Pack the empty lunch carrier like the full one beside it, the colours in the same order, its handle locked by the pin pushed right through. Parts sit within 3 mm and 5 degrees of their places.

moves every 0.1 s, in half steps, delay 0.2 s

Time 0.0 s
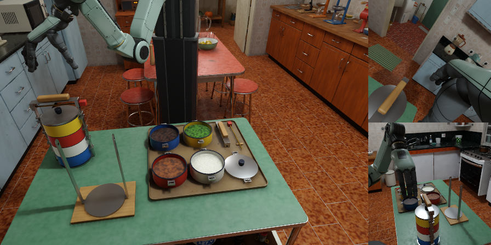C535 R386574441499600498401498486115t519487648i527625649m505626650r484626645e445582500

hold
Rt500498500i500503499m500501500
Rt500490496i500512494m500507496r500503498
Rt499481490i500521487m500517489r500512493
Rt501476484i500524481m500524482r500522485
Rt501480484i500519482m500522482r500523483
Rt500488488i500510489r500513488
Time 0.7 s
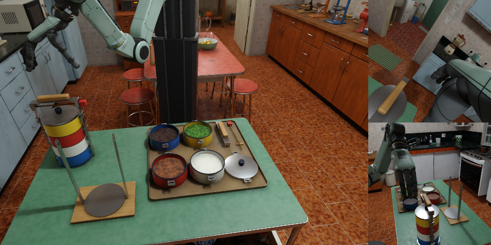C535 R386574441499600498401498486115t519477643i527636644m505634645r484631643e445582500

Rt497495494i500505495r500507493
Rt499498497r500505495
Rt501500500i500499501m500499501r500502499
R508504502499494502500t501504503i500495504m500496504r500495505
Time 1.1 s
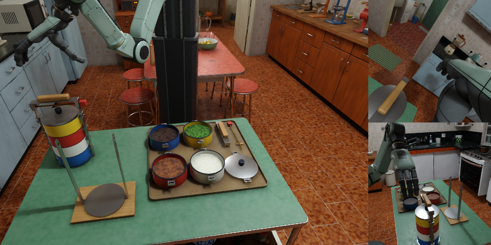C535 R386574441499600498401498486115t519457627i527655627m505655628r484652626e445582500

R520512504499486502500t501507507i500492507m500492507r500491509
R532522506499476504500t500510509i500490509m500490509r500489509
R541526509498468506500t500511508i500489509m500489509r500489509
R545530510498466506500t500511508i500489509m500489509r500489508
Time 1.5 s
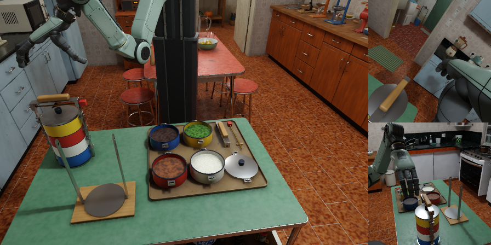C535 R388575441498600498402497481115t519460629i527651630m505651631r484650629e446583502

R547530511496466505500t500508506i500490508m500490508r500495504
R548530509496464505500t500505503i500496503m500495503r500495503
R546530508498464506500t500503501i500496502m500496502
R543530510498466506500t500503501i500498501
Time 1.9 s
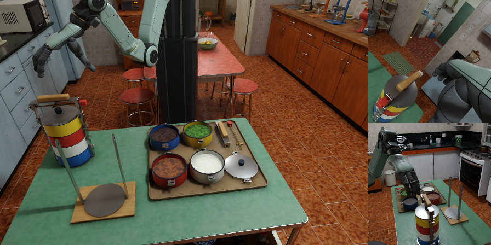C535 R397581443494600495410492456115t519474640i527637642m505638643r484637639e453591513

R545530510496466505500t500500501i500497502m500498501
R545532510496466505500t500505501i500492503m500496501
R544530512496466505500t500499499i500499500m500501500
R544530512496466505500t500504502i500500499m500501500
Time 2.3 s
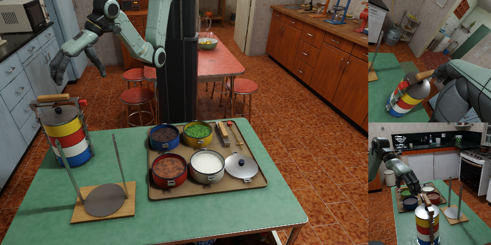C535 R407588445491599491426487434115t519477642i527633644m505634645r484634641e461597526

R545530510498464506500t500499501i500504499
R543530510498464506500
R545532510498466506500t500499499i500501500
R543530510496466505500
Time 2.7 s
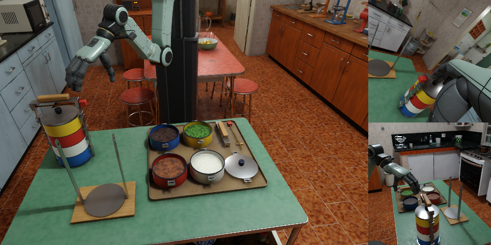C535 R417594447488598486447482417115t519480644i527633644m505633645r484634641e467601538

R543530510497466503500
R543530510499466504500
R545530510498464506500
R545532510496464505500
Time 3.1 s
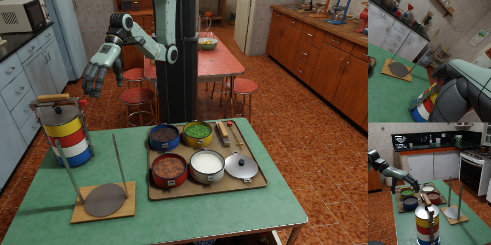C535 R427601449488598481472479406115t519479643i527634644m505633645r484634641e473602549

R544532508499466504500
R540530506499466504500
R541528505499464504500
R541530503501466503500
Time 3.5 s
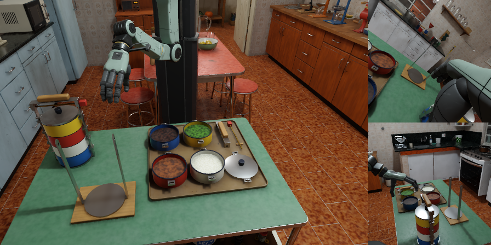C535 R437608451489597477500477403115t519479643i527634644m505633645r484634641e478602557

R540530500502466501500
R538528500502464501500
R539528498503464499500
R539528496504466499500
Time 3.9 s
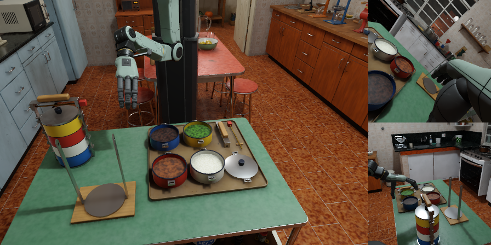C535 R447615451493596475527477406115t519479643i527634644m505633645r484634641e480602559

R537530495504466499500
R536528493505466497500
R535528490507464498500
R535528488507464498500
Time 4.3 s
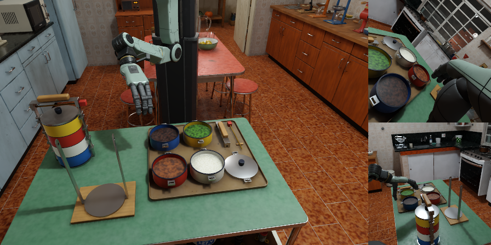C535 R455621451499597476551480416115t519479643i527634644m505633645r484634641e477602556

R534528486508466496500
R534526486508466496500
R535526488508466496500
R535528488507466498500
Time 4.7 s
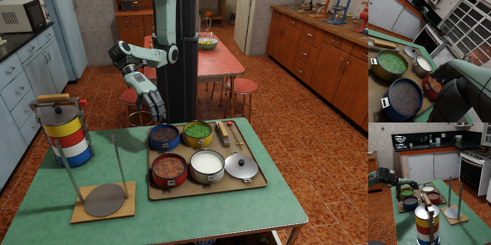C535 R464628448507598482572483433115t519479643i527634644m505633645r484634641e473602548

R536526486507466498500
R531522489507470498500
R522518490505478497500
R513510494503488499500
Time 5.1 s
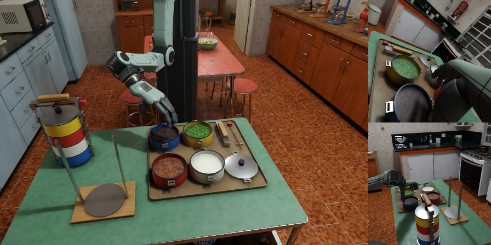C535 R472634446512599490587485453115t519479643i527634644m505633645r484634641e469601538

hold
R502498501500498500500
hold
R500500500
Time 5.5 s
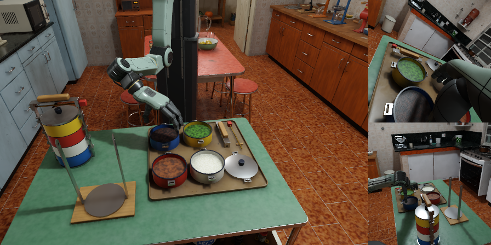C535 R475636445513599494592486463115t519479643i527634644m505633645r484634641e468600533

R499516502500502500500
R499538508
R499546508501502498500
R500542506
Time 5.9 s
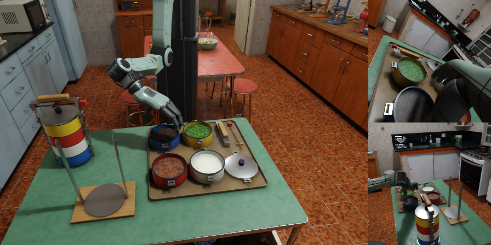C535 R475639445513599494592485463115t519479643i527634644m505633645r484634641e468600535

R501538503500502500500
R500536500
R500534500
R500532500
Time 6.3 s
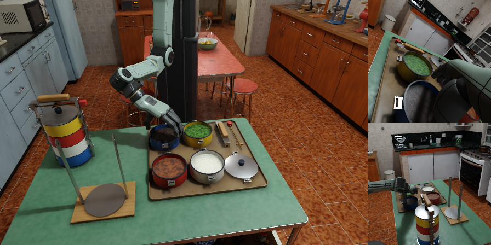C535 R476647446514599495591485462115t519479643i527634644m505633645r484634641e469600536

R499524502
R500510500
hold
Ri500499500
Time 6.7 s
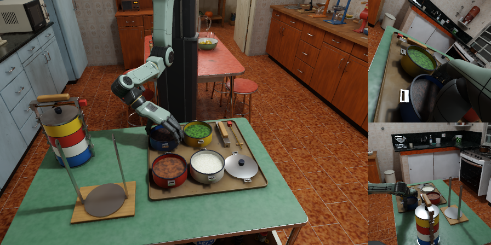C535 R476654446514599495591485462115t519479643i527634644m505633645r484634641e469600536

Rt500503502i500496502m500496502r500497502
Rt500504503i500495503m500495503r500496503
Ri500500501r500496503
Rt500504503i500501499m500496503r500495503
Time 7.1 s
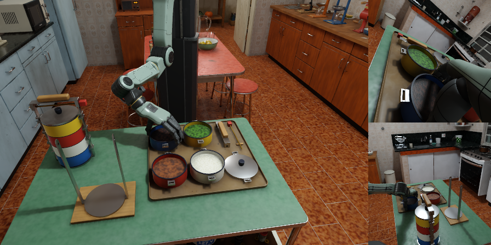C535 R476654446514599495591485462115t519480644i527632645m505631647r484633642e469600536

Rt500501500m500495502r500494502
Rt500503501i500496502m500499500r500494501
Rt500516504i500489504m500496500
Rt500526505i500484505m500493500r500499500
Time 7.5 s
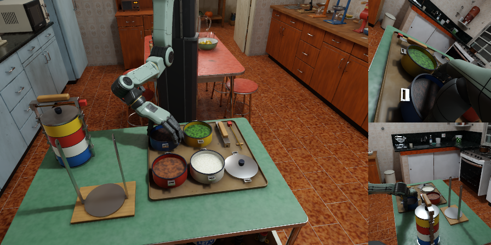C535 R476654446514599494591485462115t519482645i527633645m505629649r484626645e469600536

Rt501533505i499481505m500490501
Rm500490501
Rt500526504i499481505m501488501
Ri499480505
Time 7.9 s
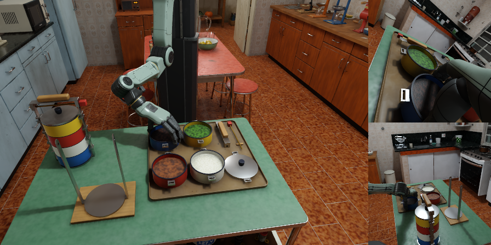C535 R475654446514599494591485462115t520490647i528631646m505628649r484624645e469600536

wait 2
R500496500
R500490500
R501484498
R500480500
R500480500
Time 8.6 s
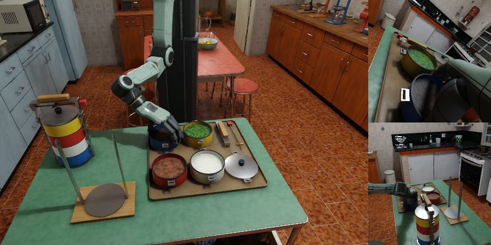C535 R476654446514599495591485462115t519489647i528631646m505628649r484624645e469601536

R500482500
Rr500494501
hold
Ri498483505r500496501
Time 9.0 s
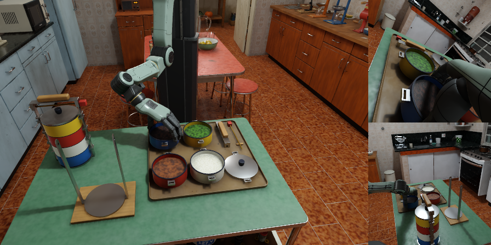C535 R476650446514599495591485462115t519489647i528629647m505628649r484624645e469600536

Rr501499501
R500494500
R500480500i498482504r501495501
R500464500
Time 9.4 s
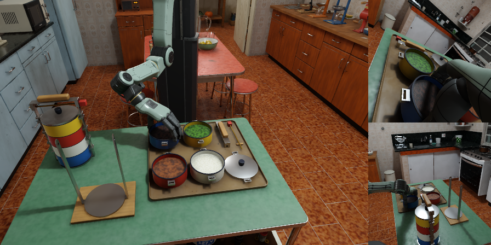C535 R476650446514599495591485462115t520489647i528629647m505628649r483624645e469600536

R497448497498502499500
R494436494498508499500
R489434482500516500500
R484436472500524500500
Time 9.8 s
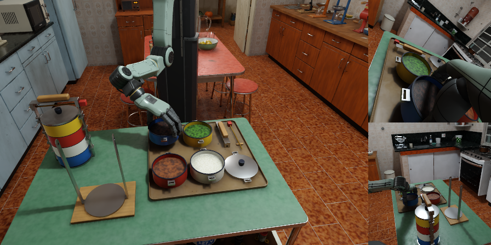C535 R475643446514599494591485461115t520489647i528629647m505628649r484623646e469600536

R480434464498532499500t498526504
R479434462498534499500
R477432461498534499500
R477432461498534499500
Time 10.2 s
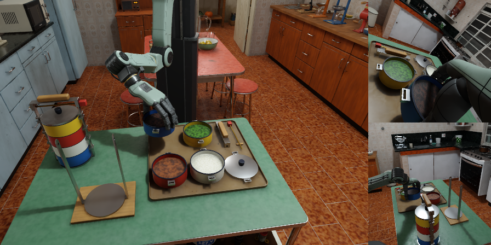C535 R472629440513599491582484446115t520488647i528629647m505628649r484623646e468600534

R477434461498534499500
R477434459498536499500
R479432460497534501500
R479432460497534501500
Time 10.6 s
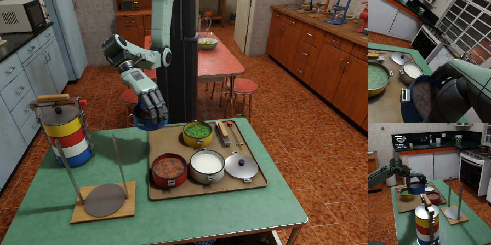C535 R467614431510599487565483426115t519488647i528628647m505628649r484623646e466599530

R477432459498534499500
R477432461498534499500t498526504i498484504m502487502
R477432461497536501500
R477434459497536501500
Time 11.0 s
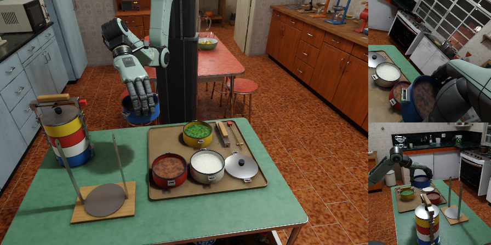C535 R462600422507599484543483411115t519488647i528628647m505628649r484623646e464597522

R475438452497534501500
R471446445497534501500
R469460440498534499500
R465472432498532499500
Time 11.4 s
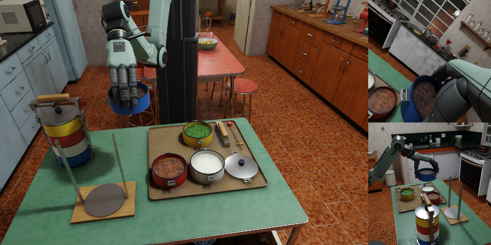C535 R456586412502598482517482403115t519488647i528628647m505627649r484623646e463592511

R459484424497530501500
R457494417497530501500
R456498415497530501500
R456498415497532503500
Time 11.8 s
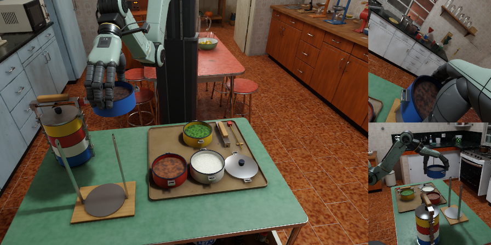C535 R448579396498598482492482402115t519488647i528628647m505627649r484623646e462586499

R457500417497530503500
R463506425497526501500
R477514455497516501500
R490520484
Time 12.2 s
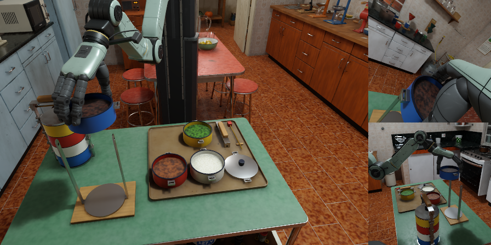C535 R438580377494598482469481407115t519488647i528628647m505627649r484623646e461577487

R498516499
hold
hold
hold
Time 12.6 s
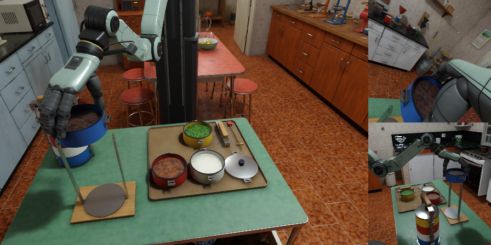C535 R435583371492598482462480409115t519488647i528628647m505627649r484623646e461574484

R501504496500498500500
R502510494502494501500t497525504i497484504r502495501
R501516496502494501500
R501518498500496500500
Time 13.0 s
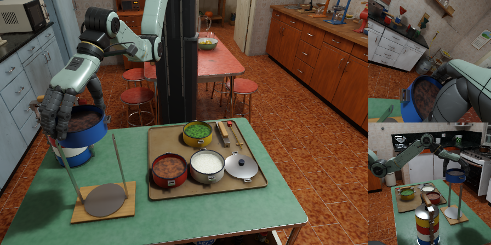C535 R435584370492598482463480409115t519488647i528628647m505627649r484623646e461575485

R502524501
R500526500499498502500
R500524500
R499520502500500500500
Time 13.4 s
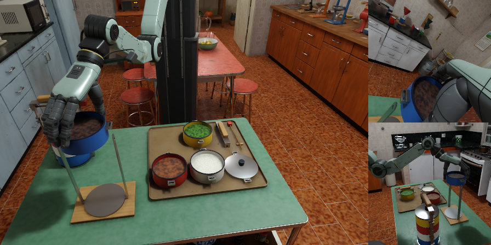C535 R435589370493598482466481408115t518488647i528628647m505627649r484623646e461575485

R501514503
R501508503t499525504i497485504r501495501
R499506502
R499506502
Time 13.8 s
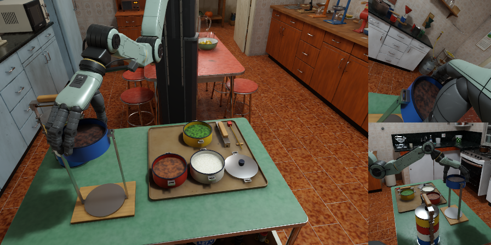C535 R435594369492598482467481408115t518488647i528628647m505627649r484623646e461577487

R500506500
R500504500
hold
hold
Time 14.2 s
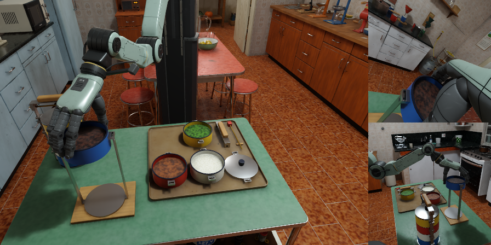C535 R435597370492598482467481408115t519488647i527628647m505627649r484622646e462577488

hold
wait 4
R499516502
R499540502
R501562503
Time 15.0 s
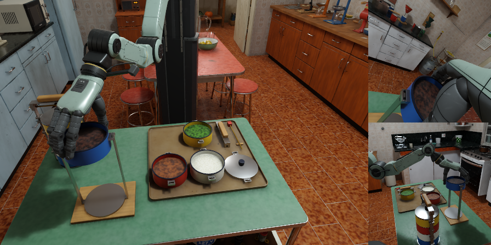C535 R435597369492598482467481408115t519488647i527628647m505627649r484622646e462577488

R500570500
R499576502t500525504i497485503
R499574502
R501576503
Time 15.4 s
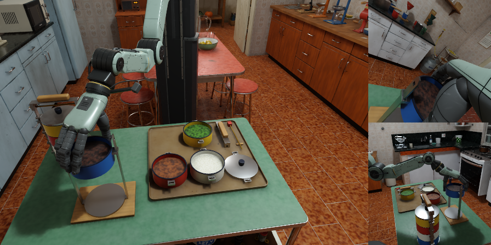C535 R435612369492598483467481408115t519488647i527628647m505627649r484622646e462580491

R501574503
R502574501
R500574500
R499574502
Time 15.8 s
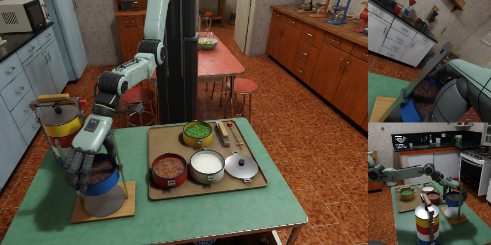C535 R435630370493598483467481408115t520488647i527628647m505627649r484622646e463582493

R499568502
R501550503
R500528500
R500514500500500500500
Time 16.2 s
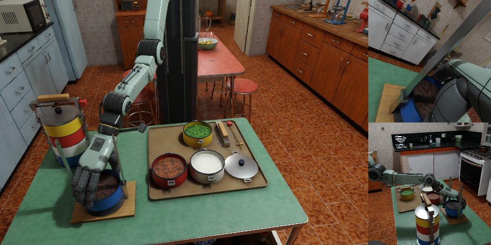C535 R435646370493598483467481408115t520488647i527628647m505627649r484622646e463581493

R499506502t498524504i497486504r501495501
R501502503
R501502503t498518503i498489503m502491501r501496501
Rt499506501i499496501m501497500r500499500
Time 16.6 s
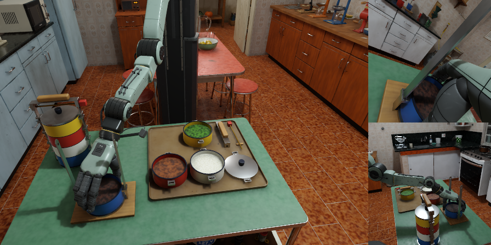C535 R435650370493598482467481408115t520488647i527628647m505627649r484622646e462581492

Rt500499500i500500499m500501500r500501500
R500500500501500498500
Rt500499500i500500499m500500499r500501500
Rt500501501i500501500m500500499
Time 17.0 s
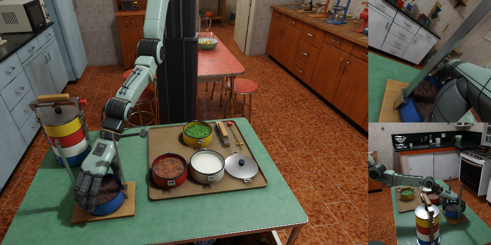C535 R435650370492598482467481408115t520485647i527630646m505629649r483624646e462581492

Rt500499500i500503498m500503498r500503499
Rt500496498i500508495m500506496r501506497
Rt500491495i500511492m500508494r501510495
Rt500494495i500508495m500505496
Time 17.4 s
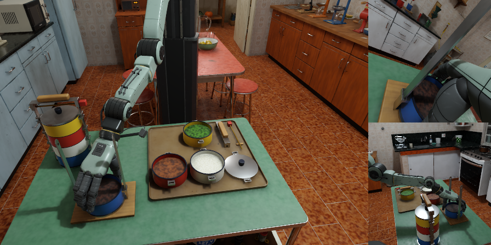C535 R435650370493598482467481408115t520482646i528632644m505631647r483626645e462581492

Rt500498498i500502499m500501500r500504498
Rt500502500i500498502m500497502
Rt500502501i500497503m500497502
Ri500497503
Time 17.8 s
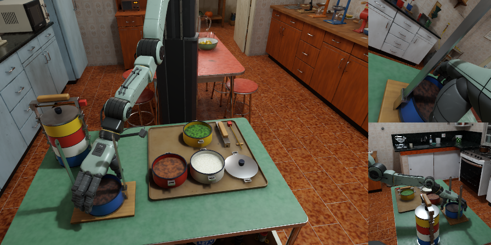C535 R435650370493598482467481408115t520477642i528641639m505637644r484635641e462581492

Ri500497503
Ri500497502
Ri500497501
Ri500497501
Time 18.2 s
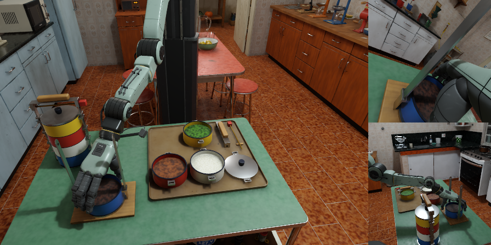C535 R435650370493598482467481408115t520479643i527636643m505634645r484635641e462581492

Ri500498501
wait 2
R500472500
R500442500
R500416500
R500402500
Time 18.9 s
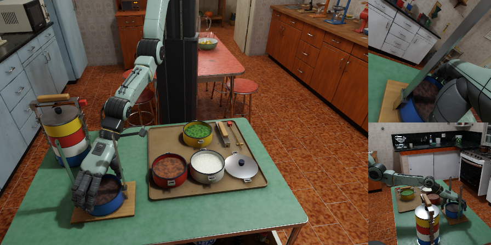C535 R435646370493598482467481408115t520479643i527633644m505634645r484635641e463582493

R501394498
R501394498
R501394498
R501394498
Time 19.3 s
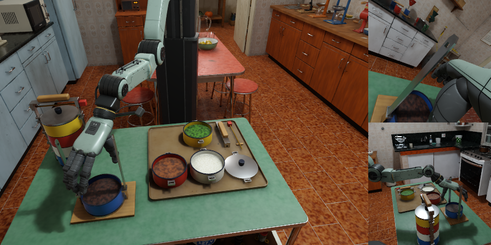C535 R435627370493598482467481408115t520478643i527633644m505634645r484635641e463582494

R501392498
R502394501
R508404502500496500500
R517418507499492502500
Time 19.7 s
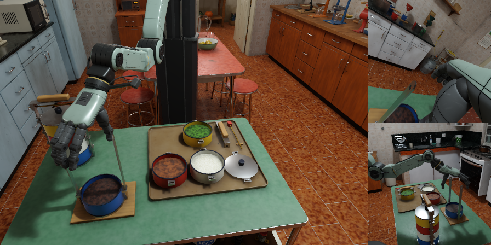C535 R435604370493598482467481408115t520478643i527633644m505634645r484635641e462579490

R539442517495484503500
R563468526492476504500
R577488535490470505500
R583496537487466506500
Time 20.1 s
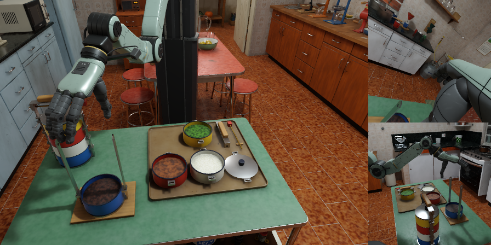C535 R440586372493598479473478406115t520478643i527633644m505634645r484635641e462577487

R583504537490464505500
R581508534492464506500
R579518534492464506500
R576526533492464504500
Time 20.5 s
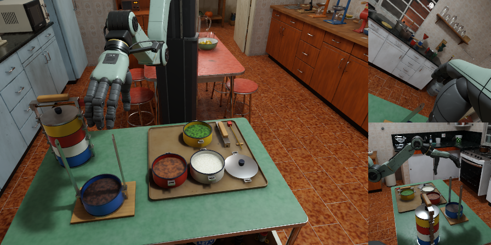C535 R457584379495595470498469405115t520478643i527633644m505634645r484635641e467585497

R572534531494464504500
R569544528496464505500
R565554527498464506500
R561560526500464506500
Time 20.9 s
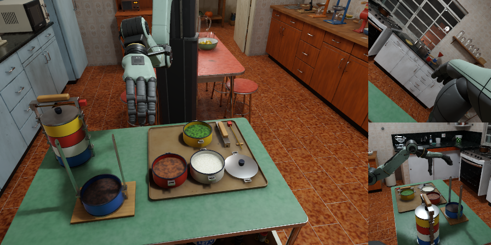C535 R474589386499593463525465410115t520478643i527633644m505634645r484635641e470591506

R560566523501464504500
R556568522501466504500
R554568521503466505500
R554566521505466504500
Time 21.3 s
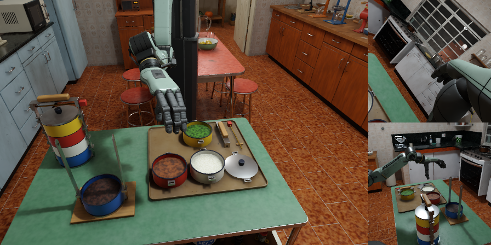C535 R488601392504593463551466421115t520478643i527633644m505634645r484635641e472594513

R550566520508466502500
R549566518511466504500
R549566518514466502500
R550566516517468499500
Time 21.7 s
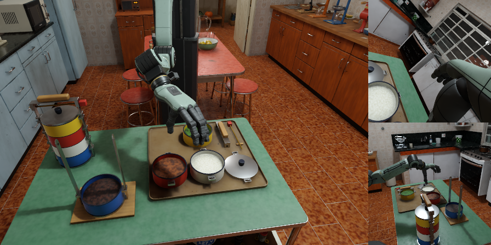C535 R501616397510594468571471436115t520478643i527633644m505634645r484635641e474594514

R548566515519470500500
R546560515519470500500
R536548512515476499500
R525534508511482499500
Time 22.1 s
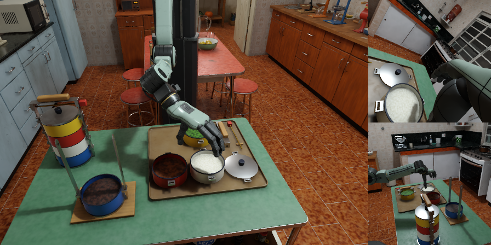C535 R513633402515598485587479455115t520478643i527633644m505634645r484635641e476590504

R513516506
R503504503502498501500
hold
hold
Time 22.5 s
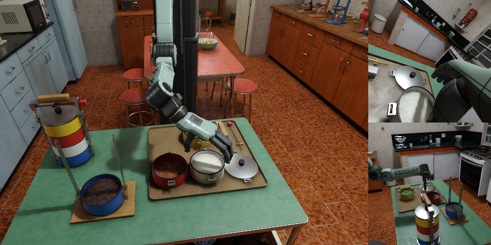C535 R518640404517598493591482464115t520478643i527633644m505634645r484635641e477587500

hold
hold
hold
R501502498
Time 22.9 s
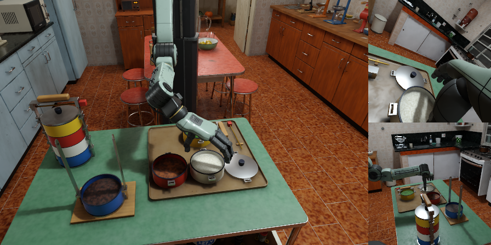C535 R518640404517598494592482464115t520478643i527633644m505634645r484635641e477587500

hold
hold
hold
R497522501
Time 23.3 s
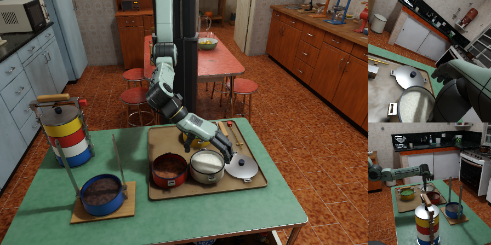C535 R518640404517598494591482464115t520478643i527633644m505634645r484635641e477587499

R495544503498502499500
R497548501
R500542500
R500540500
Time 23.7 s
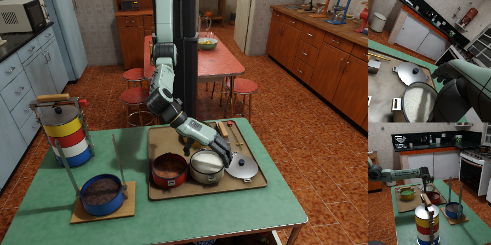C535 R517646404517598493591482463115t520478643i527633644m505634645r484635641e476587500

R500538500
R498522499
hold
hold
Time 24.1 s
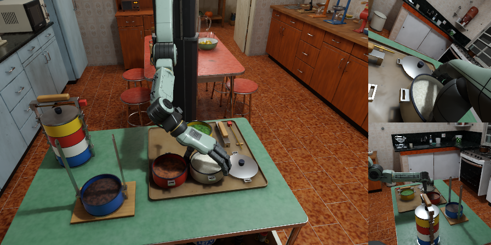C535 R518655404517598493591482463115t520478643i527634644m505634645r484635641e476586498

Rt500502501m500498501r500498501
Rt500505503m500495503r500495503
Rr500495503
Rt500504503m500495503r500495503
Rt500501501m500495503r500495502
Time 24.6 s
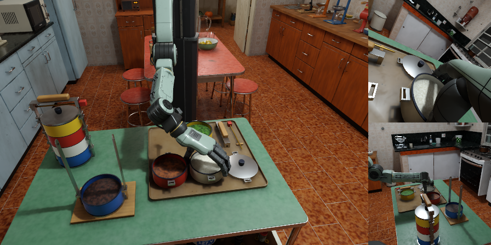C535 R517655404517598493591482463115t520480644i528634644m505632646r484633642e476586498

Rt500501500m500499500
Rt500512503i500494503m500497500
Rt500524505i499488504m500494500
Rt500530505i499484505m500490501
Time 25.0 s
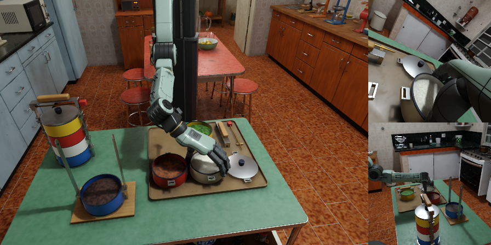C535 R517655404517598493591481463115t520482645i528634644m505629649r484626645e476586498

Ri499484504m501489501
Ri499483504
Rm501488501
hold
hold
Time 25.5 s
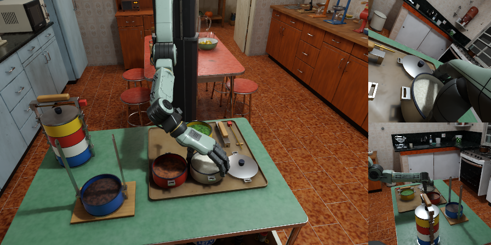C535 R517655404517598493591482463115t520490647i528631645m505628648r484626645e476586498

R500496500
R500490500
R502482501
R500478500
R500482500
R500482500t499524503
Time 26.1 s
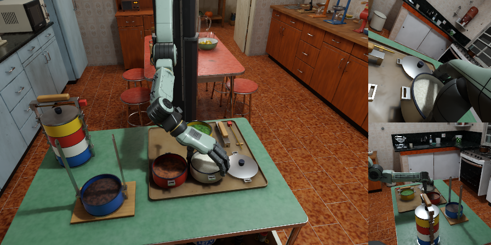C535 R517653404517598493591482463115t520489647i528631645m505628648r484626645e476587499

R500488500
hold
hold
R500480500
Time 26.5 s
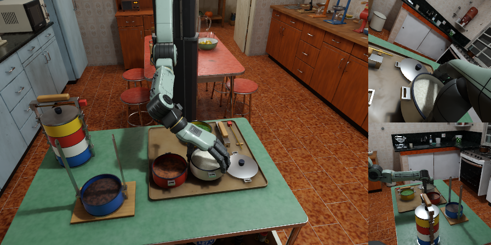C535 R517650404517598493591482463115t520489647i528631645m505628648r484626645e476587499

R498462499
R496446499500502500500
R490438499500506500500
R477434493500516500500
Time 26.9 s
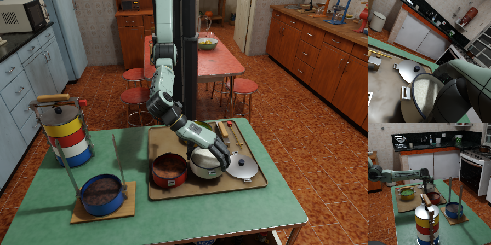C535 R517645403517598493591482463115t520490647i528631645m505628648r484626645e476587500

R464436488501526498500t498523503
R457434484501530498500
R453434483500532500500
R451434482499534502500
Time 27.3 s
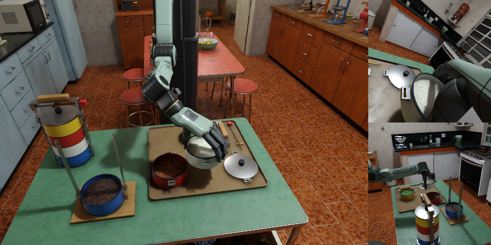C535 R513633402516598491586481452115t520490647i528631645m505628648r484626645e475589503

R451434482500536500500
R454432481500534500500
R454434481499534502500
R454434481499534502500
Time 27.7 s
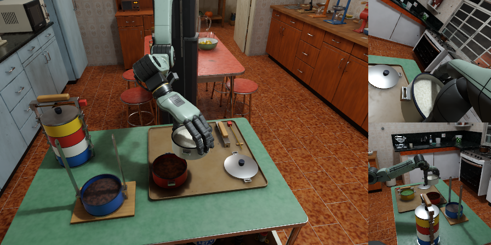C535 R502619398513598487570481431115t520490647i528631645m505628648r484626645e473590505

R453434483500534500500
R453432483498534499500
R453432483499534502500
R452434480499534502500
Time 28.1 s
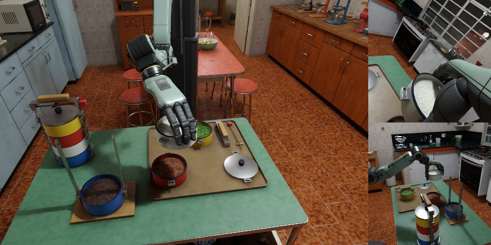C535 R491605393509598484550482415115t520490647i528631645m505628648r484626645e472589504

R450434480499534502500
R446440479500534500500
R440446477500534500500
R435460475499532502500
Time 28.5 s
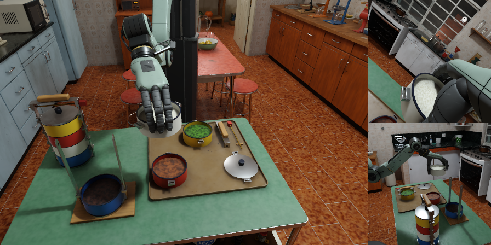C535 R480590389505598482526482405115t520490647i528631645m505628648r484626645e471586499

R428474471499532502500
R420486468499530502500
R414494466499530502500
R410496465497530501500
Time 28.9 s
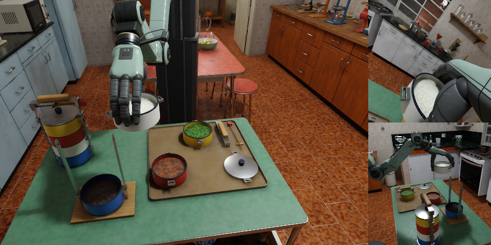C535 R465582383500598482500482402115t520490647i528631645m505628648r484626645e468582492

R410498465497530501500
R414502466499530502500
R424506469499526502500t498522503i499483505m501487502
R454514481499516502500
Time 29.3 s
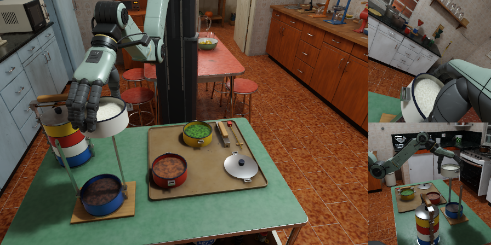C535 R445581375496598482478481404115t520490647i528631645m505628648r484626645e463577487

R485520495
R499512502
hold
hold
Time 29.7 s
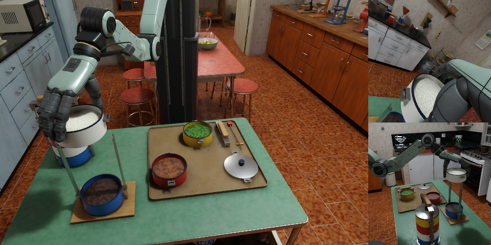C535 R434585370493598483465482408115t519490647i528631645m505628649r484626645e460574484

hold
R501504498500502500500
R503510497
R503516497
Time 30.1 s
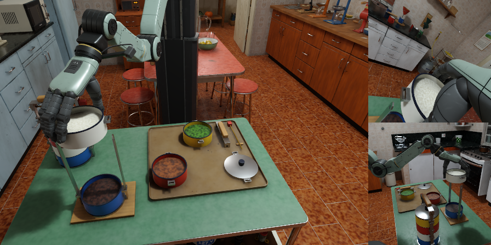C535 R434585370493598483465481408115t519490647i528631645m505628649r484626645e461574485

R503520499
R500522500t500521503
R499522502
R499522502
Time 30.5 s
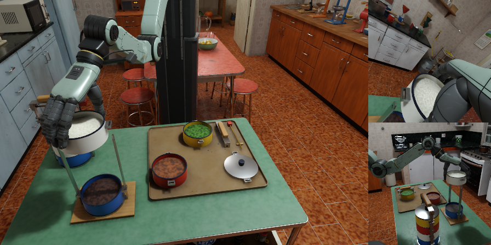C535 R434589370493598483465482408115t519490647i528631645m505628649r484626645e461575485

R499520502
R500512500
R502508501
R501506503
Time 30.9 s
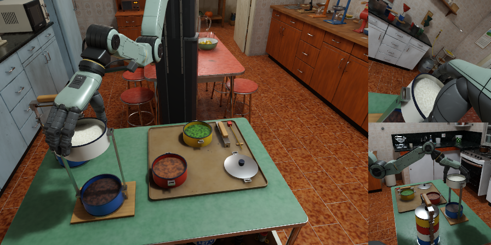C535 R434595370493598483465481408115t520490647i528631645m505628649r484626645e461577487

R499506502
R499506502
R500506500
hold
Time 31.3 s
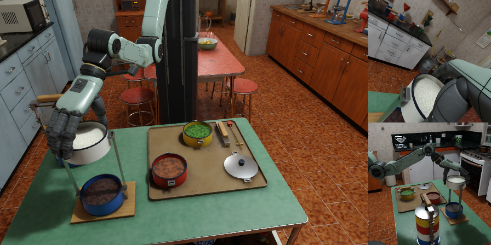C535 R434597370493598483465481408115t520490647i528631645m505628649r484626645e462577488

hold
R502498501
hold
R500500500
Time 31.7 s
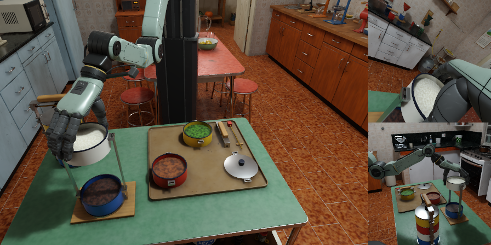C535 R434599370493598483464481408115t520489647i528631645m505628649r484626645e462578488

R500514500
R500534500
R500556500
R499568502
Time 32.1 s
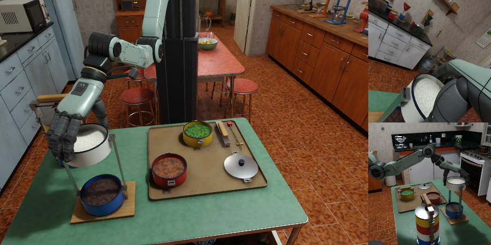C535 R434600370493598483465481408115t520490647i528631645m505628649r484626645e462578488

R499572502
R500570500
R501572503
R501572503502498501500
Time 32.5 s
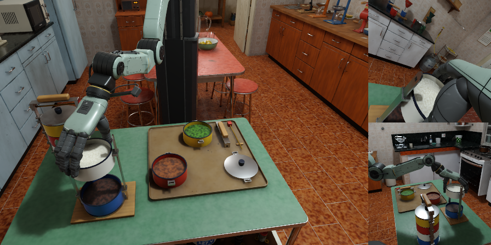C535 R434615370493598483465482408115t520489647i528631645m505628649r484626645e462580491

R500568500
R500562500
R499546502
R500526500
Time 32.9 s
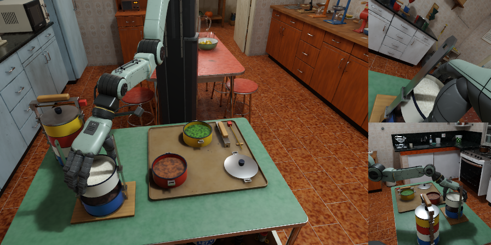C535 R434631370493598484465483408115t520489647i528631645m505628649r484626645e463581493

R500510500
R501506503
hold
R499504502t499515503i499487504m501490502
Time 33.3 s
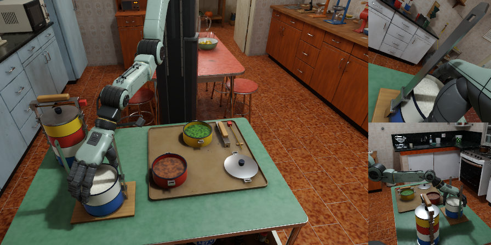C535 R434639370493598484465482408115t520489647i528631645m505628649r484626645e462581492

Rt500505501i500496502m500497501
Rt500499500i500501500m500500499
Rm500500499r500501500
Ri500499499m500500499r500502500
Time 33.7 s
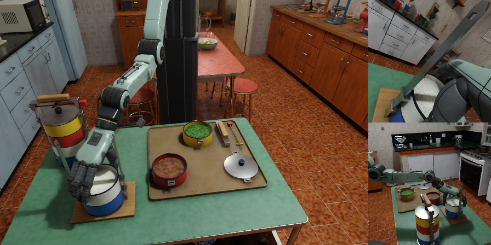C535 R434639370492598483466481408115t520489647i528632645m505629649r484626645e462581493

Rt500501500i500500499m500501499r500502499
Rt500501501i500502498m500503498r500503498
Rt500494499i499507495m500506496r500506496
Rt500490496i499510493m500507496r500506497
R501500498t500489494m500504497
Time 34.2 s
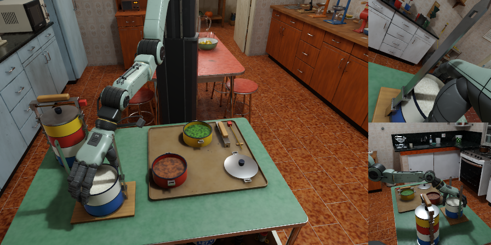C535 R434640370493598484465482408115t520486647i528635643m505631647r484628644e462581493

Rt499494496i500502499m500501500
Rt499501499i500498502m500498501
Rt500504501i500496503m500497502
hold
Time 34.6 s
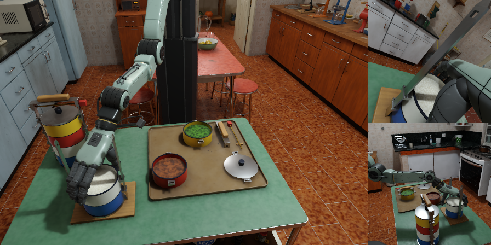C535 R434640370493598484465482408115t520475642i527644637m505637643r484634641e462581492

Ri500497502m500498501
R499500497i500497502
Ri500497502
Ri500497502
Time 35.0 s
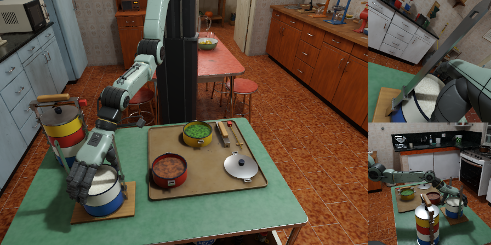C535 R434640370493598484465482408115t520479643i527640640m505634645r484634641e462581492

Ri500497502
Ri500497502
Ri500497502
hold
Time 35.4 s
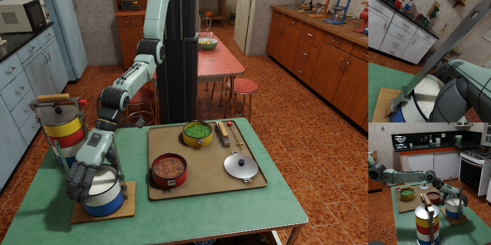C535 R434640369493598484465482408115t520479643i527636642m505634645r484634641e462581492

hold
R500472500
R500442500
R500418500
R500404500
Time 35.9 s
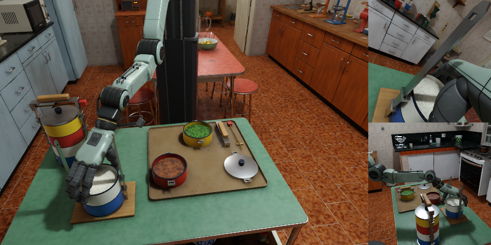C535 R434638369493598484465482408115t520479643i527633644m505634645r484634641e462581492

R500394500
R500394500
R500396500
R501396498
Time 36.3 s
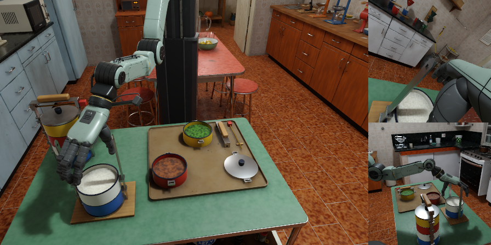C535 R434617370493598483465482408115t520479643i527633644m505634645r484634641e462581492

R504400501500502500500
R513408506498502499500
R534432517495506496500
R557460531490514493500
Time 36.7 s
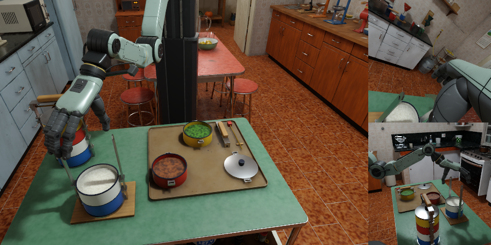C535 R434595370492598483465481408115t520479643i527633644m505634645r484634641e461577487

R578482544486518491500
R589496549484520491500
R591508550485522489500
R588516547485522489500
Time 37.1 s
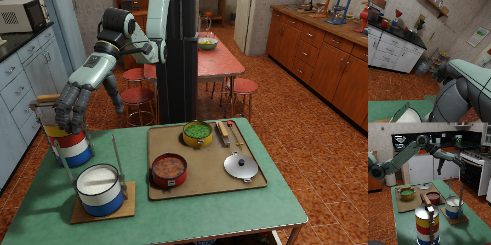C535 R446584376495597476456476413115t520479643i527633644m505634645r484634641e467581491

R575530541489522488500
R565544533491524489500
R554560528494524487500
R541572522498524487500
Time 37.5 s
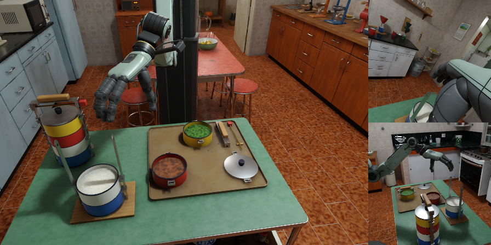C535 R465587386498594465440471426115t520479643i527633644m505634645r484634641e477589503

R531582516502526488500
R527590513503526490500
R526590510508524494500
R526586510511524497500
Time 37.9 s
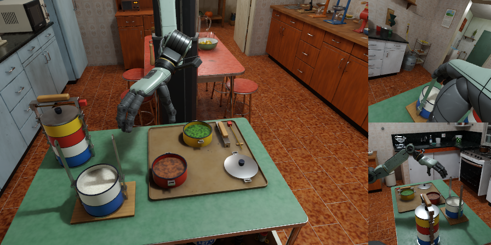C535 R474602391500593463424476440115t520479643i527633644m505634645r484634641e482593511

R527582509516524503500
R525580508521522507500
R525572506524522510500
R523564505524520510500
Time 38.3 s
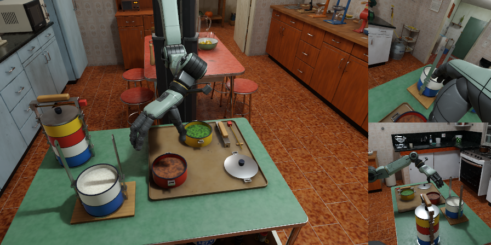C535 R480622394495595471413481454115t520479643i527633644m505634645r484634641e487592509

R520552504520516509500
R515542505517512507500
R509524505510506503500
R501508503504502501500
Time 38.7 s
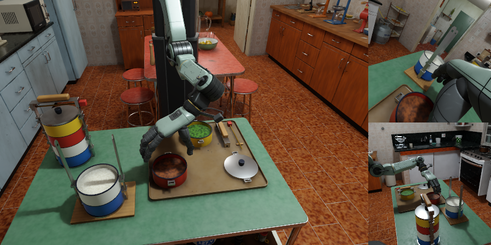C535 R485637395485598489408482465115t520479643i527633644m505634645r484634641e493585499

hold
hold
R500522500501504498500
R499546502501508498500
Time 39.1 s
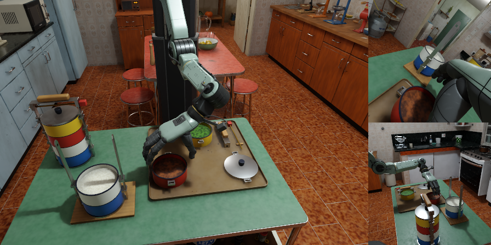C535 R486640396482598494407481467115t520479643i527633644m505634645r484634641e495582495

R497548501
R500542500
R500540500
R500536500
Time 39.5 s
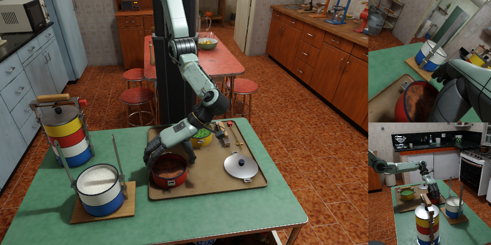C535 R485647397483598495406482471115t520479643i527633644m505634645r484634641e496580493

R499522502
R500508500
hold
Rt500501501i500501500m500499501r500498501
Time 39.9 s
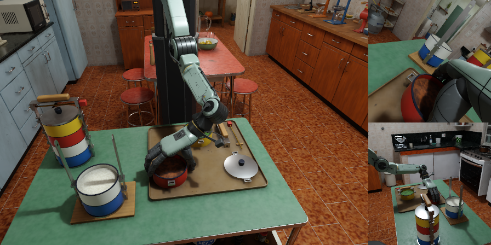C535 R485655397483598495406482470115t520479643i527634644m505634645r484634641e497578491

Rt500504503m500495503r500494503
Rt500505503
Rt500505503m500495503r500495503
Rt500501500i500498501m501500500
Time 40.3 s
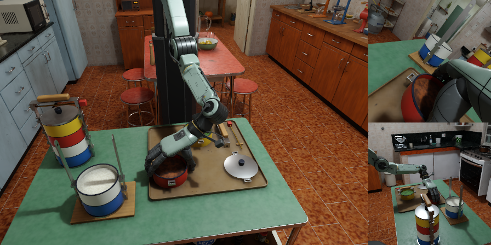C535 R485655396483598494406482470115t520480644i527635644m505632646r484632642e497578491

Rt500511502i500492503m500497500
Rt500522504i500486504m500493500
Rt500529504i500482505m500490501
Rt500525504m500490502
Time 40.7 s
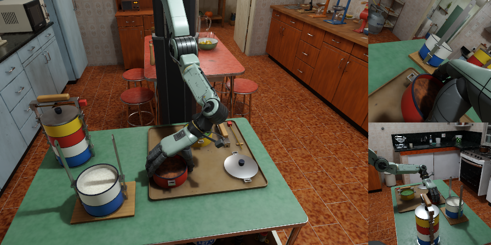C535 R486655397483598494406482470115t520489646i527631645m505629648r484627645e497578491

Rm500490501
hold
Rt500523503
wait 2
R500496500
R500490500
R500484500
R500478500500500500500t499521503i499482505m500488502
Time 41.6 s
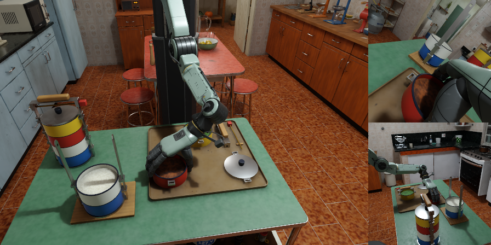C535 R485655397483598495406482470115t520490647i527632645m505629648r484627645e496578491

R499480502
R500482500
R500488500
hold
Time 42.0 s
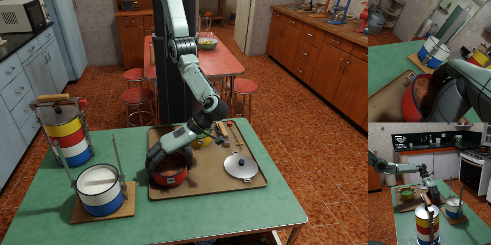C535 R485652397483598495406482470115t520490647i527632645m505630648r484627645e496580492

hold
hold
hold
hold
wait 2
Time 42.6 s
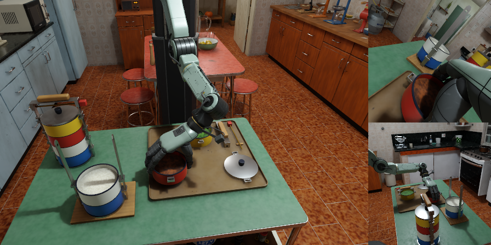C535 R485650397483598495406482470115t520490647i527632645m505629648r484627645e496580492

hold
R499480502
R499460502t498520502i500482505
R500446500500498500500
R498440499500492500500
R492434498500484500500
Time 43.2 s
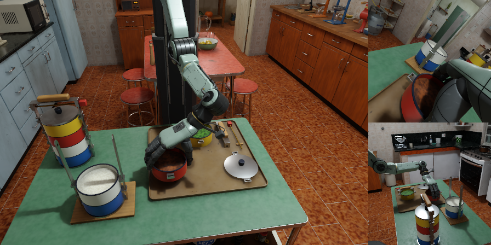C535 R485645397483598495406482470115t520490647i527632645m505630648r484627645e495581494

R487434496502476501500
R485436495502470501500
R485436493500466500500
R485434493500464500500t498519502i500481505m500486501
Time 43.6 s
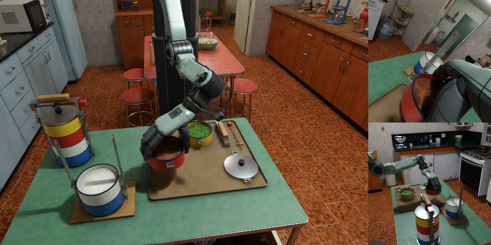C535 R484631396484598493412483456115t520491647i527632645m505630648r484627645e493585499

R485434495500466500500
R485434493500466500500
R483434493500466500500
R483434493500466500500
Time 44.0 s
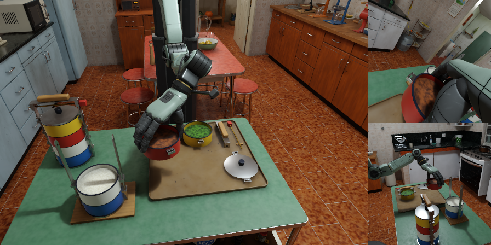C535 R480617394487599489427483434115t520491647i527632645m505630648r484627645e488589504

R483434495500466500500
R483434493500466500500
R483434493500466500500
R483432493500464500500
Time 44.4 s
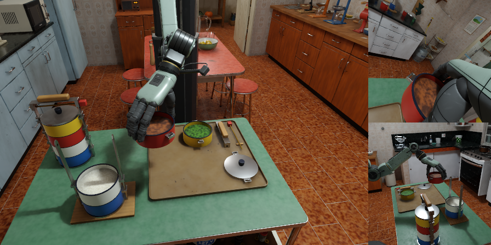C535 R477603392491599486447483417115t520491647i528632645m505630648r484627645e484589504

R480432491500462500500
R471438486498464499500
R462448481498466499500
R450462478500468500500
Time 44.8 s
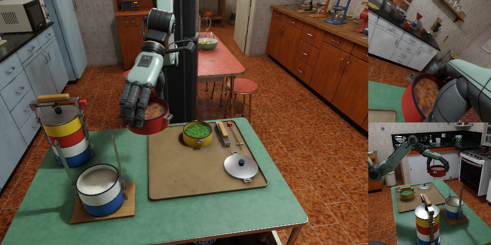C535 R473588390495599484473483405115t520491647i528632645m505630648r484627645e478587500

R441474473500470500500t497518502m500486502
R429486467501470498500
R419492459501470498500
R411496457500470500500
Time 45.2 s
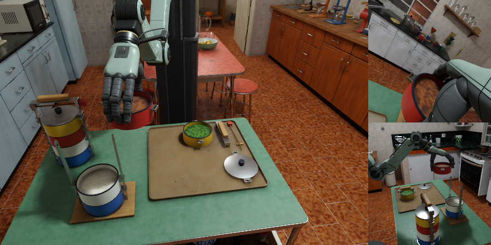C535 R462581384499599483497483401115t520491647i528632645m505630648r484627645e469582493

R409498456498470499500
R414502460498470499500
R423504465500474500500
R453512477500484500500
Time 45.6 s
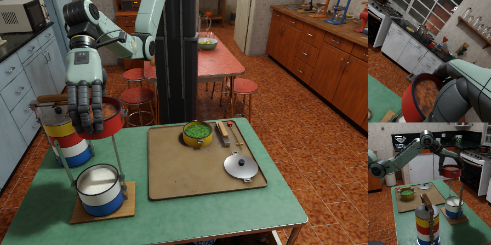C535 R442581375503599484521484404115t519490647i528632645m505630648r484627645e454573485

R484520491
R500516500
Rt499517502i499481505m500485502
hold
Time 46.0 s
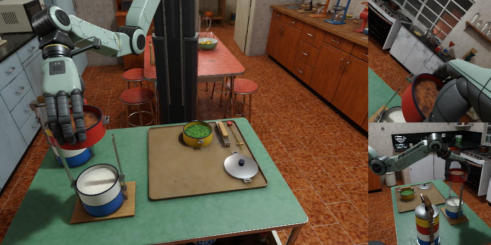C535 R433585370505599485531484406115t519491647i528632645m505630648r484627645e446565480

hold
R501504503498500499500
R503508503
R503514503
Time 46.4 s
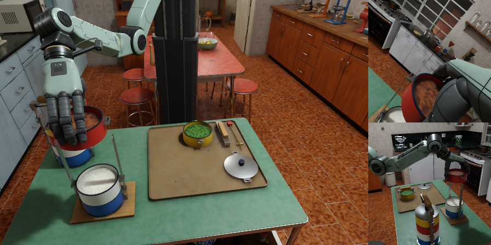C535 R434585370505599484531484406115t520490647i527632645m505629648r484627645e446566480

R502516501
R500522500
R499524502
R499522502
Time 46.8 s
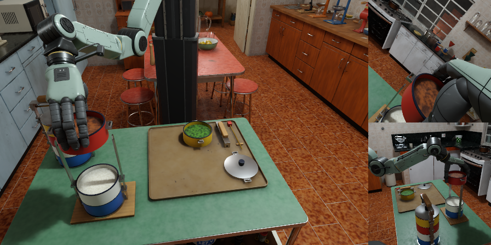C535 R434589370505599484531483406115t520490647i527632645m505629648r484627645e447567482

R499518502497502501500
R502512501
R502508501500500500500
R500504500
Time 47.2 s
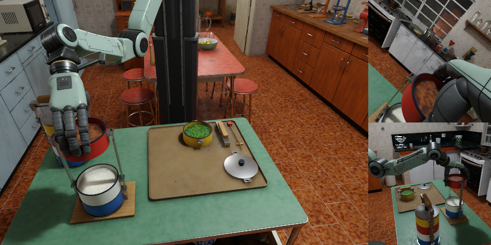C535 R434595371505598483530483406115t520490647i527632645m505629648r484627645e447569483

R499506502
R499508502
R499506502
Ri499480505
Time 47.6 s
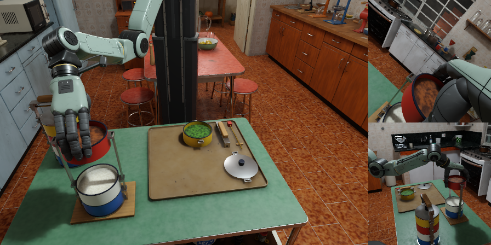C535 R434597370505598483530483406115t520490647i527632645m505629648r484627645e448570484

R501498503
hold
hold
R500518500
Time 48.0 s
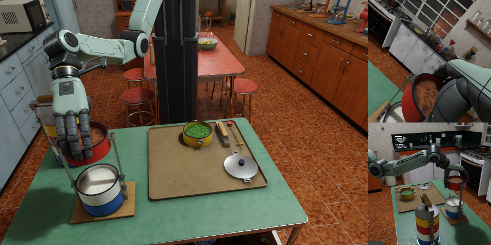C535 R434598371505598483530483406115t520490647i527632645m505629648r484627645e448570484

R500542500
R500564500
R500574500
R499582502
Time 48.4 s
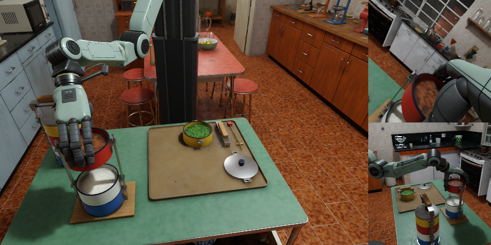C535 R434605370505599484530483406115t520490647i527632645m505629648r484627645e448571485

R500578500499500502500
R502558501
R502536501
R499520502
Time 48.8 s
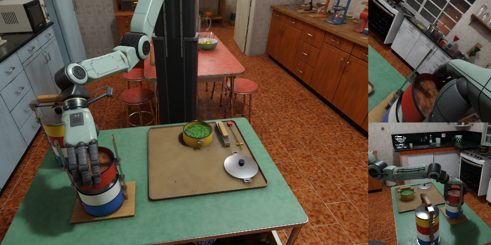C535 R434623370505599484531483406115t520490647i527632645m505629648r484627645e449573486

R499510502
hold
R500502500t498513502i500485505m500489502
Rt499504501i500495502m500496501
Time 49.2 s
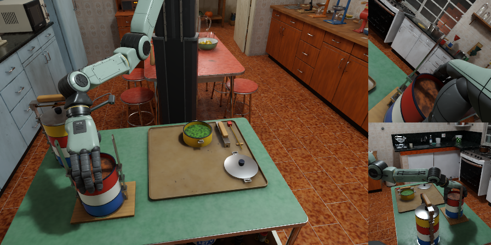C535 R434627370505598483530483406115t520490647i527632645m505629648r484627645e449573487

Rt500499500i500500499m500500499
Rm500500499r500501499
Ri500500499m500501499r500502499
Rt500501501i500501500
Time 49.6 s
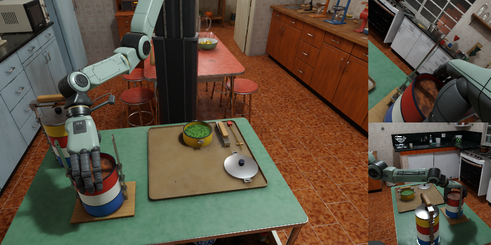C535 R434627370505598483530482406115t520487647i527633644m505631647r484627645e449573487

Rt500500501i500503498m500503498r500504498
Rt500496499i500507495m500507495r500506496
Rt500491496i500509493m500508494r500506496
Rt500490495i500507496m500505497r500503498
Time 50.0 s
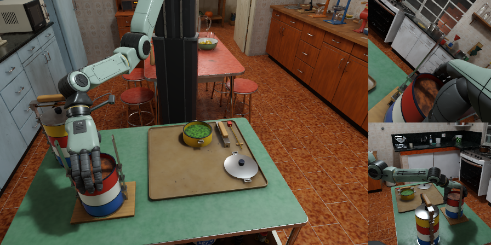C535 R434627371504599484531483406115t520484646i527636642m505634646r484630643e449573487

Rt500493496i500502499m500500501
Rt500501499i500498502m500497502
Ri500497503m500496502
Ri500497503m500497502
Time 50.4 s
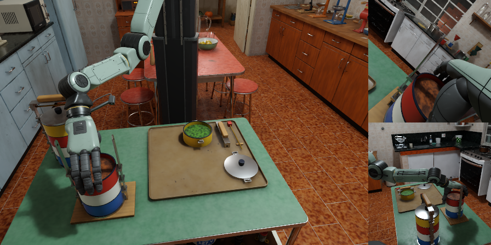C535 R434628370504599483531483406115t520475642i527643637m505639642r484634641e449573487

Rt500502501i500497502m500497502
R501500498t501501501i500497502
Rt500501501i500497502
Ri500497502
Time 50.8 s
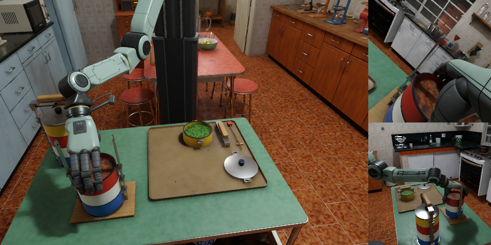C535 R434627370504599483531483406115t520478643i527640640m505635645r484634641e449573487

Rt499500500i500497502
Ri500497501
Ri500497501
R500496500i500498501
R500472500
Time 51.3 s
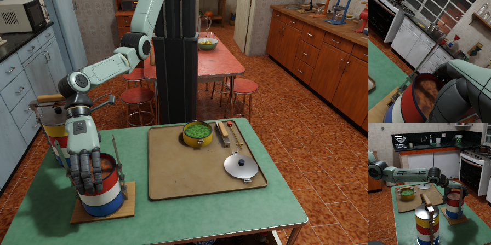C535 R434627370504599483531483406115t519479643i527635643m505634645r484634641e449573486

R500446500
R500418500
R500402500
R501396498
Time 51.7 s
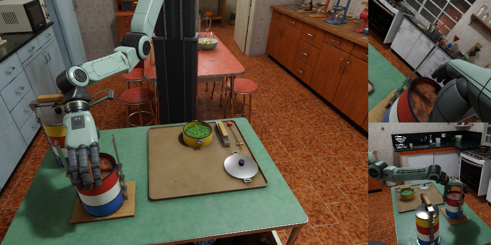C535 R434621370504598483531483406115t519479643i527633644m505634645r484634641e449573487

R500398500
R503400503500498500500
R511410512500494500500
R530436533496488505500
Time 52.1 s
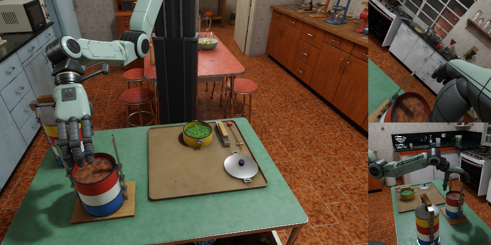C535 R434599370504598483530483406115t519479643i527633644m505634645r484634641e448570484

R547460551491480508500
R563484566488474511500
R571496575486472512500
R572504578488470511500
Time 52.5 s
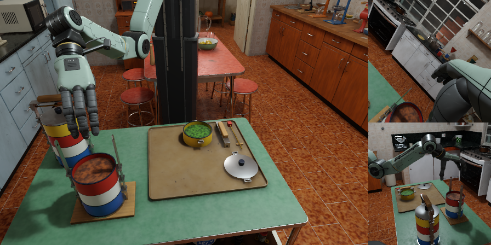C535 R441583378502598478542479412115t519479643i527633644m505634645r484634641e451575488

R570510577490470512500
R569518574493470510500
R567528572494470506500
R564536569496470505500
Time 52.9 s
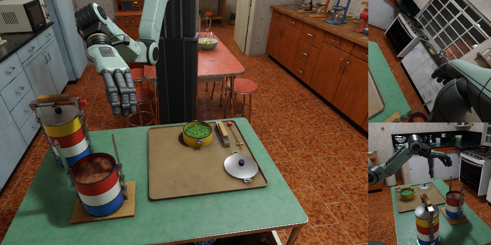C535 R455584393498595469560476423115t519479643i527633644m505634645r484634641e457584498

R561544566499472504500
R560554563501472503500
R558560563503472503500
R558562561506472502500
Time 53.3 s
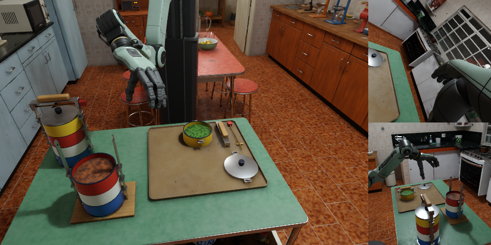C535 R469591408500594465576477439115t519479643i527633644m505634645r484634641e463592511

R556564560506474502500
R556564560504474499500
R556562560506472500500
R555562558511472499500
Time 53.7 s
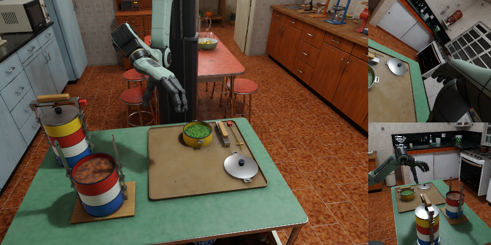C535 R482604422505594468587480456115t519479643i527633644m505634645r484634641e468597522

R551566556513474498500
R552568554516472497500
R551568552518472497500
R551568550520472496500
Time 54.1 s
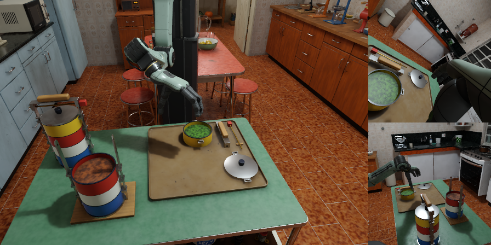C535 R495619435511596476595482474115t519479643i527633644m505634645r484634641e472600531

R549566549521474494500
R540552540518478497500
R528536530511484497500
R514518515507492498500
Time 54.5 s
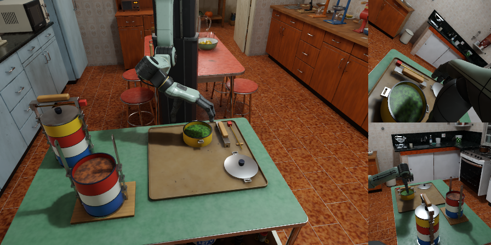C535 R506634448517598493598482492115t519479643i527633644m505634645r484634641e474600533

hold
hold
hold
hold
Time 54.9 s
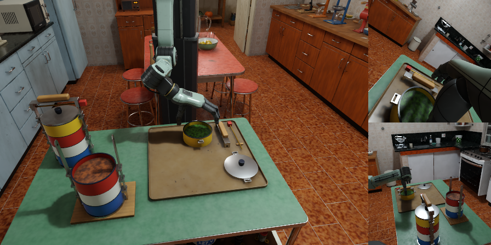C535 R510639452518598500598482499115t519479643i527633644m505634645r484634641e474600532

R501500498
hold
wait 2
R498520499498502499500
R496538499
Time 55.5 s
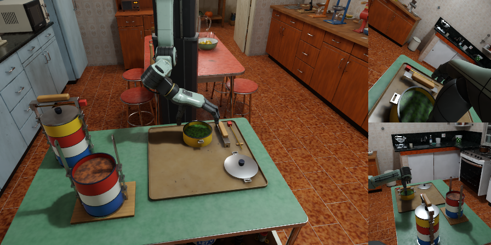C535 R510639452518598500598482498115t519479643i527633644m505634645r484634641e474600532

R497540501500502500500
R500534500
R500532500
R500532500
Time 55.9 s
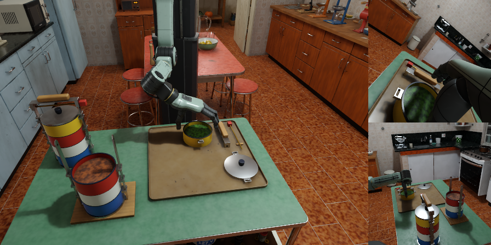C535 R510645451519598499598481497115t519479643i527633644m505634645r484634641e474600533

R499532502
R500530500
R500516500
R500504500
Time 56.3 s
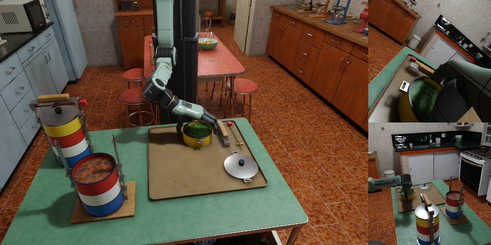C535 R510653452519598499598481497115t519479643i527633644m505634645r484634641e474600533

hold
Rt500502501i500501500m500498501r500499501
Rt500506503m500495503r500496503
Rr500495503
Rm500495503r500495503
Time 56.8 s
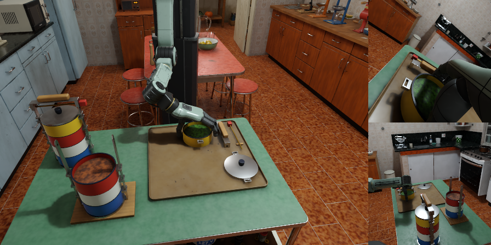C535 R510655452519598499598481497115t519479643i527634644m505634645r484634641e474600533

Rt500499499m500495502r500494502
Rt500505501i500495502m500498500r500497502
Rt500517504i500489504m500496500
Rt501527505i500484505m500493500
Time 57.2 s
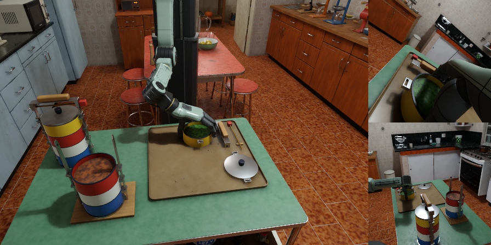C535 R510655452519598499598481497115t519483645i527635644m505629649r484628645e474600533

Rt500527504i500484504m500491501
Rm500489501r500499500
hold
hold
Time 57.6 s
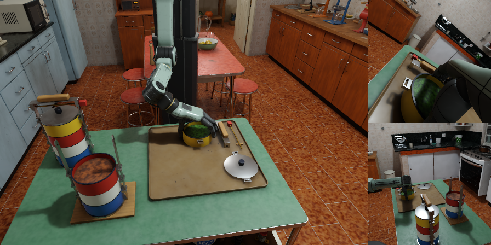C535 R510655452519598499598481497115t519489647i528632645m505628648r484627646e474600533

hold
R500496500
R500490500
R500484500
R500480500t500523503i499483505m501488502
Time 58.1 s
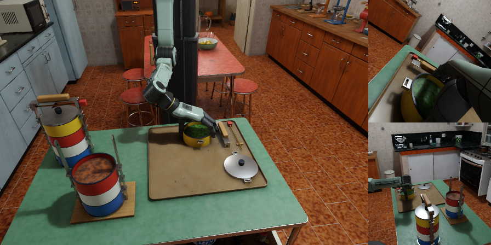C535 R510655452518598499598482497115t520490647i528631645m505628648r484625646e474600533

R499482502
R497482501
R498488499
hold
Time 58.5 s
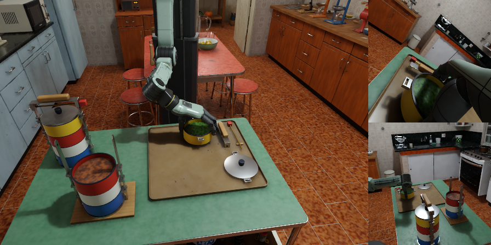C535 R510651452518598499598482497115t520490647i528632645m505629648r484625646e474600534

Rt499522502
hold
hold
hold
Rt498520502m501486501
R499498502
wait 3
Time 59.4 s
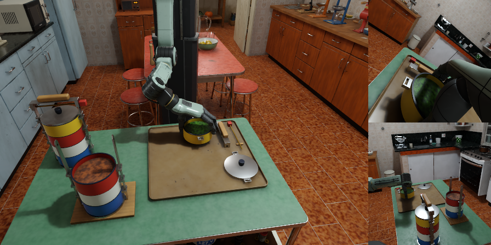C535 R510651452518598499598482497115t520491648i528633645m505629648r484625646e474600534

R500480500
R500462500
R497446497500502500500
R490438491500506500500
R476434476500516500500
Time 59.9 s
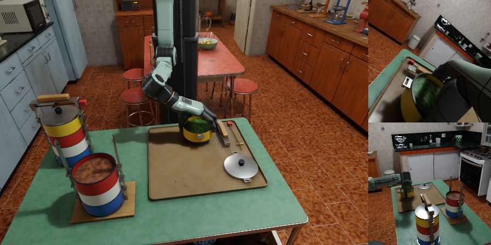C535 R510647452518598499598482497115t520491648i528633645m505629648r484625646e474600534

R462436461500526500500
R453436451500530500500t497519502i499481505m501486502
R447434448500532500500
R448434446500534500500
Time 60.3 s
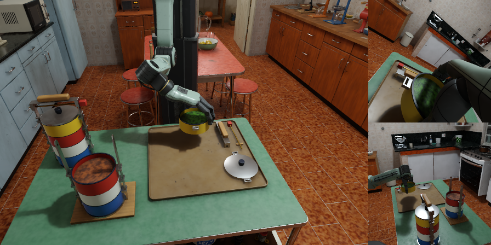C535 R505633446518598497597482485115t520491648i528633645m505629648r484626646e473600531

R450434446500534500500
R449434448499534502500
R447434448497534501500
R448432446497534501500
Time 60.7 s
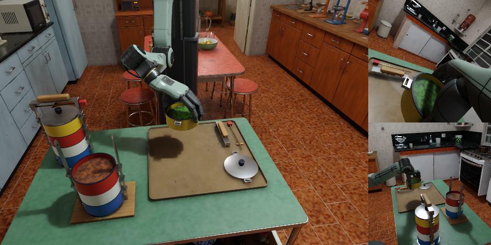C535 R493619434517598493590482461115t520490648i528632645m506629648r484626646e470598525

R450432446500534500500
R448432446500536500500
R448434446499534502500
R450434446497534501500
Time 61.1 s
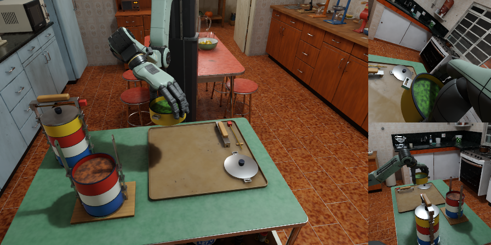C535 R482604422514598489577482438115t520490648i528632645m506629648r484626646e466595516

R450434446497534501500
R448438446499534502500
R447446443499534502500
R444462440497532501500
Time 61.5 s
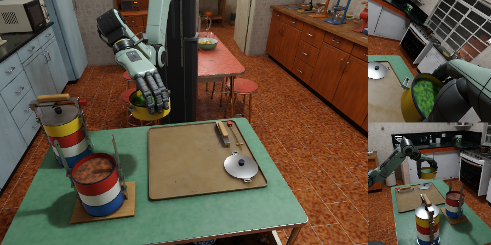C535 R470590409510598485558482420115t520490648i528632645m506629648r484626646e462590506

R438474436497532501500
R435484433497532501500
R434492431497530501500
R434498431499530502500
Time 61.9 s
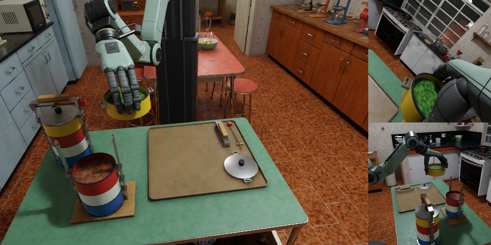C535 R457582396506598483535482408115t520490648i528632645m506629648r484626646e458583496

R434500431499532502500t498518502i498481505m501485502
R435502433497530503500
R444506440497526503500
R467514464497516501500
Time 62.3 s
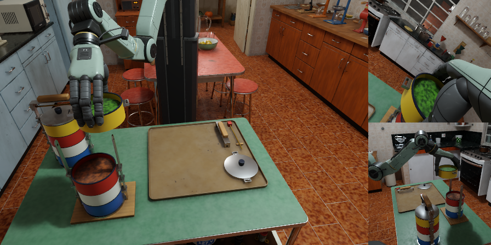C535 R442581380502599483512483402115t520490647i528632645m506629648r484626646e454576488

R489520488
R500514500
hold
R501498503499500502500
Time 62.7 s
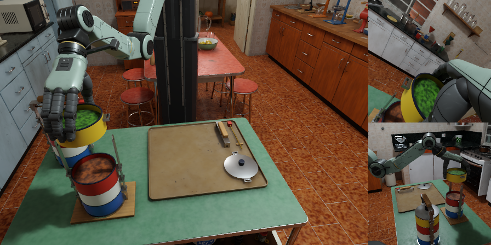C535 R433584371499598482500482402115t520490647i528632645m506629649r484626646e453572484

hold
hold
R503502499
R504508495
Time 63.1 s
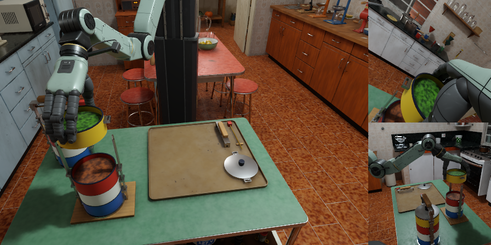C535 R434585371498598482500482402115t520490647i528632645m506629649r484626646e453572484

R504514495500502500500
R501518496
R500522500
R499522502
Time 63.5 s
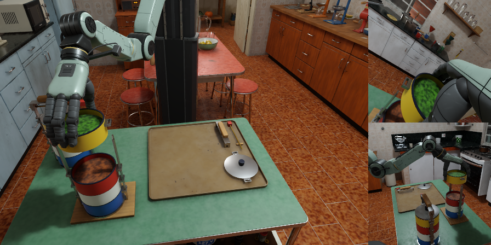C535 R434588370498598482499482402115t520490647i528632645m506629649r484626646e454573484

R499520502
R499518502
R499514502
R499510502
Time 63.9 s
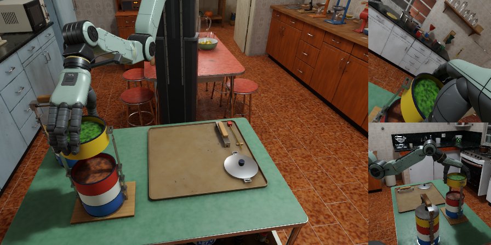C535 R434593370498598482499482402115t520490647i528632645m506629649r484626646e454574486

R499506502
R502506501
R502504501
R499504502
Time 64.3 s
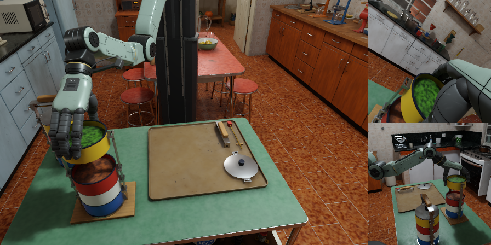C535 R434596370498598482499482402115t520490647i528632645m506629649r484626646e455575487

R499502502i498480505m501484502
hold
hold
hold
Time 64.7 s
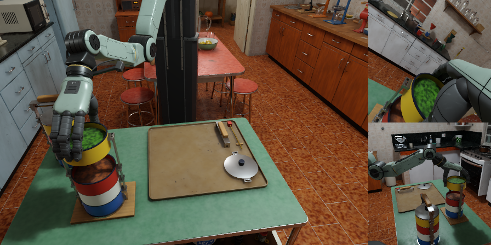C535 R434598370498598482499482402115t520490647i528632645m506629649r484626646e455576487

hold
hold
R500494500
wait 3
R501532503502498501500
R501564503
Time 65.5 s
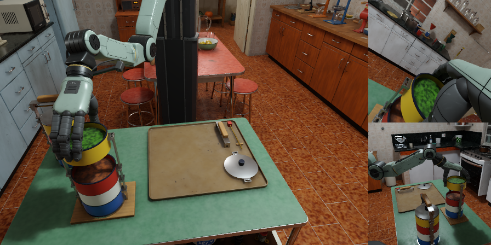C535 R434598370498598482499482402115t520490647i528632645m506629649r484626646e455575487

R501570503
R500554500
R499538502
R499522502
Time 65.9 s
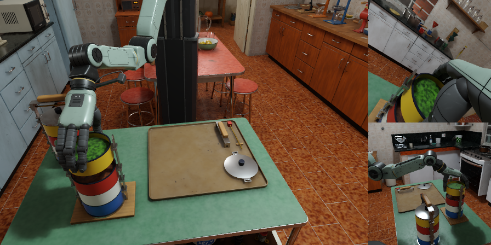C535 R434609370498599483500483401115t520490647i528632645m506629649r484626646e455577489

R499508502
R499502502t498512502i499485505m501488502
Rt499504501i499495502m500496501
Rt500499500i500500499m500501500
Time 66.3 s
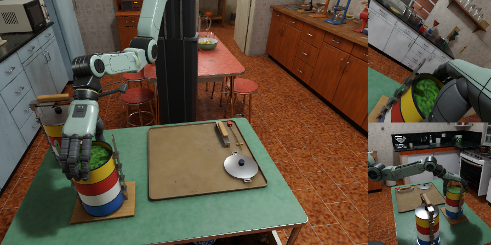C535 R434615370498599483500483401115t520490647i528632645m506629649r484626646e456578490

Ri500500499r500501499
Rt500501500i500500499m500501499r500502499
Rt500501501i500501500
Rt500500501i500503499m500503498r500504498
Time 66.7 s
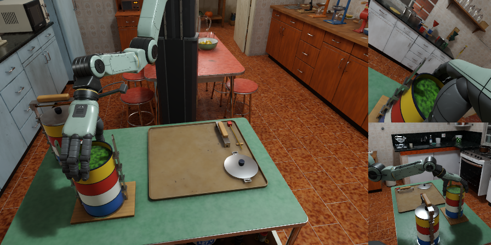C535 R434615370498598483500483402115t520487647i528633644m505630649r484626646e456579491

Rt500495499i500507495m500506495r500507496
Rt500490496i499509493m500507494r500507496
R501502498t500490494r500504498
Rt500494496i500502499m500501500
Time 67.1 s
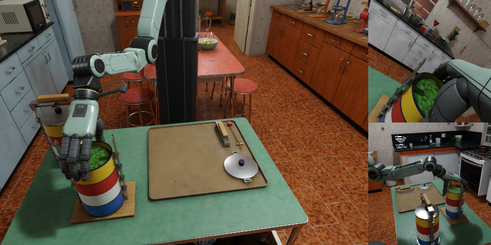C535 R434615370498599483500483401115t520483646i528637641m505634646r484631643e456578491

Rt500500499i500498502m500497502
Rt500504501i500497503m500496503
Ri500497502m500496502
R501500498i500497502
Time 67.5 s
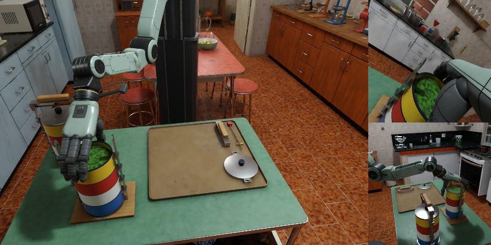C535 R434615370498599483500483401115t520475642i527643637m505637643r484635641e456578491

Ri500497502
Ri500497502
Ri500497502
R500498500i500497502
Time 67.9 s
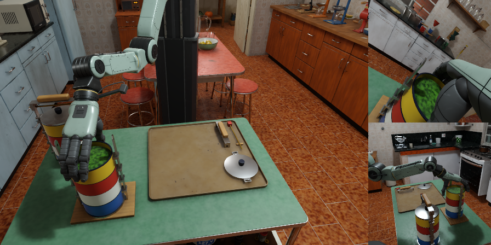C535 R434615370498599483500483401115t520479643i527639640m505634645r484635641e456578490

Ri500497502
Ri500497502
hold
hold
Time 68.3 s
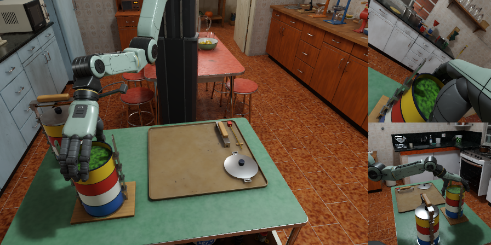C535 R434615370498599483500483401115t520479643i527635643m505634645r484635641e456578490

R500502500
R498502499i500499501
hold
Ri501498501
hold
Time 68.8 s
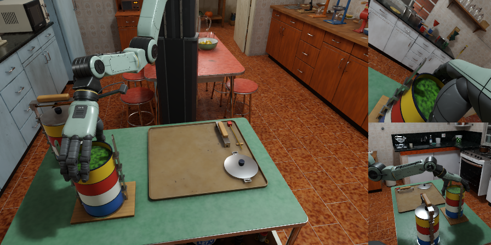C535 R434615370498599483500483401115t520479643i527634644m505634645r484635641e456578490

hold
R502482501i500499500
R502464501
R500446500
R500434500i499501500
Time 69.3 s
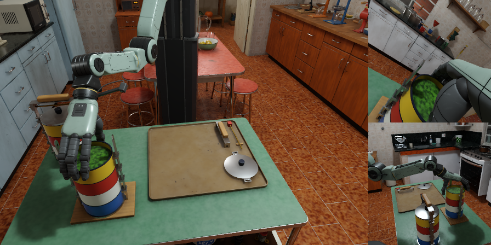C535 R434613370498599483500483401115t520479643i528632645m505634645r484635641e456578490

R500430500
R500432500
R501432498
R501432498
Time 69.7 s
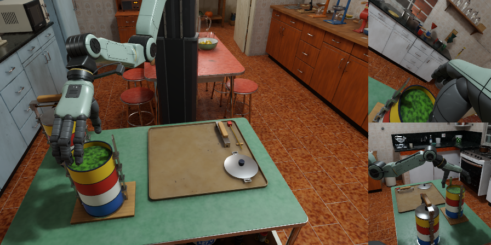C535 R434599370498599483500483401115t520479643i527633645m505634645r484635641e455576488

R500446500
R500462500
R500482500
hold
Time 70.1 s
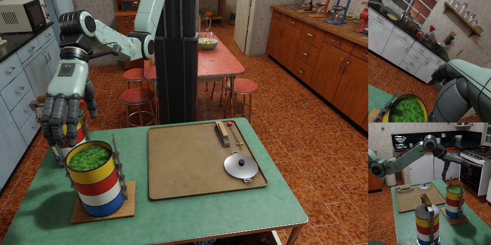C535 R434586370498598483500483401115t520479643i527633645m505634645r484635641e454572484

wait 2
Rt500501501i501499501r500498500
Rt500503503i502496503m501498502r499473503
Rt500507504i503494503m502495503r500436489
Ri503493503m503493504r502422453
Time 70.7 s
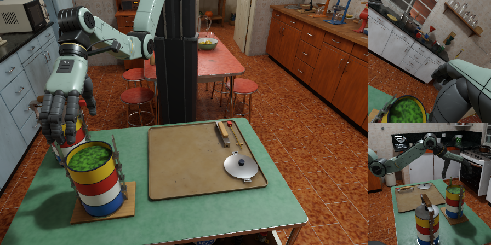C535 R434584370498599483500483401115t520479643i527633645m505634645r484634641e453571483

Rt500505502r503449442
Rm501497502r502481459
R500498500r501497486
Rr500499492
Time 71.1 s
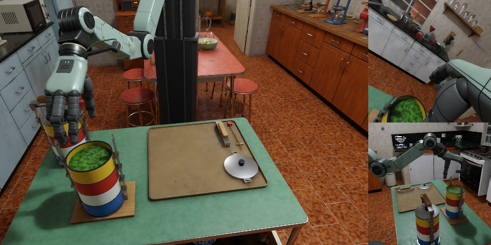C535 R434584370498599483500483401115t520486647i531626649m508627649r486551599e453571483

hold
hold
hold
hold
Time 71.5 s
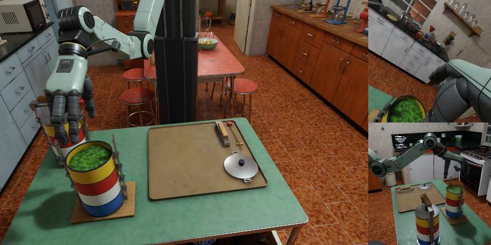C535 R434584370498599483500483401115t520487647i531626649m508626650r486548580e453571483

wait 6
R517500505497492503500t500506501i500495501m500498500
R536500513494484504500t500510501i500491501m500495500
R553498519494476506500t500512501i500489501m500491500
R562498522491472508500t500511500i500490500m500490500
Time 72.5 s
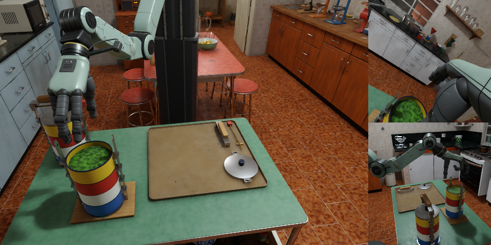C535 R436584370497598481504482402114t520491648i531622650m508625650r486548580e454572483

R566500523489470507500t500510500i500490500m500489500
R566500523491468508500t499510500i500490500m500490500
R568500524491468508500t499510500i500490500m500489500
R570502524491466508500t500511500i500490500m500489500
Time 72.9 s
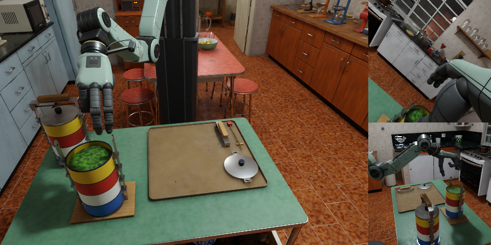C535 R450584375496596474526476407086t520505649i531608650m508612650r486548580e458577489

R572508525491466508500t500511500i500489500m500489500
R572512525492468506500t500510500i500489500m500490500
R570516523494468506500t500509500i500495500m500490500
R567520521496468505500t500501500i500495500m500495500
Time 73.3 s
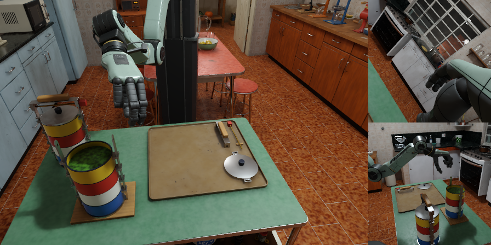C535 R466585380497594466551472419058t519518649i531594650m508598650r486548580e462582494

R565526521496468505500t500502500i500496500m500495500
R564532523497470503500i500498500m500498500
R564538523497472503500t501511498i499495499m500494498r500501498
R564542523499470504500t500501500i500499500m500498500r501500500
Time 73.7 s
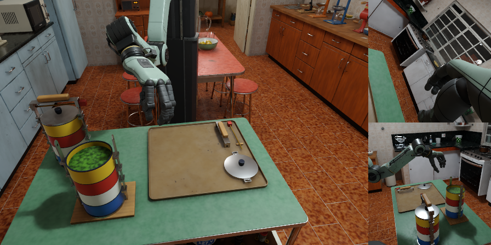C535 R481590385501592462570472434046t519523649i531587650m508589650r486548580e466585497

R568548524501468504500t500504500i500497500m500497500
R569552522501468504500t500496501i500502500m500501501r500500501
R572554523501468504500t500498500
R572554523501468504500i500502500
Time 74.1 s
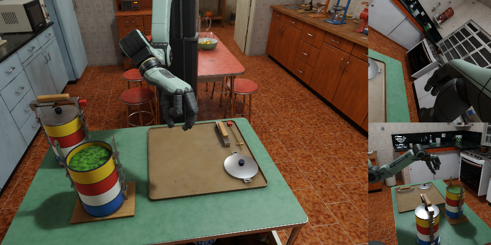C535 R496600390507592462584474453038t520528648i531585650m508586650r487548579e470587500

R572554525499468504500
R570552524499468504500
R568554524500470506500
R569554522499470508500
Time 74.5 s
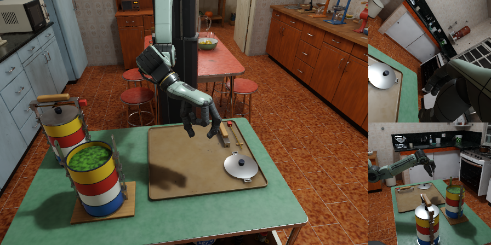C535 R513612395512592464594478475042t519526648i530587650m508587650r486549579e475588501

R569556522499468510500
R569556522499468510500
R567556521498470512500
R567556521498472514500
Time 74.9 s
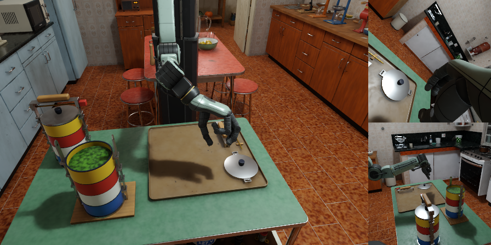C535 R528624400514593467599485499042t519526648i530587650m508587650r486549579e480587500

R566558523496472513500
R562556522496472513500
R550544516496476511500
R536530512499484508500
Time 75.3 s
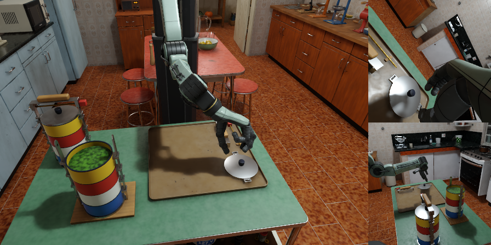C535 R543638405512594467598495521042t519526648i530587650m508587650r486549579e487585497

R517514505499492502500
R503504503
R499500502500500500500
R500498500
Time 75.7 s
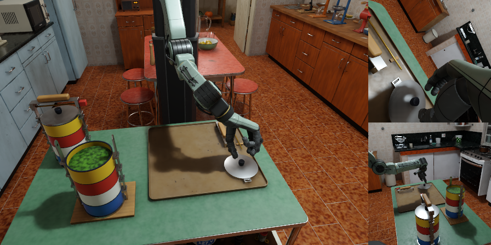C535 R550643407511594467595500532042t519526648i530587650m508587650r486549579e492582494

hold
hold
hold
R497520501t500503500i500497500m500497500
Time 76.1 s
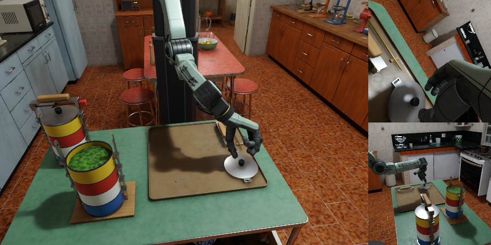C535 R550643408510594468595501532042t519526648i530587650m508587650r486549579e492582494

R497538501501500498500i500499500m500498500
R499538502t501509499i500496500m500496499r500500498
R500530500t500501500i500498500m500499500r500500501
R499526502t500504499i500497499m500497499r500500499
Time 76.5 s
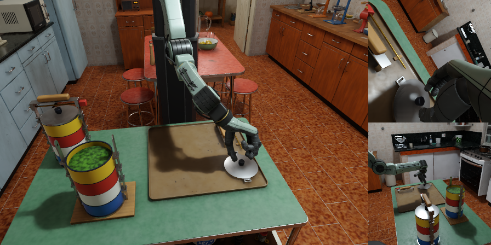C535 R549649408511594468595500532037t520528648i530585650m508585650r486549579e492582494

R499522502t499497500i501500500m500501500r500500501
R499512502i500501500m500501500
Rt500497501i500502501
R500506500t500500501i500501501m500499501
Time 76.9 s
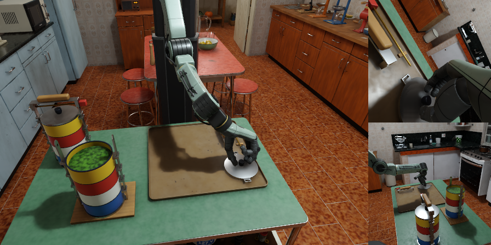C535 R549653408511594468595499532034t519530648i531582649m508584649r486549579e492581493

R500506500t500504501i501497501m500496501
Rt500505500m500495500
Rt500506500i500496500m500494500
Rt500505500i500494500m500494500
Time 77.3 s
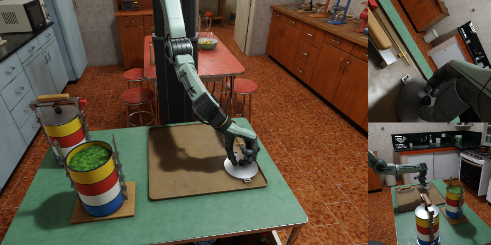C535 R549653408512594468595499532031t520531649i531581650m508581650r486549580e492581493

Rt500504500m500495500
Rt500502500i500494500m500494500
Rt500500499i500493500m500494500
Rm500494500
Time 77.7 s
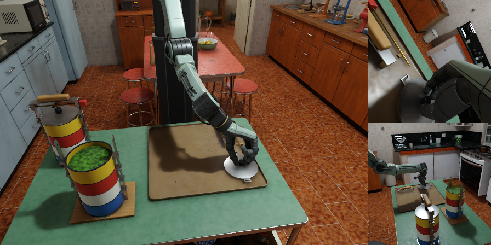C535 R550653408512594468595499532020t520536649i531576650m508573650r486549580e492581493

Ri500493499m500497499
Ri500492499m500500499
Rt500500501
Rt500504499i500498499m500497499
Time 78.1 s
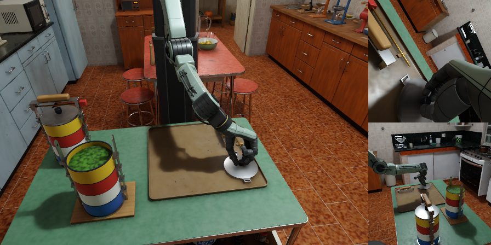C535 R550653408512594468595499532016t520535648i531570650m508569650r486549580e492581493

Rt501513497i499496498m500493498r500500497
Rt502520495i498493497m499491497r500500496
Rt502520494i498492497m499492496
Rt502520494i498491497m499490496r500500497
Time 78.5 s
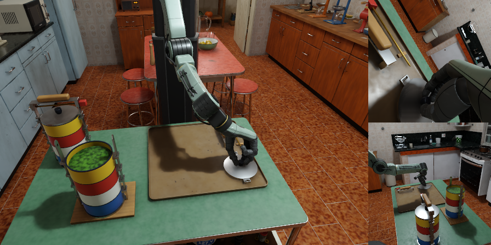C535 R550653408512594468595499532013t520536648i531568650m508568650r486549578e492581493

Rt502519494i499490497r500500497
Rr500500497
Rr500501497
Rm500491496r500501497
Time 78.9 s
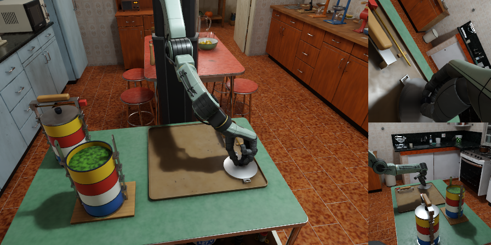C535 R549653408512594468595499532012t519537648i531568650m508567650r486549574e492581493

hold
Rr500501497
hold
hold
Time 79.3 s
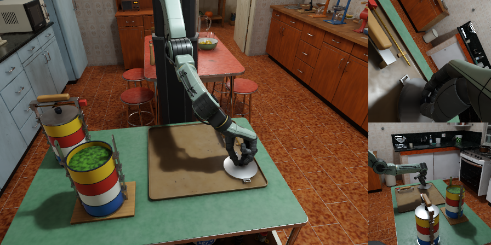C535 R550653408512594468595499532012t520537648i531568650m508567650r486550570e492581493

R497498501r500501499
R496484501499502502500
R487458496498506499500
R473436491500512500500t500513496i498494497m499494497r500501499
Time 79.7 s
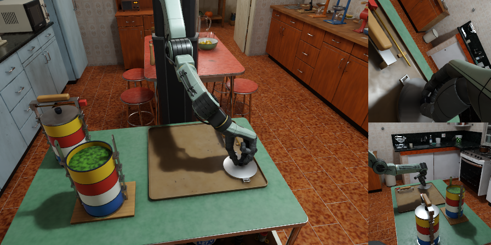C535 R549653408511594468595500531012t520537648i531568650m508567650r486551568e492581493

R450428486500522500500t500514496i498493497m499493497
R431428478500528500500t501516495i498492497m499492496
R426432476500532500500t501518495i498491497m500491496
R424432474500532500500t501519495
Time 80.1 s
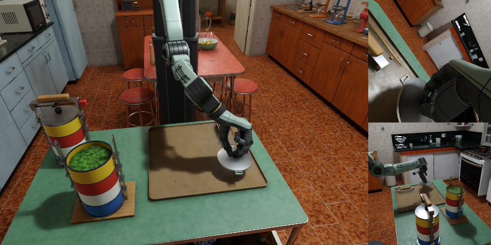C535 R541639405507594466598500519012t520537648i531568650m508567650r486552567e489584497

R426434474500532500500
R426434474499532502500t501519494
R428434477501532503500
R426432474500532500500
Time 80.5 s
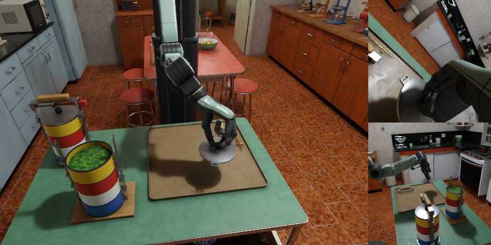C535 R524624400499594465600499494012t520537649i531568650m508568650r486552567e483587500

R426432474500532500500
R426434474500532500500
R428434475499532502500
R426432474499532502500
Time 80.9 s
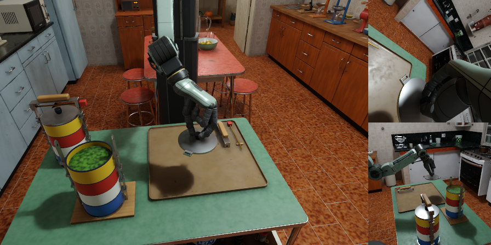C535 R507609394491594467595499470012t520537648i531568650m508568650r486552567e479586498

R428432475499532502500
R426434474502532501500m499490495
R426436474502532501500
R424440474499532502500
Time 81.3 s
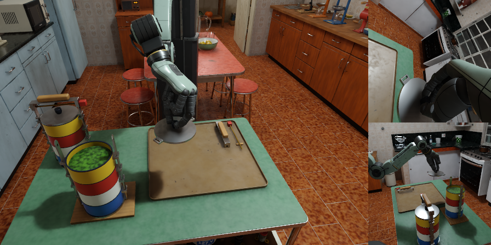C535 R490594389482594470585499447012t520537648i531568650m508568650r486552567e474583493

R421452473499530502500
R415464471499532502500
R410478467499532502500
R408490466500532500500
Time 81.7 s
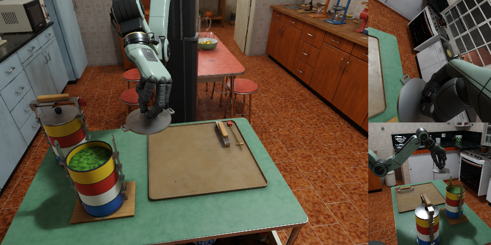C535 R472582383476594476570500428012t520537648i531568650m508568650r486552567e469577486

R404496465498532499500
R402500465497532501500
R404500465499532502500
R408500466499530502500
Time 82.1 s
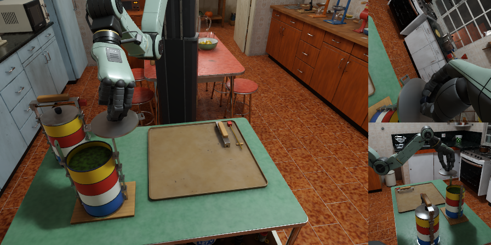C535 R451580375471594483550499413012t520537648i531568650m508568650r486552567e463571481

R436508477499520502500
R470514490499510502500
R492510498
hold
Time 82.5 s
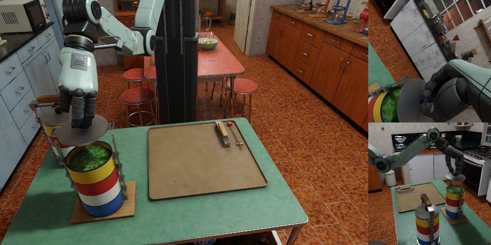C535 R434582370468594489533500406012t520537648i531568650m508568650r486552567e456566477

R502500501497500501500
hold
R500500500
hold
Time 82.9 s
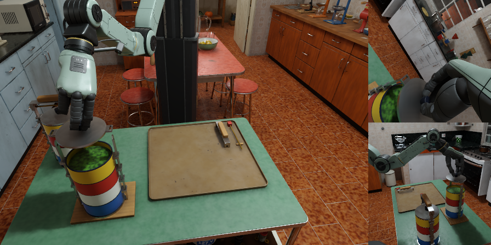C535 R433582370467594488532499405012t520537648i531568650m508568650r486552567e456566478

R503506497498498499500
R504512495499496497500
R501512496
R501508498
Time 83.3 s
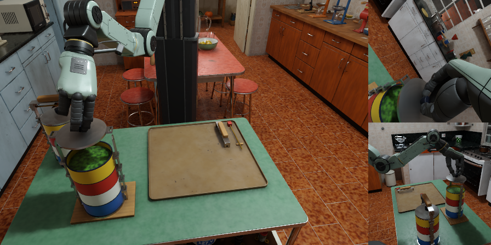C535 R434584369468594487533499406012t520537648i531568650m508568650r486552567e457567478

R500508500
R502508501
R501508503
R499510502
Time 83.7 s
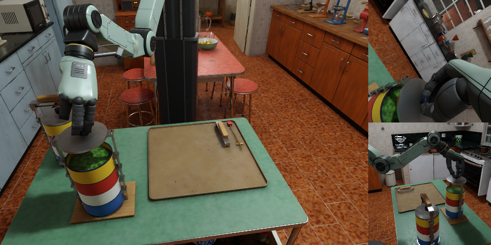C535 R434586368468594487533498406012t520537648i531568650m508568650r486552567e456567478

R500510500
R500510500
hold
hold
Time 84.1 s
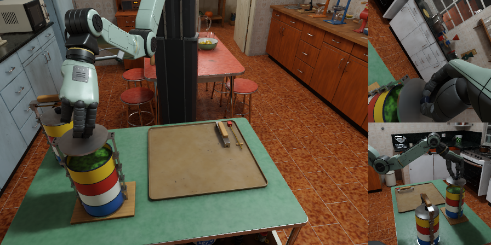C535 R434588369468594487533498406012t520537648i531568650m508568650r486552567e457568479

R500498500
hold
R500504500
R500528500498498499500
R499552502m499489494
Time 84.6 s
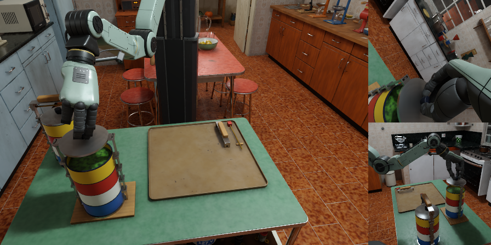C535 R434589368468594487533498406012t520537648i531568650m508568650r486552567e457568479

R499552502498500499500
R502540501
R502526501
R502518501
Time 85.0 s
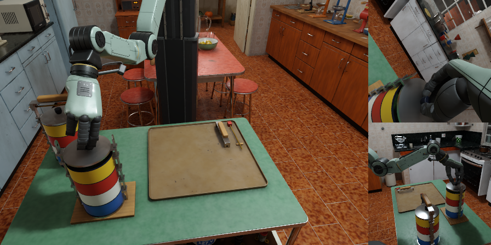C535 R434599369469594486534497406011t520537648i531568650m508567650r486552567e457571482

R500510500
Rt500514496i498493498m500492496
Rt500505499i499498499m500497499
Rt500499500i500501500m500501500
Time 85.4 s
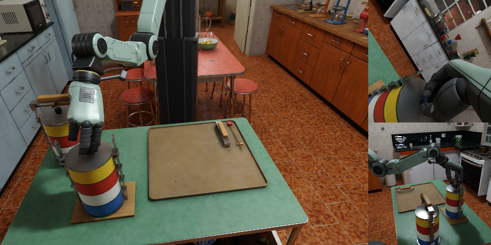C535 R434602369469594486534497406011t520537648i531568650m508567649r486552567e457572483

hold
Ri500501500m500501500
Rt500499500i500501500m500501500
Rt500498500i500503500m500503500
Rt500494500i500510500m500509500r500498504
Rt500491500i500513500m500515500r500498506
Rt500492500i500517499r500499506
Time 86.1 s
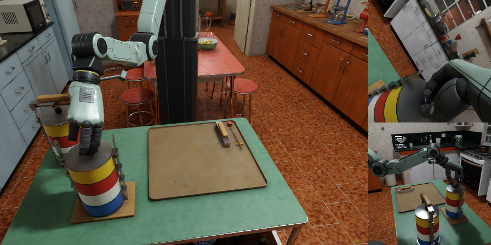C535 R434602369469594486534497406018t520534649i531571650m508571650r486552567e457572483

Rt500496500i500514499r500499507
Rt499500500i500507500r500499506
Rt500502500i500498501r500498505
Ri500495501
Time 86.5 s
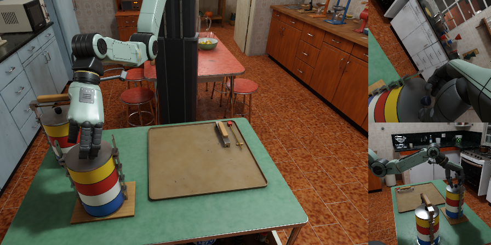C535 R434602369469594486534497406043t520525649i531590649m508585650r486550576e457572483

Ri500495500
hold
hold
hold
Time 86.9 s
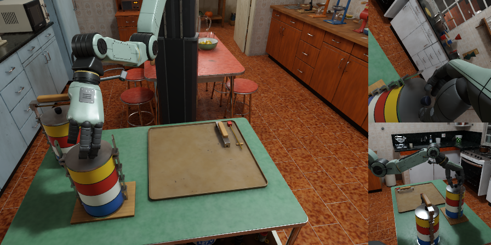C535 R434602369469594486534497406038t520527649i531585650m508585650r486548579e457572483

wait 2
R500472500
R501446503t500498500i500502500m500502500
R506428506498498499500
R516428516496492499500
R534446532495484496500
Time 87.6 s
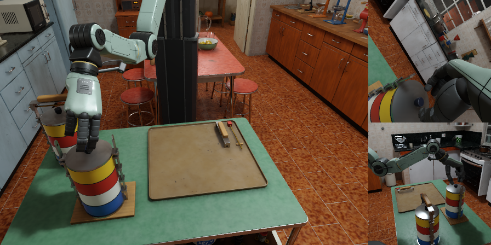C535 R434594369469594486534497406040t519527649i531586650m508586650r486548579e457571482

R552472548494476492500
R563488558495470490500
R568496562493466489500
R570502564493466489500
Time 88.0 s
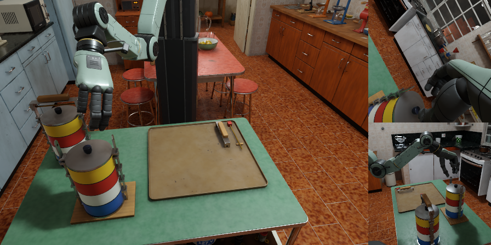C535 R443584377475594477547491412042t519526649i531587650m508587650r486548579e458574485

R572508565495466490500
R572512563495466490500
R571518560497468491500
R569526560498470493500
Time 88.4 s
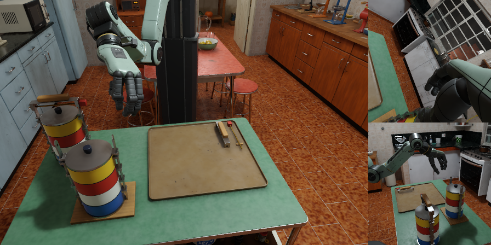C535 R459584390489594467567482428042t519526649i531587650m508587650r486548579e460583495

R570534558499472496500
R568542557501474496500
R568546555503474497500
R568548555504474499500
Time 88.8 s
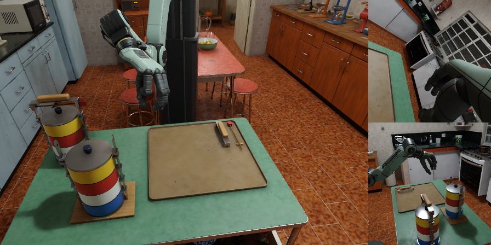C535 R475590403500593463580478444042t519526649i531587650m508587650r486548579e464589505

R568552555504474499500
R568552555504476499500
R568552555504476499500
R568552555503476499500
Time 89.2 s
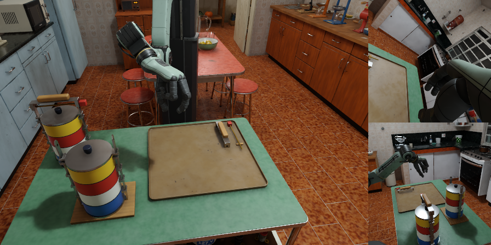C535 R491601416507594466589479460042t519526649i531587650m508587650r486548579e469595515

R568552555503476499500
R566552555502476501500
R566552555501476504500
R566556555499476508500
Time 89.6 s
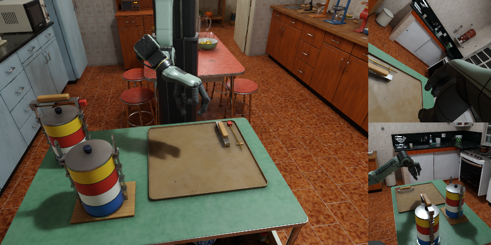C535 R506613428513594469595480477042t519526649i531587650m508587650r486548579e473598525

R567558553497476510500
R567558553494476511500
R565560554494478513500
R565560554493478515500
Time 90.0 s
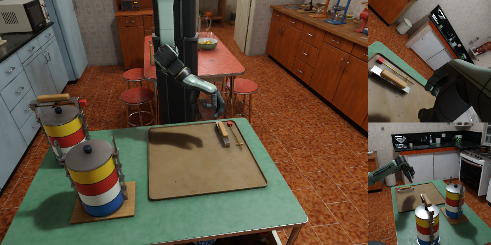C535 R521625440511595470599487495042t519526649i531587650m508587650r486548579e477600534

R563558552493478515500
R552546542494482511500
R536532531496488507500
R518516516
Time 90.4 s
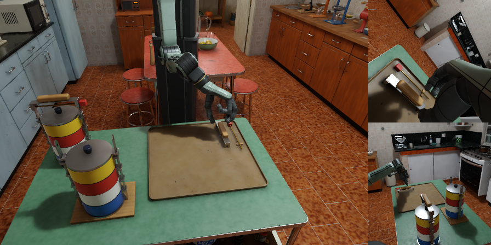C535 R535638452506594467599499512042t519526649i531587650m508587650r486548579e478601542

hold
R498500499501498498500
hold
hold
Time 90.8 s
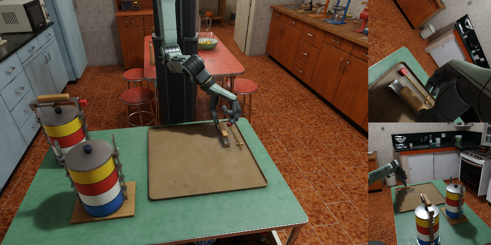C535 R538641455505594465599501516042t519526649i531587650m508587650r486548579e478602545

R500518500500502500500t500502500i500499500m500498500
R499536502501504498500i500501500m500499500
R499536504t501508499i500497500m500497499r500501499
R499528502500502500500t500501500i500499500m500499500r500501500
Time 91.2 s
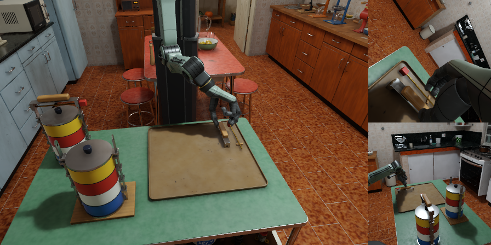C535 R538644455505594466599500516041t519526649i531586650m508586650r486548579e478602545

R500526500t500501500i500500501r500500501
R500524500t500507498i500497499m500496499r500500499
R500514500t500499500i500499500m500499500r500500501
Ri500498500
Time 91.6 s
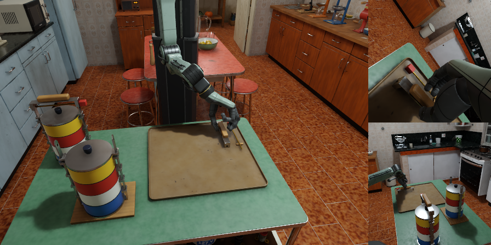C535 R538651455505594466599500514036t520530648i531586650m508585650r486548580e478602546

Rr500500501
Rt500500501m500499500
Rt500504500i500496500m500495500
Rt500505500i500495500
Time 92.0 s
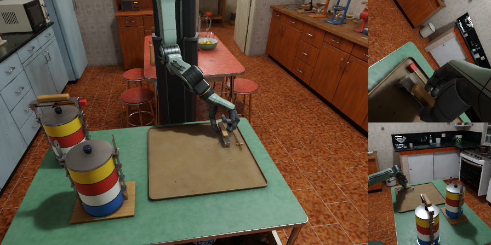C535 R538652455505594466599500514035t520529648i531583650m508583650r486549580e478602546

Rt500505500i500495500m501496500
Rt500504500i500495500m501495500
Rt500504500i500495500
Rt499504500i500495500m500495500
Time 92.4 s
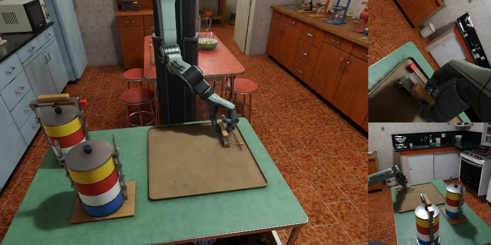C535 R538652455505594466599500514024t520534649i531578650m508578650r486549580e478602546

Rt499499500i500497500m500495500
Rt500505499i500497499m499498499
Rt502515495i499494497m499495497r500500497
Rt503525492i498490497m499492496r500500496
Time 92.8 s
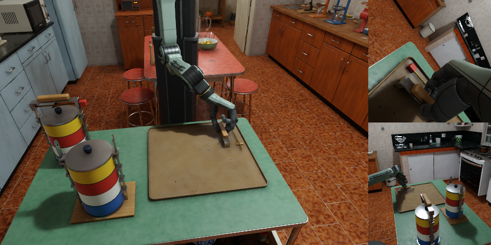C535 R538652455505594466599500514020t519535649i531574650m509573650r486549580e478602546

Rt503525491i498489496m499490495
Ri498488496m499489495r500500497
Ri498487496m500488495r500500497
Rt502523492r500500497
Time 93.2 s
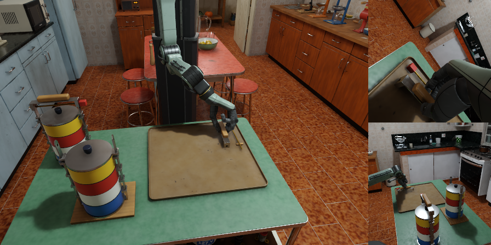C535 R538652455505594466599500514016t520538648i530574650m508574649r486549576e478602546

Rr500501497
Rr500501497
hold
Rr500501497
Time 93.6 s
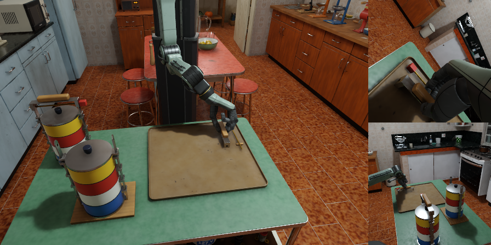C535 R538652455505594466599500514016t520538648i530574650m509574649r486549572e478602546

hold
hold
R500490500r500501498
R498476499
R490456493500504500500
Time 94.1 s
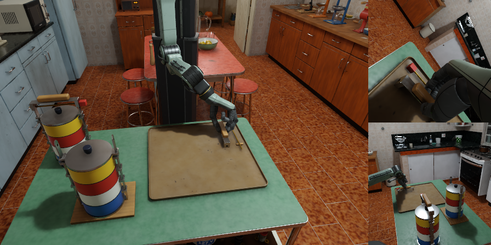C535 R538652455505594466599500514016t520538648i530573650m509574649r486551569e478602546

R477438480500512500500
R457434463500520500500
R442436452500526500500
R435436446500528500500
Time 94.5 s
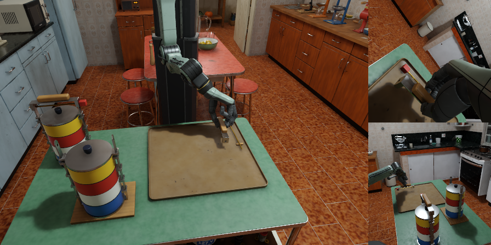C535 R536643453504594466599500510016t520538648i530574650m509574649r486551567e478602546

R435438446500530500500
R437440446499530502500
R437440446499528502500
R437438446499528502500
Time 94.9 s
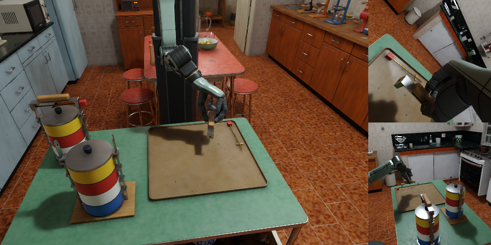C535 R522629442497594466599499489016t520538648i530574650m509574649r486551567e478601540

R437438446500530500500
R437438446500530500500
R437438446499528502500
R437438446499528502500
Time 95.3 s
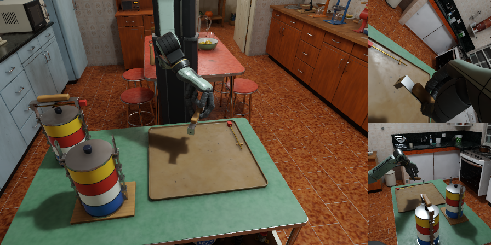C535 R506614428489594468594499465016t520538648i530574650m509574649r486551567e477599527

R437440446499530502500
R437440446499530502500
R437438448500528500500
R437438448500528500500
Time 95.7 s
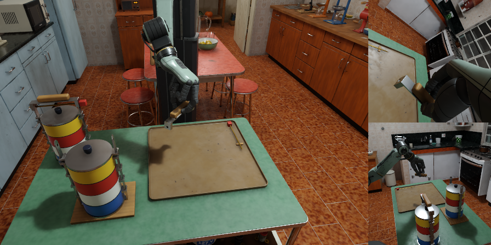C535 R493602418482594470585499447016t520538648i530574650m509574649r486551567e475596517

R437440446499528502500
R435440446499530502500
R435444446499530502500
R434456443497528501500
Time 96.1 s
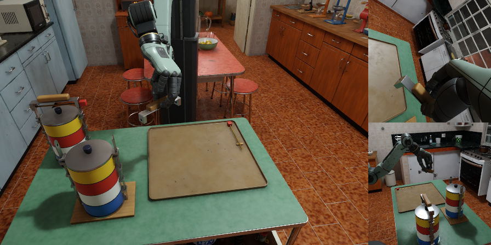C535 R478588406476594475571500430016t520538648i530574650m509574649r486551567e472589503

R431468440497530501500
R425482438497530501500
R424492436499530502500
R423498433499532502500
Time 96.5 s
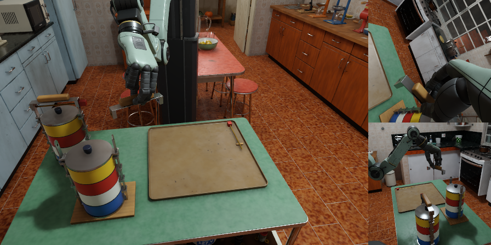C535 R463579394471594481553500415016t520538648i530574650m509574649r486551567e467581491

R421500433497532501500
R421500433497532501500
R424502436497530501500
R449508456497520501500
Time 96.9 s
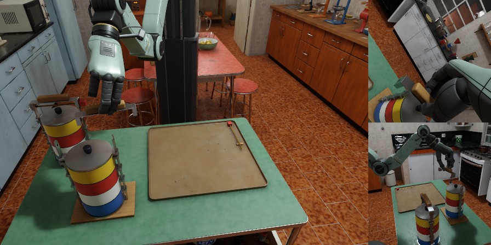C535 R445578379467594490531500405016t520538648i530574650m509574649r486551567e463572482

R475514479497510501500
R492510493
R500504500
hold
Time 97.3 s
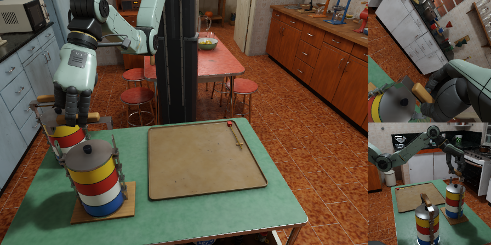C535 R433579370466594495515500401016t520538648i530574650m509574649r486551567e459565476

hold
R502510494501498498500
R504518493501496496500
R504514495
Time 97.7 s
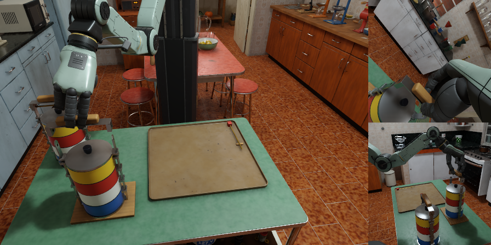C535 R433580370466594494515499401016t520538648i530574650m509574649r486551567e459565476

R503508499
R500506500
R499508502
R500510500
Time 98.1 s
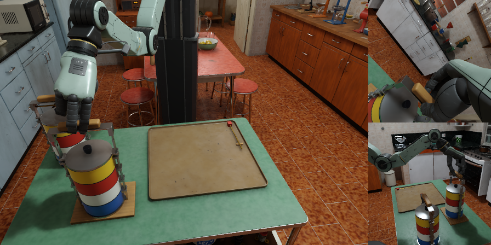C535 R434583368468594494517500401016t520538648i530574650m509574649r486551567e459565476

R500510500
R500508500
R500508500
hold
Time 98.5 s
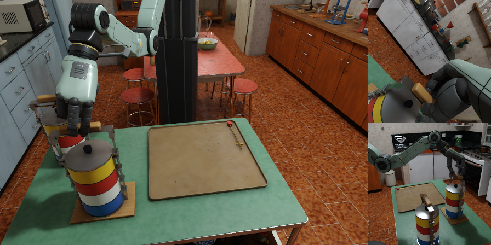C535 R434586368468594494517500401016t520538648i530574650m509574649r486551567e459566477

hold
R500500500
hold
R500502500
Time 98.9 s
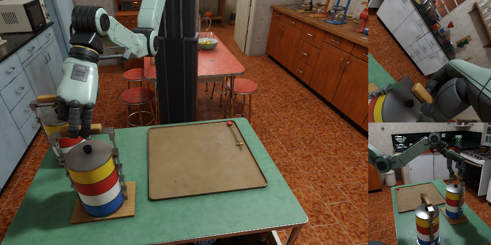C535 R434586368467594494517500401016t520538648i530574650m509574649r486551567e459567477

R499508502501500498500
R499518502501498496500
R498522499501498496500
R498520499501500496500
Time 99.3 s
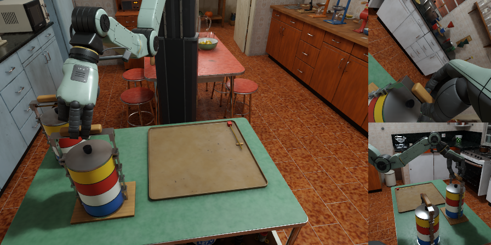C535 R434587368468595494517500401016t520538648i530574650m509574649r486551567e459567477

R500512500
Rt502517495i499490497m499491496
Rt500506499i500497499m500497499
Rt500499500i500501500m500501500
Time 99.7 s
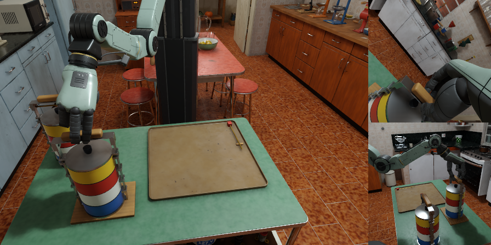C535 R433591368470595495517500402016t520538648i530573650m509574649r486551567e458567478

hold
Ri500501500m500501500
Rt500500499i500501500m500501500
Rt500498500i500503500m500503500
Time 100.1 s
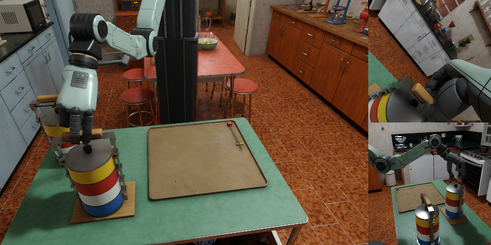C535 R434591368470595495517500402020t520536648i531575650m509575650r486551567e458567478

Rt500493500i500508500m500507500r500499504
Rt500490500i500509499m500508500r500499506
Rt500494500r500499506
Ri500502500r500499507
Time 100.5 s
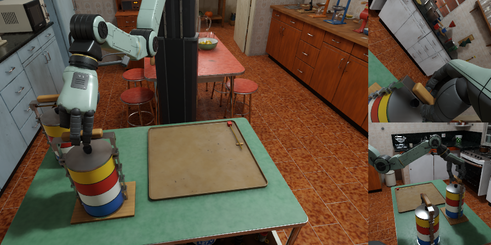C535 R434591368470595495517500402026t519533648i531579650m509579650r486551568e458567478

Rm499501500r500499506
Rr500499505
hold
hold
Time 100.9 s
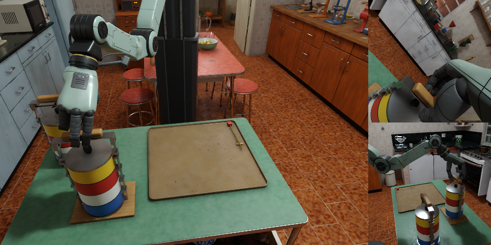C535 R434591368470595495518500402038t519527648i531585650m509584650r486549577e458567478

hold
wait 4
R499476502
R500452500
R500440500
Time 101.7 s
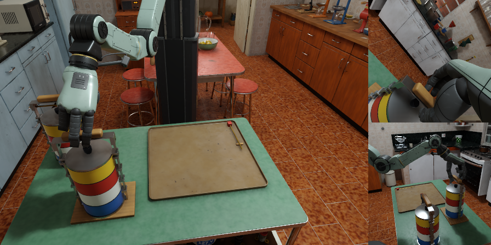C535 R434591369470595495518501402038t519527648i531585650m508584650r486549580e458567478

R502446501
R500468500
R500488500
hold
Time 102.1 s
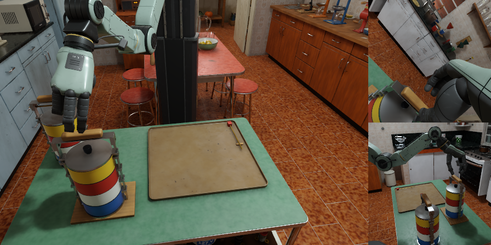C535 R434579369470595495518500402038t519527648i531585650m508584650r486549580e458564475

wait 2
Rt500496502i499506502m500496498
Rt500484503i497519503m499480484
Rt500474502i493530501m499469462
Rt500467498i492531497m500477455
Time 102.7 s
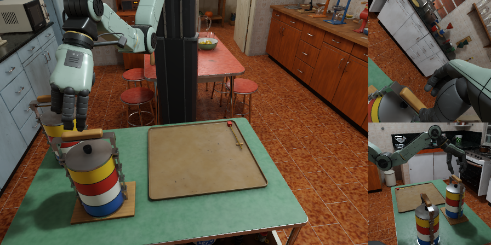C535 R434579369470595495518500402040t519526649i530586651m508584649r486549580e458563474

Rt500475496i493520495m501491465
Ri496509497m501498479
hold
Rm500499495
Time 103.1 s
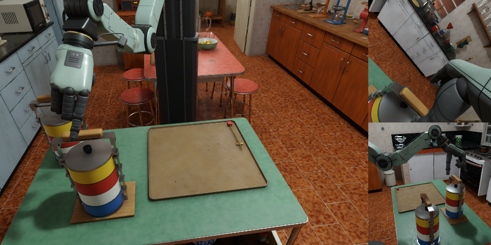C535 R434579369470595495517500402078t519489648i521621650m507553598r486549580e458563474

Rm500500498
R501500503500498500500t500506501i499498500
R514502515496492499500t500510501i499495501
R530502531493484496500t500512501i499492501
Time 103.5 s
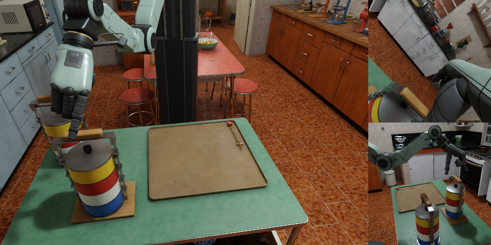C535 R434579369470595495518500402083t519487647i520625648m508552590r486549580e458563474

R546502548492476493500t500511500i500491501
R553504557490470493500t500510500i500490500
R558506563488468492500t500510500i500490500
R558506563488466490500t500511500i500490500
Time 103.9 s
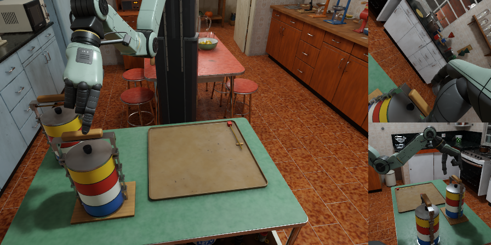C535 R440579375474596487529495404065t519500649i519616650m508552590r486549580e458570480

R558510563490466491500t500511500i500490500
R560514563490468491500t500511500i500489500
R562518562492468491500t500510500i500489500
R562522562494470492500t500509500i500489500
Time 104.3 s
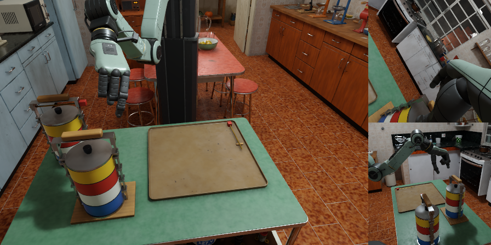C535 R453581388484595473551484416045t519514649i519602650m508552590r486549580e460581493

R561526559496472492500t500509500i500490500
R559532559500474494500t501500500i500497500
R560536557502474494500t501508498i501489498m500500497r500500498
R560542557501476496500t500499500i500498500m500501500r500499500
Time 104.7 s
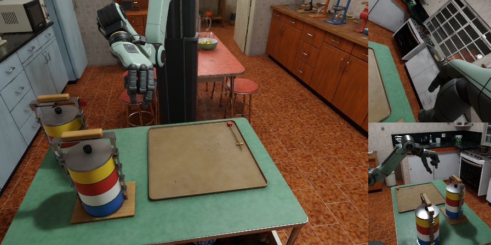C535 R467585401496594465568477430026t519525649i519589650m508552590r486549580e463589505

R561546557503478497500t499500500i500499500m500500501r500500501
R565548561505478497500t500509499i501492499m500500499r500500499
R565550561504476499500t500500501i500500501m500500501r500500501
R563550560504476499500t500502500i500498500r500500501
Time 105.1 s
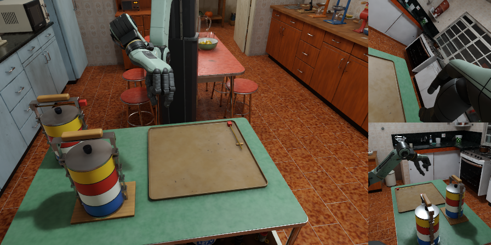C535 R481594414504594465578475443022t520527648i520585650m508552589r487548579e467595516

R563550560505478497500t500496501i499504501r500500501
R563550560503478497500
R563548558503478499500
R563548558504478499500
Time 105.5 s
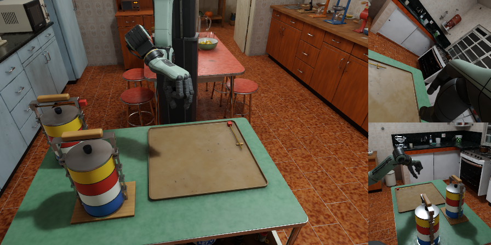C535 R495605428511595470587476457018t520530648i520582650m508552590r486548580e472599528

R563550560504476499500
R563550560504476501500
R563552558503478503500
R561554557504478508500
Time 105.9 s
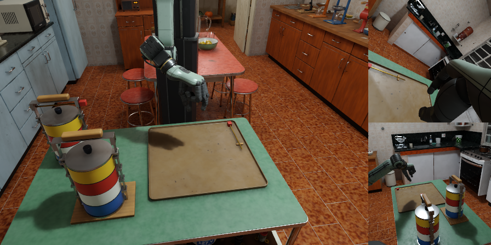C535 R510616441516595474593477472020t520529649i520584650m508552590r486548580e475601539

R561556557503478509500
R562556556503478511500
R562556556502478513500
R562556556500478513500
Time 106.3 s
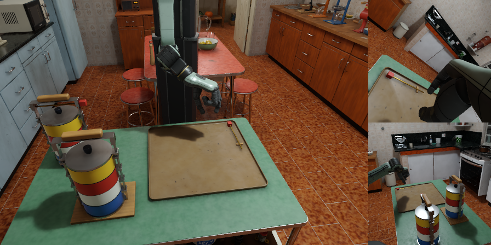C535 R524629454514597479598483488020t520529649i520584650m508552590r486548580e476602547

R563556558502478513500
R560554555502478513500
R549544543501482509500
R534532532500488506500
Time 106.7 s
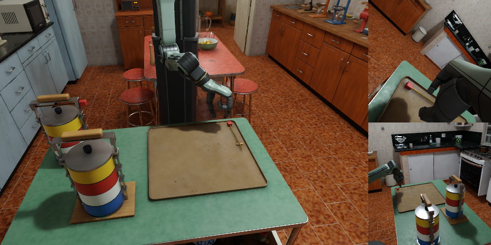C535 R538642467506598482600495505020t520529649i520584650m508552590r486548580e476602551

R516514516
R505502504500498500500
hold
hold
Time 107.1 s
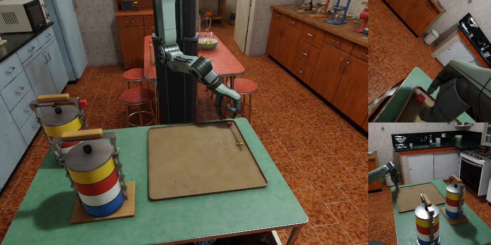C535 R545649474502598482599501515020t520529649i520584650m508552590r486548580e476602551

hold
R508512502501500498500t500503500i500497500
R516522503t500505499i500495499m500500499r500500499
R515526505t500502500i500497500m500500499r500500499
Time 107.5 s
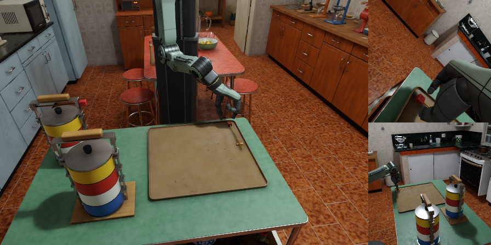C535 R546649474502598482599500515020t520529649i520584650m508552590r486548580e476602551

R510524501501500498500i500499500m500501500r501500500
R504526501m500500501r500500501
R502522501
R499514502
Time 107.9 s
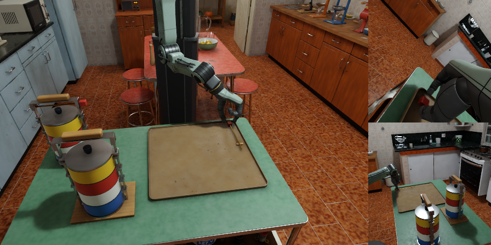C535 R549655475503598483599499515016t520531649i520581650m508553589r487548579e477602551

hold
hold
Rt500503500i500500501
Rt500504499i500499500m500500499r500500499
Rt500508499i501494499m500500497r500500497
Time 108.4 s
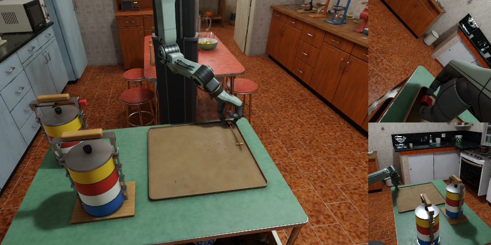C535 R549657475504598483599499515015t520531649i520579650m508552590r487548580e477602551

Rt500501500i500500499m500501500r500500499
Ri500501500m500500501r500500501
Rt500500501i500500501
Rt500504500
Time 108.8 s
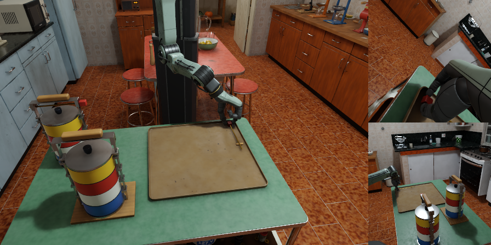C535 R549657475503598483599499515007t520537648i521575649m508552588r487548578e477602551

Rt500505500i500496500
Rt500506500i501495500
Rt500505500i501495500
Rt500504499i500496499m500500499r500500499
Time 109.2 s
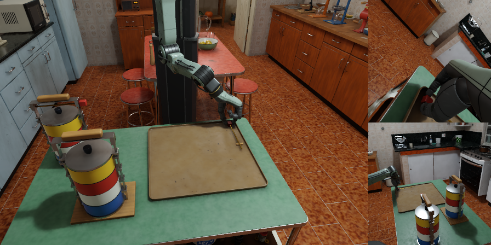C535 R549657475503598483599499515006t520539649i521575650m508552590r487548580e477602551

R500500500t501508497i501492497m500500496r500500497
Rt501512495i502488495r500500496
Rt501512496m500500496
Rt501513496i502488496m500500496r500500497
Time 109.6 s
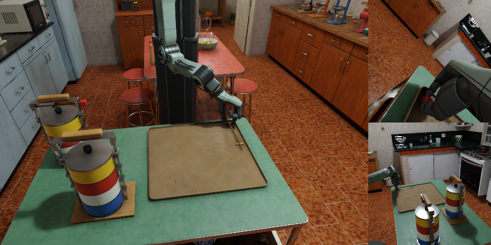C535 R549657475503598483599499515004t520540649i521573650m508553588r487549578e477602551

Rm500500496r500500497
Rm500500496r500500497
Ri501488497m500500496r500501497
hold
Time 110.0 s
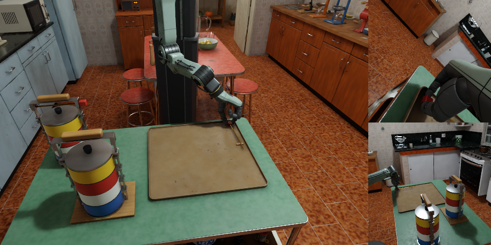C535 R549657475503598483599499515003t519541648i522572650m508553583r487549574e477602551

Rm500500497r500501497
hold
Rt502513497m500501497r500501497
R500496500t503516496i503485495
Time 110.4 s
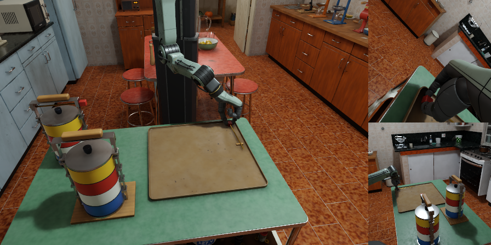C535 R549657475503598483599499515003t519541648i521572650m508553578r486550571e477602551

R500488500t503516495i503484495r500502498
R500476500
R500464500
R501454498500504500500
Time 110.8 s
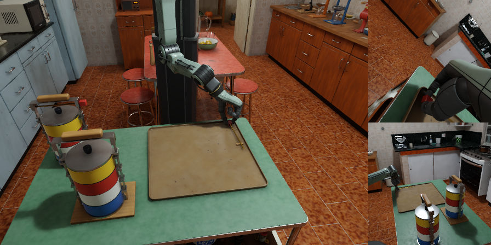C535 R549656475503599483599499515003t520541649i522573650m508554576r486551568e477602551

R499446496499512497500
R493436489497522495500
R485422476496530494500
R479416462496532494500
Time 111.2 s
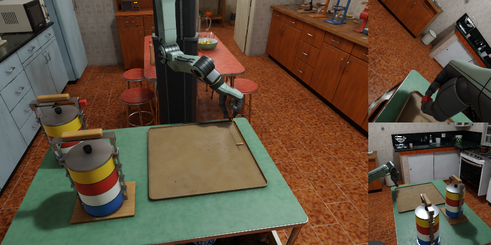C535 R549646475504598482599498511003t520541648i522573650m508554576r486552567e476602551

R474422450496532494500
R471430440496532494500
R467438433496532494500
R464444430496530494500
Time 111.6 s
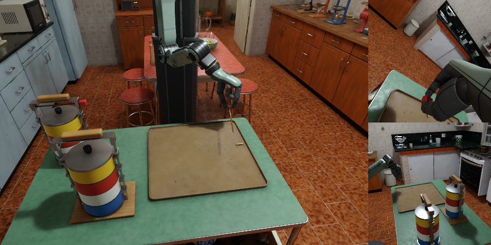C535 R544629467504598478599493487003t520541648i522573650m508554576r486552567e476602551

R462450427495528496500
R461456425495528496500
R460460422495528496500
R459462420496528494500
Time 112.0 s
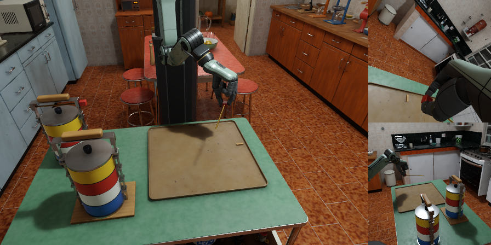C535 R536616451503597475593488465003t520541648i522573650m508554576r486552567e479602544

R459466420496526494500
R457470419495526496500
R457472417495528496500
R458472415495528496500
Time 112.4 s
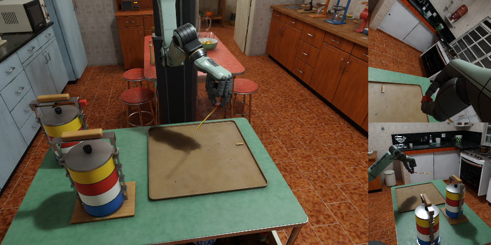C535 R527607433501596472583483447003t520541648i522573650m508554576r486552567e480600533

R457476417495528496500
R457478417493530496500
R458480415493530496500
R457482417494532494500
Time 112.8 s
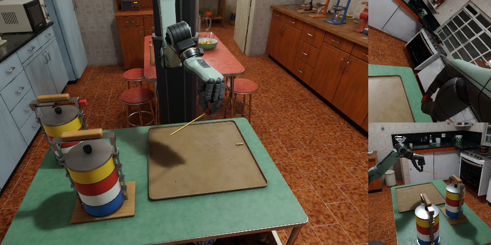C535 R517601414498595470569479431003t520541648i522573650m508554576r486552567e481597522

R459486420494534494500
R463490425493534496500
R469492433493534496500
R475492446494534494500
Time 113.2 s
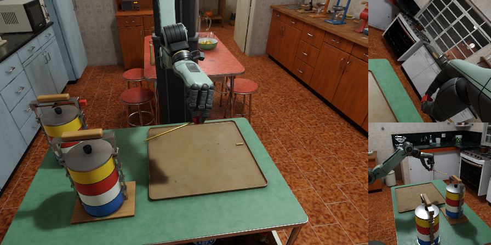C535 R507597395495594467549473417003t520541648i522573650m508554576r486552567e481593511

R481494460494534494500t504516495i502484494
R487498475493530496500
R495500488495524496500
R501502496496516499500
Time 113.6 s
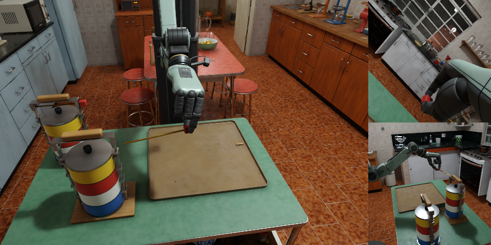C535 R501596383491593466524468408003t520541648i522573650m508554576r486552567e483590505

hold
hold
hold
R500500500499496504500
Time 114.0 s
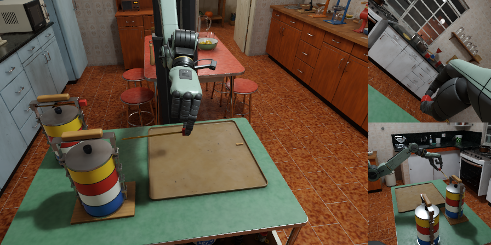C535 R500596381488593464512466407003t521541649i521572650m508554576r486552567e484590505

R503500499496494507500
R503500499496494507500
R502500501496494507500
R500500500t501516495
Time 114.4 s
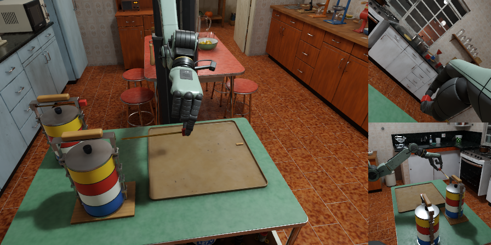C535 R500596381487592463515465408003t521541649i521572650m508554576r486552567e484590506

hold
hold
R494500498
R488500498
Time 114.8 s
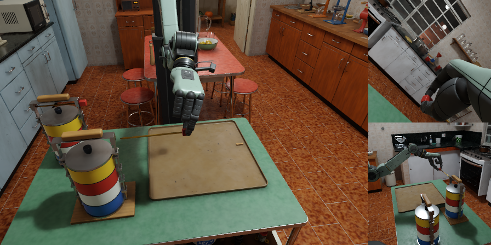C535 R500596381485591460519463409003t521541649i521572650m508554576r486552567e484591507

R486500498
R486500498
R486500498
R487500500
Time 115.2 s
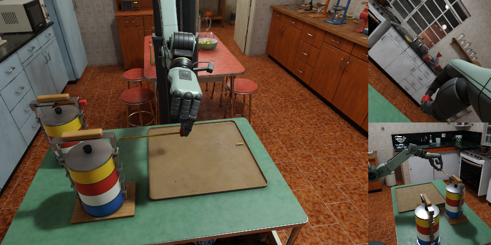C535 R498596380485591461519463409003t521541649i521572650m508554576r486552567e483591507

R487500500
R484500497
R486500498
hold
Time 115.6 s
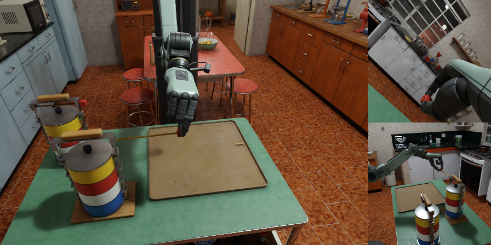C535 R496596380485591460519463409003t522541649i522572650m508554576r486552567e482591507

hold
R490500499500502500500
R492500499
Rt499516495
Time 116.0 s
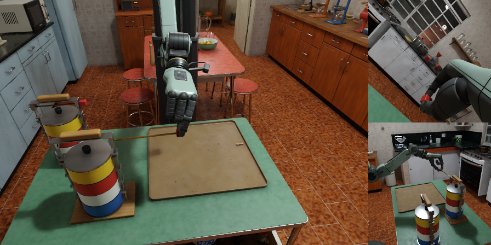C535 R496596380485591460519463409003t522541649i522572650m508554576r486552567e482591506

hold
R498502499
R506502502
R510500503
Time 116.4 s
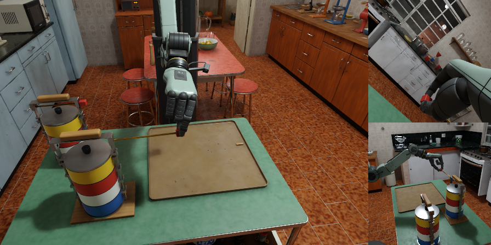C535 R496596380485591460519463409003t522541649i522572650m508554576r486552567e482591506

R514500502
R518500504
R518500504
R512500502
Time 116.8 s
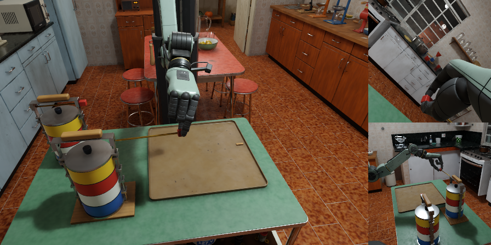C535 R498596380485591461518463409003t520541649i521572650m508554576r486552567e483591507

hold
hold
hold
R499498497499504497500
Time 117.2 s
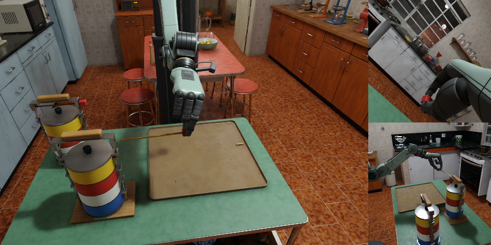C535 R500596381485591461518463409003t520541649i521572650m508554576r486552567e484591507

R497498495499508497500
R497498495499508497500
R497498495499508497500
R497498495
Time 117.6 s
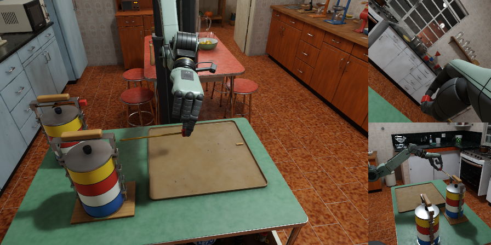C535 R500596380485591461515463408003t520541649i521572650m508554576r486552567e484590507

hold
hold
hold
R496500501
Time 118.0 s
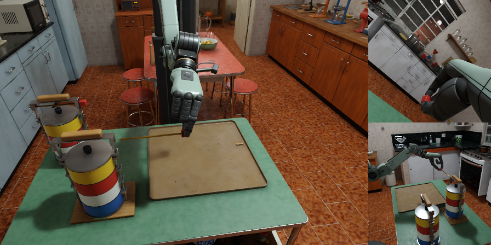C535 R500596379485591461512462408003t520541649i521572650m508554576r486552567e485590506

R494500500501502498500
R492500499
R490500499
R487500500
R485500500
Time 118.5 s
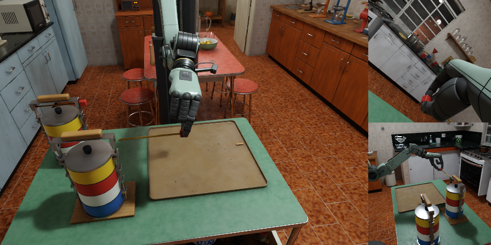C535 R498596379485591461510462408003t520541649i521572650m508554576r486552567e484590506

R486500498
R488500498
hold
hold
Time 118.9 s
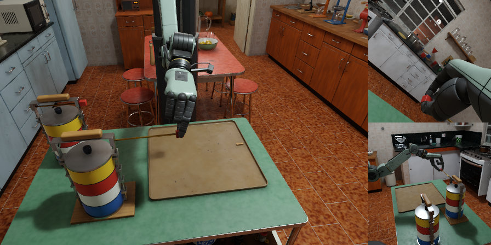C535 R496596379485591461511462408003t520541649i521572650m508554576r486552567e483590506

hold
R478500497496502501500t501523492i503478492
R460500494494502500500t502524491i504476491
R446500493494500500500
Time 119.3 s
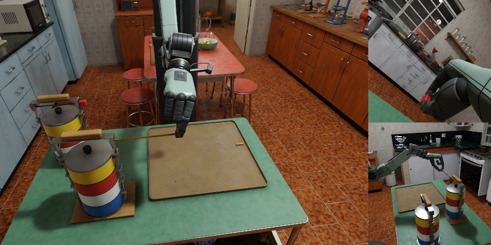C535 R495596379485591461511462408003t520541649i521572650m508554576r486552567e483590506

R435500494494500500500
R429502492492502499500
R427502491492502499500
R429500492492500499500
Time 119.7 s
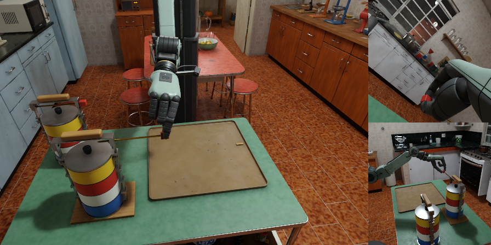C535 R484596377485589456510457410002t521541648i522572650m508554576r486552567e479591507

R433500493492500499500
R443502494494502500500
R453502496494502500500
R465502497
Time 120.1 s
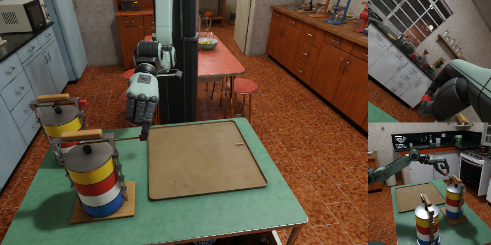C535 R470596375486586451510452413002t521541648i522572650m508554576r486552567e474592509

R475502498
R484500497
hold
hold
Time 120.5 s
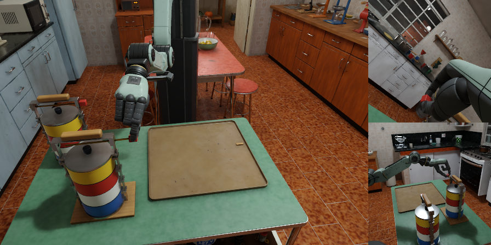C535 R464596374486585449509450414002t521541648i522572650m508554576r486552567e472592510

hold
R496502501501498504500
R496504501502498507500
hold
hold
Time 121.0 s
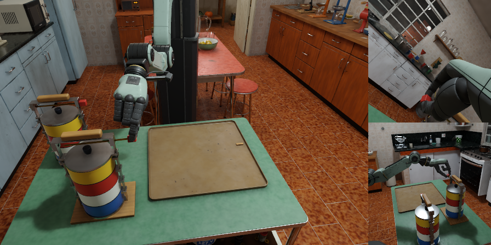C535 R464596374485585449510450414002t521541648i522572650m508554576r486552567e471592509

R494500500
hold
hold
hold
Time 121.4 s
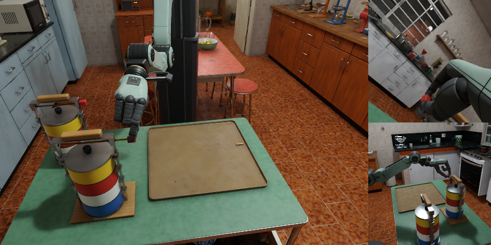C535 R463596374484585450511451413002t521541648i522572650m508554576r486552567e472592509

R494500498
R490500497500502500500
R486500498
R484500499
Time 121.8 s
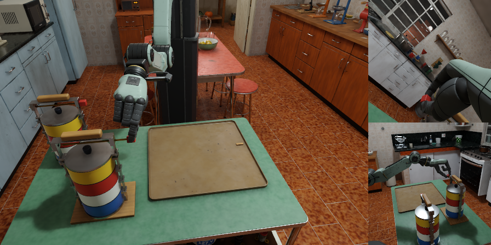C535 R463596374484585450511451413002t521541648i522572650m508554576r486552567e471592509

R484500499
R486500498
R488500498
R488500498
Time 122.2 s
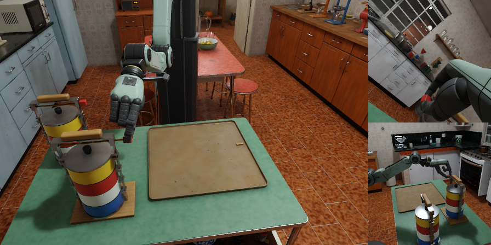C535 R461596374484585450511451413002t521541648i522572650m508554576r486552567e471592509

hold
hold
hold
R492498498508500501500
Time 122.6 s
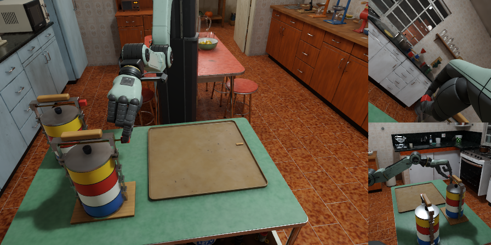C535 R459596374484585450511451413002t521541648i522572650m508554576r486552567e470592508

R489498496516500503500
R489496494518502504500
R491498495520502502500
R491498495520500502500
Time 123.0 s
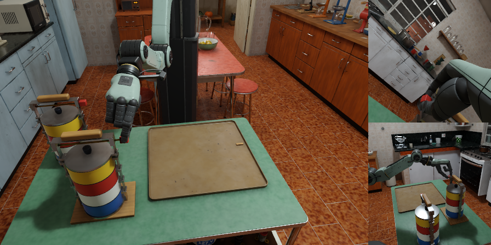C535 R458596373483588457511458410002t521541648i522572650m508554576r486552567e470590505

R491498495520500504500
R489496494520500504500
R490498493520500502500
R490498493520500502500
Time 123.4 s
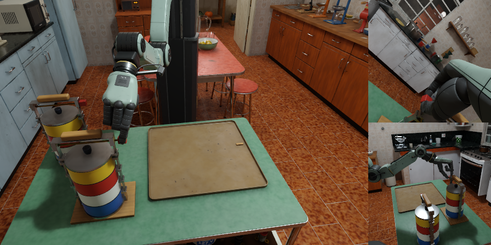C535 R457596373481593470512472405002t521541648i522572650m508554576r486552567e469586498

R491498495520500502500
R491498495522500503500
R489498494522500505500t500524491i503475490
R491498495514502502500
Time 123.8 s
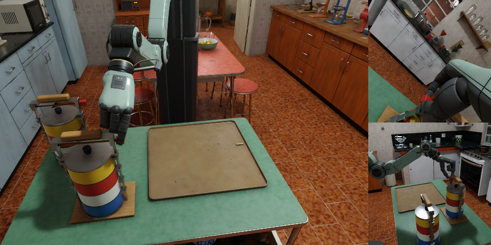C535 R456596372480597485512487402002t521541648i522572650m508554576r486552567e468580489

hold
hold
hold
Rt500512496i502487496
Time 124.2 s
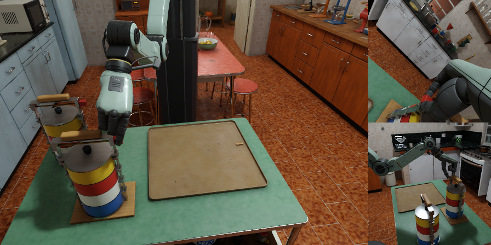C535 R455596372478597493512496401002t520541648i521572650m508554575r486552567e468575484

Rt500499500i500499500
Ri500501500
hold
Rt499500500i500501500
Rt500499500
Rt500495500i499504500m500500501r500500501
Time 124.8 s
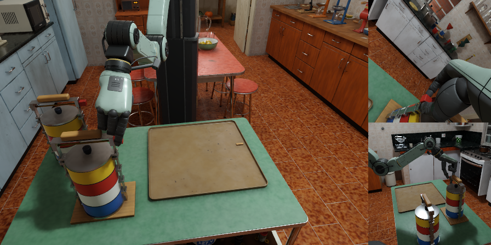C535 R455596372478597493512495401005t521539649i521574650m508554576r486552567e468575484

Rt500491500i499509499m500500502r500498505
Rt500491500i499510499m500499509r500499506
Rt499494500i499505500m500499506r500499506
Rm500500507r500499506
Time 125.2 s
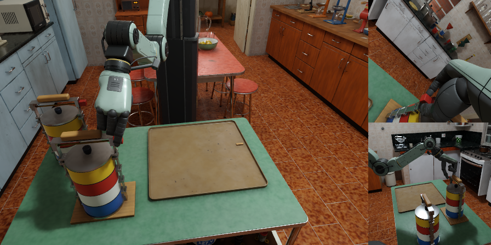C535 R455596372478597493511495401012t520535649i520579650m508554576r486551569e468575484

Rm499500506r500498505
Rm499500506r500498504
Rm500500503r500499503
R504494501m500500502
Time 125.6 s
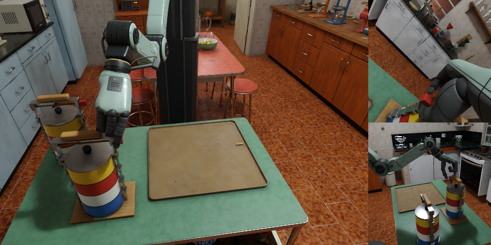C535 R455596372478597493512495401020t520529649i520584650m508553586r487549577e468575484

R508482502
R516470503
R522460505
R529456509
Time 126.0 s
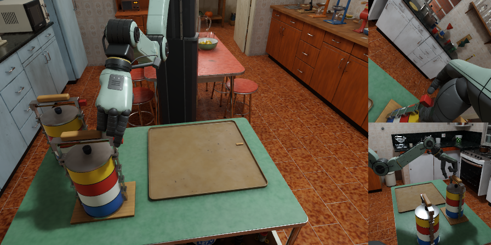C535 R455594372478597493512495401020t519529649i520584650m508552589r487548580e468575483

R534454511
R547454517
R561454526
R562458528
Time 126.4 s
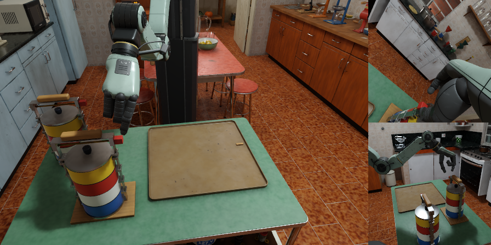C535 R461585374478597493512495401020t519529649i520584650m508552589r487548580e471573482

R551468525
R531480514
hold
R500498500502498501500
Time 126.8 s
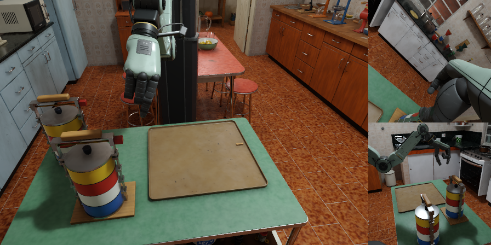C535 R474576380478597492512495401020t519529649i520584650m508552589r487548580e477573481

hold
R500500500500500500500
hold
hold
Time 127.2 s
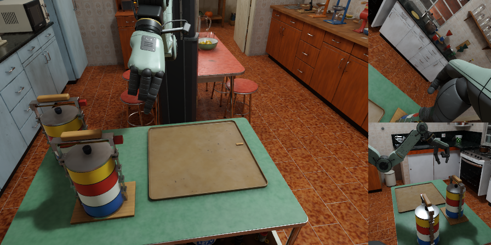C535 R475575380478597493512496401020t519529649i520584650m508552589r487548580e478573481

hold
hold
hold
hold
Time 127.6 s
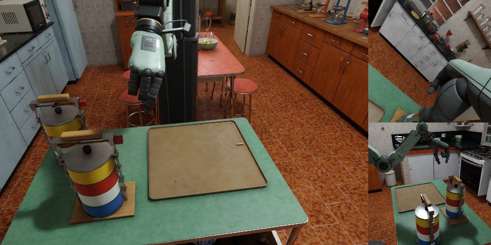C535 R475575380478597493512496401020t519529649i520584650m508552589r487548580e478573481

hold
hold
hold
hold
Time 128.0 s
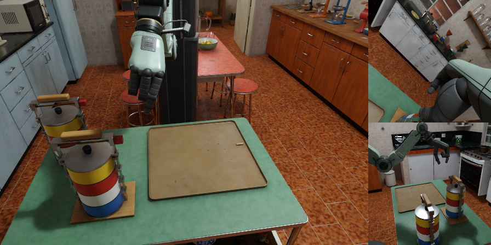C535 R475575380478597493512496401020t519529649i520584650m508552589r487548580e478573481

hold
hold
hold
hold
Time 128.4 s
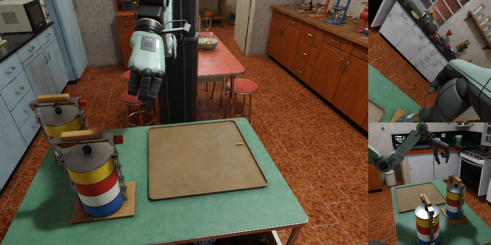C535 R475575380478597493512496401020t519529649i520584650m508552589r487548580e478573481

done
